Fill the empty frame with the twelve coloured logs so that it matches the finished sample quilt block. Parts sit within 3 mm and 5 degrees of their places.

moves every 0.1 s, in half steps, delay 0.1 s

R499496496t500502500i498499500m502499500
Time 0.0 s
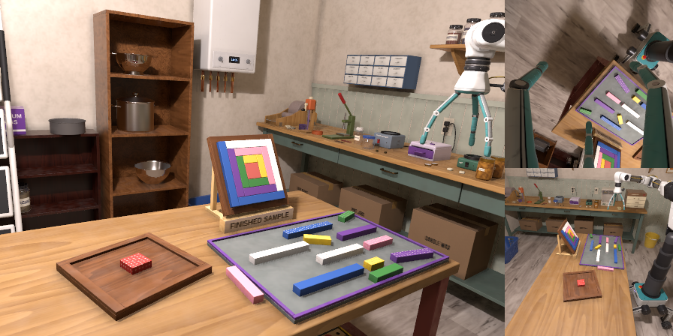C515 R650542510500600500427500431175t500404700i583548700m417548700e725481457

Rt500506500i494496501m506496501
Rt500524505i477487506m523487506
Rt500526506i477487506m524486506
Rt500524504i480489504m524486505
Rt500515500i488493500m524486502
Rt500510499i492495499m524486501
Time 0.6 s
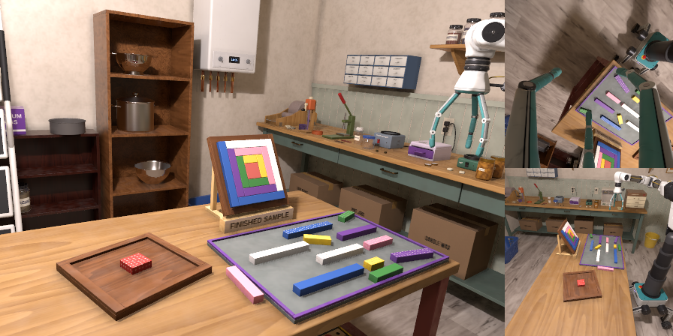C515 R650542510500600500427500431115t500435705i556533706m446531706e725481457

Rt500510498i492495498m524486499
Rt500510498i492495498m524487497
Rt500510498i492496498m523487496
Rt500510497i492496498m523487494
Rt500509497i492496497m522487492
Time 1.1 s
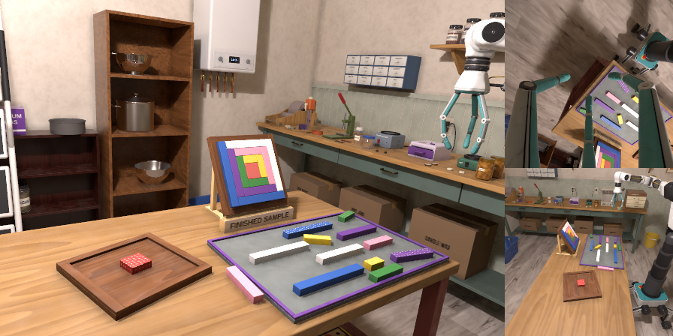C515 R650542510500600500427500431063t500453702i543525703m486509703e725481457

Ri493496497m521488491
Rm516491491
Rm511493492
Rm507496493
Rm506497493
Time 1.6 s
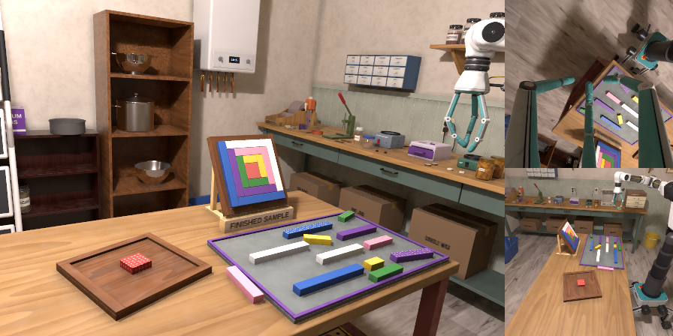C515 R650542510500600500427500431050t500460699i534520699m513492690e725481457

Rm505497493
R499496494m505497493
Rm504497493
Rm504498493
Rm504498493
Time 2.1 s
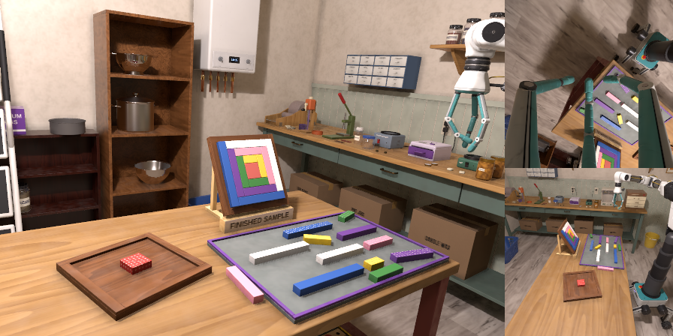C515 R650542510500600500427500431057t500460699i534520699m521488678e725481457

R499496496m504498492
Rm503498492
Rm503498492
Rm502499494 B500501501
B502507506
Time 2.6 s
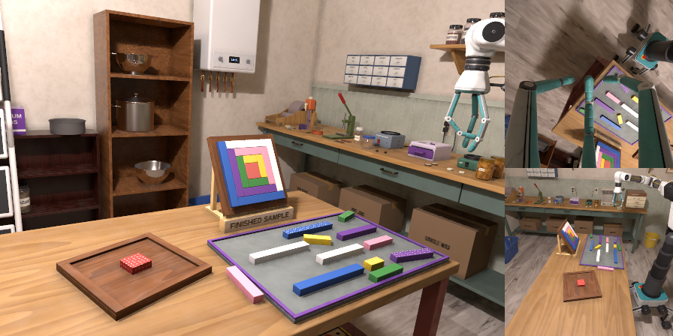C515 R650542510500600500427500431061t500460699i534520699m527484665e724481457

B505518516
B508531527
B510543538
B512553546
B514559553
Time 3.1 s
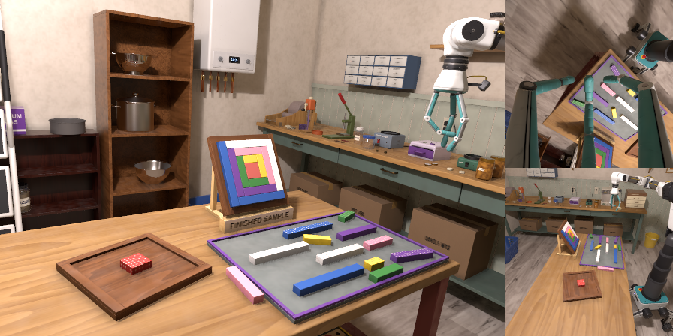C515 R624543505499600500434499425062t500460699i534520699m528484663e697481459

B515563556
B515563557
B514560555
B513555551
B511548544
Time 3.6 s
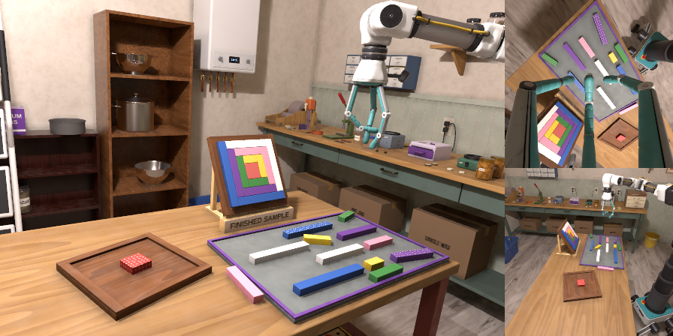C515 R564542482501600500450500413062t500460699i534520699m528484663e646481453

B509538535
B506526524
B503513512
hold
hold
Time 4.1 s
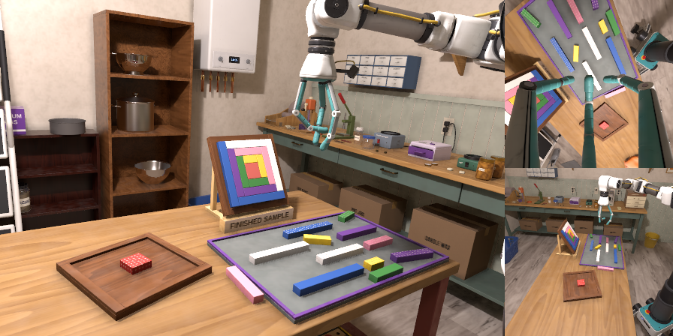C515 R539542468501600500458501409062t500460699i534520699m528484663e629481448

R505500503
hold
hold
R510506486502502500500 B500500500
R524524486500506502500
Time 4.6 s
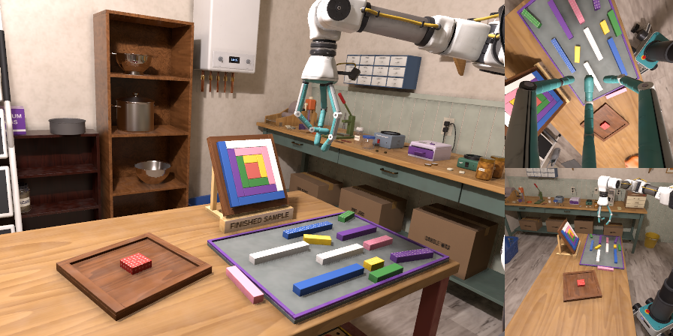C515 R540542470500600500458500409062t500460699i534520699m528484663e629481449

R548550485501516504500
R566570480499528508500
R581584475500542510500
R587590472502552514500
R587592472502560514500e587458432
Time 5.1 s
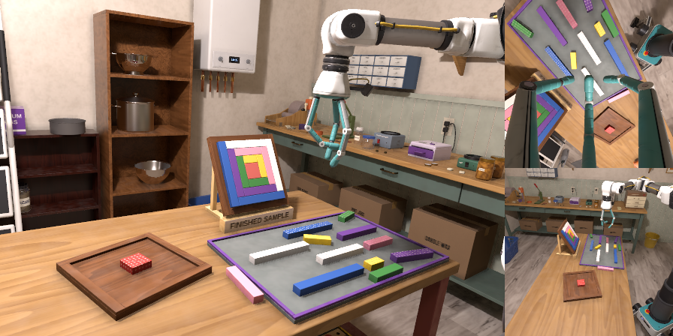C515 R550554467496600500444498417062t500460699i534520699m528484663e643475440

R583590473505562515500e581462431
R579586474505564515500
R577586474507564515500
R576588472507564515500
R574592473509562515500e542484452
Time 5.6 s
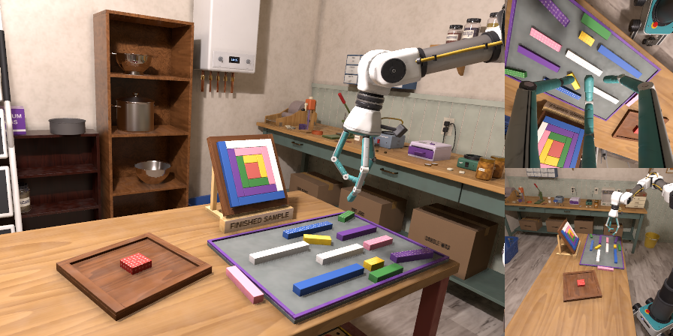C515 R565572463488599507415494447062t500460699i534520699m528484663e657468428

R570598473510560512500e534500463
R564604474510556510500e524518477
R551600477508546509500e515530491
R535590482505536507500e508538501
R522572486505522505500e499532508
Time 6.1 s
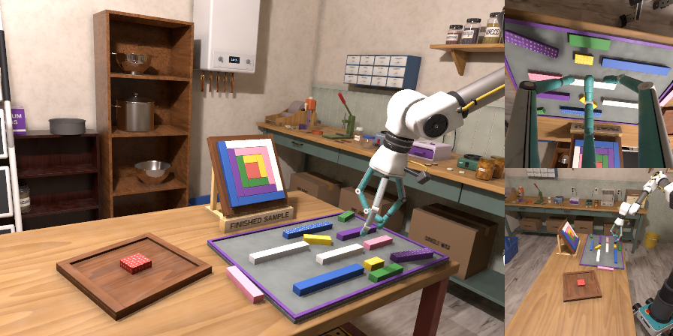C515 R578592460486597518402489482062t500460699i534520699m528484663e661471423

R515554491e494522511
Re495514507
R503514495
hold
R500500498
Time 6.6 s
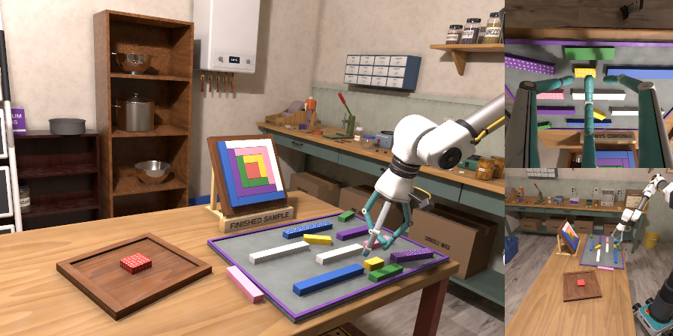C515 R581600459485597521401488488062t500460699i534520699m528484663e661474424

hold
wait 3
R498500500
hold
hold
R498498498
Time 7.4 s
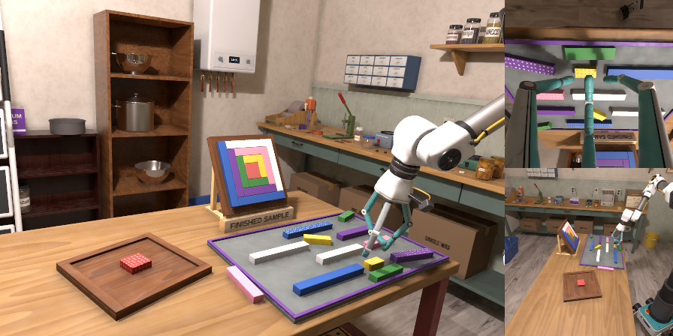C515 R580601459485597521401488488062t500460699i534520699m528484663e661474425

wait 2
R502510500
R507522503
R509534503500502500500
R509538503
R504536501
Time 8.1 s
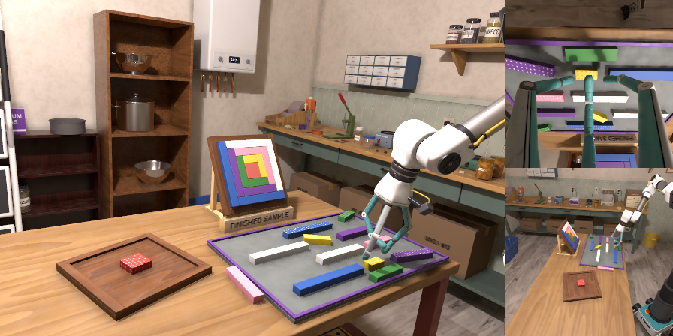C515 R581604460485597521401488489062t500460699i534520699m528484663e660476426

R502528500
R500518498
hold
hold
hold
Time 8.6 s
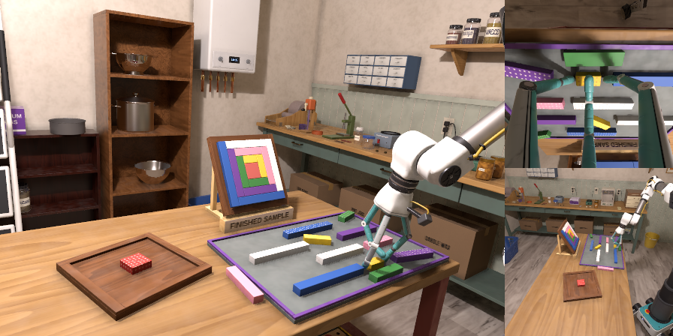C515 R582609460485597521401487489062t500460699i534520699m528484663e658477428

hold
Rt500506500i495497500
hold
Rt500505500i495497500
Rt500505500i495497500
Rt500505500
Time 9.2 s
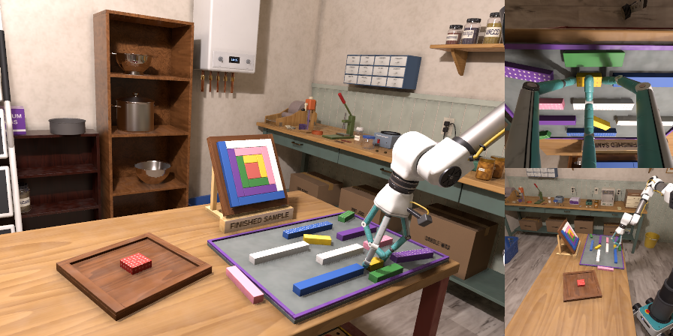C515 R582609460485597521401487489054t500467700i529518700m528484663e658477428

Rt500505500i496496500
Rt500506500
Rt500507500
Rt500508499
Rt500509498
hold
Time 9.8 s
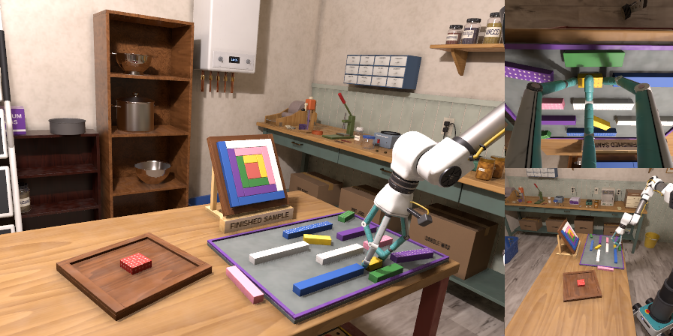C515 R582609460485597521401487489052t500470700i530520701m528484663e658477428

hold
R500478498
R493454497e512480486
R468426493500498500500e506478489
R435412489e494486503
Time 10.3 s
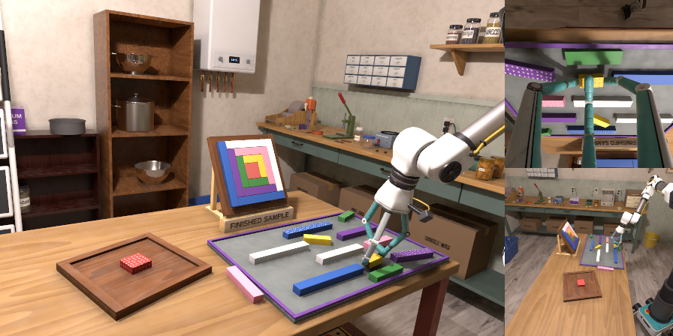C515 R581604460485597521401487489052t500472700i531521701m528484663e660475426

R390426485500494498500e466512539
R354448481500492498500
R329472478500492498500
R319486475500490500500
R317494476500490500500
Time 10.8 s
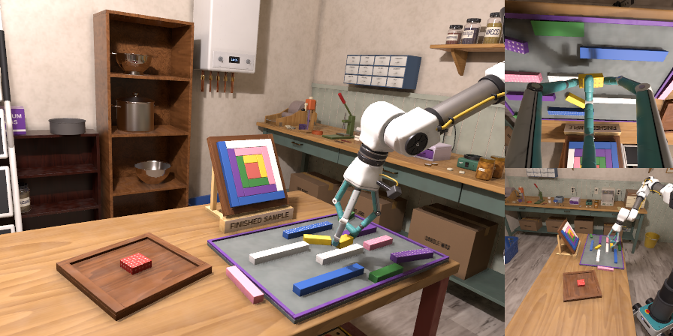C515 R555594457485597520402488485052t500472700i531521701m528484663e646481439

R317496474500490500500
R315496474500488500500
R315496474502488502500
R315496474502488502500e334540550
R317496474502488502500e332534536
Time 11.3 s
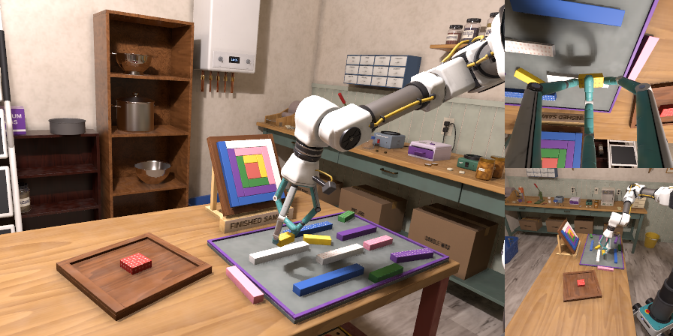C515 R518594453484597519403488477052t500472700i531521701m528484663e615492454

R317496474500488502500
R319496473500488502500
R319496473500488502500
R319496473502488502500e331518487
R319496473502488500500
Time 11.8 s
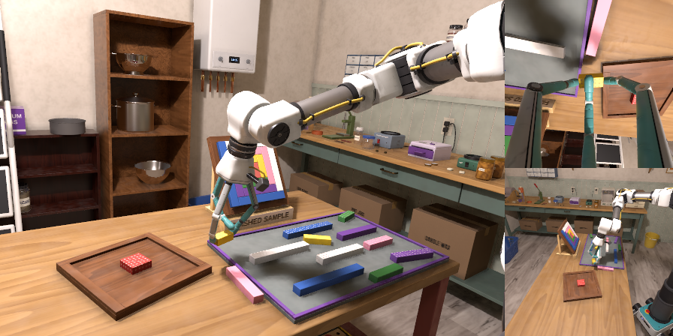C515 R482594448482597517406488470052t500472700i531521701m528484663e581497456

R317496474502490502500
R319496473500490502500
R325500474500492502500
R341508475500494502500e359520436
R362518478500496502500e374518433
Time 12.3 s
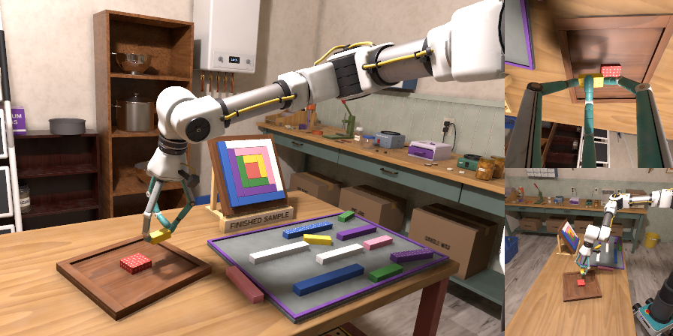C515 R447595444481597516408488464052t500472700i531521701m528484663e549500447

R398528484
R431534488
R464532492502498502500
R485522497
hold
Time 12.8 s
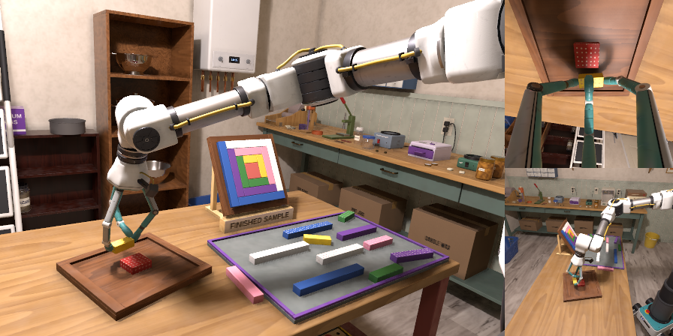C515 R433601442481597516408488462052t500472700i531521701m528484663e535504438

R502504498
hold
hold
hold
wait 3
R503496495
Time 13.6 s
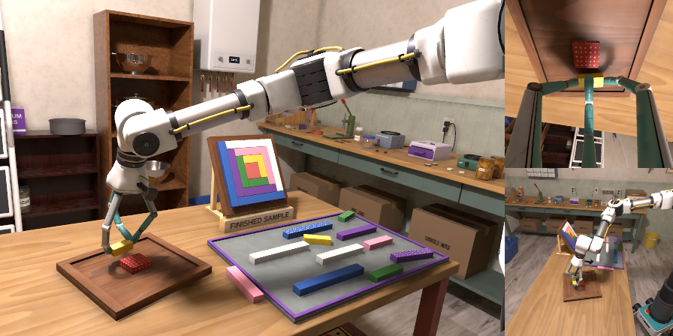C515 R433602442480597516408488462052t500472700i531521701m528484663e535504438

hold
hold
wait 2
R509502503500506500500
R514506508500510500500
R516510507
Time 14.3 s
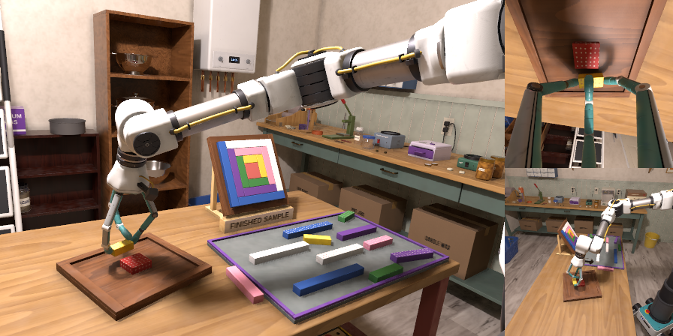C515 R433602442480597517408488463052t500472700i531521701m528484663e536505439

R511512504
R508516499
R506518497
R507518495
R507514495
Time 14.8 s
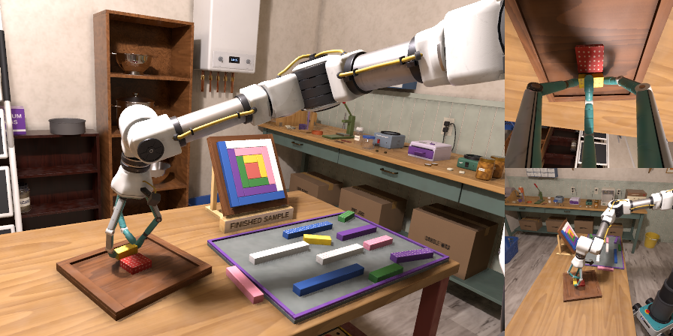C515 R435605443481597517407488466052t500472700i531521701m528484663e537506439

R505512495
R503508495
hold
hold
hold
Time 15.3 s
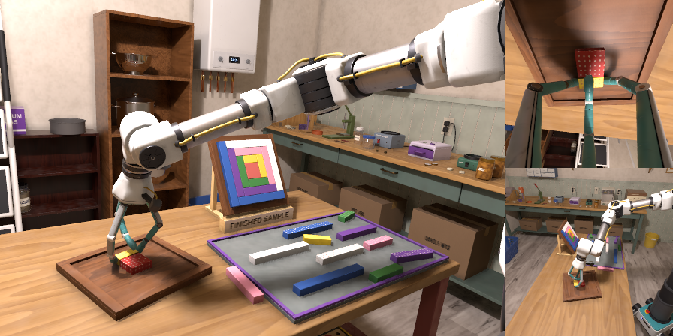C515 R436608443481597517407488466052t500472700i531521701m528484663e537508438

R502498498
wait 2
Rt500491502i508504501
hold
Rt500491502i508504501
Rt500493500i506503500
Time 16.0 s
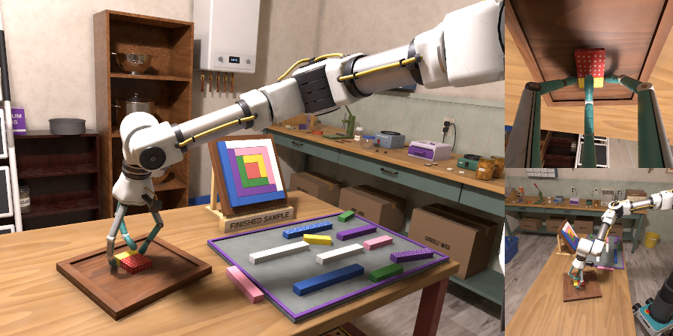C515 R436608443481597517407488466063t500463702i538524702m528484663e537508438

Ri505501499
Rt500496500
Rt500495500i504501499
Ri504502499
Rt500496499i504502499
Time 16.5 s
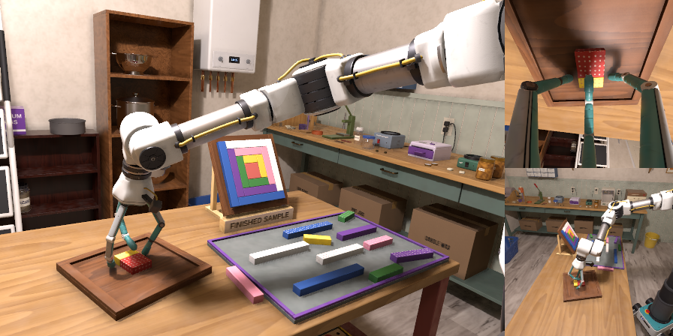C515 R436608443481597517407488466074t500455701i545526701m528484663e537508438

Rt500496499i503502499
Rt500496499i502501499
Rt500495500
Rt500495499
Rt500495499
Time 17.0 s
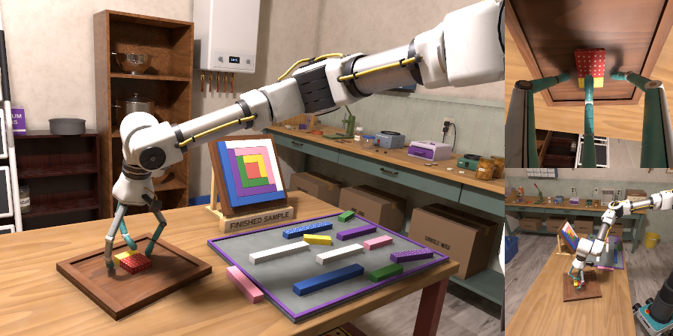C515 R436608443481597517407488466081t500448700i548528699m528484663e537508438

R502494498
R502478498t500498500
R508458501
R534440510500506500500
R569434524500512500500e563462548
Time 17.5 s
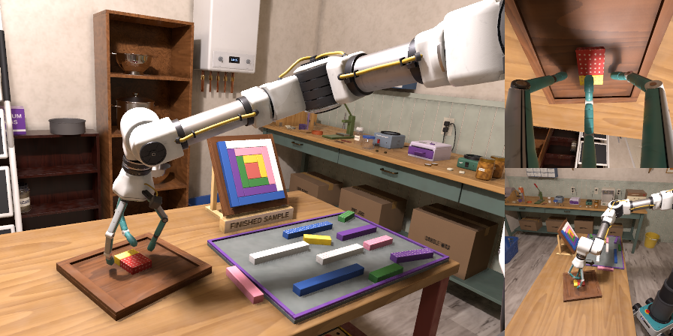C515 R437604443481597517407488467083t500444700i548528699m528484663e539506440

R609444540500518500500e594464560
R637460553500524500500e621470564
R655480558498530498500e632480558
R659490561498534498500e635482549
R661496563498536498500
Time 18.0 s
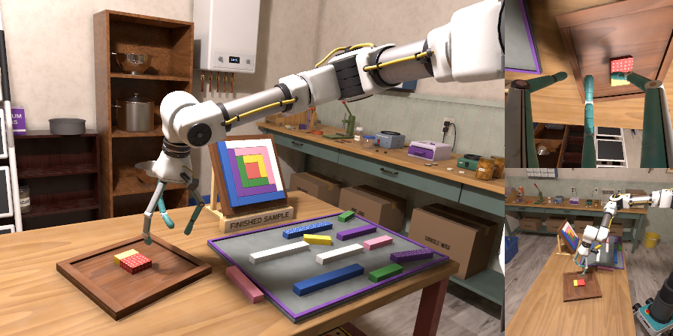C515 R462596454484597520402487482083t500444700i548528699m528484663e561500452

R661496563500540498500
R661496563500542500500
R661496561500542500500
R661498561500542500500
R661496563500542498500
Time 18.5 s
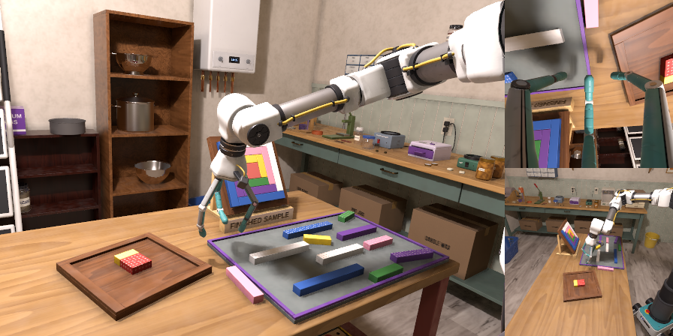C515 R494596467489597523401487509083t500444700i548528699m528484663e588497457

R661496563500542498500
R662496565500542498500
R661496563500538500500
R661498563500536500500
R655502562500532500500
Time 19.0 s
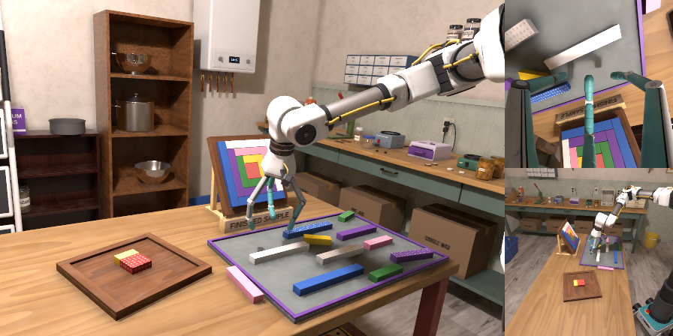C515 R526596480496597525407487536083t500444700i548528699m528484663e614492454

R648510557500528498500
R626518549500520498500
R607526540500514498500
R576528529
R552526519
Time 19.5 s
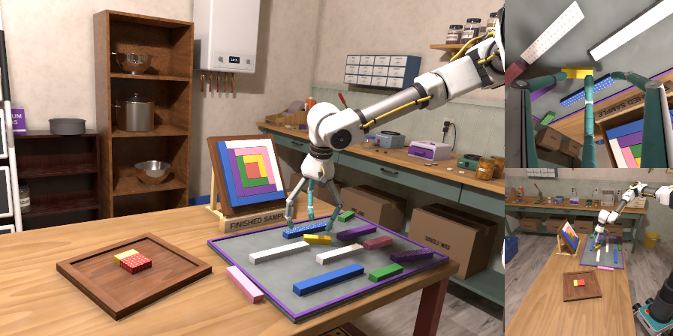C515 R550600489500597524413488548083t500444700i548528699m528484663e628487449

R530518509
hold
hold
hold
hold
R506510497
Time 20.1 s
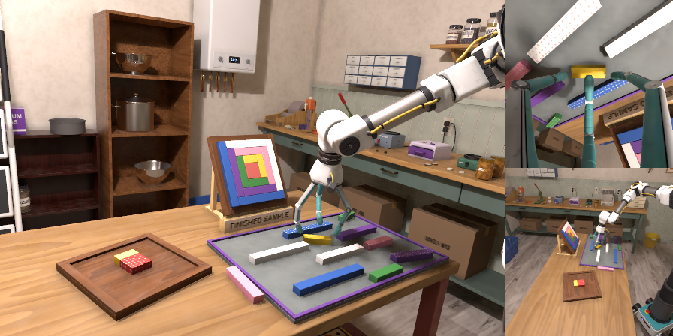C515 R554603491500597525413488548083t500444700i548528699m528484663e630487449

R508522497
R508530497
R506528497
R502520498
hold
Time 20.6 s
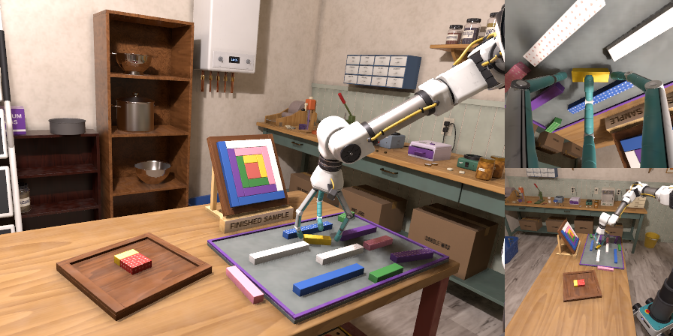C515 R555608491500597525413488548083t500444700i548528699m528484663e628488449

hold
hold
hold
Rt500509500i493495500
hold
Rt500509500i493496500
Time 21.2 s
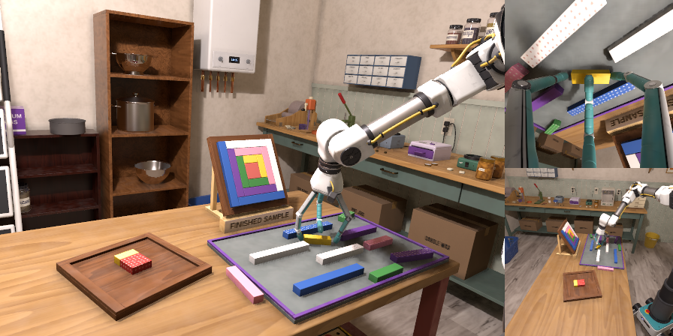C515 R555609491500597525413488548074t500451700i543525699m528484663e628488449

Rt500508500i493496500
Rt500508499i493495499
hold
Ri494493499
Rt500504500
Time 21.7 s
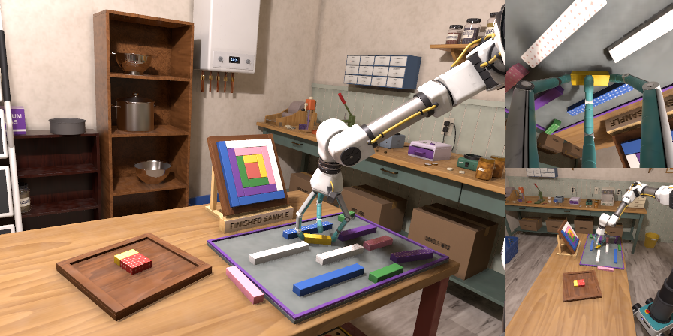C515 R555609491500597525413488548071t500455699i541526699m528484663e628488449

hold
Rt500505500i495493500
hold
hold
R501478496
R497456494500498502500
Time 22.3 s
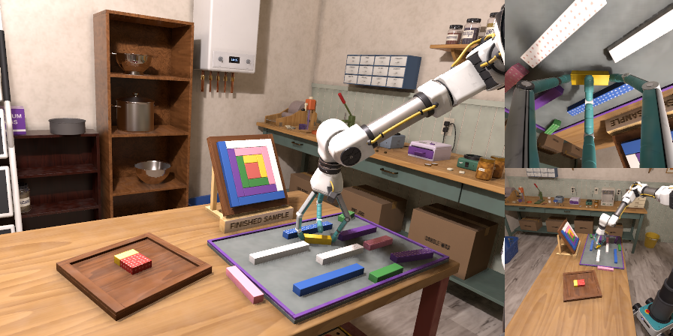C515 R555609491500597525413488548072t500455700i542526700m528484663e628488449

R479430485500486502500
R455416476500470500500
R424426463500452500500
R402446452500442500500
R393470448500434500500
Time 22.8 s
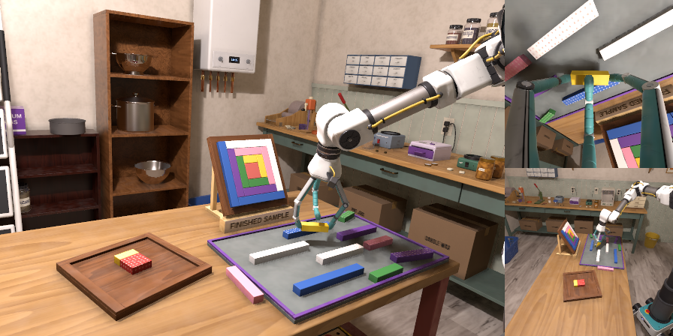C515 R547597487496597524407487534072t500455700i542526700m528484663e629486449

R395484448500432500500
R400492451500432500500
R404496452500432500500
R409496455500432500500
R411496457500430500500e450514517
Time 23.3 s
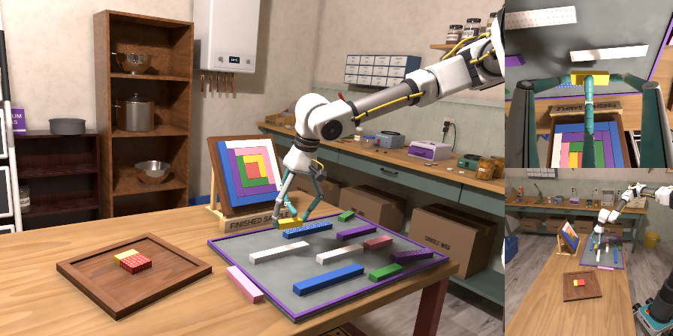C515 R526594478486597520401488489072t500455700i542526700m528484663e620490452

R413496459500430502500e450510515
R416496460500430502500e446510514
R416496462502432502500e444506514
R418496462500432500500e439508513
R418496462500432500500
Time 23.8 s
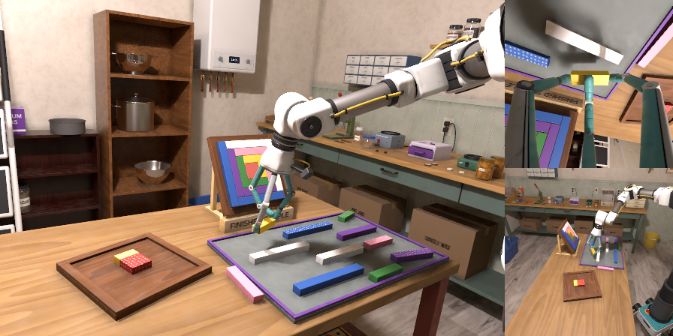C515 R509594470478597511417488445072t500455700i542526700m528484663e609492455

R418496462500430500500
R416496460500430502500
R416498460500430502500
R414498461500432500500
R409496459502432500500
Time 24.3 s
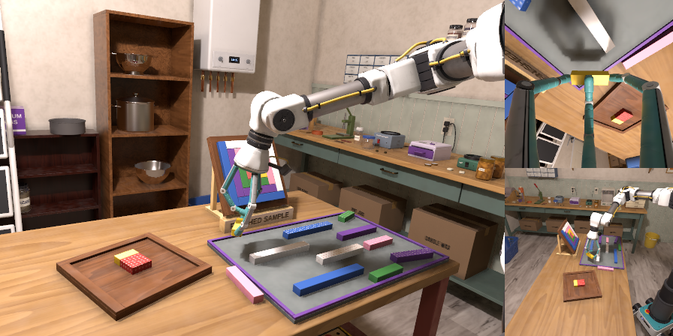C515 R492594462475597500451488414072t500455700i542526700m528484663e595494457

R407496458502432500500
R405496456502430502500
R401496455500430500500e392506489
R396496451500430500500e381506483
R385498447500432500500
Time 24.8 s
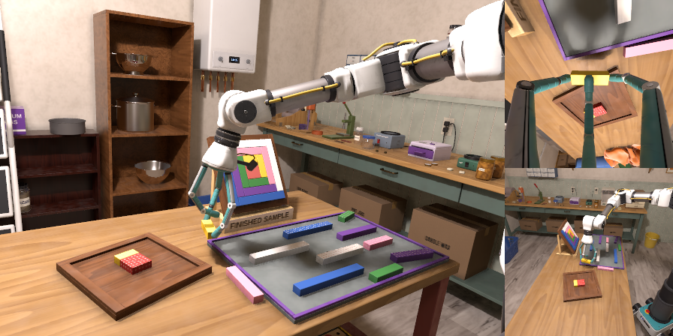C515 R473594454478597489495488401072t500455700i542526700m528484663e575496456

R378502444500434500500
R383508446500442502500
R393518448502452502500
R420530459502468502500
R446536471
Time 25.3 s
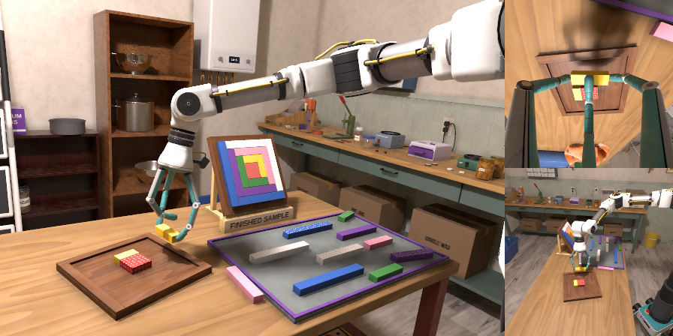C515 R451596444484597481534488407072t500455700i542526700m528484663e549500448

R473538485
R488534492
R497526496
R499520496
Re489504494
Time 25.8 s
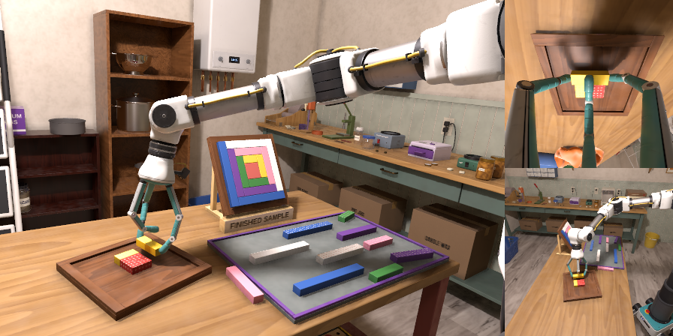C515 R446603441485597481539488409072t500455700i542526700m528484663e545504444

R502504498
R502500498
hold
hold
hold
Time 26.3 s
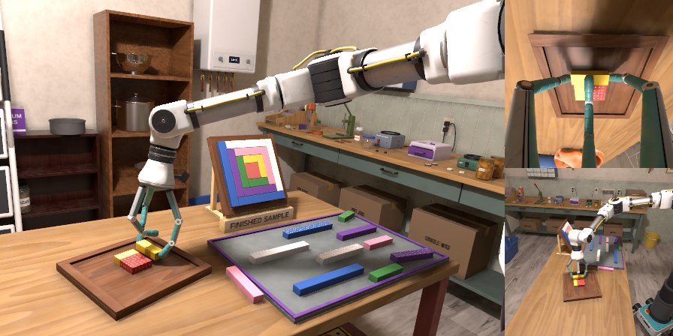C515 R446605441484597481539488409072t500455700i542526700m528484663e544503444

R499502492
R496508487
R494510487
R496510489
R497508492
R499508494
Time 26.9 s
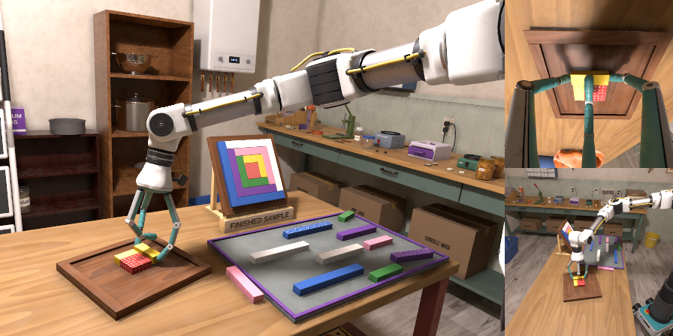C515 R445607440485597481539488409072t500455700i542526700m528484663e543505443

hold
hold
hold
hold
Rt500491500i507504500
hold
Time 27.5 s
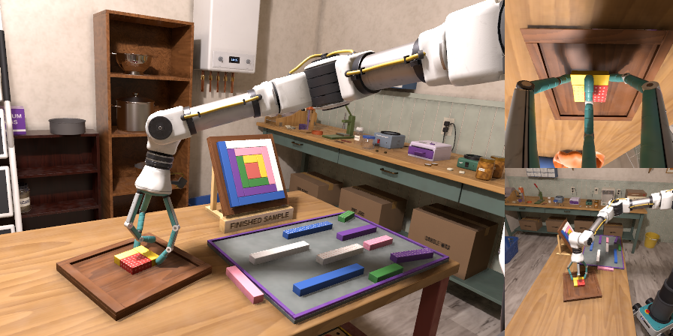C515 R445608440484597481539489409072t500454700i542526700m528484663e542505443

Rt500491500i508504500
Rt500493500i502501500
Rt500497500i500499500
Rt500500499i499498500
Rt500502500
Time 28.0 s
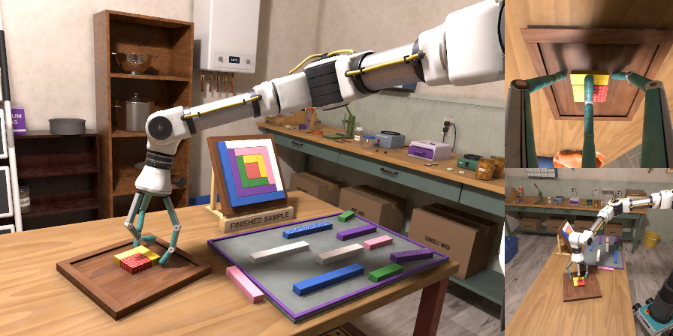C515 R445608440484597481539488409084t500444699i549528700m528484663e542505443

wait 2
R504478497
R508458501
R532438519500506500500
R560432540500512500500
R595444566500522498500e602462551
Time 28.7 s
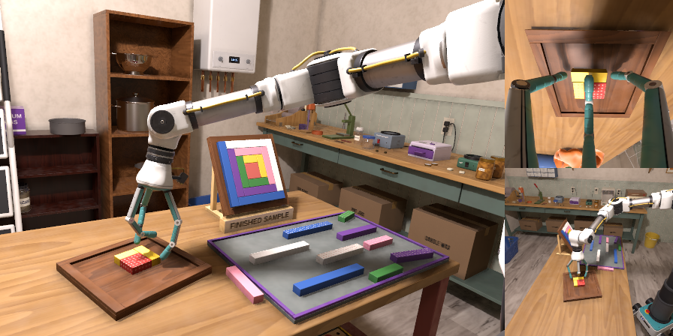C515 R447602441484597482538489408083t500444700i549528700m528484663e548502446

R622462582498530500500e623468553
R636480594498538500500
R643490596498544500500
R645496596500548498500
R645496596500550498500
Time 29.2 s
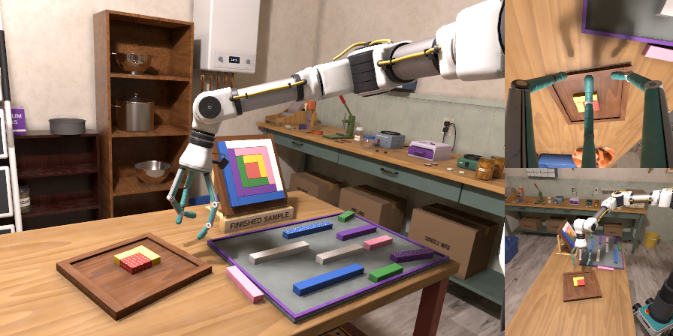C515 R470597458480597485516488402083t500444700i549528700m528484663e574496455

R645496596500554498500
R645496596500556500500
R645496596500558500500
R643496596500560500500
R643496596500562500500
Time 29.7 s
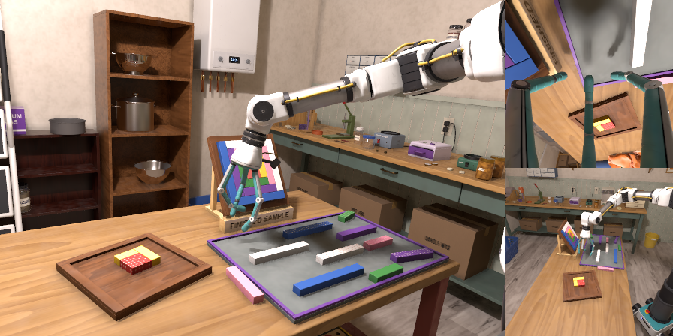C515 R498597479476597493479488403083t500444700i549528700m528484663e600493456

R643496596500562500500
R643496596500560500500
R645496596500560500500
R643496596500560500500
R643496596500558500500
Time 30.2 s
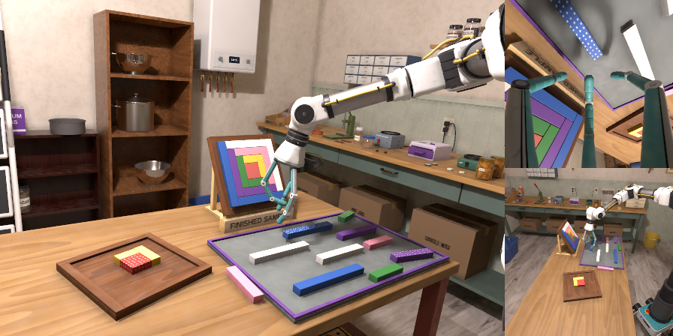C515 R526597499475597503442487420083t500444700i549528700m528484663e619489453

R641496597502556500500
R643496596502552498500
R641496597502550498500
R641498597500546500500e521498490
R636502594500540500500e509504496
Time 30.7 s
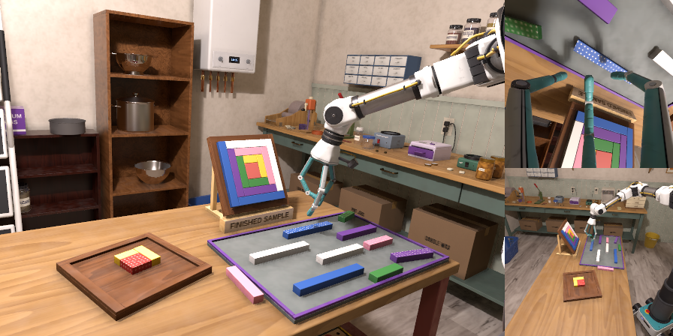C515 R553597519478597511417488446083t500444700i549528700m528484663e628486449

R630508589500534500500e496508501
R611516576502524500500e481510507
R592524563502516500500e470514512
R567528545502510500500e466518514
R546524528
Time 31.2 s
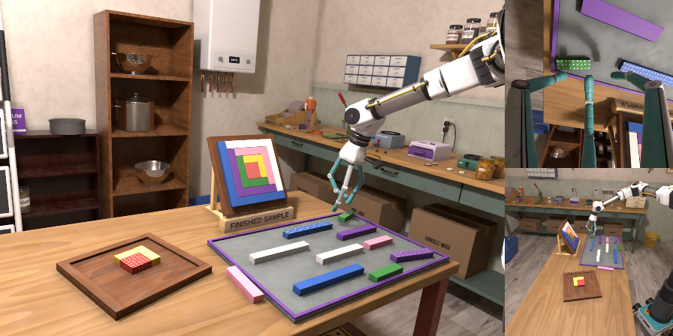C515 R576600535480597515408487463083t500444700i549528700m528484663e627487450

R525516514
R513506504
hold
hold
hold
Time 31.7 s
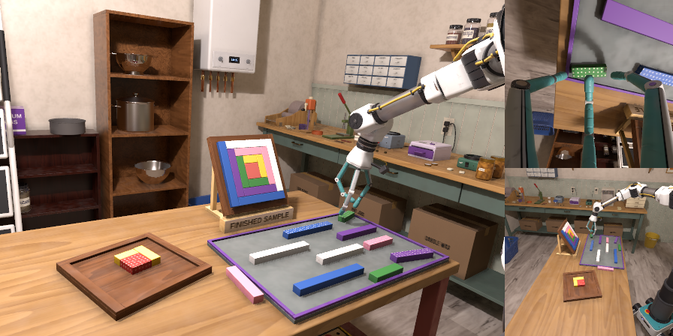C515 R581603539481597516407487464083t500444700i549528700m528484663e626488450

R503510493500496500500
R505522493500494500500
R505530493
R503526495
R501516494
hold
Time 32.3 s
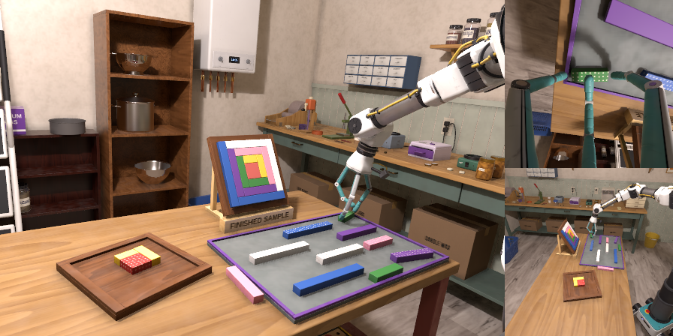C515 R581608539480597515408487462083t500444700i549528700m528484663e623490451

hold
hold
Ri493495500
Rt500509500
Ri492496500
R499498494500498500500i493496500
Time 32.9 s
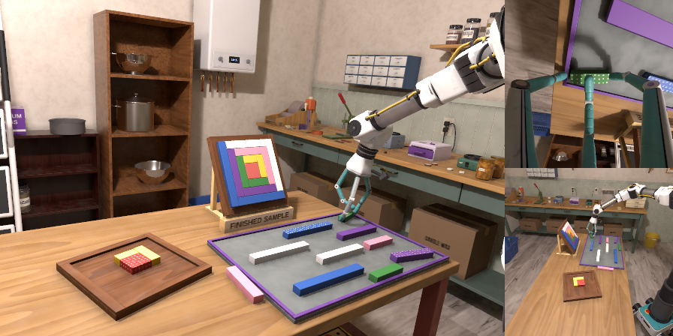C515 R581609539481597515408488462078t500445700i543524700m528484663e623490451

Ri493496500
Ri493495500
R497496494500500500500i494494499
Ri495492499
Ri495491499
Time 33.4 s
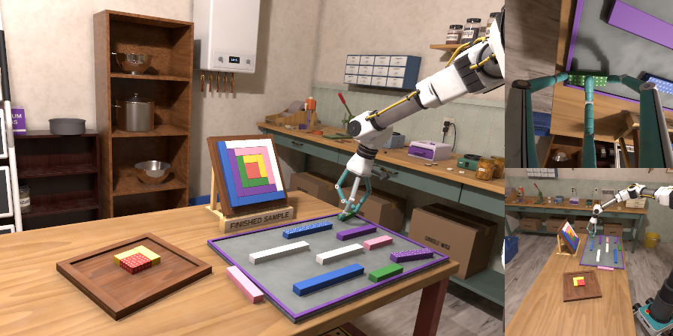C515 R582609539481597515409488461074t500445700i537524700m528484663e623490451

Ri495491499
Ri495491499
Ri495491499
R499496494
hold
R499494494i495491499
R499478494
R496456491
R480430477i495491499
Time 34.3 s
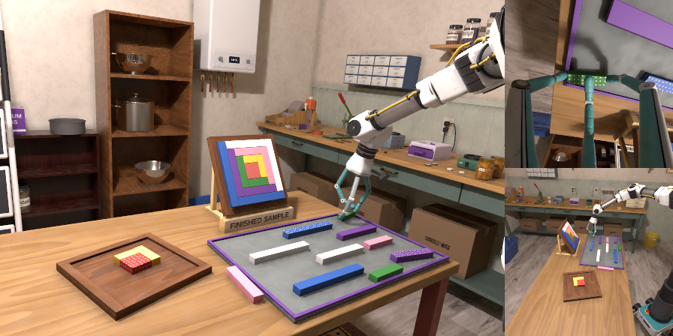C515 R581607539481597515409488461072t500447700i537521700m528484663e624489451

R460416456
R425424432
R397444411500498500500i494493499
R378468394
R368484387
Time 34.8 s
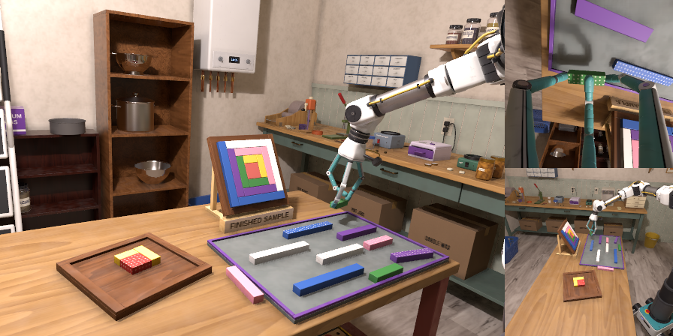C515 R566595526481597515409488461072t500447700i537521700m528484663e632484448

R368492385i494494499
R366496384500498500500
R366496384
R364496384500496502500
R366498384
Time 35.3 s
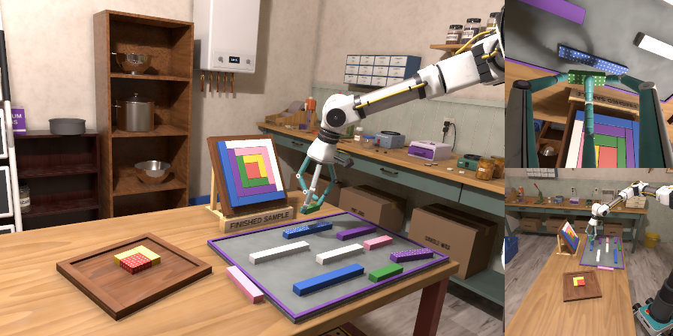C515 R540594505481597515409489460072t500447700i537522700m528484663e627486450

R366498384
R366498384498498500500
R366498386498498500500e415530525
R366496386e405530523
R364494386500496502500e400530520
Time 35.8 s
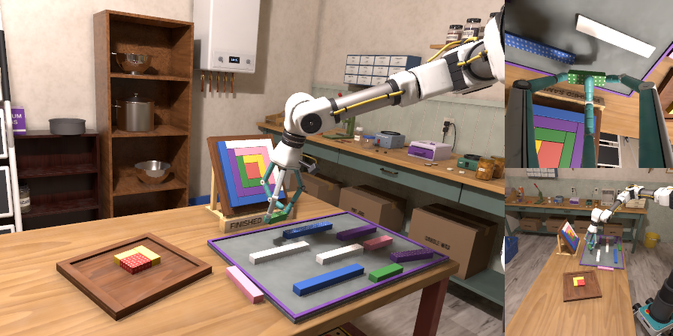C515 R514594483481597514410488459072t500447700i537522700m528484663e613492454

R366496386e393536515
R366498384
R368498383500498500500
R366496386
R366496386500498500500
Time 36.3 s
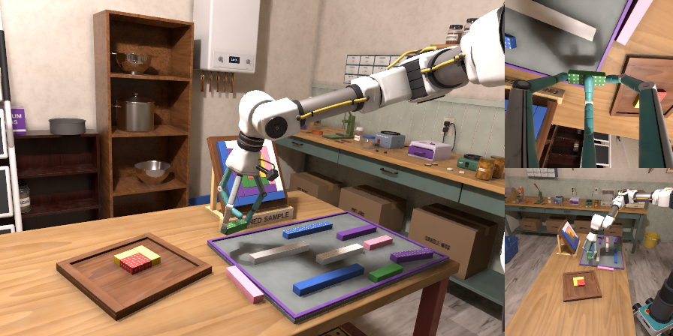C515 R487594461480597514410488457072t500447700i537522700m528484663e590500456

R366496386e361534482
R368498385e359530474
R373502389502498500500e364526467
R385510401e375526461
R401518414
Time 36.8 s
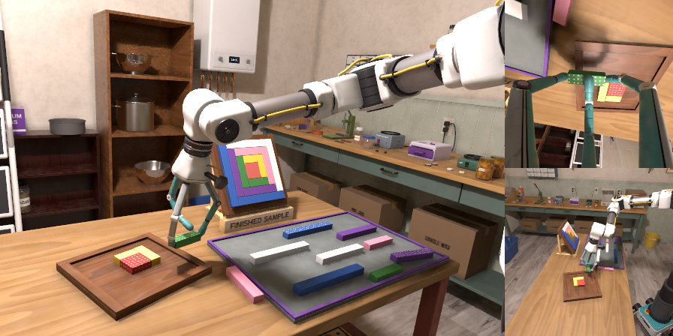C515 R461595440481597514411489456072t500447700i537522700m528484663e563506451

R430528435
R453538455
R477538476
R490534488
R497526494
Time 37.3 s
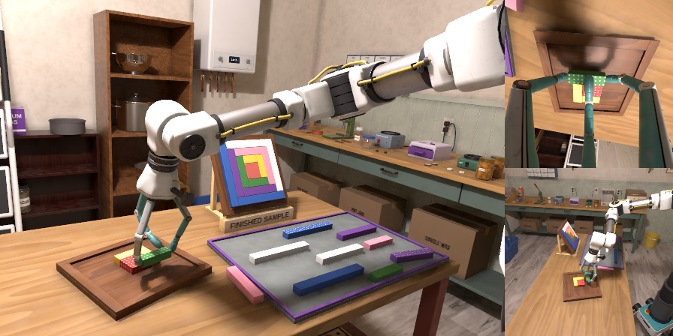C515 R451602431481597515411489456072t500447700i537522700m528484663e552511446

R500520498
hold
R502506498
hold
hold
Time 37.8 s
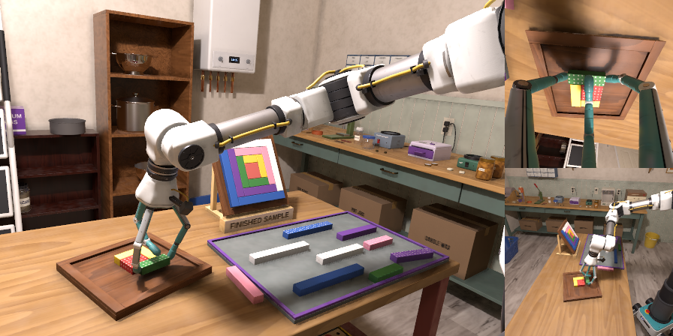C515 R451605431480597515411489456072t500447700i537522700m528484663e551512445

hold
R496502499500498500500
R492506501
R490508502
R492510501500498500500
R496508501
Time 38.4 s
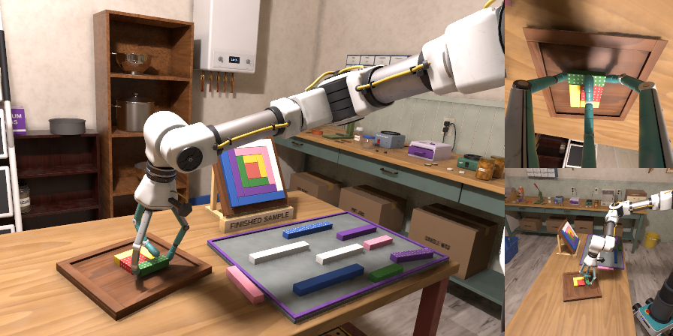C515 R450606432480597514411489455072t500447700i537522700m528484663e550513444

R500508500
R500504498
hold
hold
hold
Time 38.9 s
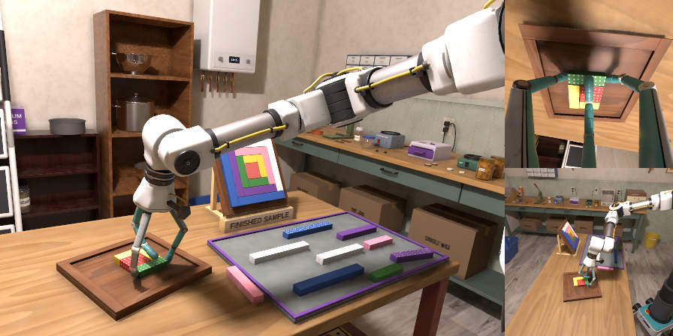C515 R450608432480597514412489455072t500447700i536522700m528484663e550514444

hold
hold
R500500498
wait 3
Rt500491500i508504501
hold
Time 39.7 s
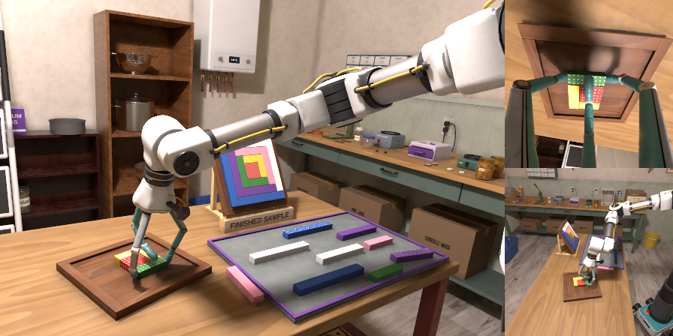C515 R449608432480597514412489455074t500446700i537522700m528484663e550514444

Rt500491500i507505501
Rt500491499i507505500
Rt500492500i508504500
Ri508504500
Ri508504500
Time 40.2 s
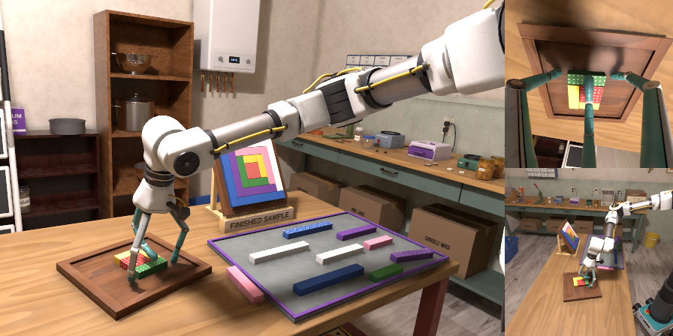C515 R449608432480597514412489455094t500430700i551529701m528484663e550514444

Ri507504499
Ri506503499
Ri505503499
hold
hold
R502478498
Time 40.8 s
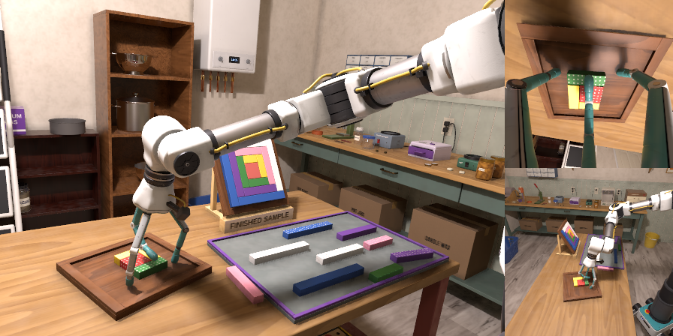C515 R449608432480597514412489455101t500430700i560535700m528484663e550514444

R508458499
R533438502500502500500
R568432506500504500500e564462537
R610444513500506500500
R641460518500508500500
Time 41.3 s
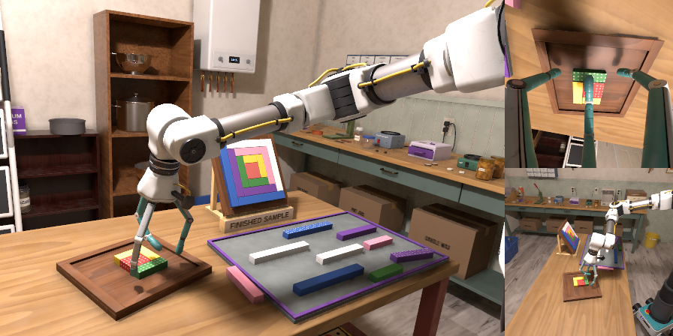C515 R455600433480597514411488456101t500430700i560535700m528484663e558509449

R660480520500510500500
R666490521498512500500
R669494523500514500500
R670496520500516498500
R670496520500516498500
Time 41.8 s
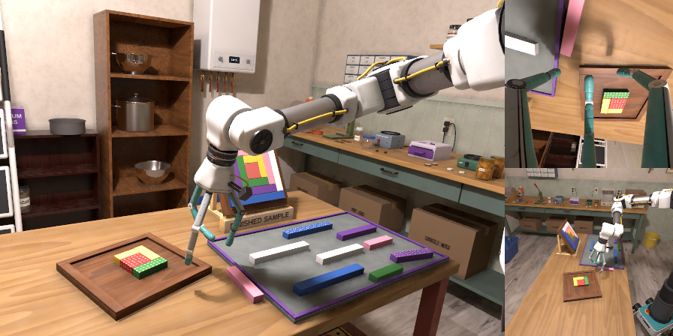C515 R486596438480597516408488462101t500430700i560535700m528484663e587504455

R670496520500516498500
R671496522500516498500
R670496520500516500500
R668496521500516500500
R668496521500516500500
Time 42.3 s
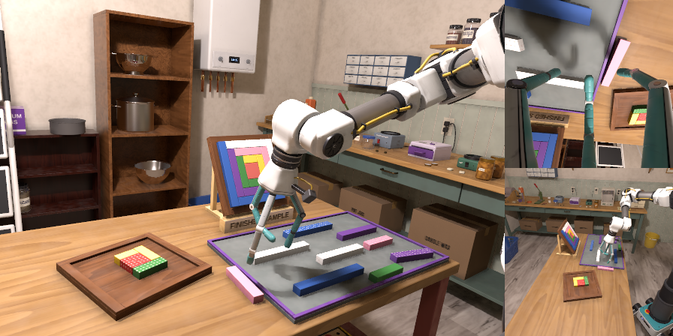C515 R519596443482597518405488473101t500430700i560535700m528484663e617493453

R668496521500516500500e647416445
R671498522500514500500
R670498520500514500500
R670500520498512500500
R662504520500512498500
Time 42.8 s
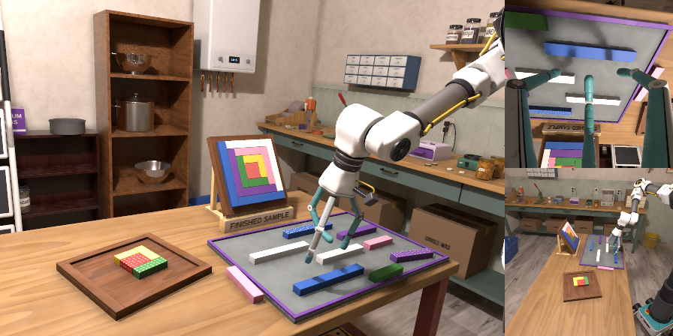C515 R552596448484597520402487482101t500430700i560535700m528484663e644476440

R652510520500510498500e584424422
R631518515e563448434
R608526513500504500500
R577528509
R554528505
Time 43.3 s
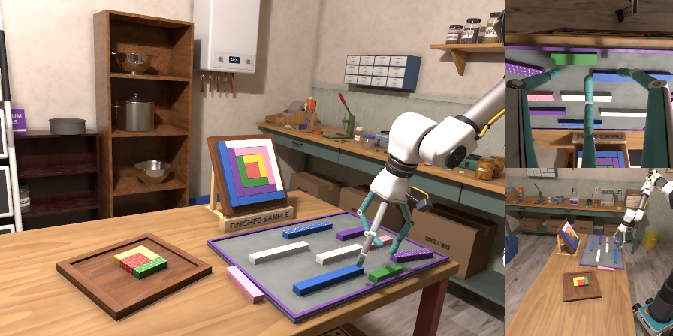C515 R579600452485597520402488488101t500430700i560535700m528484663e656466428

R529518501
R514510500
hold
hold
hold
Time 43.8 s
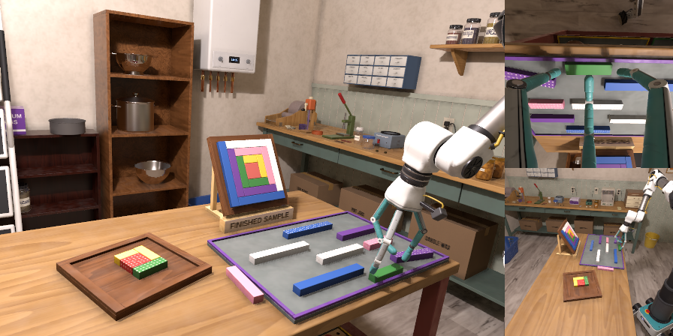C515 R585603452485597520402488488101t500430700i560535700m528484663e657466427

hold
R500498498
R498498500
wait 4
R498510498
R498524498
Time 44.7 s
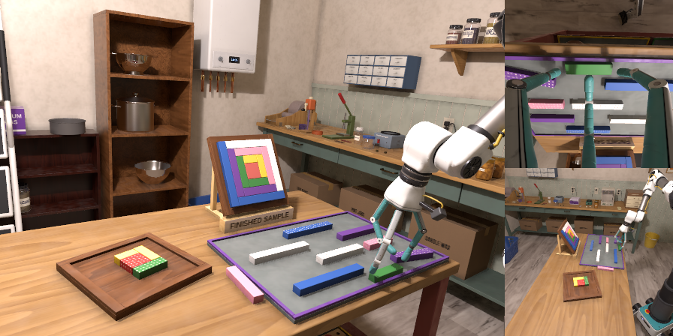C515 R584603453485597520402488488101t500430700i560535700m528484663e657466427

R498530498
R500528500
R500518498
R500510498
hold
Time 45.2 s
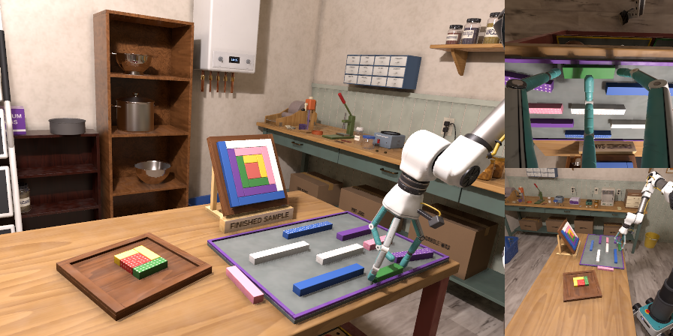C515 R584608453485597520402488488101t500430700i560535700m528484663e655469429

hold
hold
hold
Rt500509501i492495501
hold
Rt500509501i492496501
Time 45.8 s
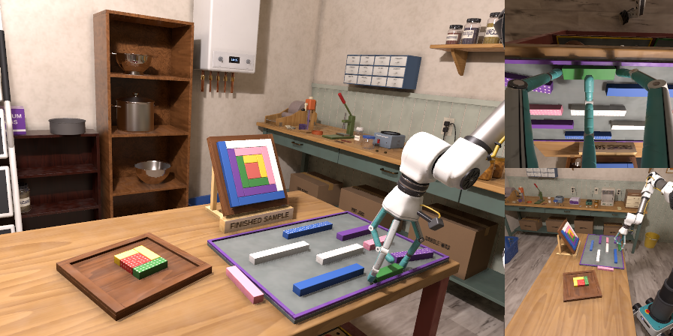C515 R584608453485597520402488488093t500437701i555532700m528484663e655470430

Rt500507500i493496500
Rt500507500i493495500
Ri494493500
Rt500504500
hold
Rt500505500i495493500
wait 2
R500478498
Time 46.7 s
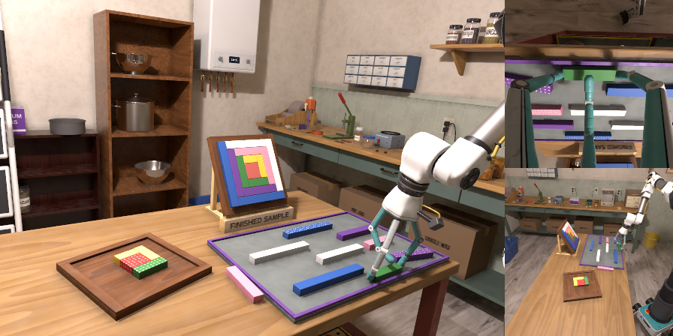C515 R584608453485597520402488488091t500439701i553533700m528484663e655470430

R493456497
R472430491500492500500
R440418484500484500500e491464497
R398428475500470500500e472490523
R363450470500460498500e451522553
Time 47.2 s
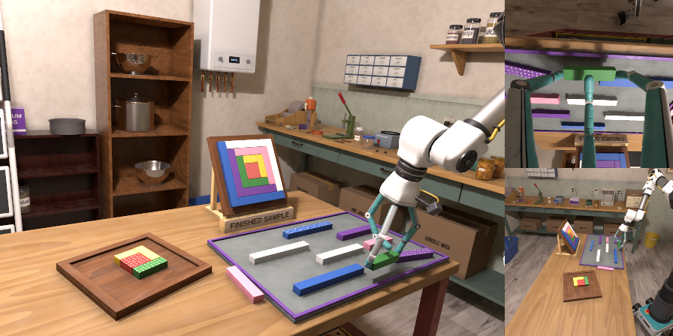C515 R577597451484597519403487481091t500439701i553533700m528484663e655464429

R341474465500450498500e430554573
R329488463500444500500
R327494464500440500500
R327496462500436500500
R331496461500432500500
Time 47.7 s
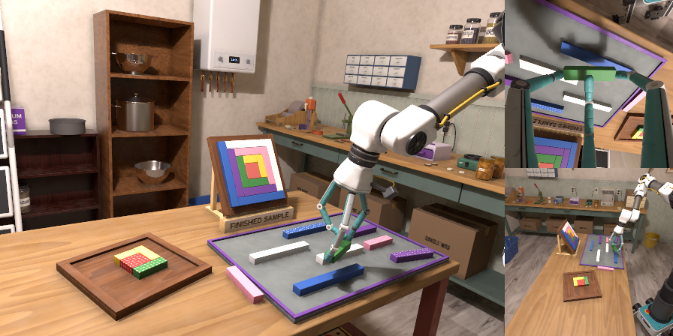C515 R545594445479597512416488447091t500439701i553533700m528484663e639477444

R333496463500430502500
R335496464500430502500
R337496464500430502500
R339498464500428502500
R339496464500428502500e360566525
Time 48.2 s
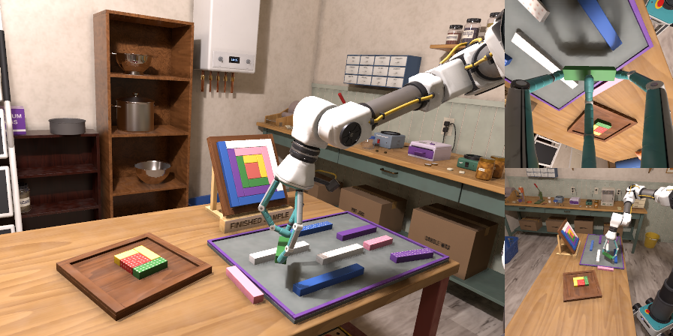C515 R512594438475597500450488415091t500439701i553533700m528484663e615495453

R339496464500428502500
R335494464502430500500
R333496463502430500500
R329496461502432500500
R327496462500434502500
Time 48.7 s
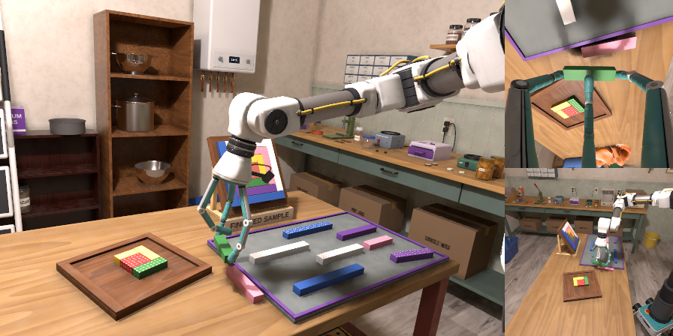C515 R480594430478597489495488401091t500439701i553533700m528484663e584506455

R327496462500438502500
R327498462500444502500e320518449
R331500461502450502500
R347508464502460502500
R370516466502470502500
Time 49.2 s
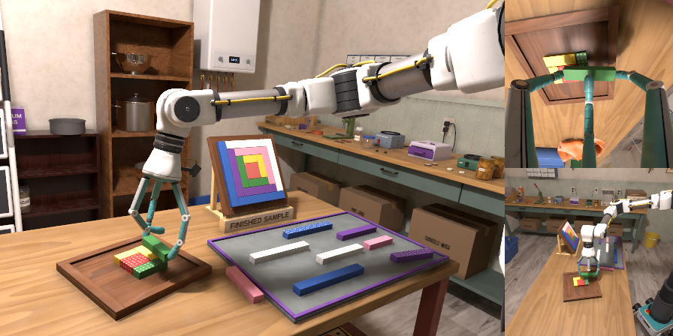C515 R447595423484597481532487406091t500439701i553533700m528484663e549510445

R406528476
R440536482
R468536491
R487534496
R495526497
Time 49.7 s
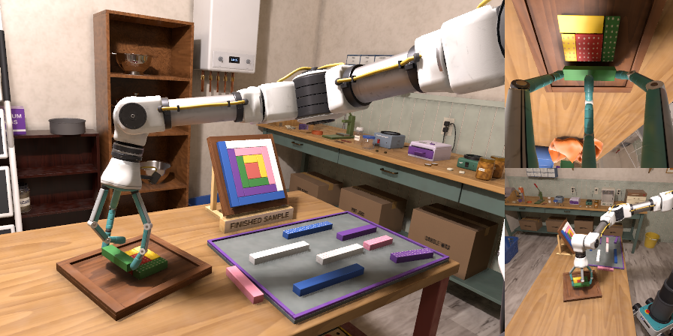C515 R434602420485597480539487409091t500439701i553533700m528484663e535513436

R500520498
R501512496
hold
hold
hold
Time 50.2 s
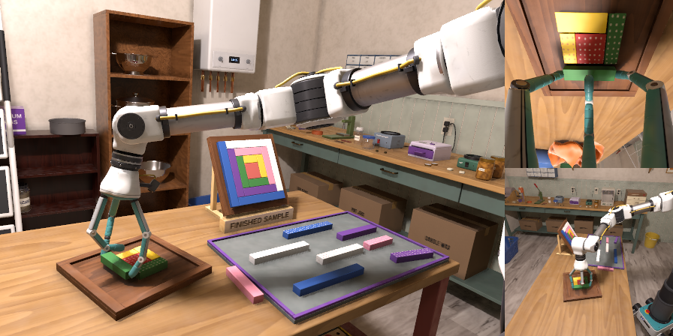C515 R433605420485597481539488409091t500439701i553533700m528484663e535515435

R502498498
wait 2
R502498498500498500500
hold
R504502499
R506504501
R507508503
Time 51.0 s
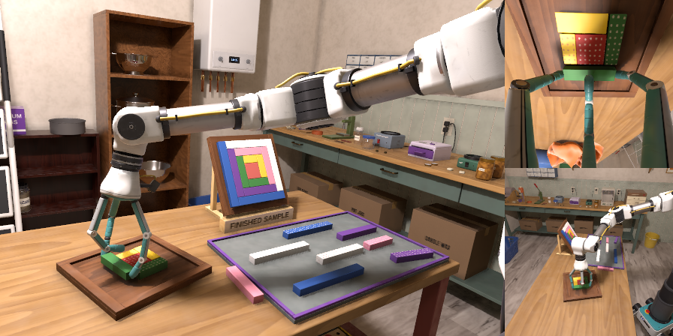C515 R434605420485597480539488409091t500439701i553533700m528484663e535515435

R507508503
R504510501
R502508500
hold
R502500498
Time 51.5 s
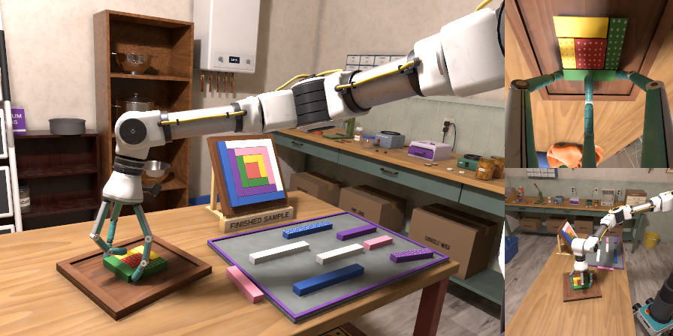C515 R434608421485597480539488409091t500439701i553533700m528484663e536516435

hold
hold
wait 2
R503496495
hold
hold
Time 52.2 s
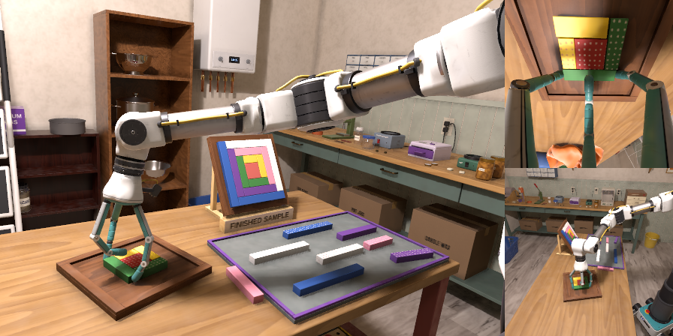C515 R434608421485597480539488409091t500439701i553533700m528484663e536516435

hold
hold
Rt500494500i506503500
Rt500492500i507504500
Rt500491499i508505499
Rt500496499i503501499
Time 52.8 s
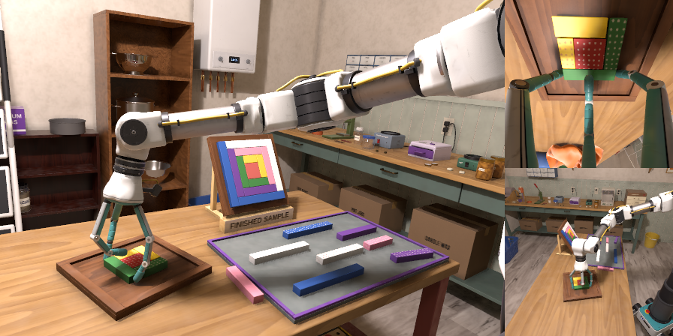C515 R435608421485597480539488409099t500433701i559536700m528484663e536516435

Rt500500499i500499500
R502498498t500501500i499498500
hold
Ri500499500
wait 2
R502476498
R508456501500502500500e511474516
R537436514500508500500e544464541
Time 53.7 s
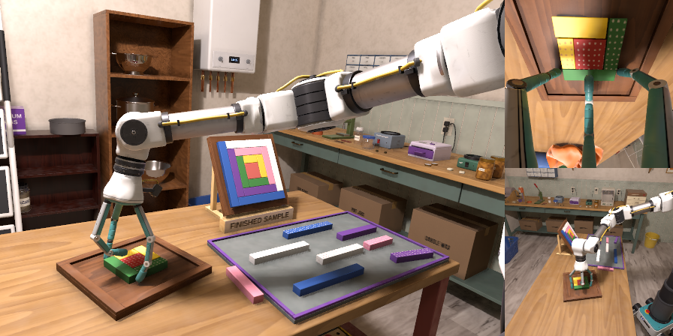C515 R435606421485597480539488409101t500431700i560535700m528484663e536515436

R574432529500516500500e578464561
R616444548500526500500
R643462562500534500500
R660482567500542500500
R664490568498550498500
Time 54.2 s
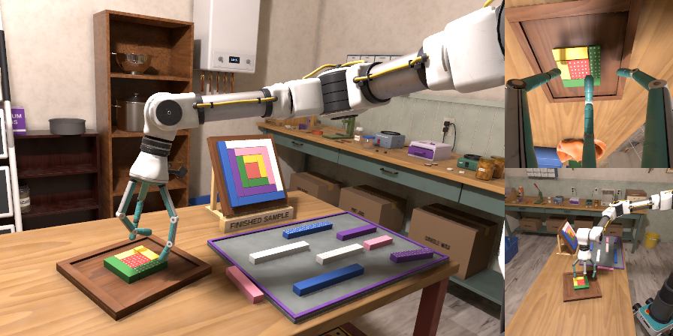C515 R452596429482597484526489404101t500431700i560535700m528484663e559509449

R666494568498556498500
R667496570498560498500
R668496568500562500500
R668498568500564500500
R666496568500568500500
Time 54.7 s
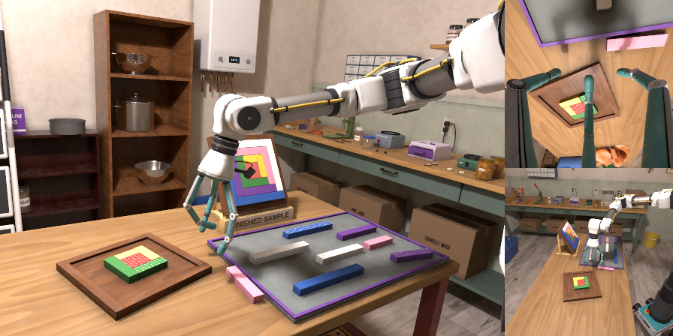C515 R484596444477597491487488402101t500431700i560535700m528484663e594503456

R666496568500570498500
R664496568500570498500
R664496568500570498500
R664496568500570500500
R664496568500570500500
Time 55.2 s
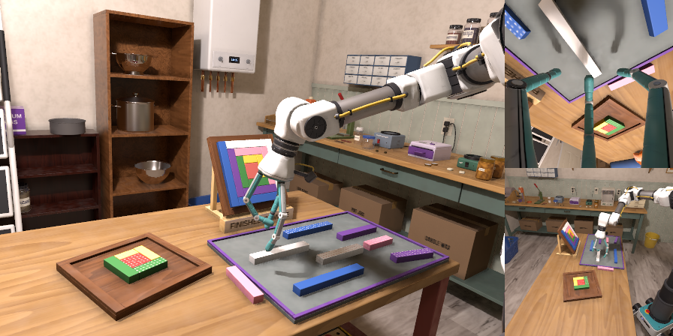C515 R516596459476597503444488418101t500431700i560535700m528484663e622490452

R664496568500570500500e606426455
R664496568500568500500
R663496571500564500500
R665498570500562500500
R665498570500558500500
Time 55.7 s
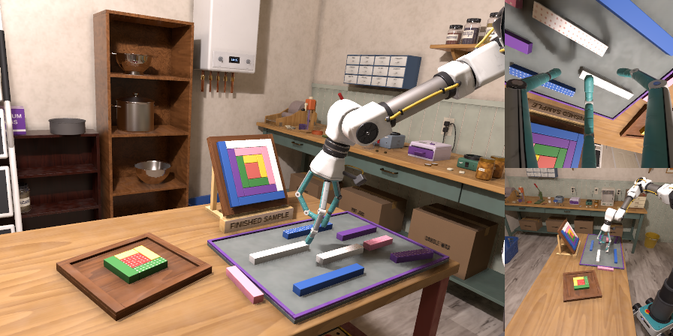C515 R548596474479597513413488452101t500431700i560535700m528484663e641476442

R663498571500554500500
R659502569500548500500
R652508564500540500500e536466463
R632518558500530500500e524482475
R610526545500520498500e516494485
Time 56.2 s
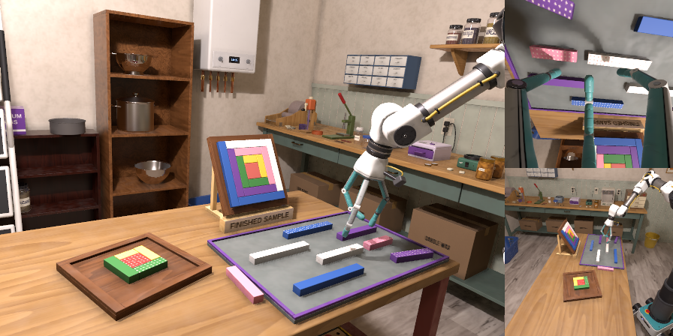C515 R579597488484597519402487483101t500431700i560535700m528484663e650467433

R579528533e500502500
R553528523e497506505
R530518511e493506507
R515510503502500500500
hold
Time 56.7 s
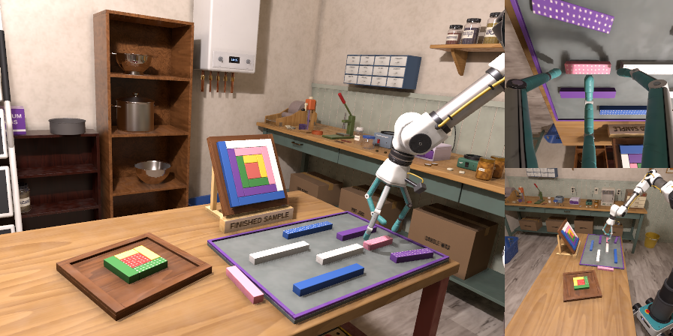C515 R593602494486597520401488490101t500431700i560535700m528484663e651467433

hold
hold
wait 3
R495498497
hold
hold
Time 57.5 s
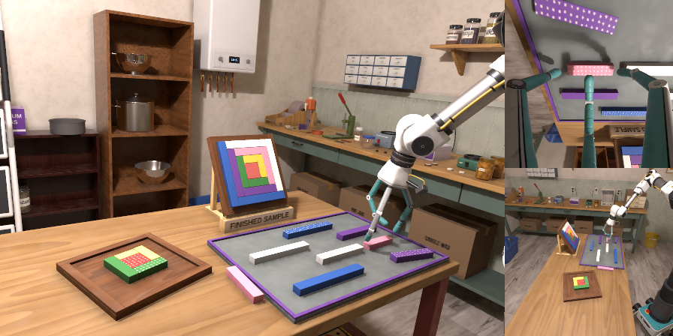C515 R593602494486597520401488490101t500431700i560535700m528484663e651467433

hold
hold
R495510497
R493524495
R493532497
R495530497
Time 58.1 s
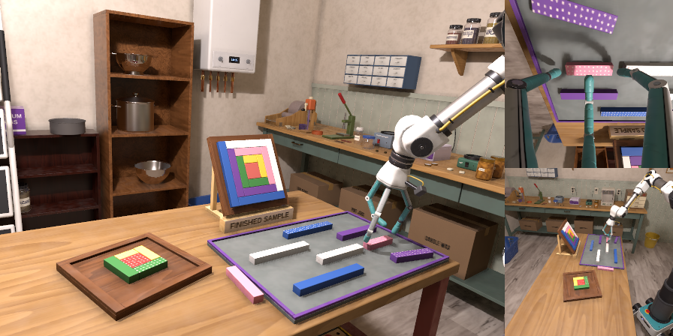C515 R592605494486597520401488489101t500431700i560535700m528484663e650468434

hold
R497508496
R499502496
hold
hold
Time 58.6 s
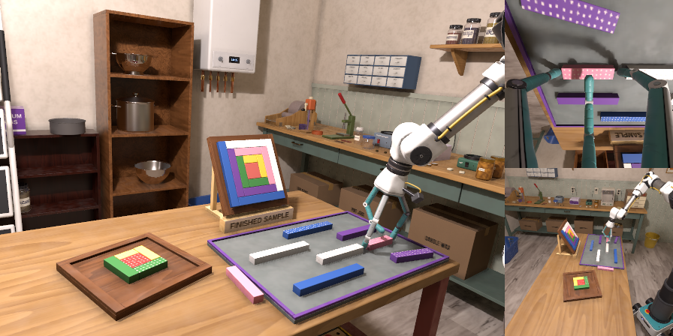C515 R592608494486597520401488489101t500431700i560535700m528484663e649470435

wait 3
Rt500509501i492495501
hold
Rt500509501i492496501
Rt500507500i493496500
Rt500507500i493494500
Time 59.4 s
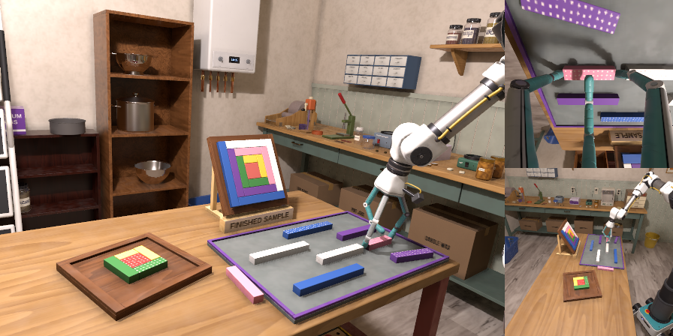C515 R592608494486597520401488489092t500438701i554533701m528484663e649470435

Rt500505500
Ri495492501
hold
hold
R499478496
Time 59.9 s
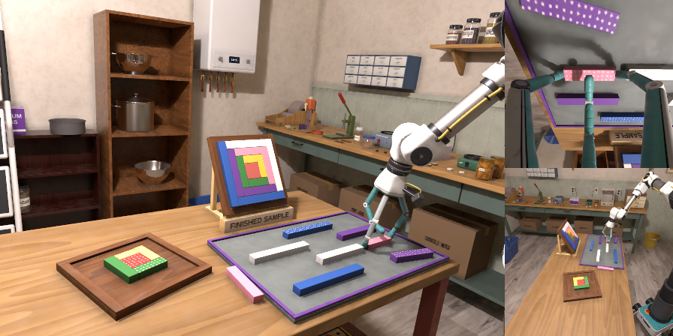C515 R592608494486597520401488489091t500439701i554533701m528484663e649470435

R495456495
R472430489
R440416482500498500500
R399426471500496500500e495504505
R365448461500494500500e474530527
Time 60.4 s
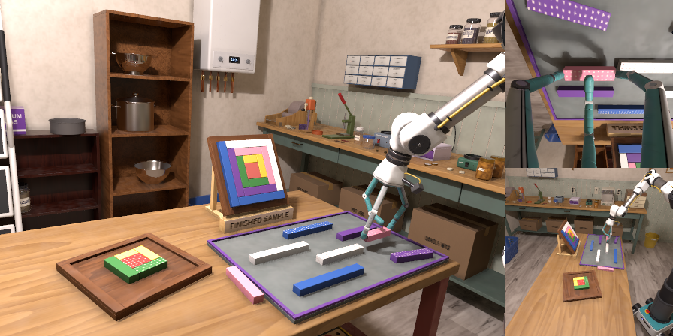C515 R587598493486597520401488489091t500439701i554533701m528484663e651466433

R342470455500494500500
R331486453500492500500
R327492452500492500500
R326496450500490500500
R328496449500490500500
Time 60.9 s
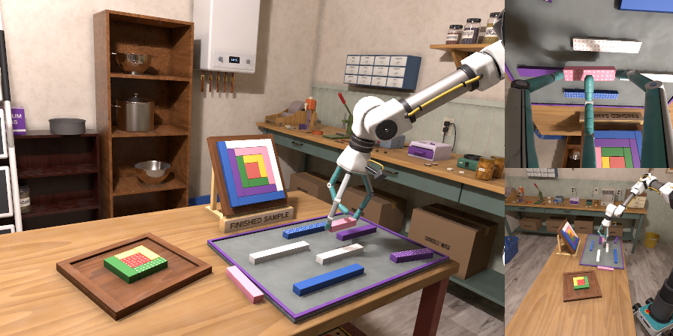C515 R557593485485597519402488484091t500439701i554533701m528484663e640476443

R328498449500490500500
R328496449500490502500
R326496450500490502500
R328496449500490502500
R328496449502488500500
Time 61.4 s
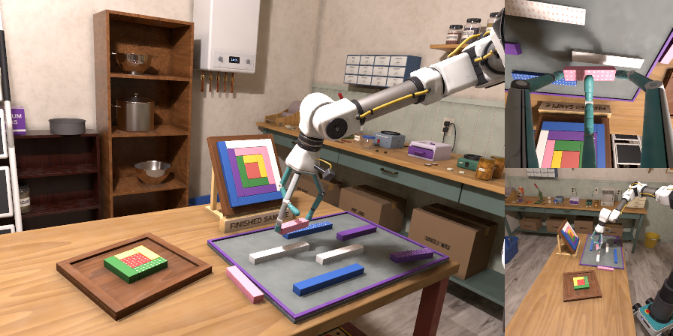C515 R523593476483597518403487478091t500439701i554533701m528484663e618492453

R328496449502488500500e356568522
R328496449502488500500e354556514
R328496449500490502500
R331496451500490502500
R330496449500490502500
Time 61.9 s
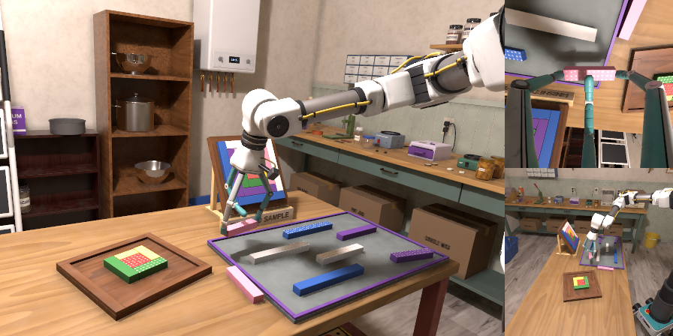C515 R489594466482597517405488470091t500439701i554533701m528484663e589504456

R330496449502490502500
R328496449502490502500
R328496449502492502500
R331498451502492500500e337518440
R337500450
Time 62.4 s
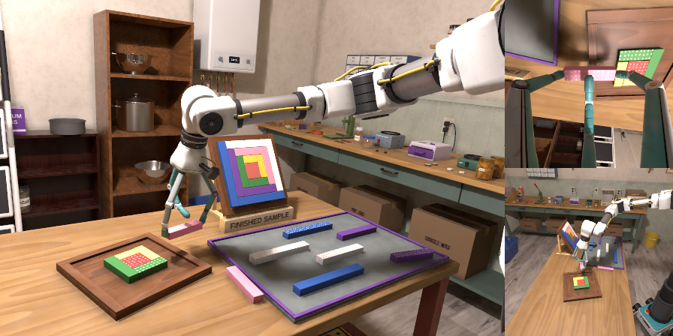C515 R455594457481597516407488464091t500439701i554533701m528484663e557511448

R352508455502494502500
R375516459500496502500
R409528469
R442536480
R470538489
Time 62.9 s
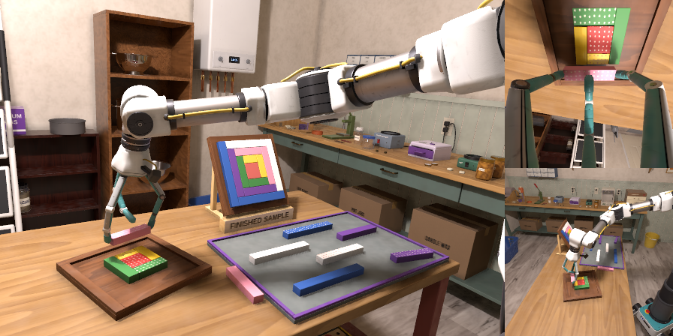C515 R429597450481597515408488462091t500439701i554533701m528484663e534513434

R487534494
R495526497
R499518496
R502510498
R502506498
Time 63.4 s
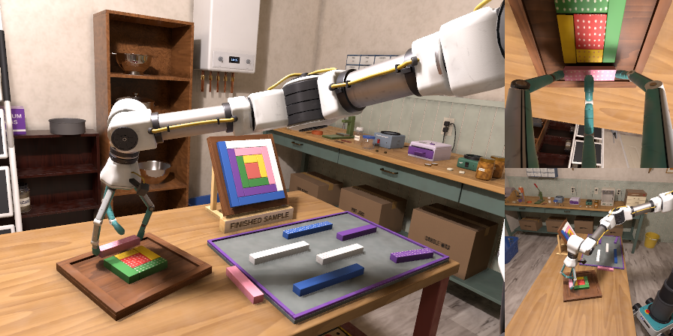C515 R426603449480597515409487461091t500439701i554533701m528484663e531516432

hold
hold
hold
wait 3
R505496495
hold
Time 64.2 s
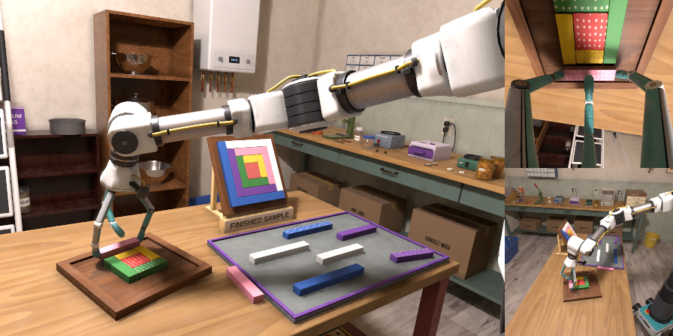C515 R426604449480597515409487461091t500439701i554533701m528484663e531516431

hold
hold
R502496500
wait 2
R503500495
R507506493500502500500
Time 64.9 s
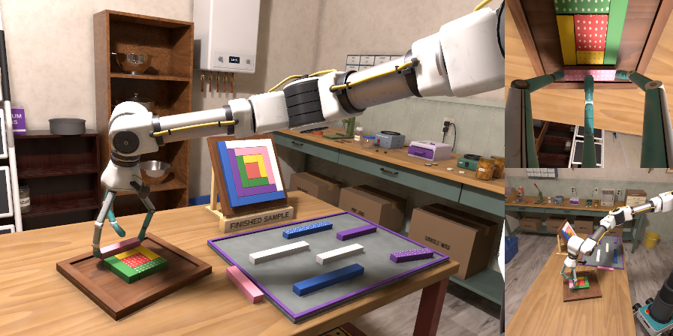C515 R427604449480597515409487462091t500439701i554533701m528484663e532517432

R509510492
R507510493
R505508495
R503506495
hold
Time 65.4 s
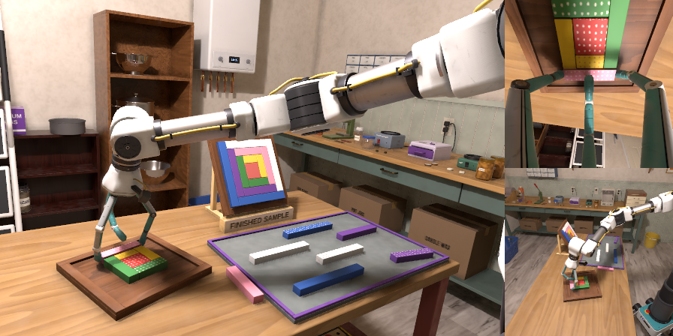C515 R428607448480597515408487462091t500439701i554533701m528484663e532518432

hold
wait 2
Rt500492500i507504499
Rt500491499i508504499
Rt500491499i508505499
Rt500493499i506504499
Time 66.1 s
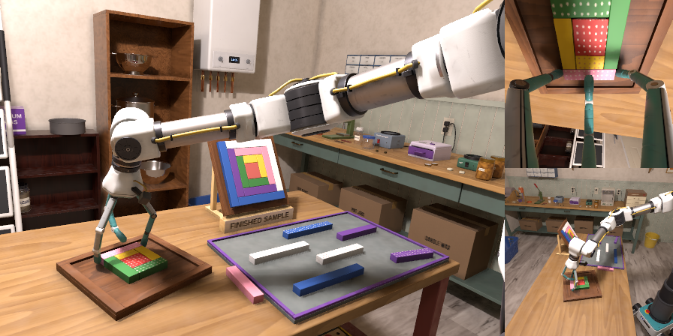C515 R428607448480597515408487462101t500432700i560536700m528484663e532518432

Rt500495500i505502500
R502498498t500496500i505502500
Rt500496500i504501500
Rt500496500i504502500
Rt500496500i504502500
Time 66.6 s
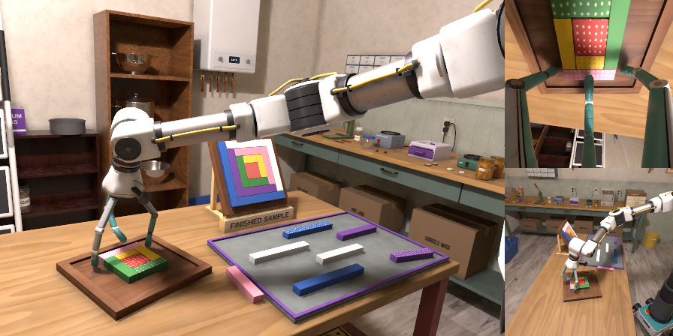C515 R428607448480597515408487462113t500423700i569540700m528484663e532518432

Rt500496500
Rt500496500
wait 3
R503476495500498500500
R509456494500494500500e509478517
R538438483500482500500e545468545
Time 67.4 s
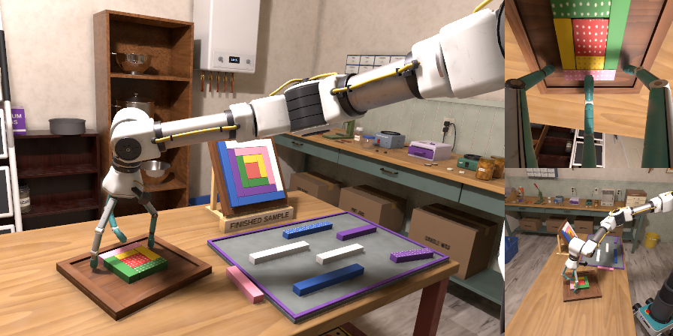C515 R428606448480597515408487462118t500417700i571541700m528484663e533517433

R574438471502466500500
R608452458500450498500
R628468453500440498500
R633482450500434498500
R631492450500430498500
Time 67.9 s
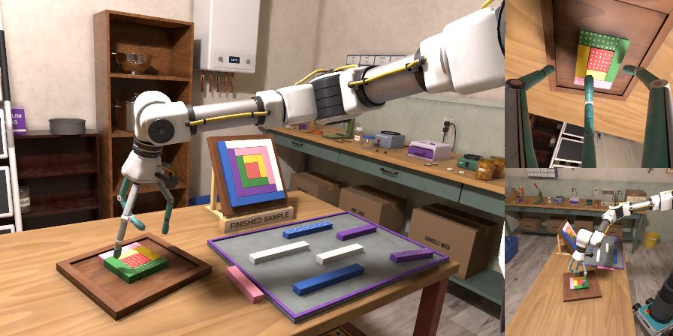C515 R443597442477597510422488439118t500417700i571541700m528484663e553512446

R625496451498428498500
R623498452498426498500e615472539
R623498452498426498500e607468532
R625500451498428498500
R629504449498430498500
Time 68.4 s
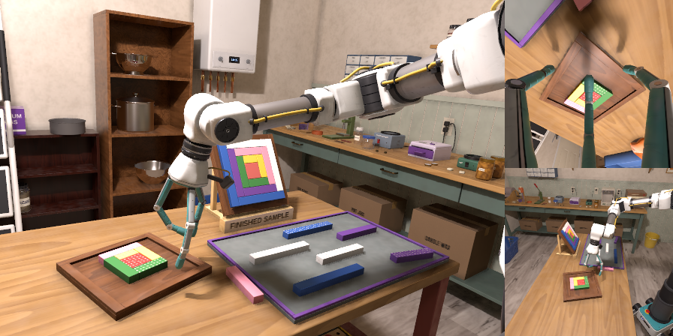C515 R468596433475597498460488409118t500417700i571541700m528484663e576507454

R631514448498434498500
R621524452500444500500
R604532457500456500500
R578534468500472500500
R553532476
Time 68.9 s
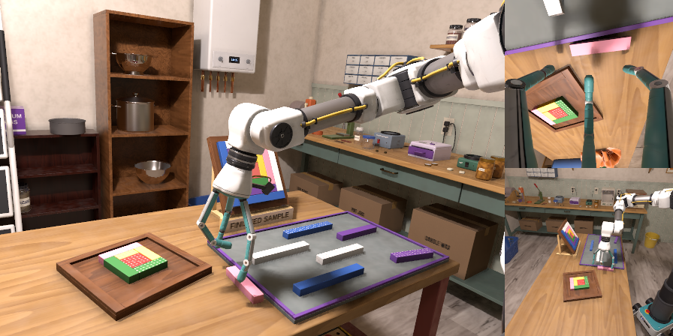C515 R491600423478597489497488401118t500417700i571541700m528484663e593504455

R530522487
hold
hold
hold
hold
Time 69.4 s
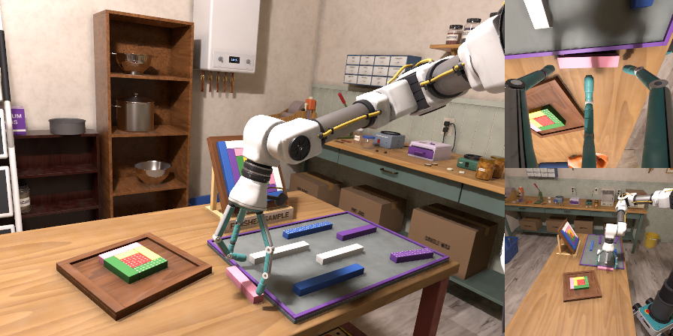C515 R496604421479597488501488401118t500417700i571541700m528484663e595505455

hold
hold
R500498498
hold
hold
R500498498
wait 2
R508510501500496500500
R515520503500494500500
R515530503500494500500
R511530502
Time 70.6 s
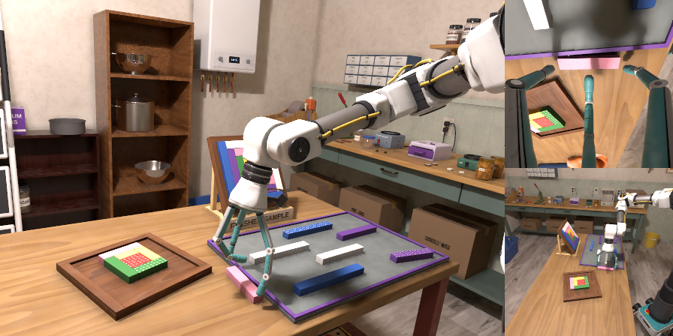C515 R497606422479597487503488401118t500417700i571541700m528484663e596505455

R506520499500498500500
R502510498
hold
hold
hold
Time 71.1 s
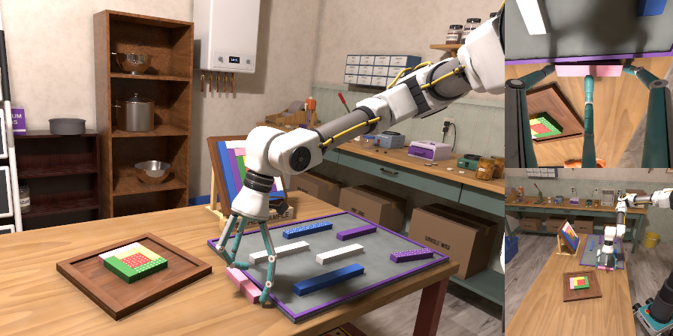C515 R498610422479597487505488401118t500417700i571541700m528484663e595506455

Rt500504500i497498500
Rt500505501i496497501
Rt500505501i496497501
Rt500504500i496498500
hold
Rt500502500
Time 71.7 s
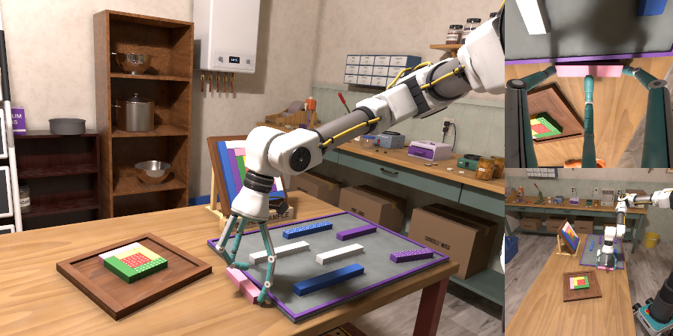C515 R498610422479597487505488401112t500423700i567540700m528484663e595506455

Ri498497500
hold
Ri499497501
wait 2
R502478498500498500500
R498454500
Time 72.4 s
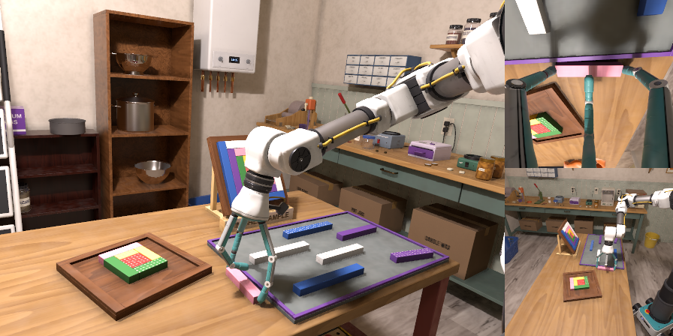C515 R498610422479597487505488401112t500423700i568539700m528484663e595506455

R477428508500492500500
R451414519500486500500e473472507
R416424531500480500500e438482505
R390444542500476500500e411490502
R372466547500472498500
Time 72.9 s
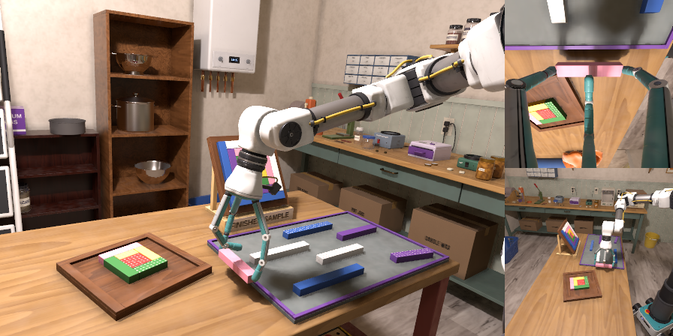C515 R490597426480597485512488402112t500423700i568539700m528484663e589502456

R363482553500470500500
R359490553502470500500
R361496553502472500500
R369502550502476500500
R382510543502480502500
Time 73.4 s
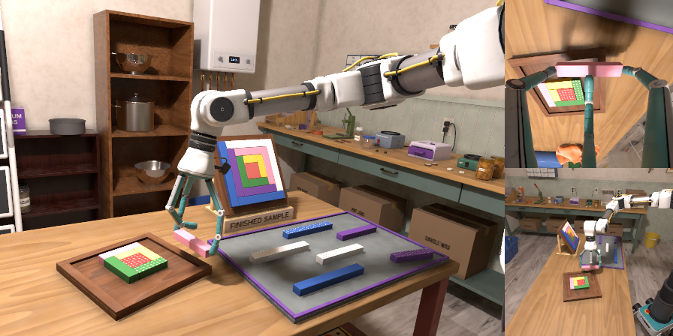C515 R463595436484597481531487406112t500423700i568539700m528484663e562505451

R409520535
R437530523502492502500
R466532512
R485530505e473512485
R494524501
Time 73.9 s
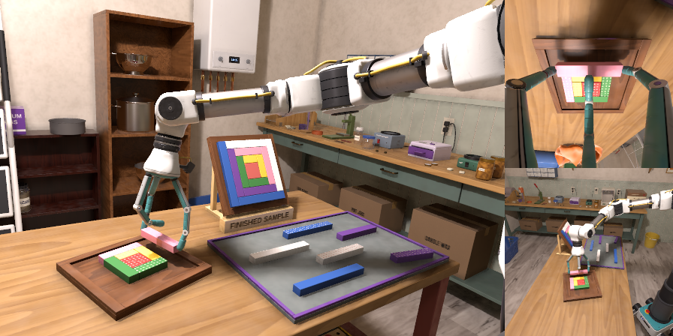C515 R448600442486597480538487409112t500423700i568539700m528484663e548509445

R500518500
R502512498
R502506498
hold
hold
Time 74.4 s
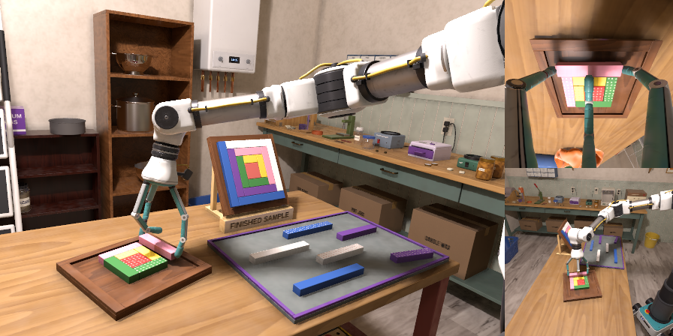C515 R448604443485597480539487409112t500423700i568539700m528484663e547510444

hold
R497504492500502500500
R494508489
R494512487
R494512489
R498510490
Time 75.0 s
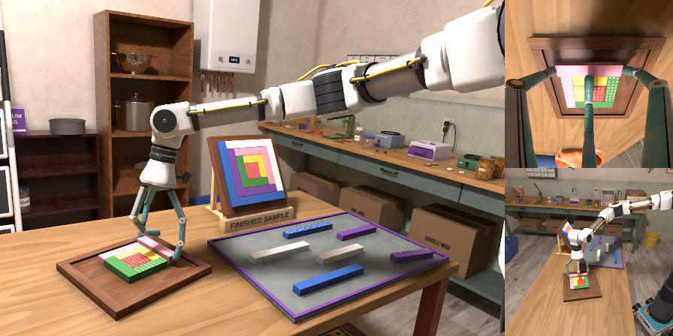C515 R446606441485597480538487408112t500423700i568539700m528484663e546511443

R499508494
R501504496
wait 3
R502498498t500497500i503502500
hold
Rt500497500i503502500
Rt500497500i503501500
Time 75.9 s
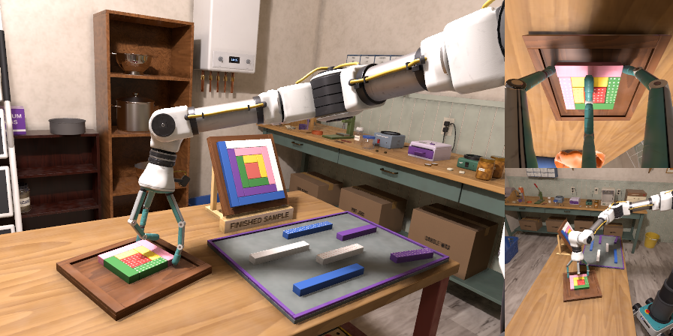C515 R446607441485597480538487408118t500419700i571541700m528484663e546511443

Ri501501500
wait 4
R504476497
R510456498500502500500
R542436507500508500500
R582432516500518500500
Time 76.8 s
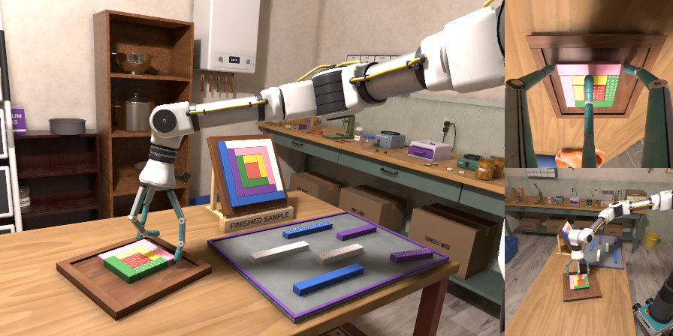C515 R448602441485597481537487408119t500417700i572542700m528484663e548509445

R625444527500530500500e639462561
R654462533500542500500e667464558
R673480534500552500500e681464547
R679492535498558500500
R679496535498564500500
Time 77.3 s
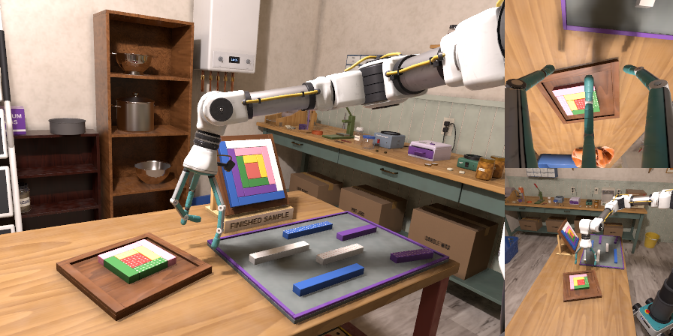C515 R475595449479597487510488401119t500417700i572542700m528484663e580502455

R679498533498568498500
R672496532498570498500
R668496531498572498500
R664496530500572500500
R660496530500572500500
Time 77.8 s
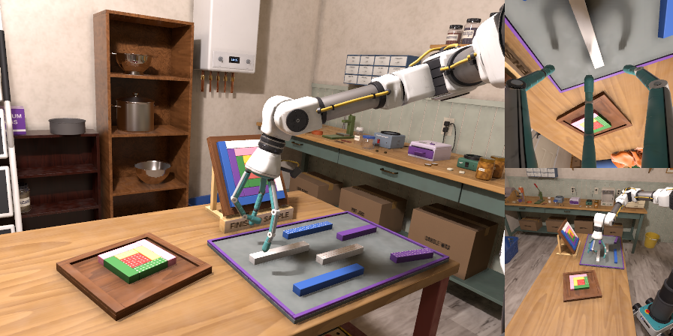C515 R509596457475597497464488408119t500417700i572542700m528484663e613494454

R657496529500572500500
R656496529500574500500
R656496531500574500500
R658498531500572500500e602440443
R660496532500572500500
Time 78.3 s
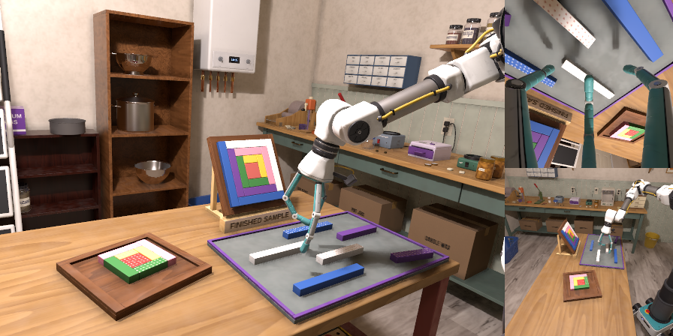C515 R539595464477597509424488436119t500417700i572542700m528484663e636481445

R662496532500572500500
R666498533500572500500
R671498535500570498500
R673498536500568500500e571452429
R675498538500564500500e566458427
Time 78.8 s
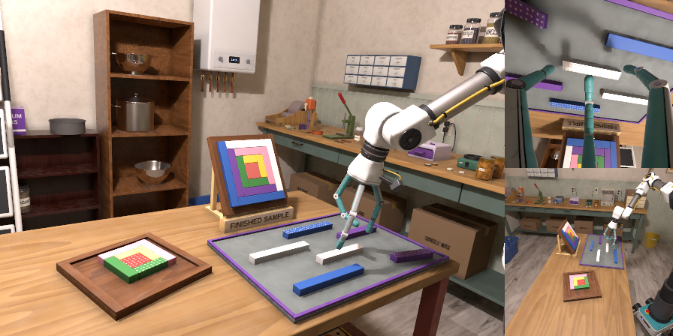C515 R572595472483597519403488478119t500417700i572542700m528484663e653469432

R671502537500556500500e561466430
R663508536500548500500e546472441
R642518532500536500500e529482460
R618528526500524498500e518492476
R586530517500514498500
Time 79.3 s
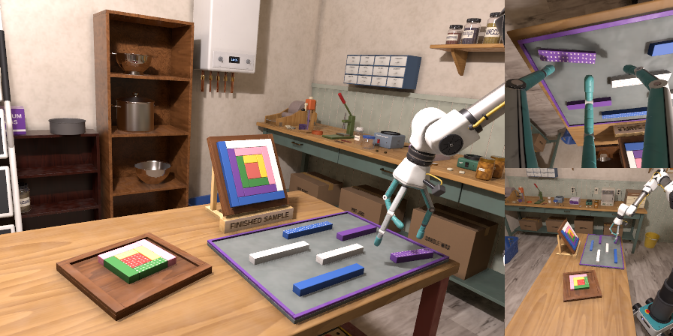C515 R603598480489597523401487509119t500417700i572542700m528484663e662464420

R559528512
R532520507
R514510501
hold
hold
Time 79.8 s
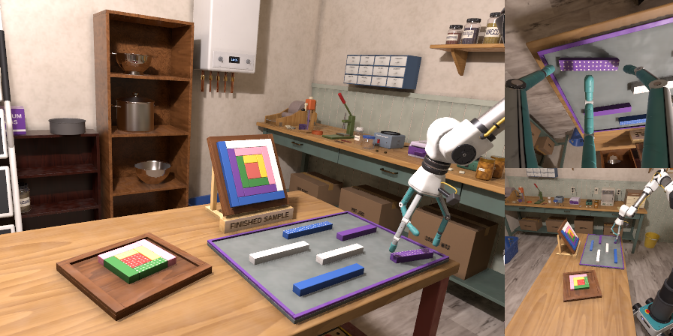C515 R611602481491597523402488512119t500417700i572542700m528484663e663464419

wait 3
R496498499
R493498497
hold
hold
R498498498
hold
hold
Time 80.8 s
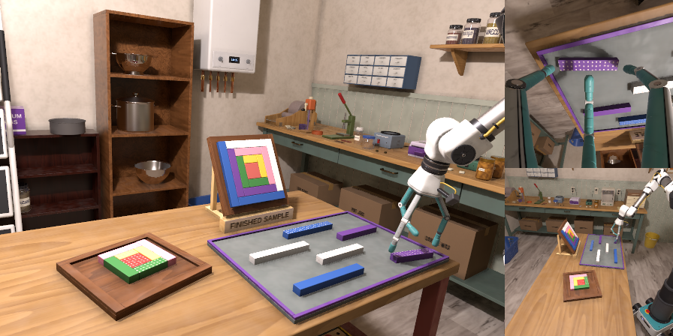C515 R611602481491597523401488512119t500417700i572542700m528484663e663465420

R499512496
R499524496
R499530494
R499528494
R499518496
R499510496
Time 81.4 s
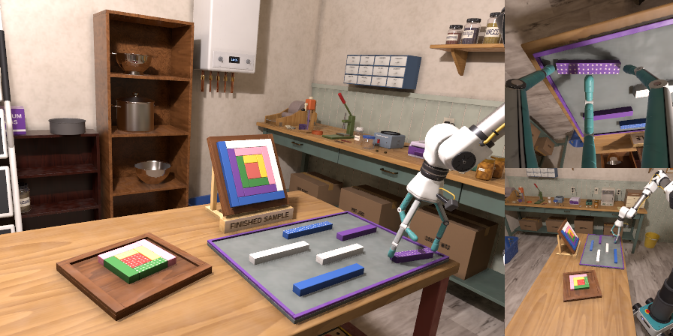C515 R611607481491597523401488512119t500417700i572542700m528484663e662468421

hold
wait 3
Rt500504500i497498500
hold
Rt500504500i497498500
Rt500504500i497498500
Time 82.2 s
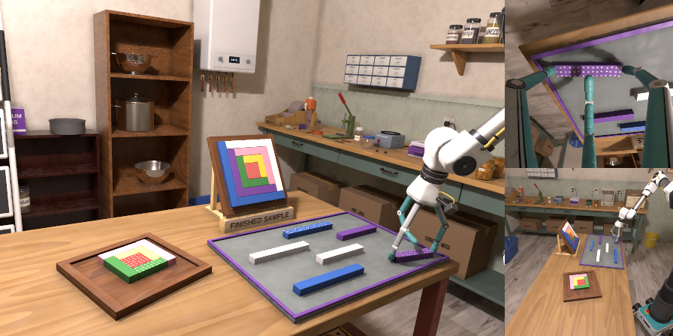C515 R611608481491597523401488512114t500421700i569540700m528484663e662468422

Rt500504500i497498500
Rt500505500i496497500
Rt500506501i496496501
hold
hold
R498476498t500503500i495495501
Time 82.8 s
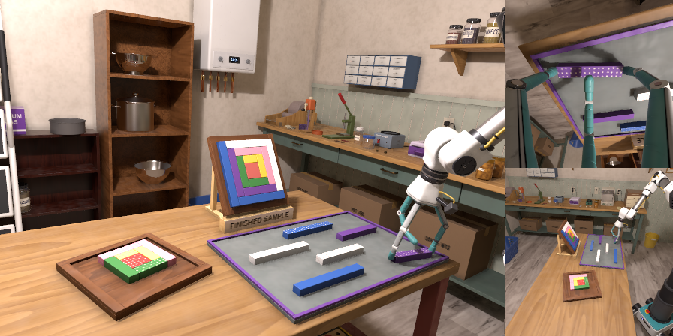C515 R611608481491597523401488512111t500426700i568540700m528484663e662468422

R493454497500498500500i494495501
R469428487e503464485
R435416477500494500500e502468487
R390428463500492500500
R357450452500488500500
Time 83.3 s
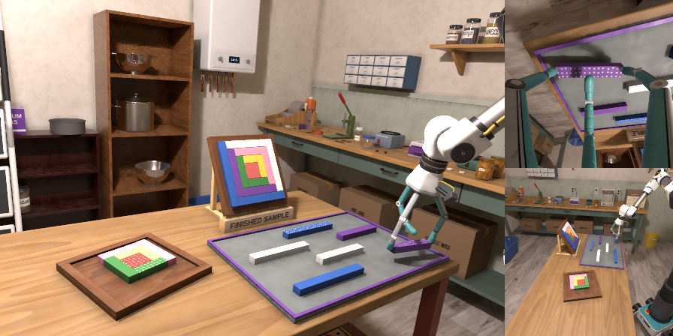C515 R605597479490597523401488511111t500425700i567540700m528484663e663463419

R336474446500486500500
R328488445500486500500
R323494444500484500500e434562583
R323496444500484500500e424572585
R323496442500482500500e411574585
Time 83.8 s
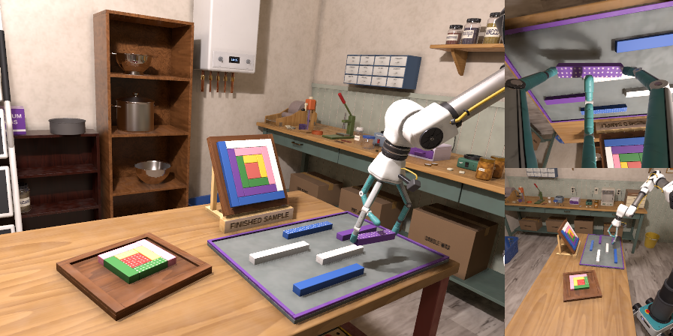C515 R574593469489597522401488501111t500425700i567540700m528484663e653472432

R323496442500480500500e397570585
R323496442500480502500
R323496442500480502500
R323498442500480502500
R325498440500480500500
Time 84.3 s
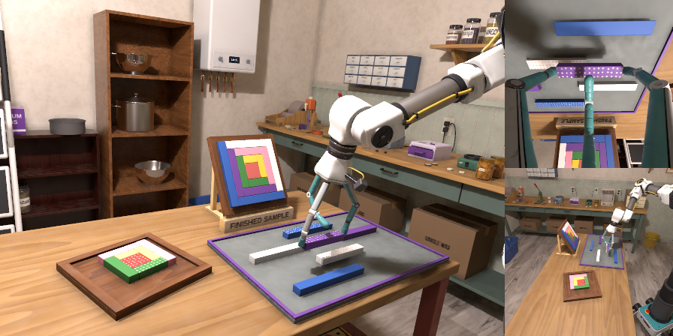C515 R539593459486597520401488489111t500425700i567540700m528484663e630486448

R325498440500480500500
R325496442502480500500
R325496442502480500500e340554526
R327496439500482502500e338546515
R325494442500482502500e334538503
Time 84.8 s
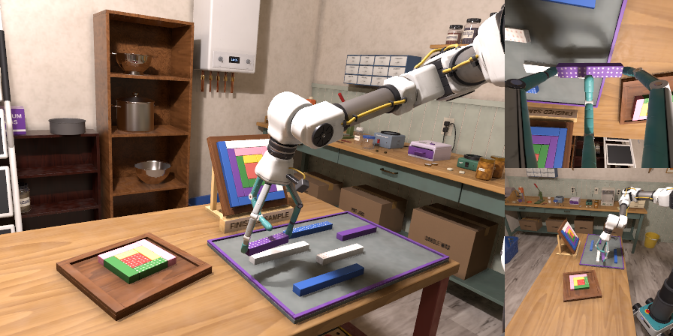C515 R504593448484597518404488475111t500425700i567540700m528484663e598499456

R327496441500484502500
R327498441500484502500
R331500443500486502500
R346508446
R368516452502492502500
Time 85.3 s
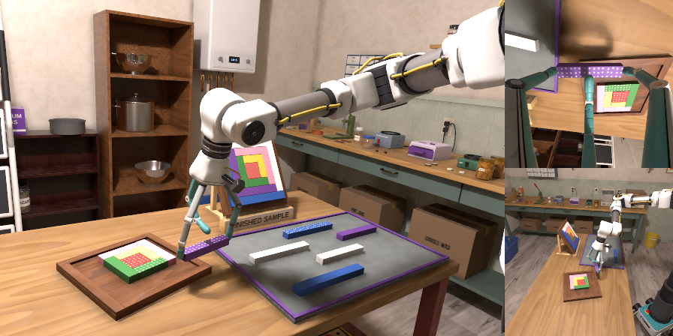C515 R470594437481597516407488465111t500425700i567540700m528484663e566505452

R402528465
R435536475e436522471
R467538486e464516482
R484534493
R497526496
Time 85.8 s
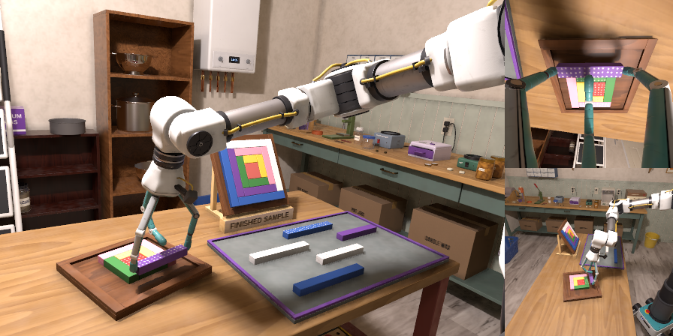C515 R454600431481597516408488463111t500425700i567540700m528484663e553509447

R500520498
R502512498
hold
hold
hold
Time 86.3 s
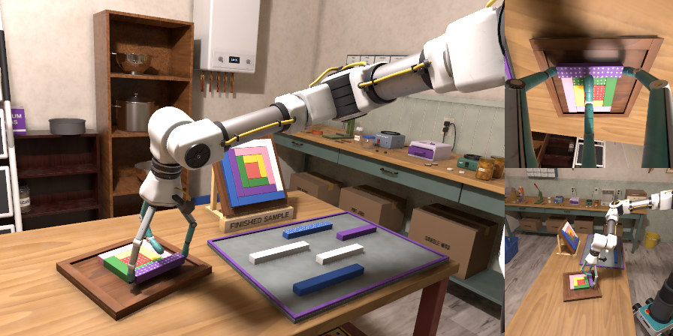C515 R453604432480597516408488463111t500425700i567540700m528484663e553511446

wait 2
R502498498500500498500
R504498497
R503496495
R503496495
hold
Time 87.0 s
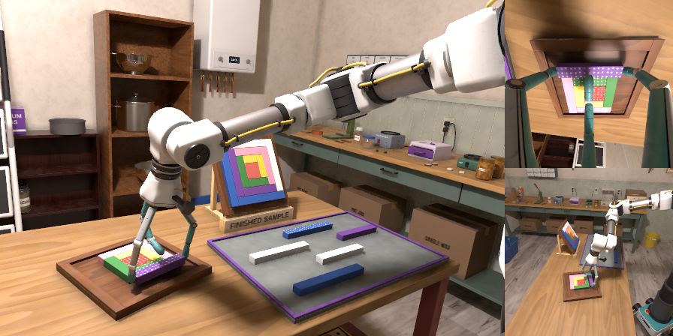C515 R454604431481597516408488463111t500425700i567540700m528484663e553511446

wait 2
R500502500
R496508503
R494512503
R494512503
R496510501
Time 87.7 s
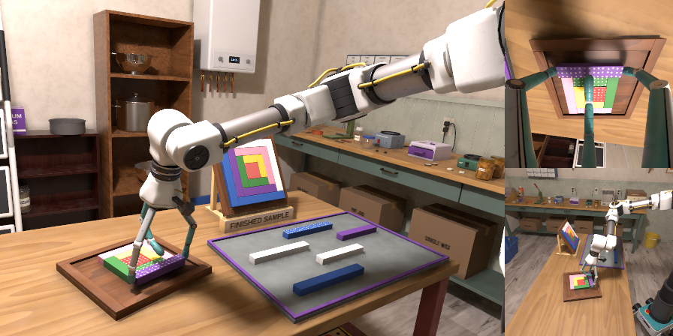C515 R453605432481597516408488463111t500425700i567540700m528484663e552512446

R500506500
hold
R502500498
hold
hold
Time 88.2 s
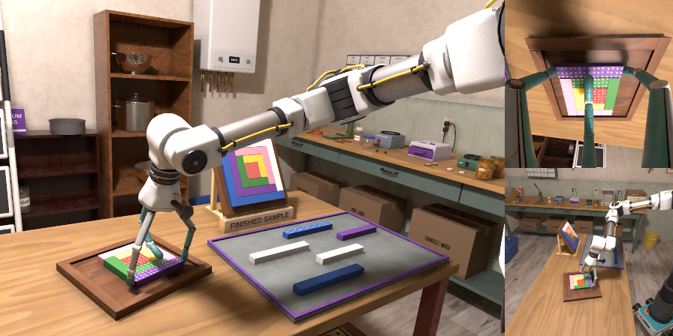C515 R453607432481597516408488463111t500425700i567540700m528484663e552512446

Rt500502502i500500501
Ri498499502
hold
Rt500501502i498498502
Rt500500501i500498501
Rt500498501i502499501
hold
Rt500492499i506503499
Rt500492498i506504498
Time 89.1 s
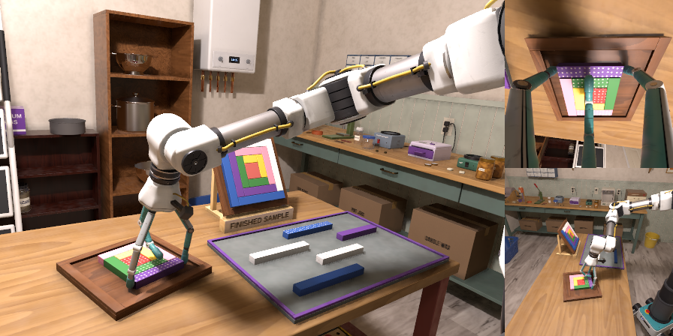C515 R453607432481597516408488463116t500421702i571542702m528484663e552512446

Rt500492498i506504498
Rt500495499i505502499
hold
Rt500497500i503501500
Rt500497500i503501500
R502494498t500496499i503502499
R502476500t500496499i504502499
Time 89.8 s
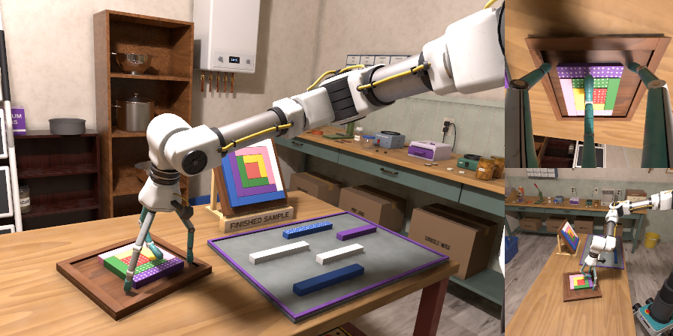C515 R453607432481597516408488463131t500409700i581547700m528484663e552512446

R509456503t500496499
R536438520500502500500
R570434540498504500500t500497500i503501500
R609446564500506500500t500497500
R634464580500506500500t500497499i501501499e640460546
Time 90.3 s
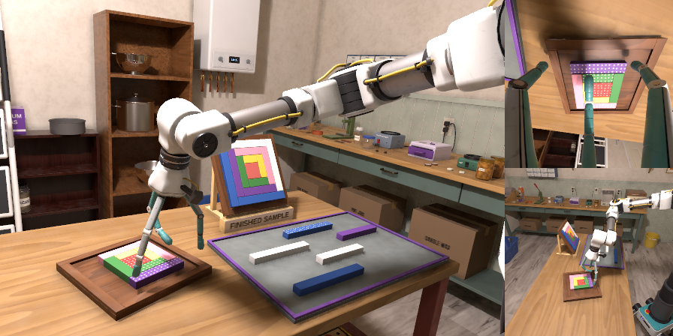C515 R461597438481597516407488464139t500403699i586549699m528484663e562507451

R650482589500508500500t500498499e651462538
R657492592500510500500e657460529
R659496594500510500500i501500500
R659496592500512500500
R659498594500512498500
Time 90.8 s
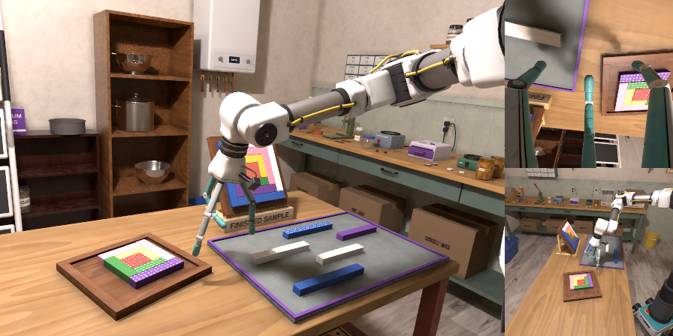C515 R491595456481597517405487470141t500401698i586550698m528484663e592500456

R657496594500512498500
R657496594500512498500
R659496594500512500500
R659496592500512500500
R659496594500512500500
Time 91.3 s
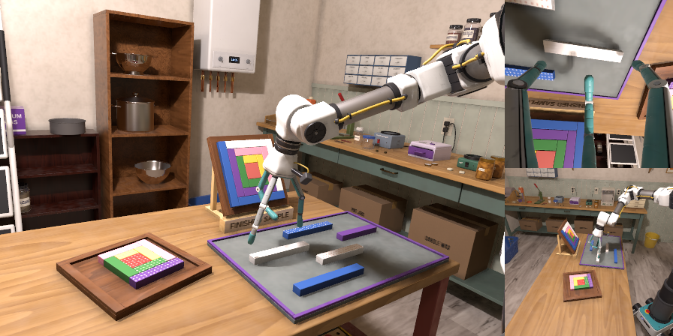C515 R522595475483597518403487478141t500401698i586550698m528484663e619491453

R657496594500512500500
R657496594500512500500
R657496594500512500500e584462459
R657498594500510500500
R654502590500510500500
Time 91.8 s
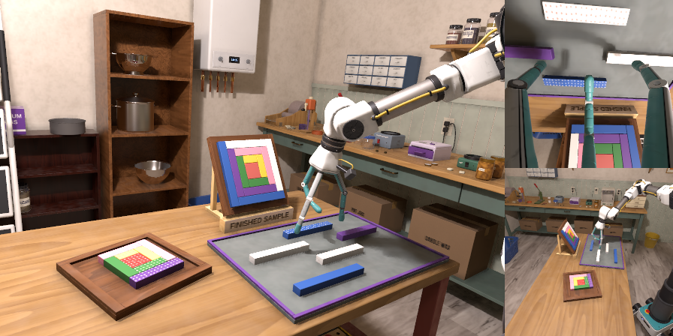C515 R552595494484597519402487486141t500401698i586550698m528484663e637482444

R648508587
R629518577502506500500
R607526562
R577530545
R552526529
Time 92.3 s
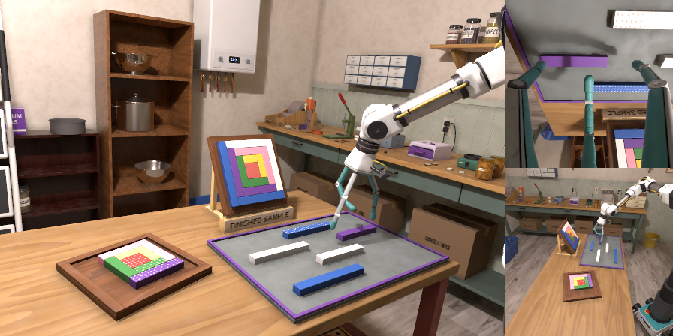C515 R576599509485597520401487489141t500401698i586550698m528484663e644478440

R531518515
hold
hold
hold
hold
hold
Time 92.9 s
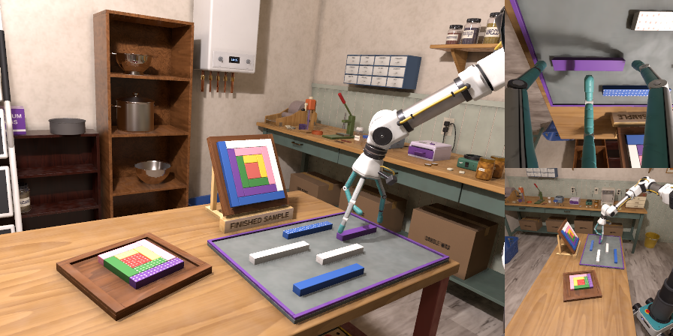C515 R580602511485597520401487489141t500401698i586550698m528484663e643478441

hold
hold
R497498496
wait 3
R498510498
R496522501
R496528503
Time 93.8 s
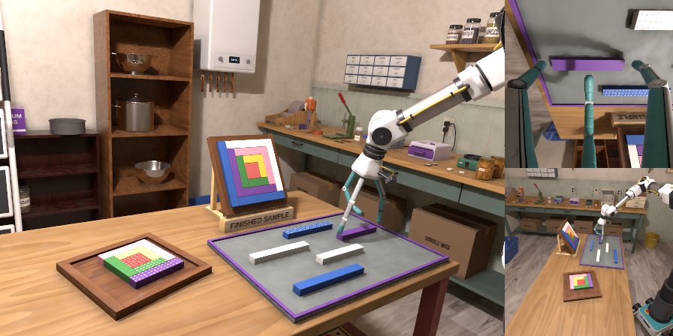C515 R580603512485597520401487489141t500401698i586550698m528484663e642479441

R496528503
hold
R500508498
hold
hold
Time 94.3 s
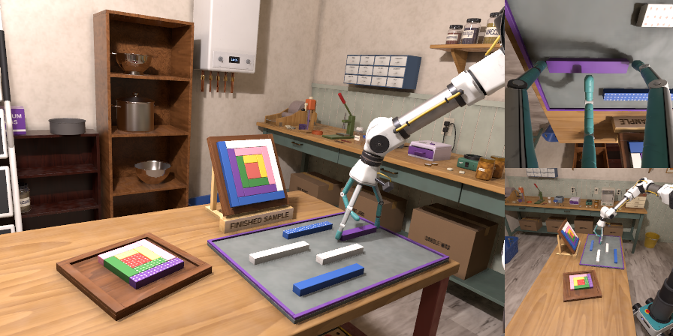C515 R579607512485597520401487489141t500401698i586550698m528484663e640480443

hold
Rt500500499
hold
Rt500501500
Rt500503501
hold
Rt500502500
Rt500502500
Rt500502500
Rt500503501
Rt500503501
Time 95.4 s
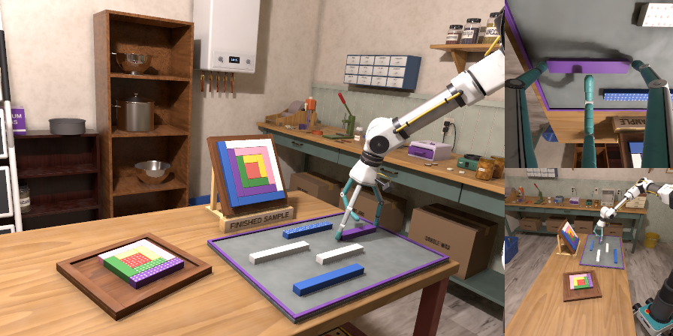C515 R579607512485597520401487489138t500406698i586550698m528484663e640480443

hold
Rt500502500
hold
Rt500502500
Rt500503500
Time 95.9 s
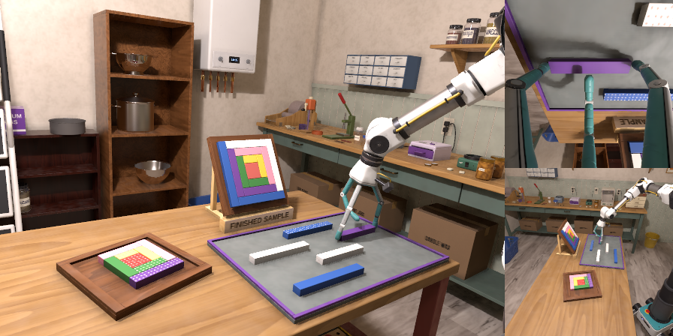C515 R579607512485597520401487489136t500409699i586550698m528484663e640480443

hold
Rt500503500
Rt500504501
hold
Rt500504501i500501499
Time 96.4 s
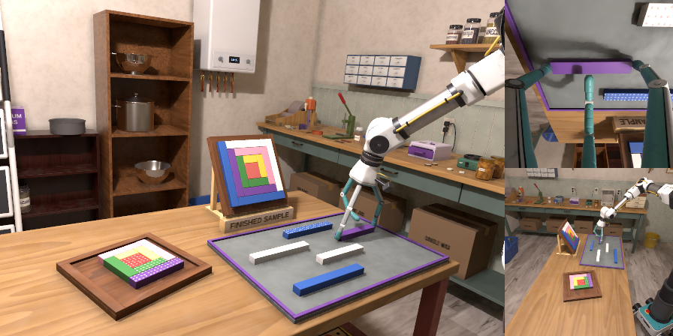C515 R579607512485597520401487489133t500414699i587550698m528484663e640480443

R499496496t500503500i502502498
R499480496t500501500
R497460494t500500499
R481434483500496500500t500501500e522496486
R458418467500490498500e520494486
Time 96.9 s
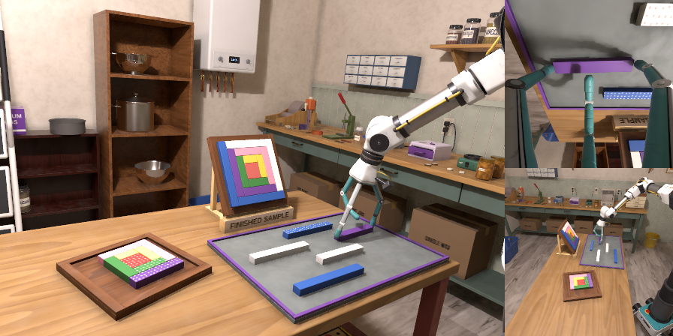C515 R579604512485597520401487489133t500416699i589552696m528484663e642479441

R421424445500480500500
R389444426500470500500
R369468414500462500500
R360484407500458500500
R355494404500452500500
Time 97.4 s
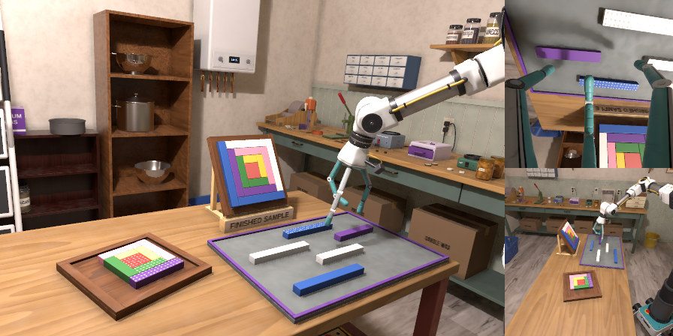C515 R561593501482597518404488473132t500417700i589552696m528484663e641480442

R355496402500450500500
R355498402500444500500
R355496402498442500500
R355498404498440500500
R355496404498438500500
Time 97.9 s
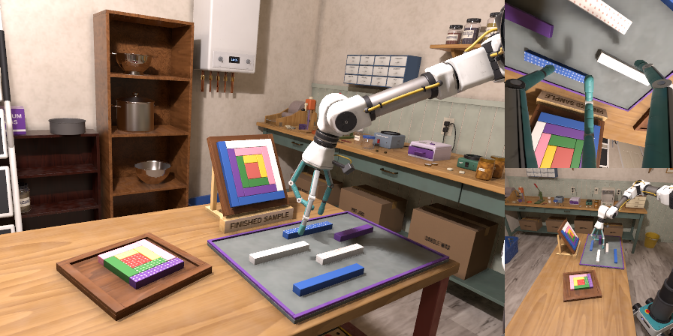C515 R533593482478597510420488441132t500417700i589552696m528484663e628486449

R355496404500438500500
R355496404500436502500e392538531
R353496404500436502500e385534527
R353496404500434502500e374532522
R353496404500436500500e369534515
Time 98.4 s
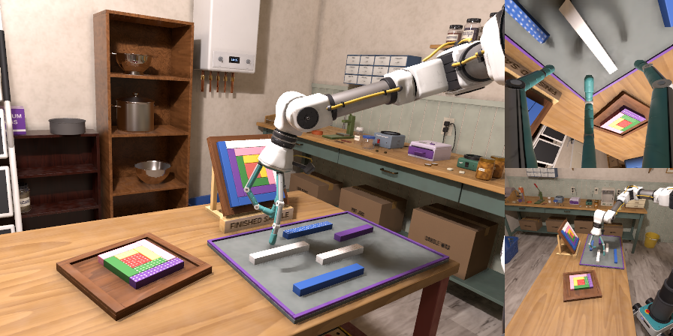C515 R504593463475597500451487414132t500417700i589552696m528484663e606494456

R355498404500436500500
R353496404500438500500
R353496404500440500500
R353496402500442502500
R353496402500444502500
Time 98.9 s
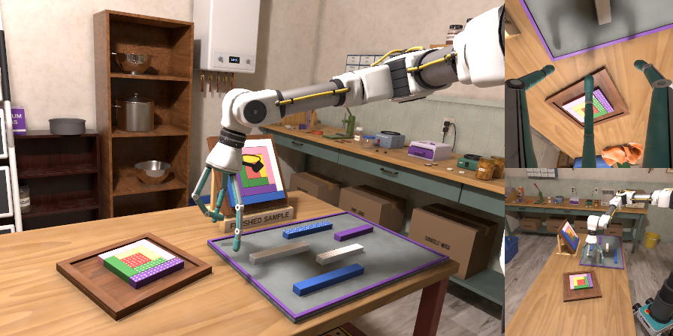C515 R475593445478597489492487401132t500417700i589552696m528484663e577501455

R353496402500448502500e340520457
R353496402500452500500e340514445
R355498402500456500500e340512433
R359500405500462502500e346514424
R373508413500470502500e362516419
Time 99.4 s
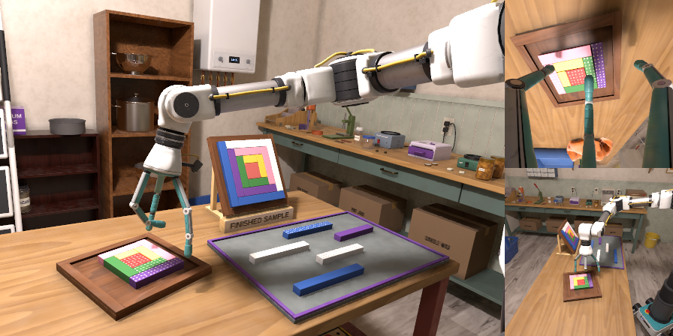C515 R446593426483597482525486404132t500417700i589552696m528484663e545504445

R391516424500478502500
R419528443
R446536461
R472538479502498502500
R488534488
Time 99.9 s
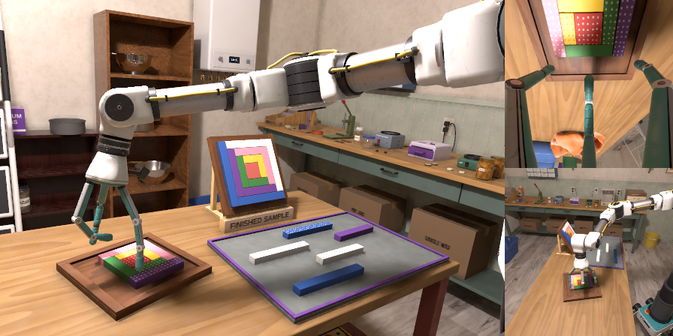C515 R428598414485597479537486408132t500417700i589552696m528484663e528508432

R497526494
R499520496
R502514498
R502508498
hold
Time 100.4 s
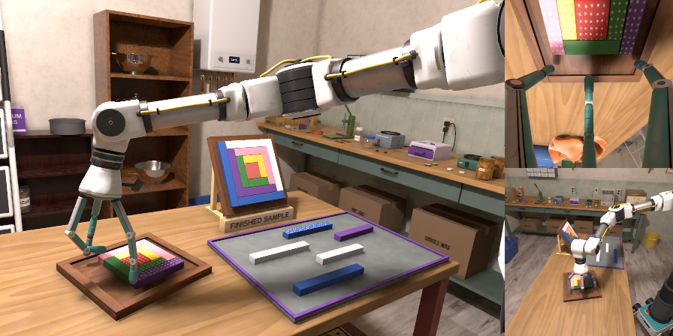C515 R427603413485597480537487408132t500417700i589552696m528484663e527510431

hold
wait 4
R504496497
hold
hold
hold
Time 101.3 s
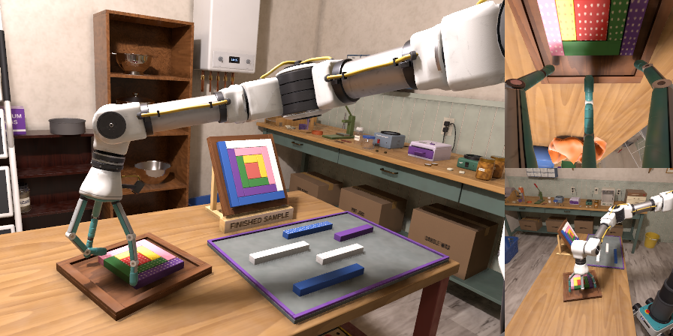C515 R427604413485597480537487408132t500417700i589552696m528484663e528510431

R502498498
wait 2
Rt500501501i498498502
Ri497498502
Rt500500501
Rt500498501i499499501
Rt500497500
Rt500496500
Rt500495499
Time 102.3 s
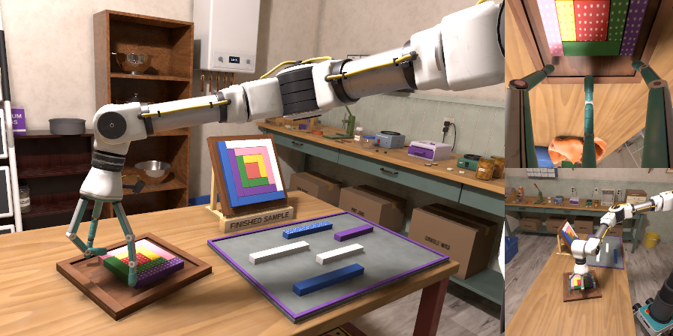C515 R427604413485597480537487408131t500415701i586550698m528484663e528511431

hold
Rt500496499
hold
Rt500497500
Rt500498500
Rt500497500
Rt500496499
R502494498t500496499
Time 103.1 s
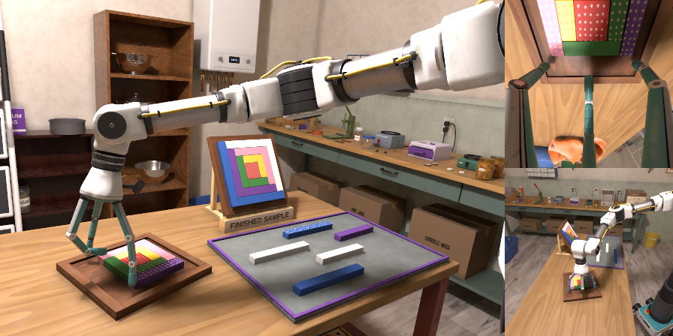C515 R427604413485597480537487408138t500406700i586550699m528484663e528511431

R502476498t500496499
R509454503500502500500
R534432518500508500500t500498500
R568426539500514500500t500499500e573460566
R607438562500524500500e611462586
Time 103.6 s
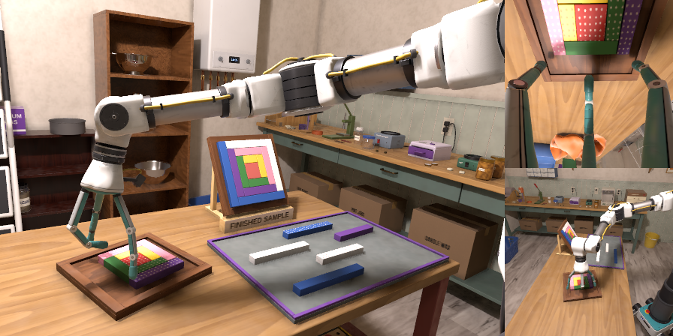C515 R429597415484597481535487407141t500401699i586550699m528484663e533507436

R634458578500532500500e642470591
R652480587498542500500e661480585
R659490592498546498500
R660496591498552498500
R660496591500556498500
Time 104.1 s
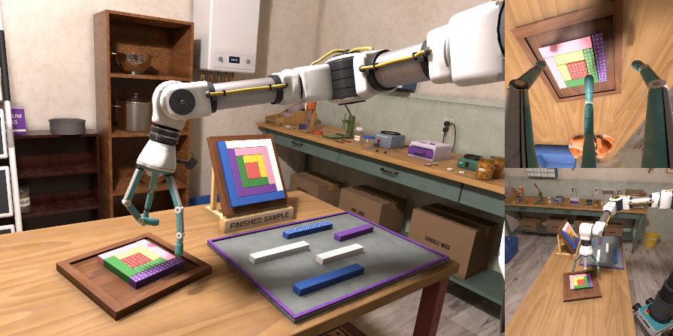C515 R455591431479597485512487401141t500401699i586550699m528484663e563502452

R658496590500560498500
R658496590500562500500
R658498590500564500500
R659496592500564500500
R659496592500566498500
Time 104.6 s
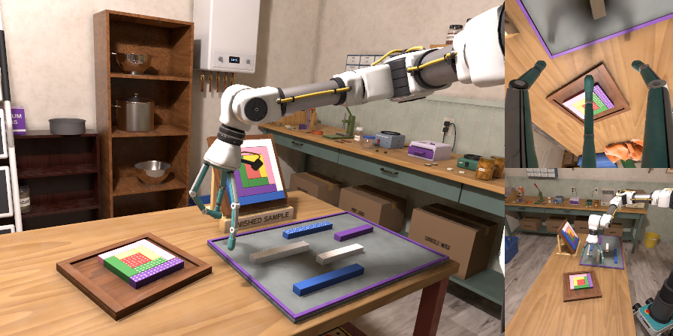C515 R485591450475597494471487405141t500401699i586550699m528484663e596497456

R659496592500566498500
R657498592500568498500
R657498592500566500500
R657498592500566500500
R657496592502564500500
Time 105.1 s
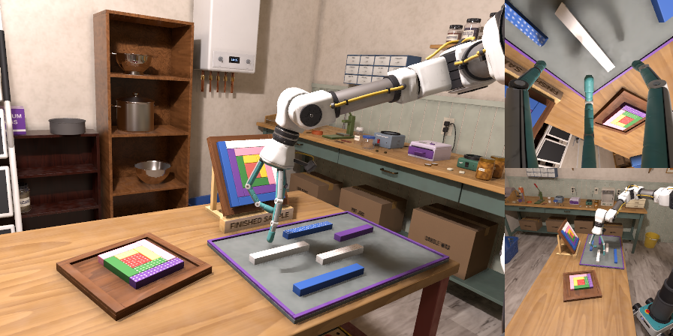C515 R516591470475597505432487427141t500401699i586550699m528484663e622489452

R657496592502560498500e595458461
R657496592500558498500e588462458
R657496592500554500500e576468458
R657498592500550500500e568470459
R652502591502544500500e556474464
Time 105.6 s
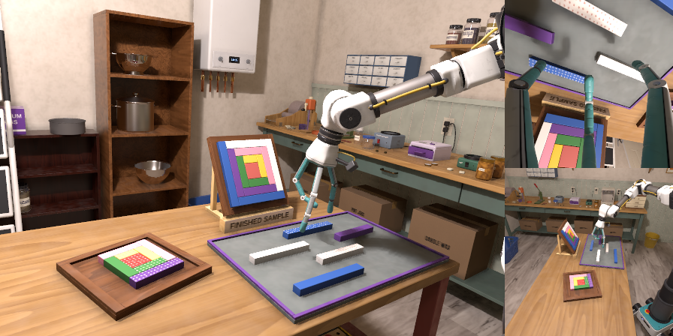C515 R547591489480597514409487460141t500401699i586550699m528484663e639481443

R645508586502540500500e543480470
R627518577502530500500
R607526562500520498500
R577528545
R552528531
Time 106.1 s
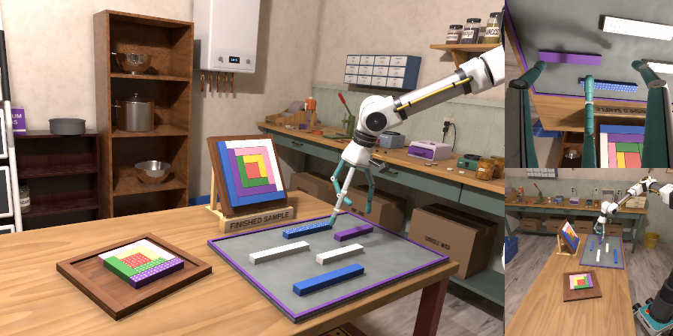C515 R572594505484597518403487481141t500401699i586550699m528484663e646478439

R531520515
hold
hold
hold
hold
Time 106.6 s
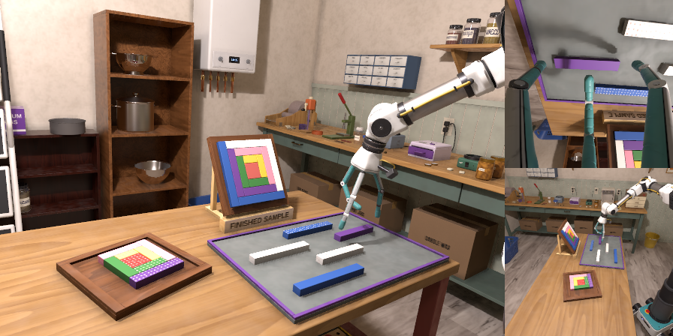C515 R578598508484597519402488482141t500401699i586550699m528484663e645478439

hold
hold
R497496496
hold
hold
R498498498
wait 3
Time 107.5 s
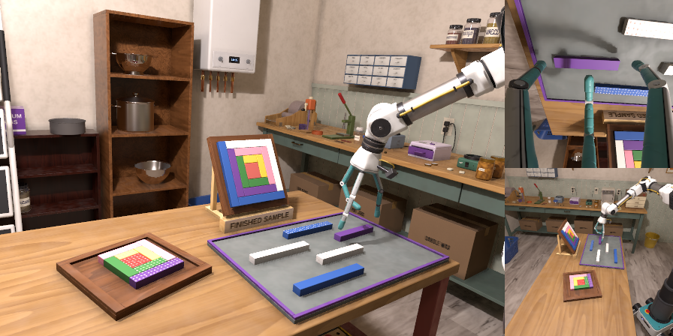C515 R577598509484597519402488482141t500401699i586550699m528484663e645478439

R500510502500504500500
R501524508500506500500
R500538512500508500500
R498546513502508500500
R497542509
R497534505
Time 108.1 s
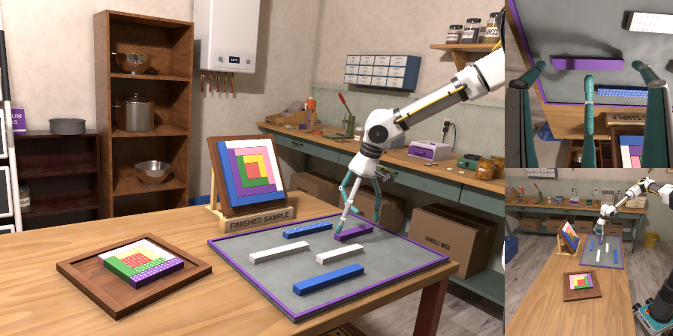C515 R577604511485597519402488486141t500401699i586550699m528484663e641480442

R498520502
hold
hold
hold
hold
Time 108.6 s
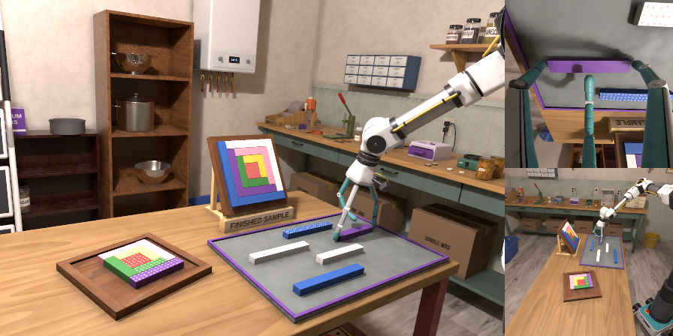C515 R577608512485597520402488486141t500401698i586550698m528484663e640481443

Rt500500499i500500499
hold
Rt500501500i499499500
Rt500504501i497498501
hold
Rt500503500i497499500
Rt500503500i498499500
Rt500504500i497499500
Rt500505501i497498501
Rt500505501i496498501
Rt500507502i496497501
hold
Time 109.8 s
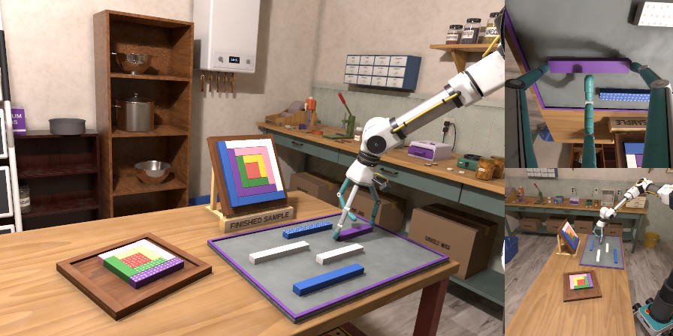C515 R577607512485597520402488486131t500410699i580548699m528484663e640481443

Rt500507502
Rt500506501
R499494496
R499476496t500504500
R495454493
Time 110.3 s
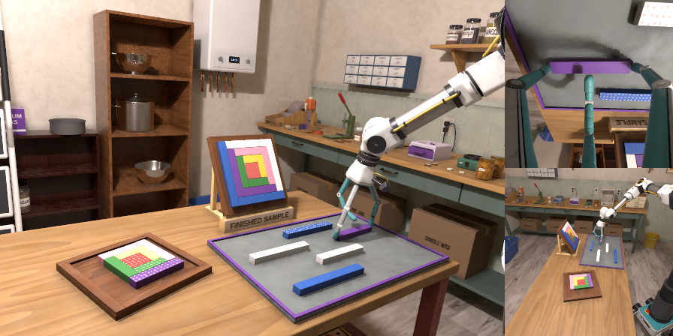C515 R577607512485597520402488486130t500412699i581549698m528484663e640481443

R474428478500494502500
R446416459500486500500e522496486
R407426435500474500500e504500497
R377448416500466500500e486514511
R359472405498458500500
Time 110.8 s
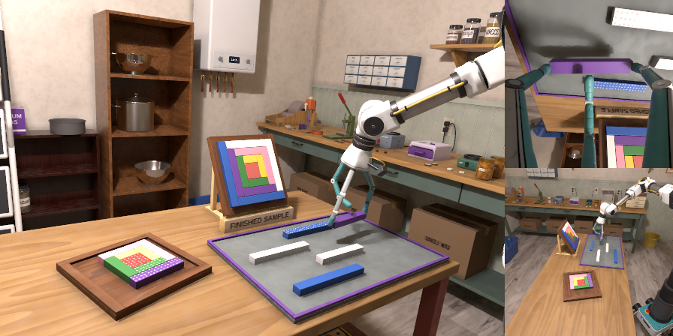C515 R565594504483597519404488476130t500412699i581549698m528484663e643479441

R350486399498452500500
R350494397500448500500
R348496397500444500500
R348498397500440500500
R348496397500438500500
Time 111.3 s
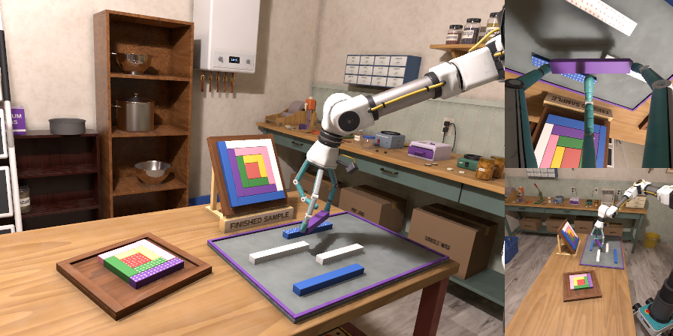C515 R535593484478597511418488444130t500412699i581549698m528484663e631485448

R348498397500436500500
R348496397500434500500
R348496397500432502500
R348496397500432502500e373540527
R348496397500432502500e368534522
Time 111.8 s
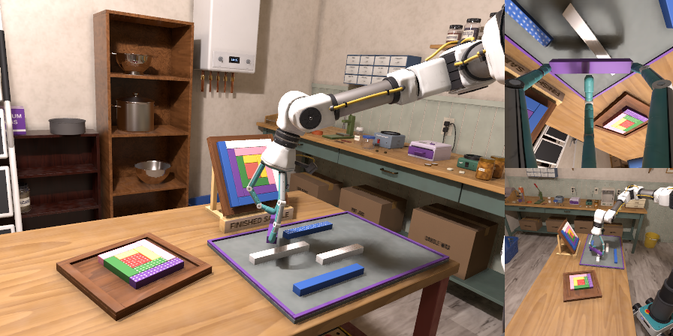C515 R505593464475597501450488414130t500412699i581549698m528484663e610493455

R346496397500432500500
R346496397500434500500
R346496397500434500500
R346496397500438502500
R346496397500440502500
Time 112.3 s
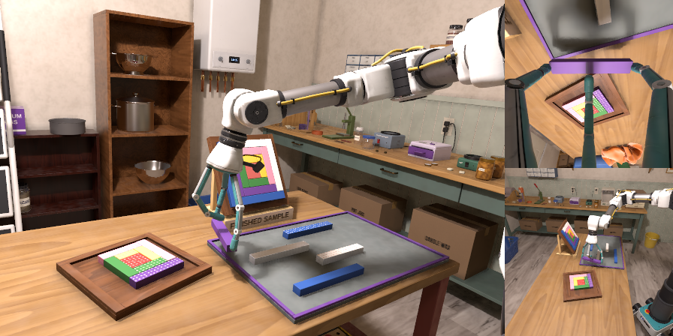C515 R475593444478597490492488401130t500412699i581549698m528484663e580500456

R346496397500444502500
R345494395502448502500e332516449
R348496397502452502500
R352498398502458502500
R365508406502466500500
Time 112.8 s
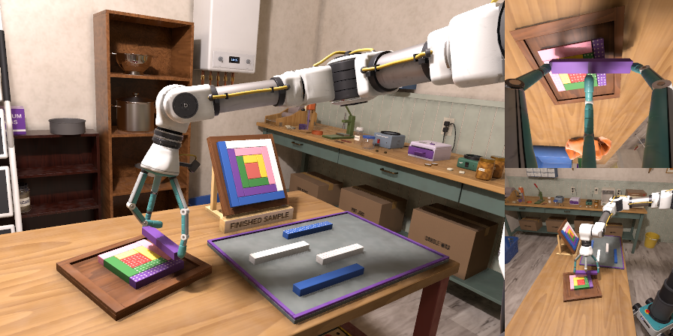C515 R445593425482597483527488405130t500412699i581549698m528484663e548504446

R384518417500476500500
R414528438
R444538457500494502500
R469538477
R488534490
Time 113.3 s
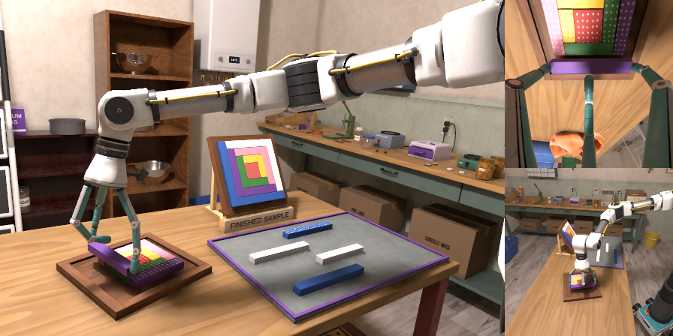C515 R428599413485597481537487408130t500412699i581549698m528484663e529508433

R497526496e490508490
R500520498e492506491
R501512496
R501506496
hold
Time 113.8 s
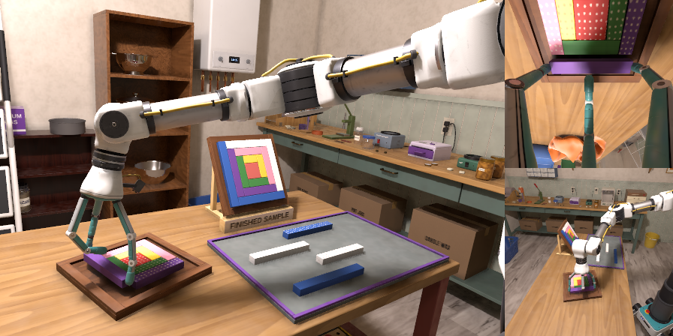C515 R427603413484597481538488408130t500412699i581549698m528484663e528509432

hold
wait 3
R504496497
hold
hold
hold
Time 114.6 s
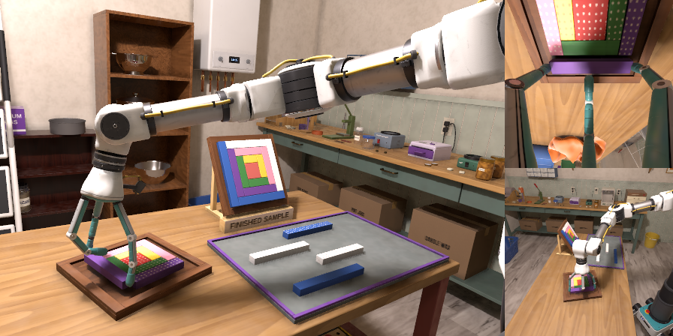C515 R427603413484597481537488408130t500412699i581549698m528484663e529510432

hold
R502502502
R503508506502502498500
R503512508
R503512506
R503510504500500500500
R504508499
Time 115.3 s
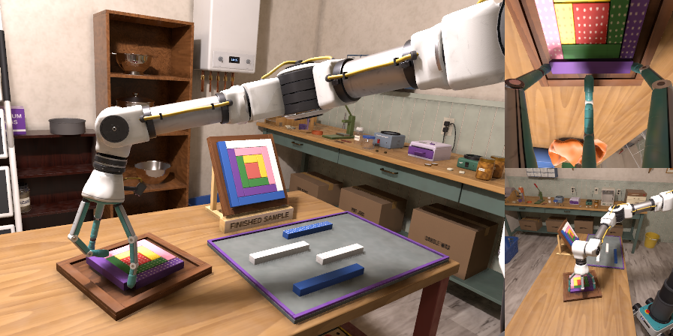C515 R428606414485597481537488408130t500412699i581549698m528484663e528511431

hold
hold
R502498498
hold
hold
Rt500500502i506504498
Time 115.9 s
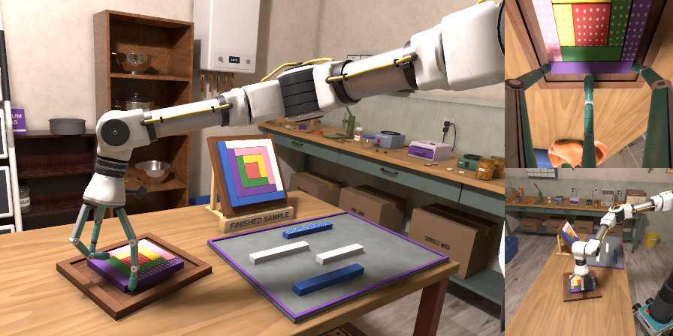C515 R428607414484597481537488408130t500412699i581549698m528484663e528511431

Rt500503502i509505496
Rt500503502i510506495
Rt500497500i503501499
Rt500494499i497498502
Rt500492498i495497503
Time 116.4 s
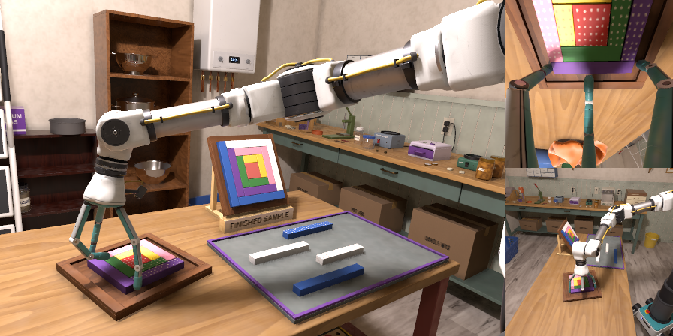C515 R428607414484597481537488408137t500412701i590554694m528484663e528511431

Rt500493498i497497502
Rt500495499i500498502
Rt500496499i500498501
Rt500496499i500499501
Rt500496499
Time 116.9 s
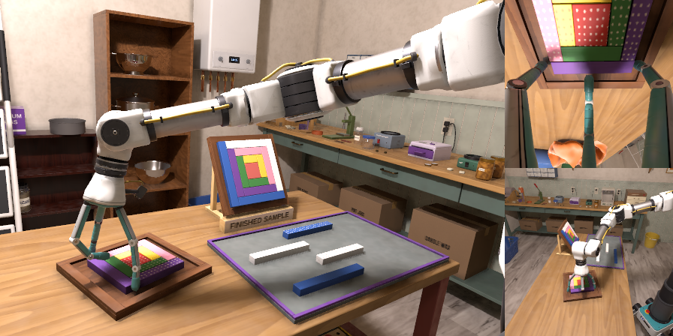C515 R428607414484597481537488408141t500401698i587551697m528484663e528511431

hold
hold
R502478498
R506458501500502500500
R533436512500510500500
R565428525500518500500
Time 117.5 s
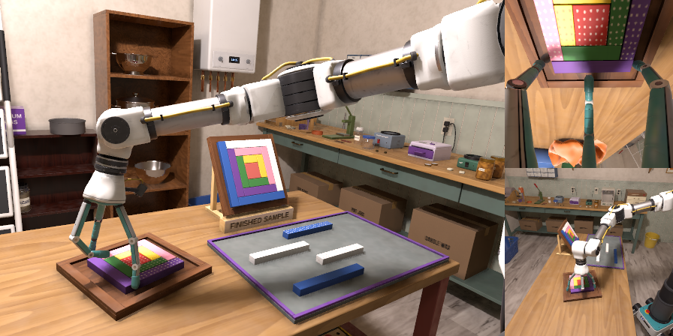C515 R428603414484597481536488408143t500399698i587550698m528484663e530509433

R607442542500532502500
R636458555498542502500e644472592
R655478562498552502500i501500500
R662488565496558501500
R661496561496564501500
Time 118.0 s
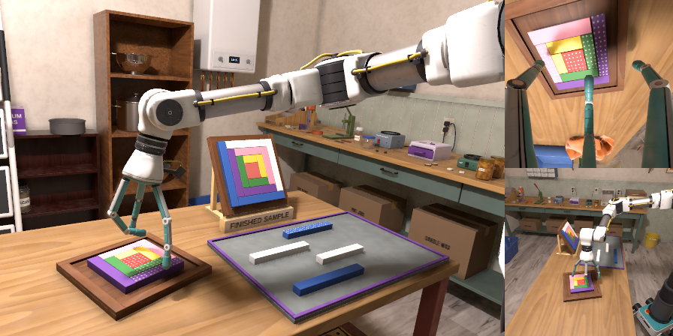C515 R449595425479597486513489401143t500399698i587551698m528484663e558504450

R657496559496566503500
R652498556498568502500
R648496555498570502500
R644496554498570502500
R642498554498570502500
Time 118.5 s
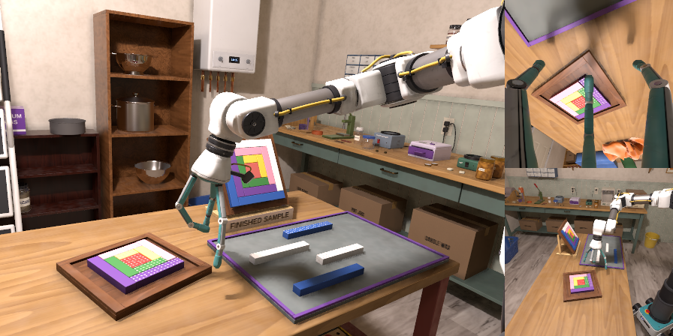C515 R479594437472596496468487406144t500399698i588551698m528484663e590501456

R640498554498570502500
R638498555500570502500
R640496554500570502500
R642496554500568502500
R646496557500568502500
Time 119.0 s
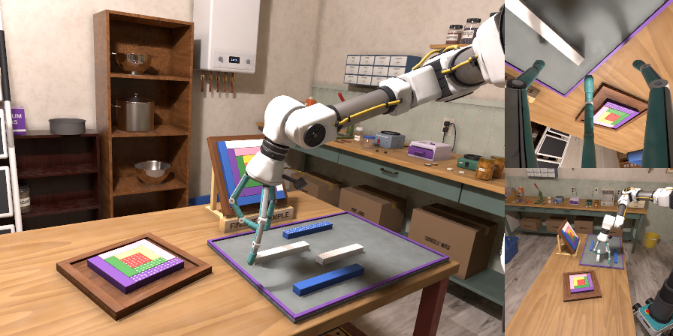C515 R506594450472596509429485431144t500399698i588551698m528484663e615494453

R651498560500568502500
R655498562502566502500
R658500563502564502500e603442451
R653504560502556502500
R645508560502548502500
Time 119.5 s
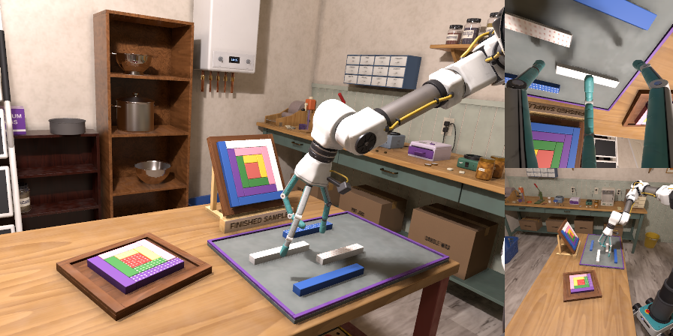C515 R536595463477595521406485469144t500399698i588551698m528484663e636482445

R625518551502536502500
R605526542502524500500
R576530529500514500500
R552528519500506500500
R528518509
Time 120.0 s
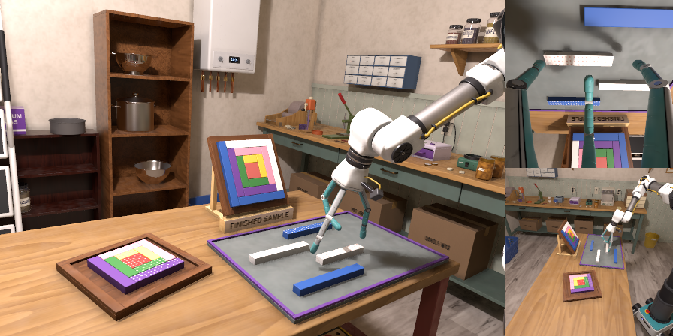C515 R558599473481595526402484488144t500399698i588551698m528484663e645476439

R515510503
hold
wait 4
R498498498
hold
hold
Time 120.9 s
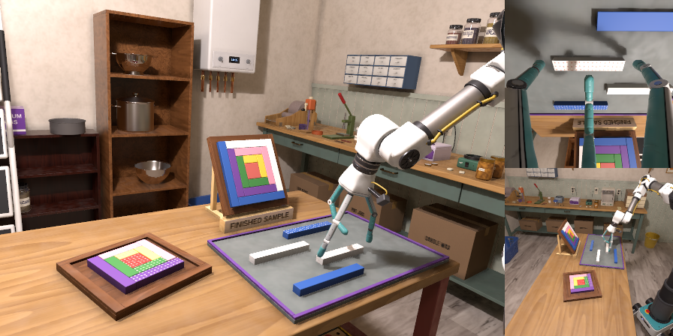C515 R561601474481595526402484489144t500399698i588551698m528484663e645475439

hold
hold
R496510501
R495524505
R495530507
R495530507
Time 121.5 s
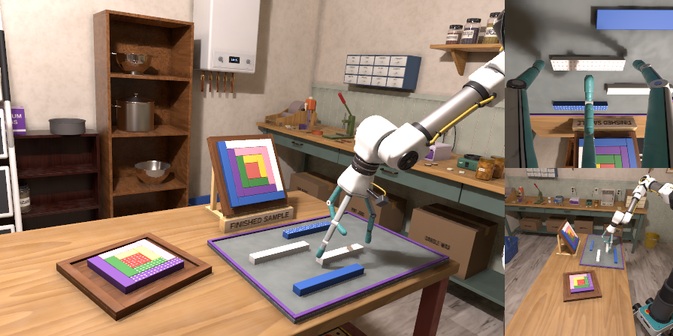C515 R560603475481595527402484489144t500399698i588551698m528484663e643477441

hold
hold
hold
R500500498
hold
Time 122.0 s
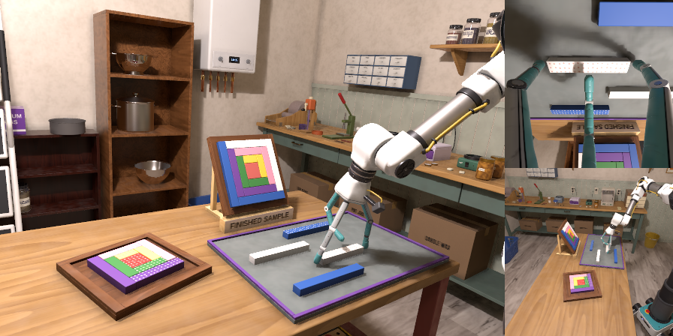C515 R560607476481595526402484489144t500399698i588551698m528484663e642478442

R500498498
Rt500504501i496498501
Rt500503500i498499500
Rt500503500i498499500
Rt500503500i497499500
Rt500505501i497498501
Rt500506501i496498501
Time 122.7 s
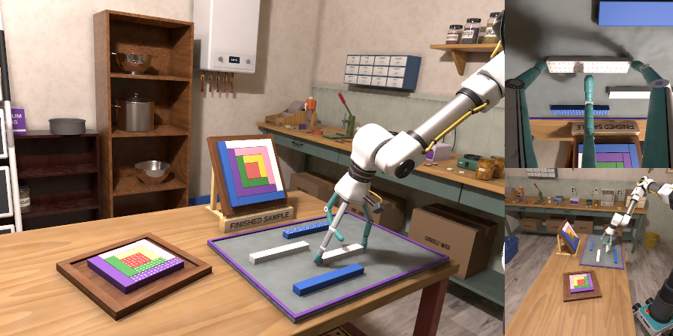C515 R560607476481595526402484489136t500404698i583548698m528484663e642478442

Rt500506501i496498501
Rt500505501
Rt500506501i497498500
Rt500507501i498497500
Rt500508502
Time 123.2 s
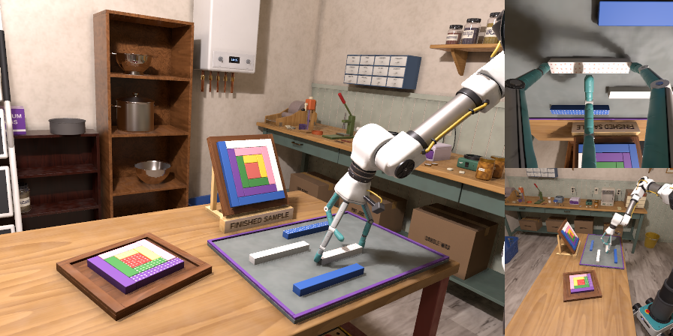C515 R560607476481595527402484489131t500411699i581548698m528484663e642478442

Rt500508502
hold
hold
R500478498
R495456497e520492486
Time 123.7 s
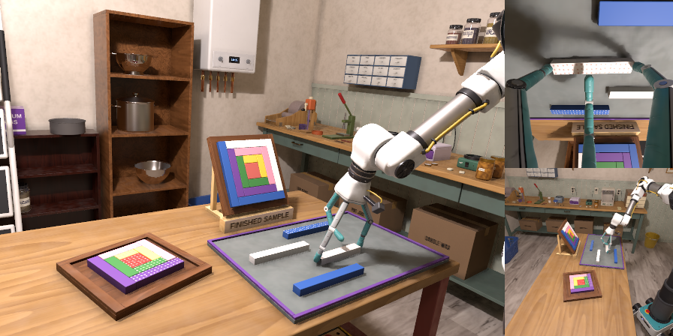C515 R560607476481595527402484489130t500415700i583550697m528484663e642478442

R475430494500498500500e514488489
R443416488e506500497
R401426483500496500500e469518522
R364448477500494500500e432546543
R341470473500492498500
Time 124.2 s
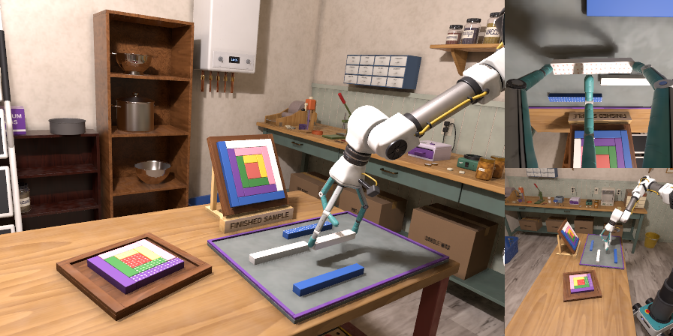C515 R550594474481595526402483487130t500415700i583550697m528484663e640479443

R329484474500490498500
R326492472500490500500
R326496472500488500500
R326496472502488502500
R326496472502488502500e355554530
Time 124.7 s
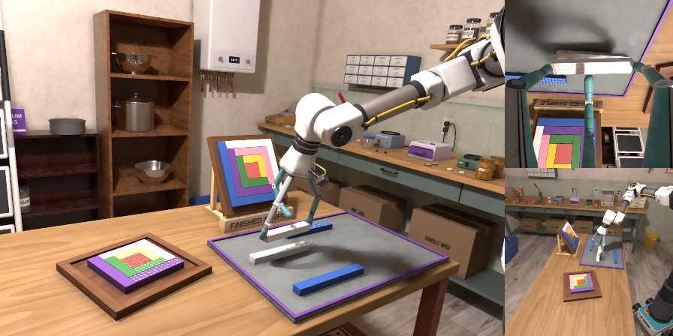C515 R517592470480595524403484481130t500415700i583550697m528484663e615493454

R326496470502488502500
R326496470500488500500
R326494470500488500500
R326494472500488500500
R326494472502488502500
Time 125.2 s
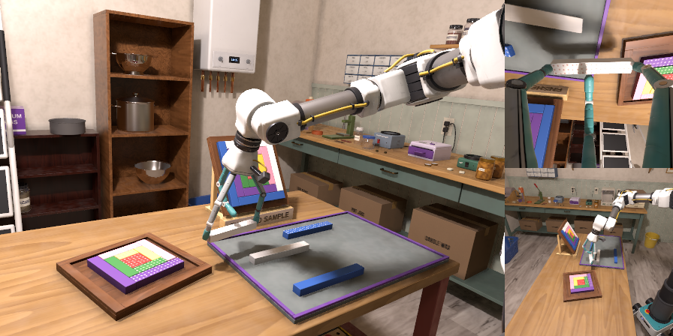C515 R483592465478595523405484473130t500415700i583550697m528484663e585502456

R326496472502488502500
R326496472502488502500e340520459
R328496472500490502500
R330498471500490502500
R334500471500492502500
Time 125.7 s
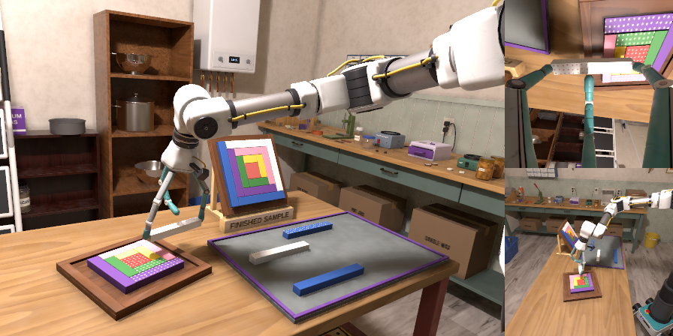C515 R448592460476595521407484466130t500415700i583550697m528484663e553507448

R351508474
R372516476502496502500
R407526482
R439534489502498502500
R468536493
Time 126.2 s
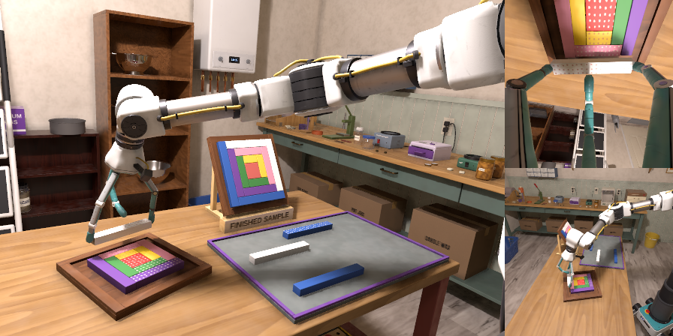C515 R422596456475595520409484463130t500415700i583550697m528484663e530510432

R487534496
R497526496
R502520498
R502512498
R502506498
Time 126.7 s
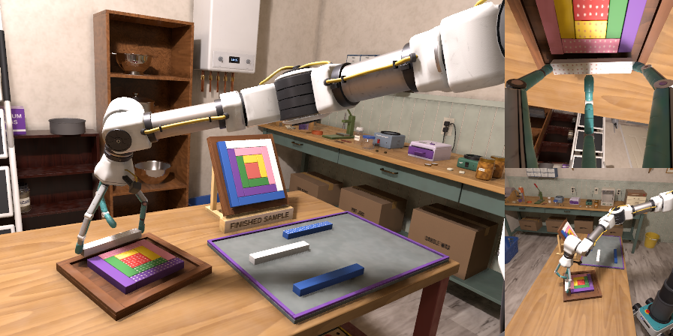C515 R419602456475595521409484462130t500415700i583550697m528484663e527513429

hold
hold
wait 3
R503496495
hold
R505494495
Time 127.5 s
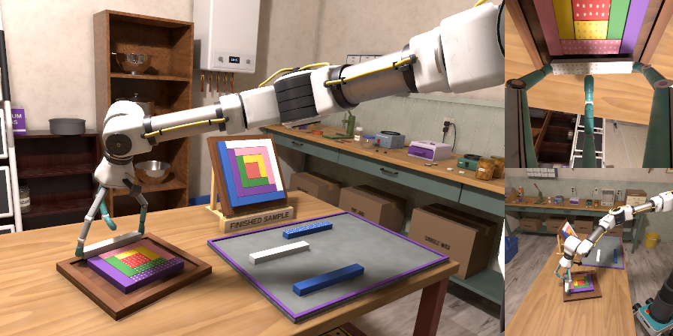C515 R419603456475594521409484462130t500415700i583550697m528484663e527514429

hold
hold
R502496498
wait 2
R507498493500502500500e500494502
R513500492500504498500
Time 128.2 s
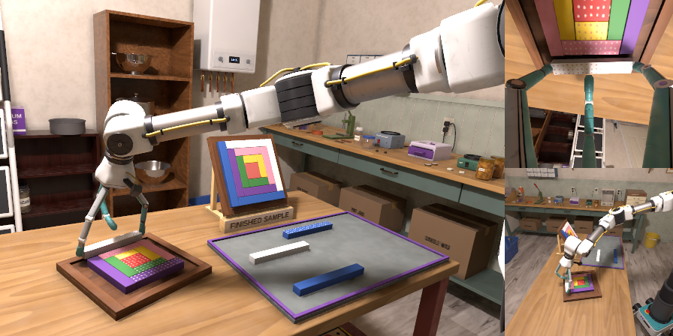C515 R419603456475594521409484462130t500415700i583550697m528484663e528513429

R515500491
R513500494
R509504494
R505508495
R504512497
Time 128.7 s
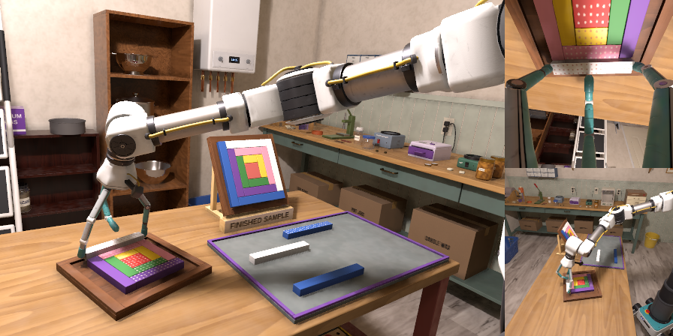C515 R421603455476595521408484464130t500415700i583550697m528484663e529513430

R502512498
hold
hold
hold
hold
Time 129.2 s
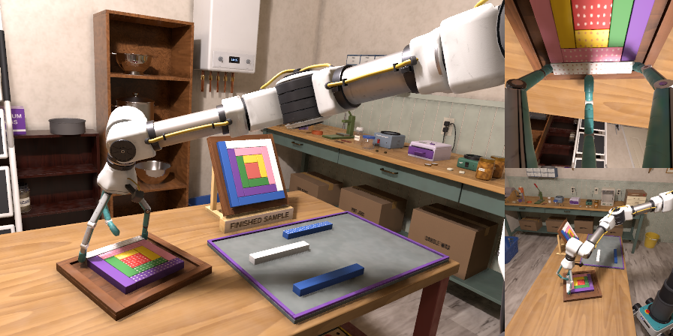C515 R421606455476595521408485464130t500415700i583550697m528484663e528514430

Rt500493499i510506496
Rt500488496i510506495
Rt500488496i510506495
Rt500490497i507503497
Rt500496500i501499501
Rt500497500
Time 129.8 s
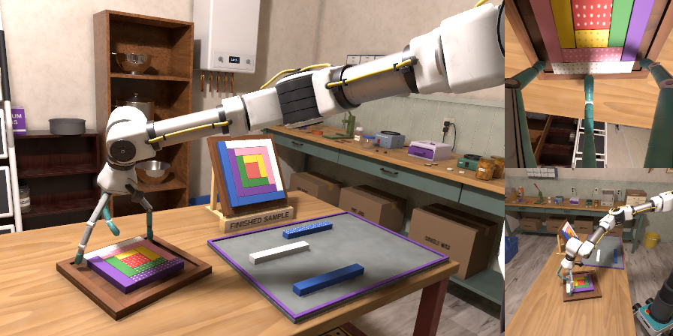C515 R421606455476595521408485464150t500399696i596557691m528484663e528514430

Rt500496499i499498502
Rt500495499
Rt500495499i501500501
Rt500495499i502501500
Rt500494498i503502499
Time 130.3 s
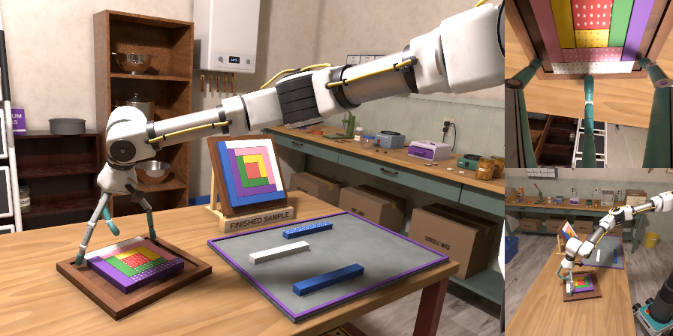C515 R421606455476595521408485464154t500392695i596556694m528484663e528514430

Rt500494498
Rt500496498
hold
R502494498
R502478498
R510458498
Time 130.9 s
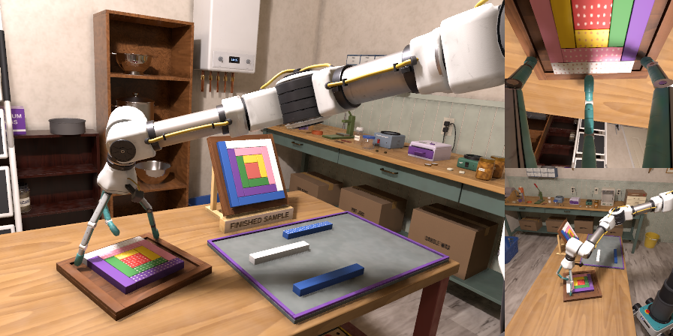C515 R421605455476595521408485464160t500386692i598557693m528484663e528514430

R541444505500504500500
R579440512498506500500
R621454519498508498500
R649468524498510498500e635478586
R665484525497512496500e644480578
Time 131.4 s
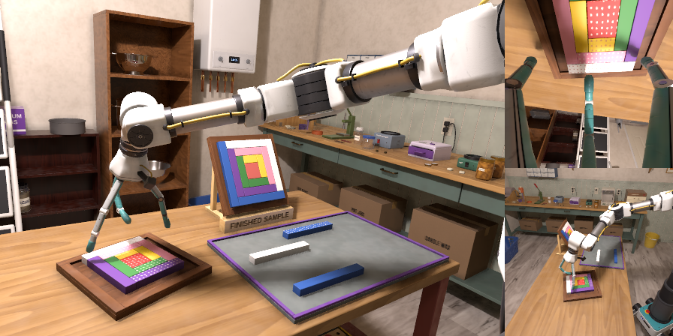C515 R433596457476595521407484467160t500386692i598557693m528484663e544510443

R671492526497514496500e648480567
R673494526495516497500e646482555
R673496526495516495500e648478545
R673496526495518495500e646474535
R673496526495516495500e645472525
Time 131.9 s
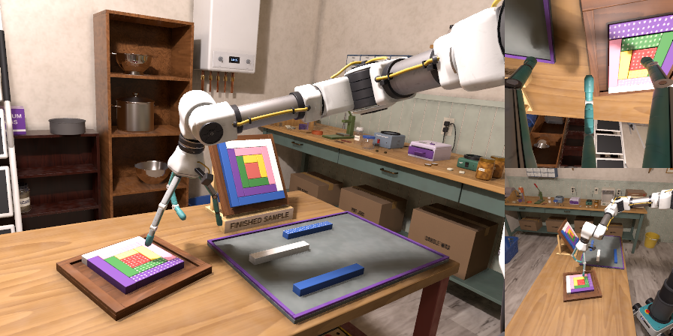C515 R467595463480596522404485476160t500386692i598557693m528484663e574505454

R673496526495516497500e647464516
R671498526495516497500
R667504527495514497500
R657510525495512497500
R636520521497508496500
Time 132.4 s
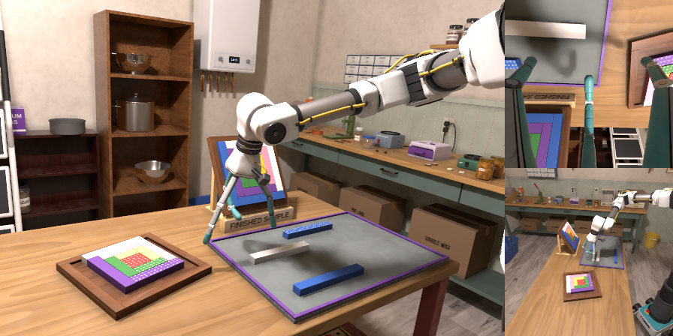C515 R500596469484596521402487487160t500386692i598557693m528484663e602498456

R610528515498506498500
R579530510500504498500
R554528507
R531518503
hold
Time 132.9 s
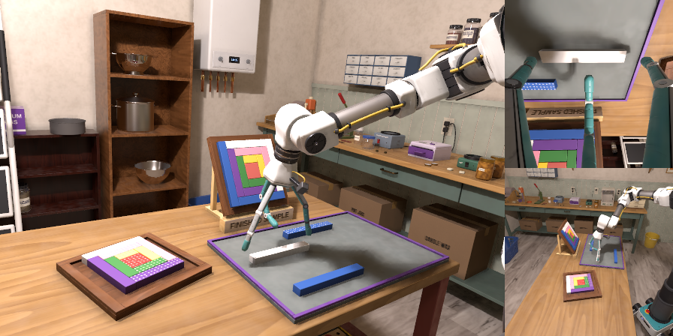C515 R519601472486597520401488491160t500386692i598557693m528484663e614495454

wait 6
R500498498
hold
hold
R502510500
R504522501500498500500
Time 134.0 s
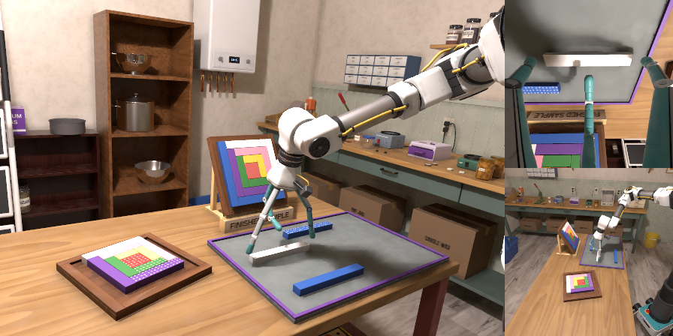C515 R520602472486597520401488491160t500386692i598557693m528484663e614495454

R502530502
R500528502
R498520500
hold
R502502498
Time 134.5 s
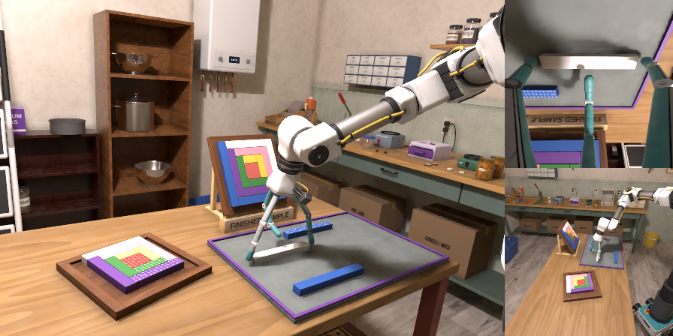C515 R520608473486597520401488490160t500386692i598557693m528484663e612496454

hold
hold
hold
Rt500510505i493496504
Ri489493506
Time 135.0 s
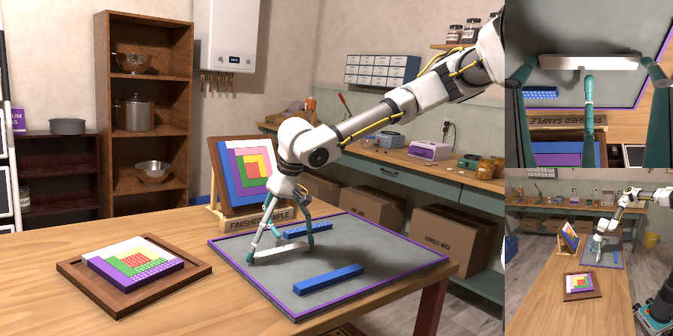C515 R520608473486597520401488490157t500389693i597556693m528484663e612496454

Ri490494505
Rt500506502i490493505
Rt500507502i490492505
Ri492491505
hold
Ri493491504
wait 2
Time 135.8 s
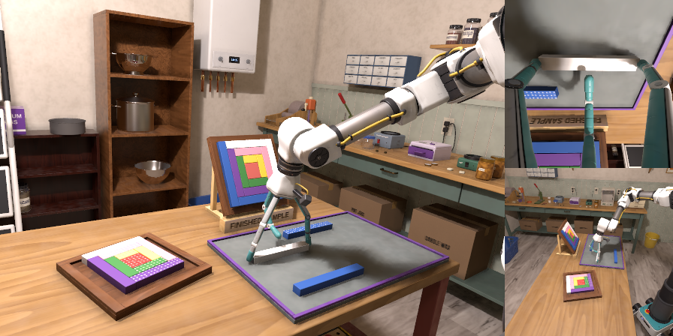C515 R520608473486597520401488490150t500394695i591555696m528484663e612496454

R500478498500498500500
R497456496500494500500
R478432490500478500500
R456422479500460500500
R432430470500444500500
R419450466500436500500
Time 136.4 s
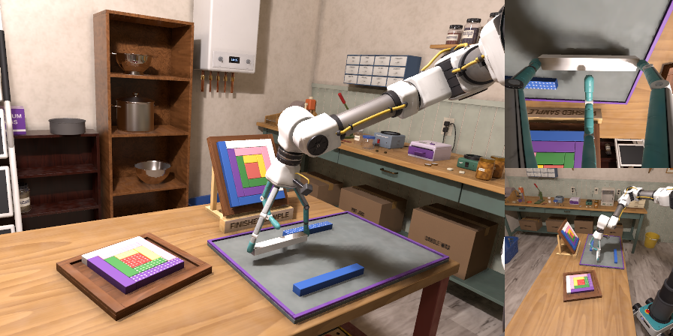C515 R516599472483597518403487477150t500394695i591555696m528484663e613494454

R412470465500432500500
R412484465500430500500
R416490464500430500500e439514509
R419494466500430500500e441508509
R421494467500430500500
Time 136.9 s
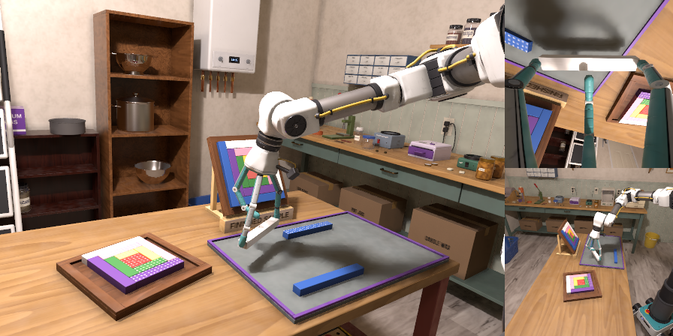C515 R499594465477597508424488437150t500394695i591555696m528484663e602497456

R423496469500430502500
R423496469500430500500
R423496469500430500500
R421496469500430500500
R419496470500430502500
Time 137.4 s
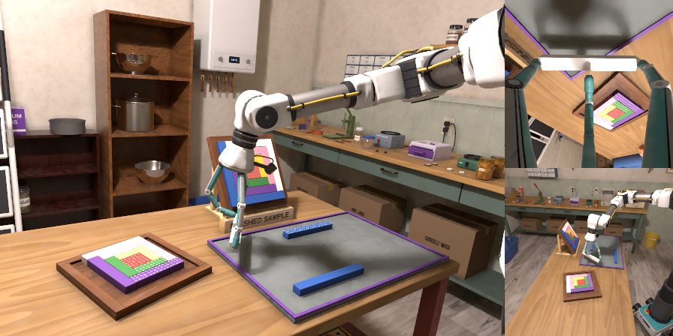C515 R483594459476597497461487409150t500394695i591555696m528484663e588499456

R417496468500430502500
R414496464502430502500
R410498461502430500500
R403500458502430500500
R399506459500434500500e369516462
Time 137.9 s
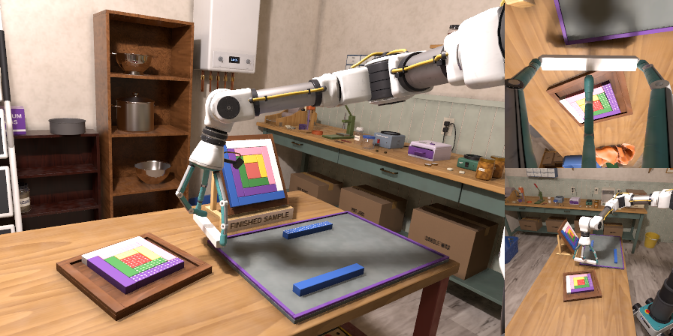C515 R467594452480597486507488401150t500394695i591555696m528484663e569502454

R399514459500442500500e370516454
R419524466500458500500
R442534472502474502500
R469534483502488502500
R486532492
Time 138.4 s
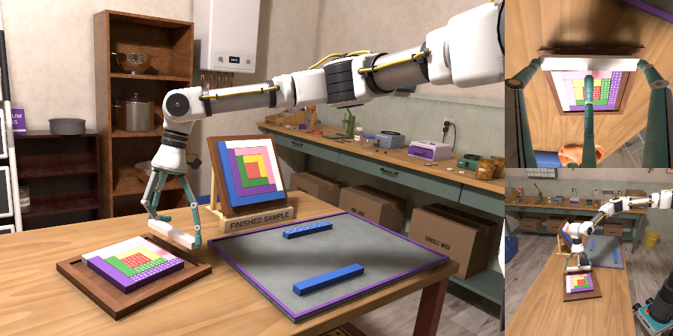C515 R450599445485597480538487408150t500394695i591555696m528484663e550506446

R497526496
R500520498
hold
R502506498
R501500496
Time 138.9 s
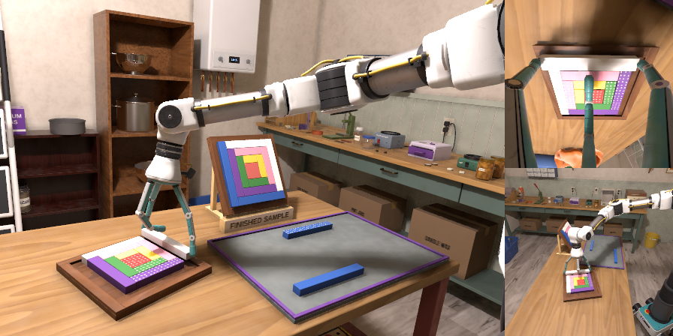C515 R449604445485597480539488409150t500394695i591555696m528484663e548508445

hold
hold
hold
R499500492
R498502486
R497502484
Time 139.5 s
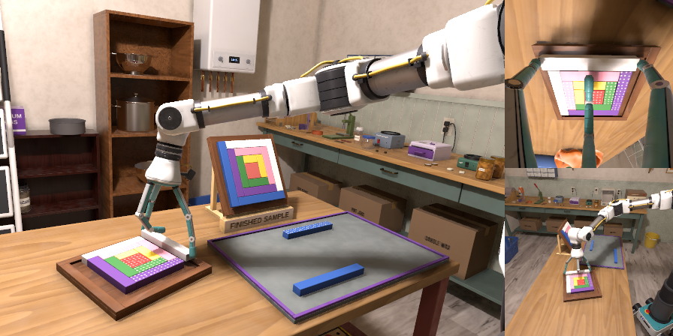C515 R449604444485597481539488409150t500394695i591555696m528484663e548508445

R498502488
R499504492
R499508496
R500510498
R500510500
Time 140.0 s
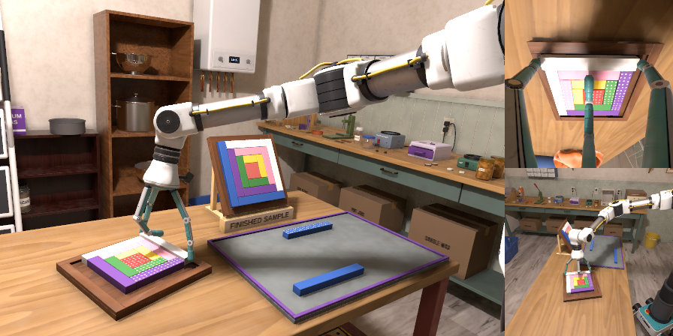C515 R448606443485597481539488409150t500394695i591555696m528484663e547509444

R500506500
hold
hold
hold
Rt500487494i510506495
Ri511506494
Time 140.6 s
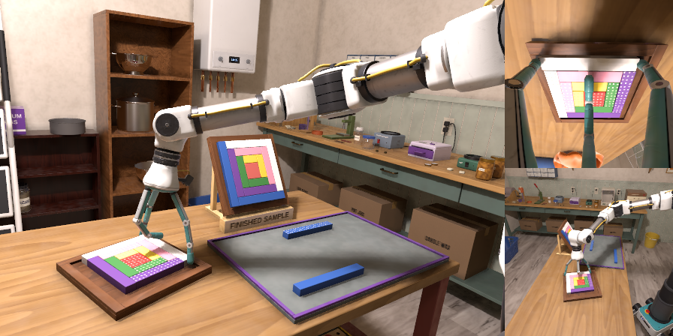C515 R448607443485597481539488409152t500392694i592555696m528484663e547510444

Rt500487493i511507493
Rt500496498i503501498
Rt500503502i498498501
Rt500505503i497496502
Rt500505503
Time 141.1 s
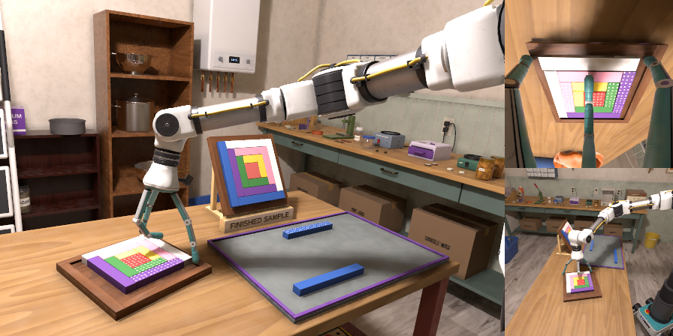C515 R448607443485597481539488409164t500383691i600559691m528484663e547510444

Ri499498501
Rt500502501
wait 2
R502478498
R506458501500502500500
R532438519500514500500e544466529
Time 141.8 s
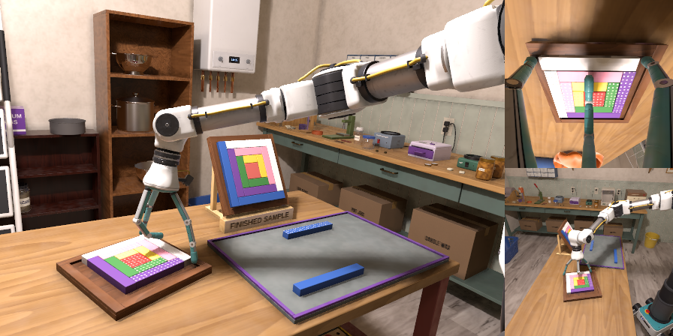C515 R448606443485597481539488409160t500386692i599557692m528484663e547509444

R564432539500528500500
R599444564500546500500
R619462576500558500500
R626482581498564500500
R625492577498568500500
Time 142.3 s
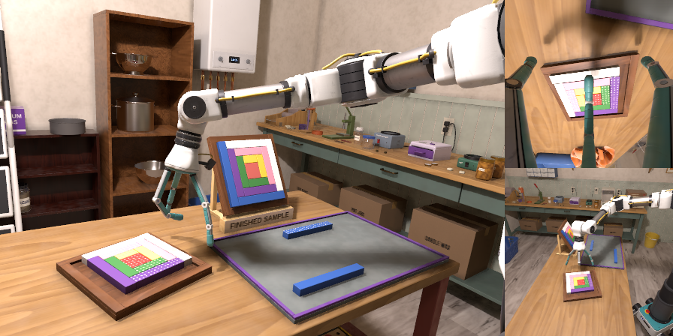C515 R462596454481597485516488402160t500386692i599557692m528484663e568503454

R617494575498570500500
R612496569500570500500
R605496567500570500500
R603496565500570500500e592476504
R601496563500570500500
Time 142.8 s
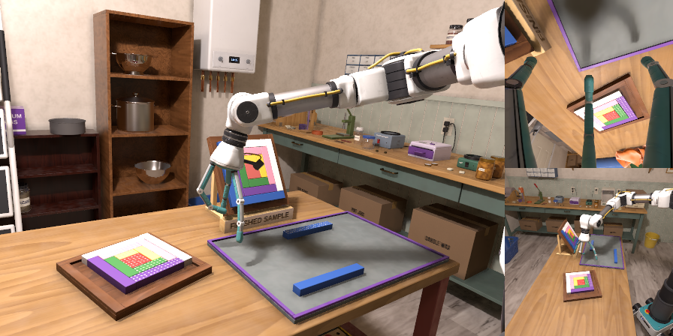C515 R484596469475597495469488406160t500386692i599557692m528484663e591499456

R601496563500570500500
R601498563500570500500
R601498563500570500500
R603498565500572500500
R606496569500572500500
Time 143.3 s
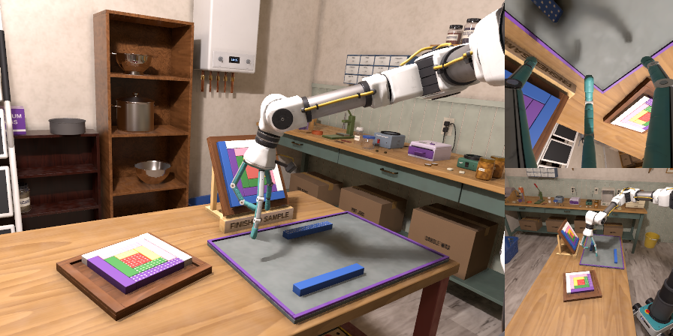C515 R504596483476597507429487430160t500386692i599557692m528484663e607495455

R610496572500572500500
R615498577500570500500
R620502580500566500500
R622510582500560498500
R611518574502548498500
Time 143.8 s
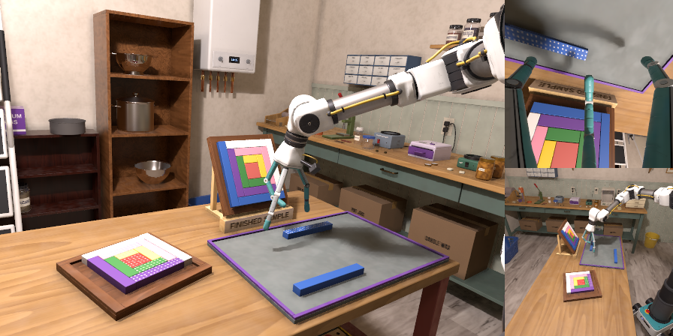C515 R526596499481597517405487470160t500386692i599557692m528484663e619490452

R594526562502536498500
R567528545
R548526530500510500500
R527516515
R513508506
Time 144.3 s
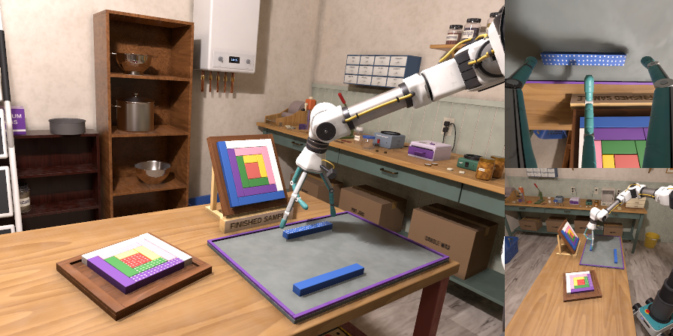C515 R542602510486597520401488490160t500386692i599557692m528484663e623489451

hold
hold
hold
hold
R500510498
R500522502
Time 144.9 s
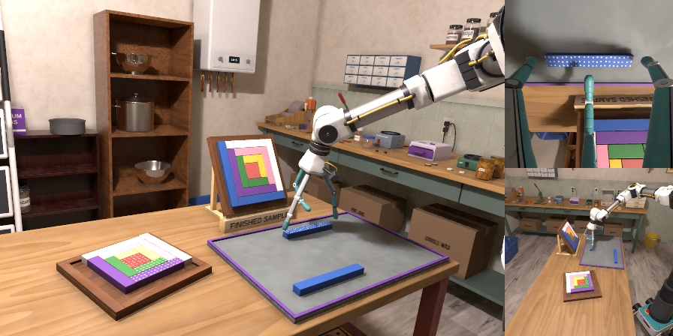C515 R543603511486597520401488490160t500386692i599557692m528484663e622489451

R500530502
R500528502
hold
R500508498
hold
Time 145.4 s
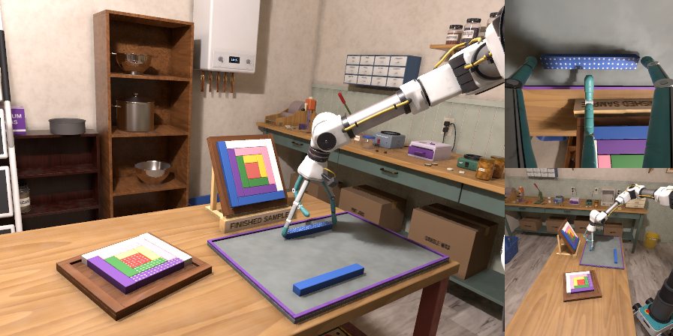C515 R543608512486597520401488490160t500386692i599557692m528484663e620491452

hold
hold
R502496498
Rt500508504i494497504
Rt500510505i488493506
hold
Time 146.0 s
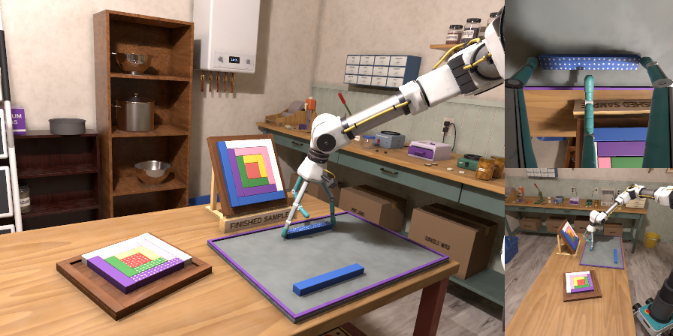C515 R543608512486597520401488490153t500393695i594555695m528484663e620491452

Rt500505502i490494505
Rt500507502i489491505
Ri490490505
Ri491490505
R502498498502502500500t500507503i494490504
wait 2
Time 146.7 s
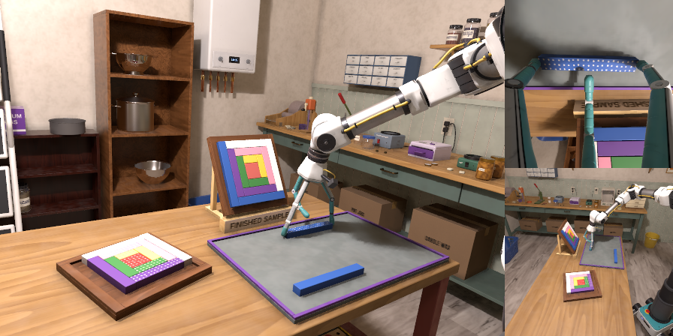C515 R543608512486597520401488490150t500393695i590554696m528484663e620491452

hold
hold
R501476496
R497454492
R477426474500498500500
R452414450500494500500
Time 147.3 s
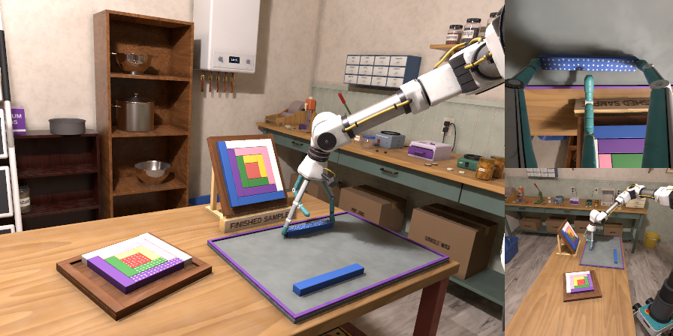C515 R543605512486597520401488490150t500393695i590554696m528484663e622490452

R419424421500492500500
R394448397500490500500
R377472382500488500500
R370486375500486500500e434526520
R369492371500484500500
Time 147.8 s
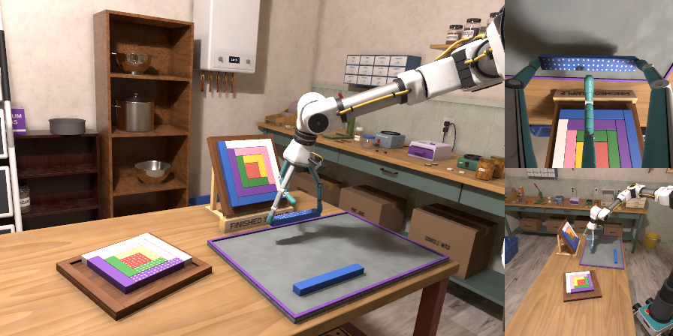C515 R525594495485597520402488484150t500393695i590554696m528484663e617491453

R369494371500484500500
R370494373500482500500
R369496371500482500500
R369498371500482500500
R369498371500484502500
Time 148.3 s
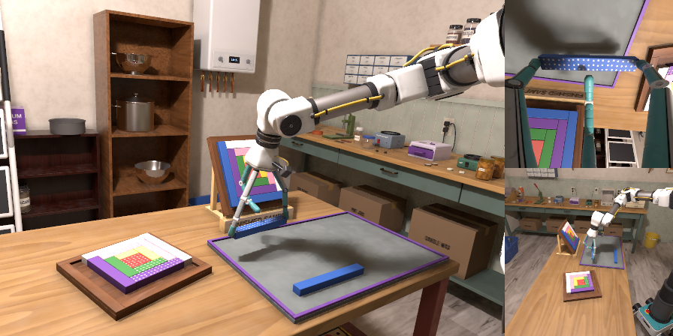C515 R499593471483597518404488473150t500393695i590554696m528484663e598498456

R369498371498484502500
R369498371498486500500e370536487
R370498373500486500500e366532479
R372500374500488500500e363528472
R386508384500490502500
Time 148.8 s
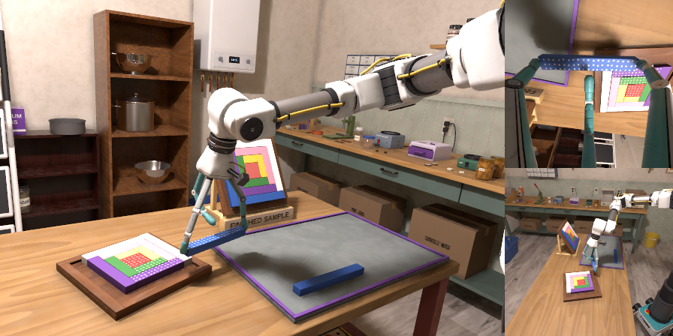C515 R473594446481597516408488464150t500393695i590554696m528484663e572505454

R401516400500492502500
R428528425
R452538450
R475538472
R489534486
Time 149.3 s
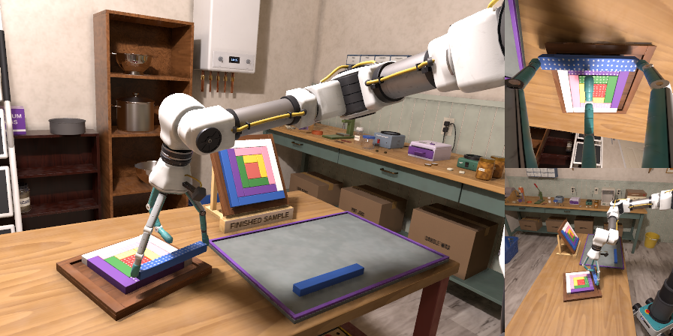C515 R456599430480597515409488460150t500393695i590554696m528484663e556511448

R497526494
R501520496
R502512498
R502506498
hold
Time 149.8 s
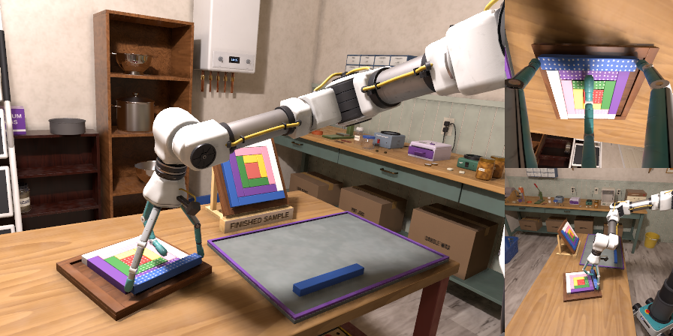C515 R455604429480597515409487460150t500393695i590554696m528484663e555513447

hold
hold
R494498499
R490500500
R488500502500502498500
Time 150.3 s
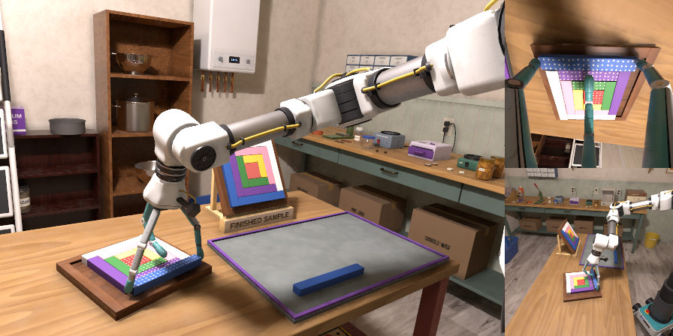C515 R455604430480597515409487460150t500393695i590554696m528484663e555514446

R492502501
R496504501
R500508498
R502512500
R504512499
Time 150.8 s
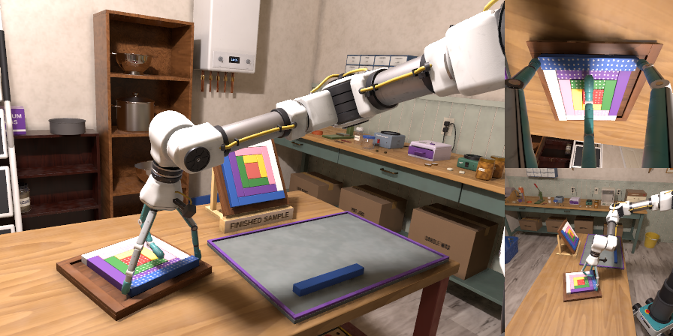C515 R454606430481597515409488461150t500393695i591554696m528484663e553514446

R504508499
hold
hold
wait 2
Rt500490496i508505496
Rt500487494i511507494
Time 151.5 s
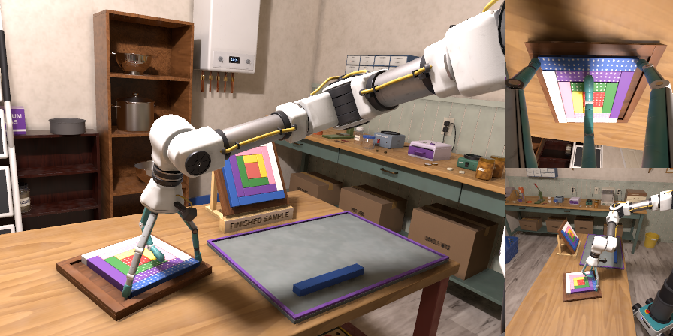C515 R454607430480597514409488461152t500391695i592554696m528484663e554515445

Rt500487493i511507493
Ri506503496
Rt500502501i500499500
Rt500505503i498497502
Rt500505503
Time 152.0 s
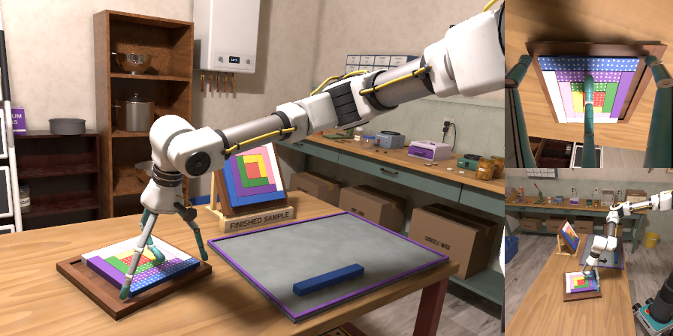C515 R454607430481597515409488461166t500382690i602559690m528484663e554515445

hold
hold
R500484498i499500500
R502470498
R502462498
R502464498
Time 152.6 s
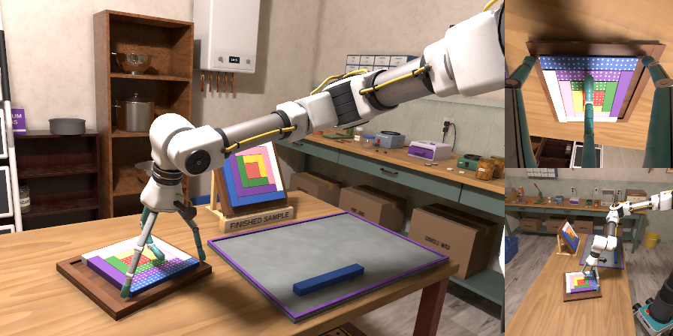C515 R454605430481597515409488461162t500384691i600558691m528484663e554514446

R500474498e501484506
R500484498
hold
hold
hold
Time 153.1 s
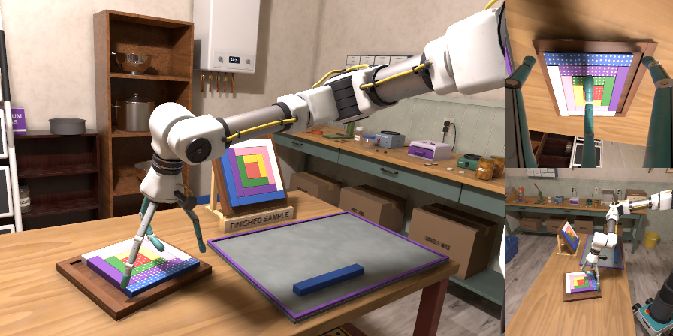C515 R454601430481597515409488461162t500384691i600558691m528484663e554512447

hold
Rt500503502i498498502m488507514
Rt500509504i493495504m455526536
Rt500515506i487493506m419547539
Rt500515506i487493506m414550520
Ri491495504m439535500
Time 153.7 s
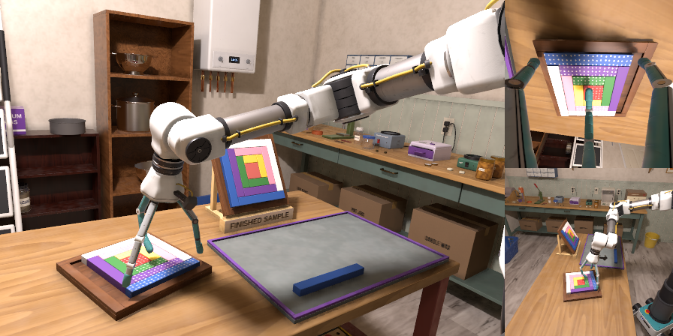C515 R454601431481597515409488461152t500397697i590552696m465521705e554512447

Rt500504502m467519494
hold
hold
R510484498t500503500i497498500m502499499
R524472498500502500500t500509500i492495500m507495500
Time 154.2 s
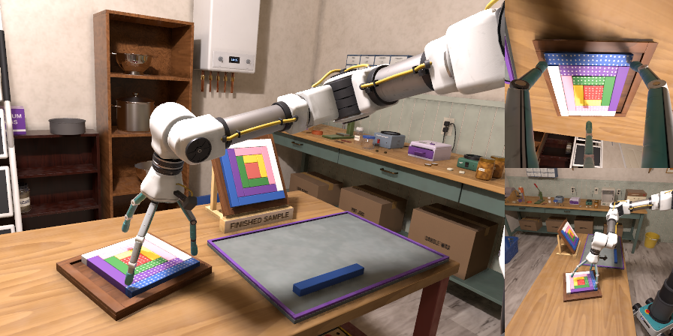C515 R454601431481597515409488461175t500403700i583548699m417548700e554512447

R559466502500512500500t500512500i489494500m509494500
R594472504497524496500t500511500i490494500m510494500
R625482506495538495500t500511500i490494500m509495500
R643488507493550493500t500511500i490494500m509495500
R649494506492558491500t500511500i490494500m509495500e602482526
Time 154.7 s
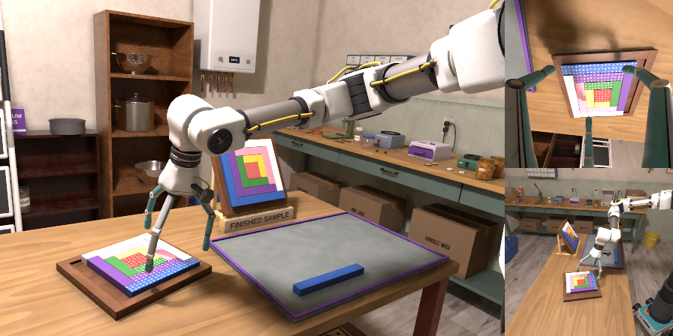C515 R469597432484597516404488473143t500422700i567539700m432539700e568509452

R645494507490564492500t500511500i490494500m509495500e597478521
R639496506490566492500t500511500i490494500m509495500
R633496507489566494500t500511500i489494500m510495500
R629496507489566494500t500511500i489494500m510494500
R629498507489566496500t500511500i489494500m510494500
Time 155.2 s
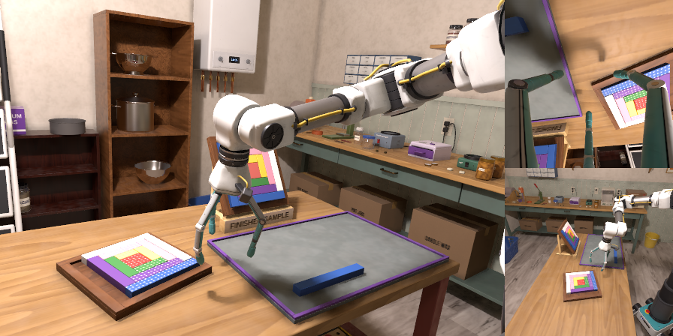C515 R497596433494599514402492516106t500440700i550529699m447531700e587505455

R632498509487566496500t500511500i490494500m510494500
R634498509487566498500t500512500i490494494m510494500
R640498510487566498500t500512490i490494484m510494493
R644500509488564500500t500512479i490494474m510494483
R646508509488560500500t500512470i492495475m510494472
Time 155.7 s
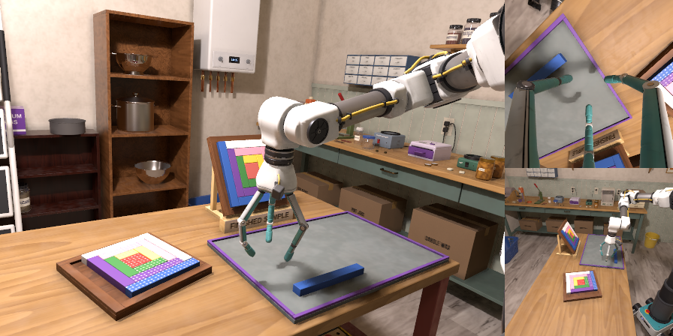C515 R524597435500600507418496558065t500461693i532518688m465520695e610497454

R641516507490554502500t500506484i497499487m508495476
R625528504492542501500t500504490i498499495m503499487
R600536504494530501500t500500499m500500501
R571536502496518501500t500505497i494496496m504498502
R547532500t500499500i500500499m501499499
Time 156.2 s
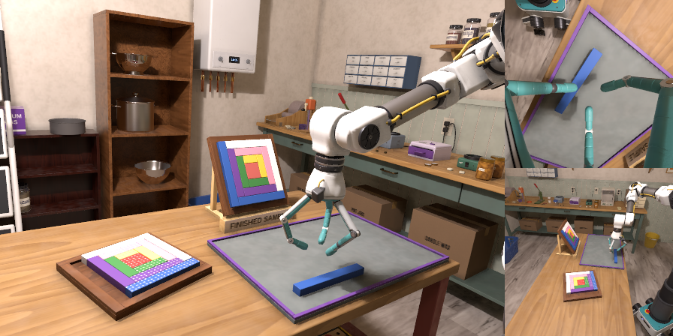C515 R548602437500600500440500580046t500470669i525514668m474515671e629486449

R526520499t500504496i496498497m506496493
Rt500499499i503502501m498501497
hold
R502500498
hold
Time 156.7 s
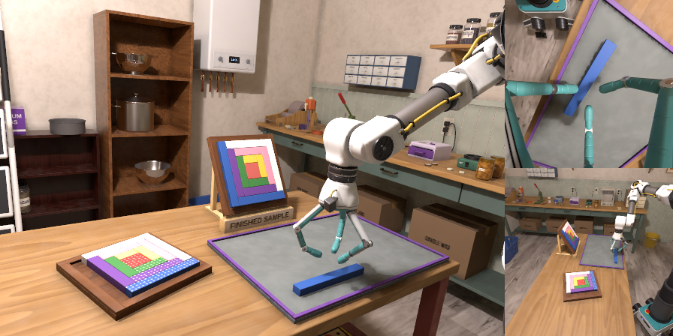C515 R553605437500600500442500582044t500472667i524514667m475514667e630485448

hold
hold
R502514498
R502532498
R502548498
R503554495
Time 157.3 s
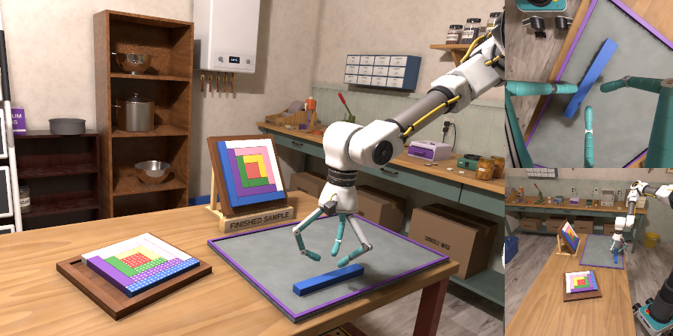C515 R553609437500600500442500582045t500472667i525514667m475514667e629487449

R501548496
R501536496
R502522498
hold
R502502498
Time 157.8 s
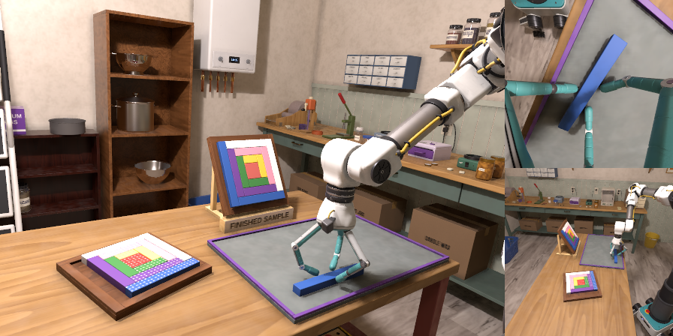C515 R553617437500600500442500582045t500472667i525514667m475514667e626490450

hold
hold
Rt500506500i496497500m505497500
Rt500511500i491495500m510495500
Rt500512500i490494500m510494500
Rt500500499i501500500m500500499
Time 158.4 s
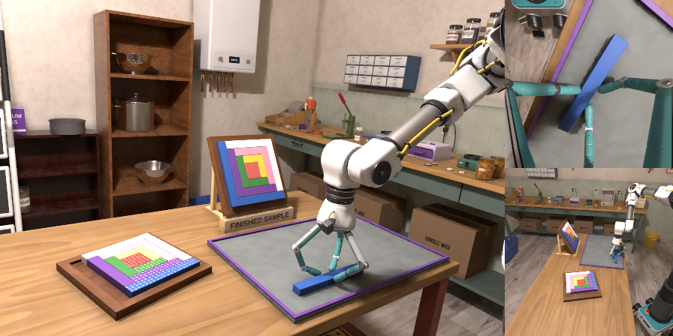C515 R553617437500600500442500582030t500479669i518512668m482512668e626490450

Rt500502497i500498498m500498498
Rt500504496i498497497m502496497
Rm504497498
Rt500506498i496497498m504496498
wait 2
Rt500504499i498497500m502497499
Rt500501500i500499500m501499500
Rt500499500i501500500m499500500
Rt500499500i502501500m498501500
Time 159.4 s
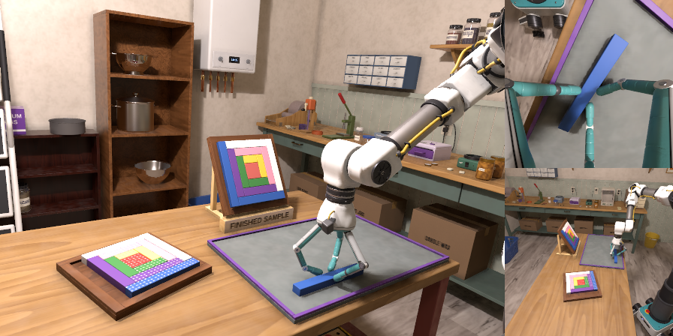C515 R553617437500600500442500582031t500477667i518512666m482512667e626490450

Rt500498500i502501500
Rt500498500i503501500m497501500
Rt500496500i503502500m497502500
Rt500497500i503501500m496502500
Ri503501501m497501501
Ri502500501
hold
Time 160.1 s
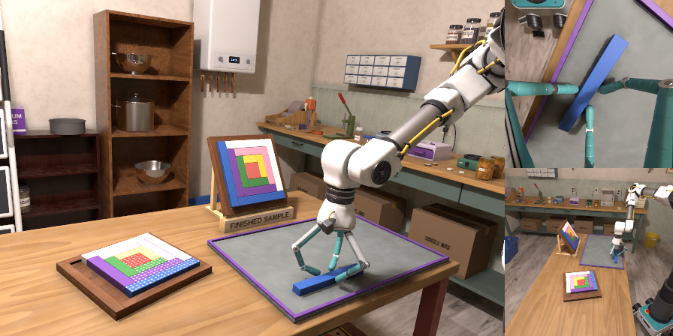C515 R553617437500600500442500582041t500473667i523514667m477514667e626490450

Rm499499500
Ri501500500
R500496498
R500494498
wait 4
Rt500505500i496497500m505497500
Rt500511500i491494500m510495500
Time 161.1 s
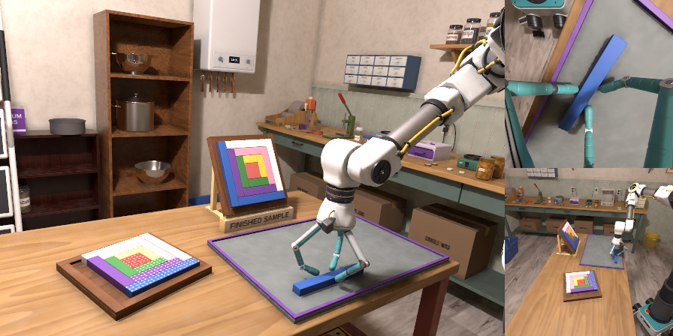C515 R553616437500600500442500582041t500473667i524514667m476513667e626490450

Rt500511500i490494500m510494500
Rt500500499i500500499m500500499
Rt500501497i500498497m500497497
Rt500501497
Rt500505499i497497499m503496499
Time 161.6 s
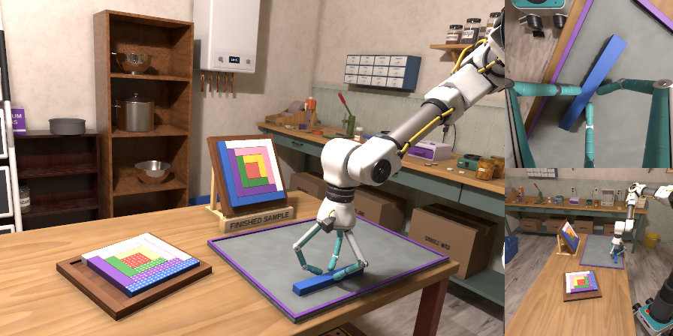C515 R553616437500600500442500582028t500479666i518511666m483511666e626490450

Rt500505499i495497499m505497498
hold
Rm504496498
Rt500505499i498496499
hold
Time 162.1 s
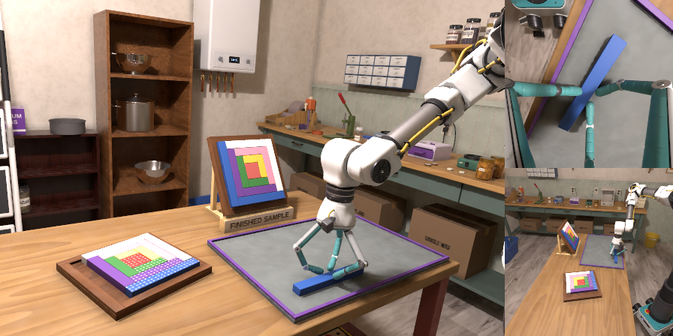C515 R553616437500600500442501582023t500480666i514510666m486510666e626490450

hold
R501480496
R497458496t500505498i499495499m501495499
R474430492502490502500t500505498i498497499m502496499
R445414487502476500500
R401422479502460500500
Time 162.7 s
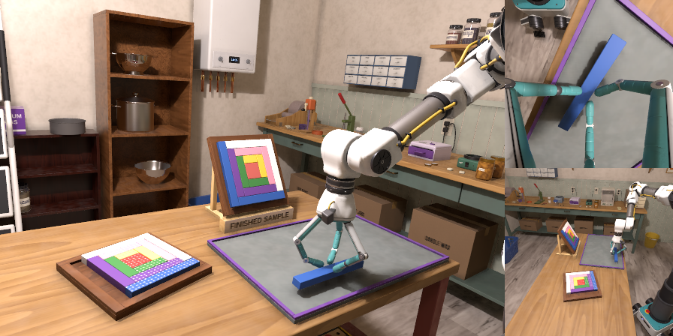C515 R550608436500600500439500579023t500480667i514510666m487510666e627488450

R367444473500448500500
R346468468500438500500e382566531
R342482467500432500500
R346490468500430500500
R352494469502430500500
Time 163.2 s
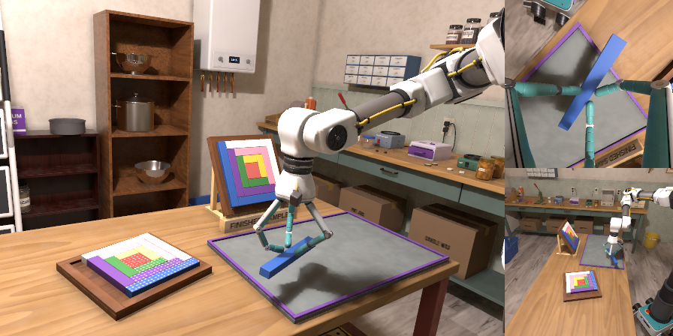C515 R522601431500600500413500549023t500480667i514510666m487510666e606499455

R359496470502430500500
R363496472502430500500
R365496473500430500500e375526492
R367496473500430500500
R367496473500428502500
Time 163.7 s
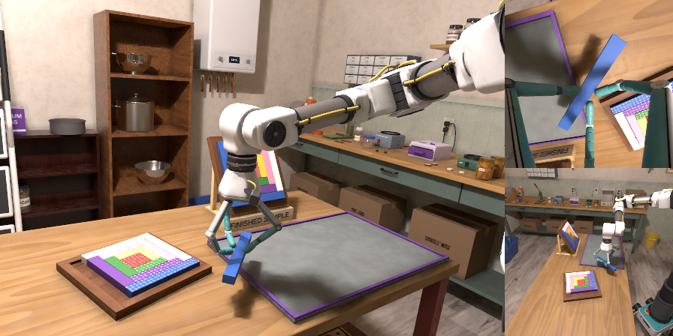C515 R495601426501600500400501504023t500480667i514510666m487510666e579507454

R367496473500428502500
R365496471500428502500
R361496472500430500500
R352496469500430502500
R346498468502430502500e361502435
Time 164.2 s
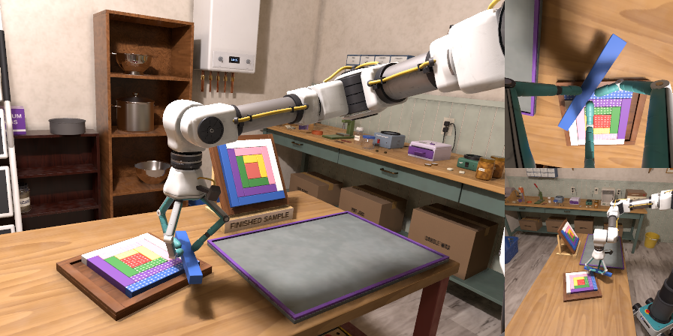C515 R468601422501600499410500457023t500480667i514510666m487510666e554510447

R340498468502432502500
R340500468502438502500
R350506470500448502500
R371516472500460502500
R405528478
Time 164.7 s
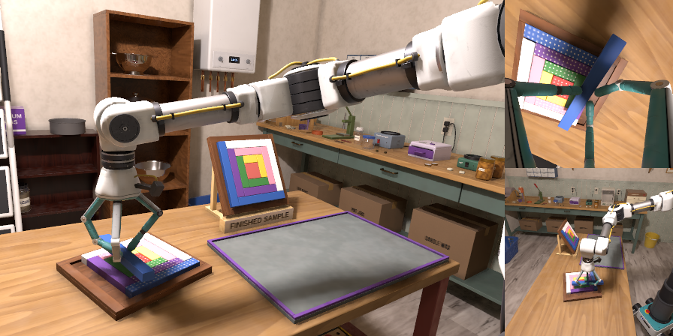C515 R438603416501600500434500425023t500480667i514510666m487510666e527511430

R438536485502488502500
R468538491
R487532496
R498524498
R500516498
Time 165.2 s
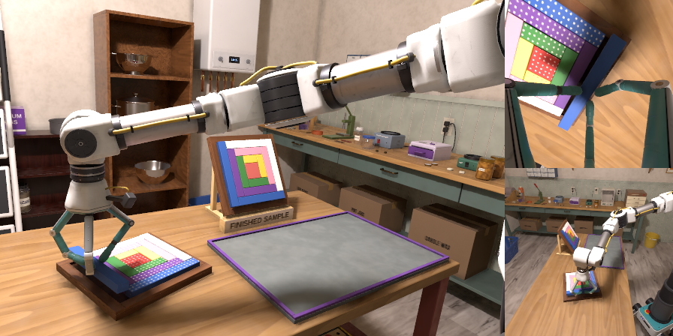C515 R429609415501600500438501422023t500480667i514510666m487510666e519514420

R502510498500500502500
hold
hold
R502498498
hold
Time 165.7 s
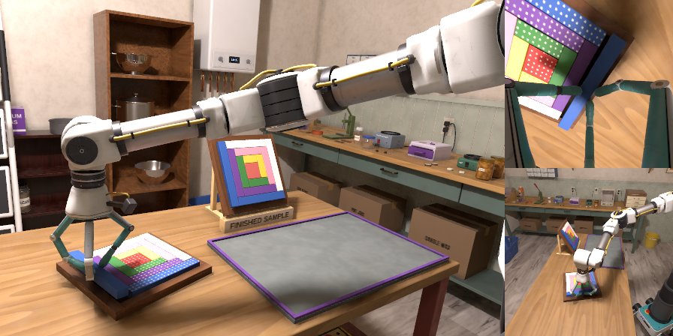C515 R429611415500600500438500422023t500480667i514510666m487510666e519515420

hold
R503498504502500502500
R503500508503500504500
R504502509503500506500
R503502508503500506500
R505504503505500505500
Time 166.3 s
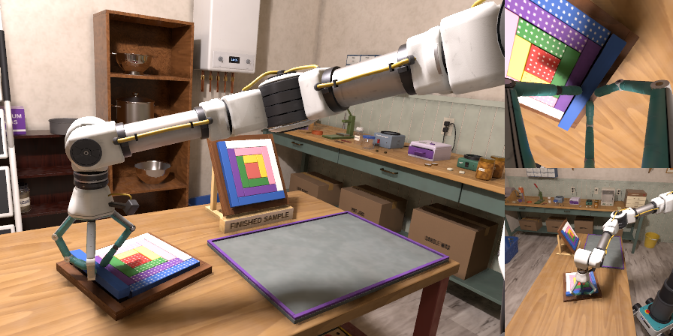C515 R429612416498600501438500422023t500480667i514510666m487510666e521516421

R504506499
R509506492e505498505
R512504488
R512502490498500498500
R509502492495500497500
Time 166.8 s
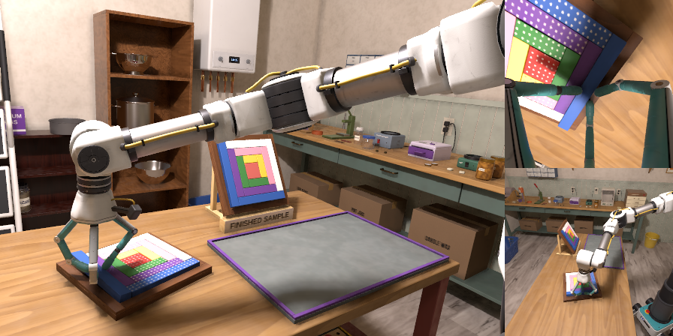C515 R431613416496600503438500422023t500480667i514510666m487510666e522516423

R505504493495500495500
R503506493497500494500
R503504495
R503502495
hold
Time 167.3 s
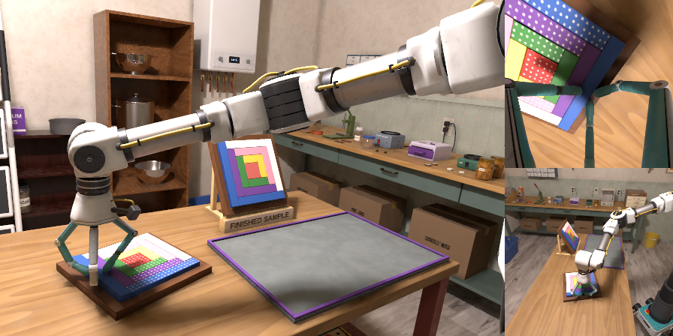C515 R431614415499600501438500422022t500480667i512510666m487510666e520516421

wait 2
Rt500502498i503499500m499499499
Rt500497500i508502502m494502501
Rt500493500i511504502m490504501
Rt500492501i509504502m490504502
Rt500494501m495502501
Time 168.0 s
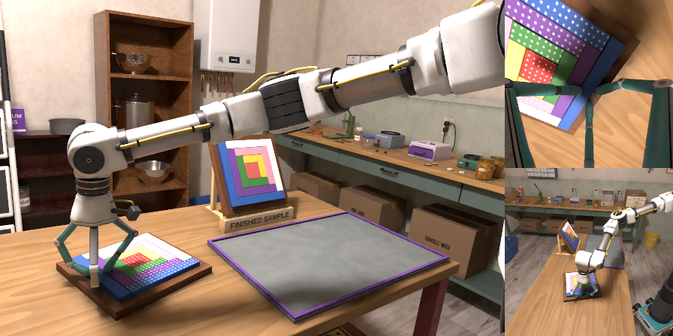C515 R431614415499600501438500422036t500476667i521512667m480512667e520516421

Rt500496501
hold
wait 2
R502478498t500492511i505503509m494503509
R504454497500502500500t500483527i510506524m490506524
R512420500500506502500t500488532i507504526m493504526
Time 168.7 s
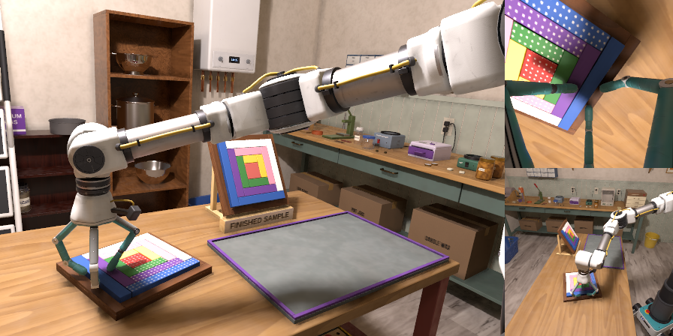C515 R431613415499600501438500422050t500469673i528516674m472516674e521515422

R527398503499510506500t500488524i513507520m487507520
R552388509500516510500t500488511i514508509m486508509
R575378513500520514500t500483500i517510503m483510503e595448599
R602386512503524516500t500479497i516509500m484509500
R617400516505528515500t500479497i515509500m485509500
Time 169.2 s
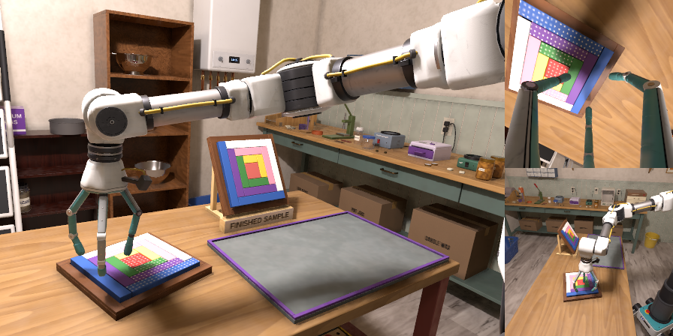C515 R439593417494600502431497427102t500444702i550529700m450529699e535506438

R624412514505528515500t500482498i515509500m485509500
R625422516504526513500t500483499i515508500m485509500
R614432514504522511500t500483500i515508500m485509500
R597444511502516510500t500483500i515508500m485509500
R576456507501512506500t500488500i510506500m490506500
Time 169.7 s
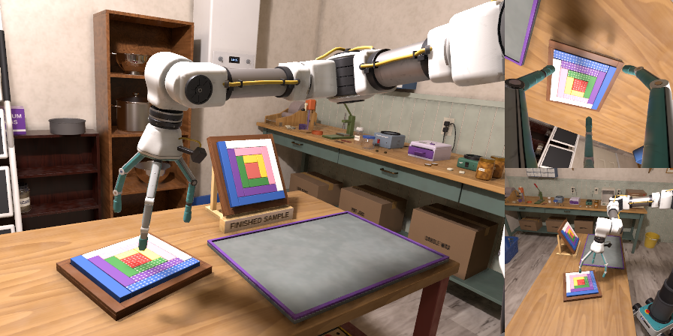C515 R461577421484598508420491440163t500412700i576544700m424544699e559501451

R556468504
R533480500t500499500
hold
hold
hold
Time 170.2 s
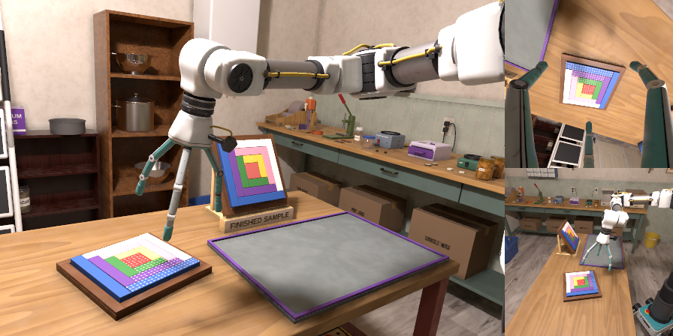C515 R469573422482598508418490443175t500404699i583548700m417548699e566499453

hold
hold
hold
hold
hold
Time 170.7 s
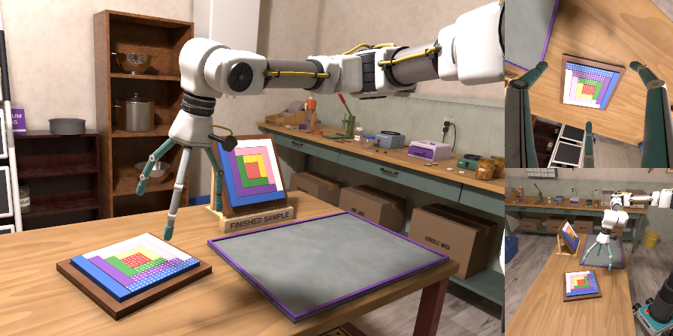C515 R469573422482598508418490443175t500404699i583548700m417548699e566499453

hold
hold
hold
hold
hold
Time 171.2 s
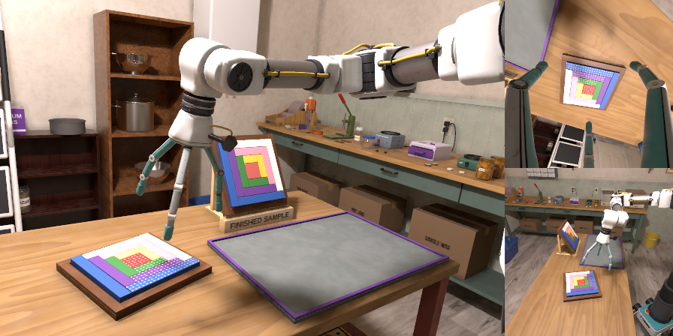C515 R469573422482598508418490443175t500404699i583548700m417548699e566499453

done
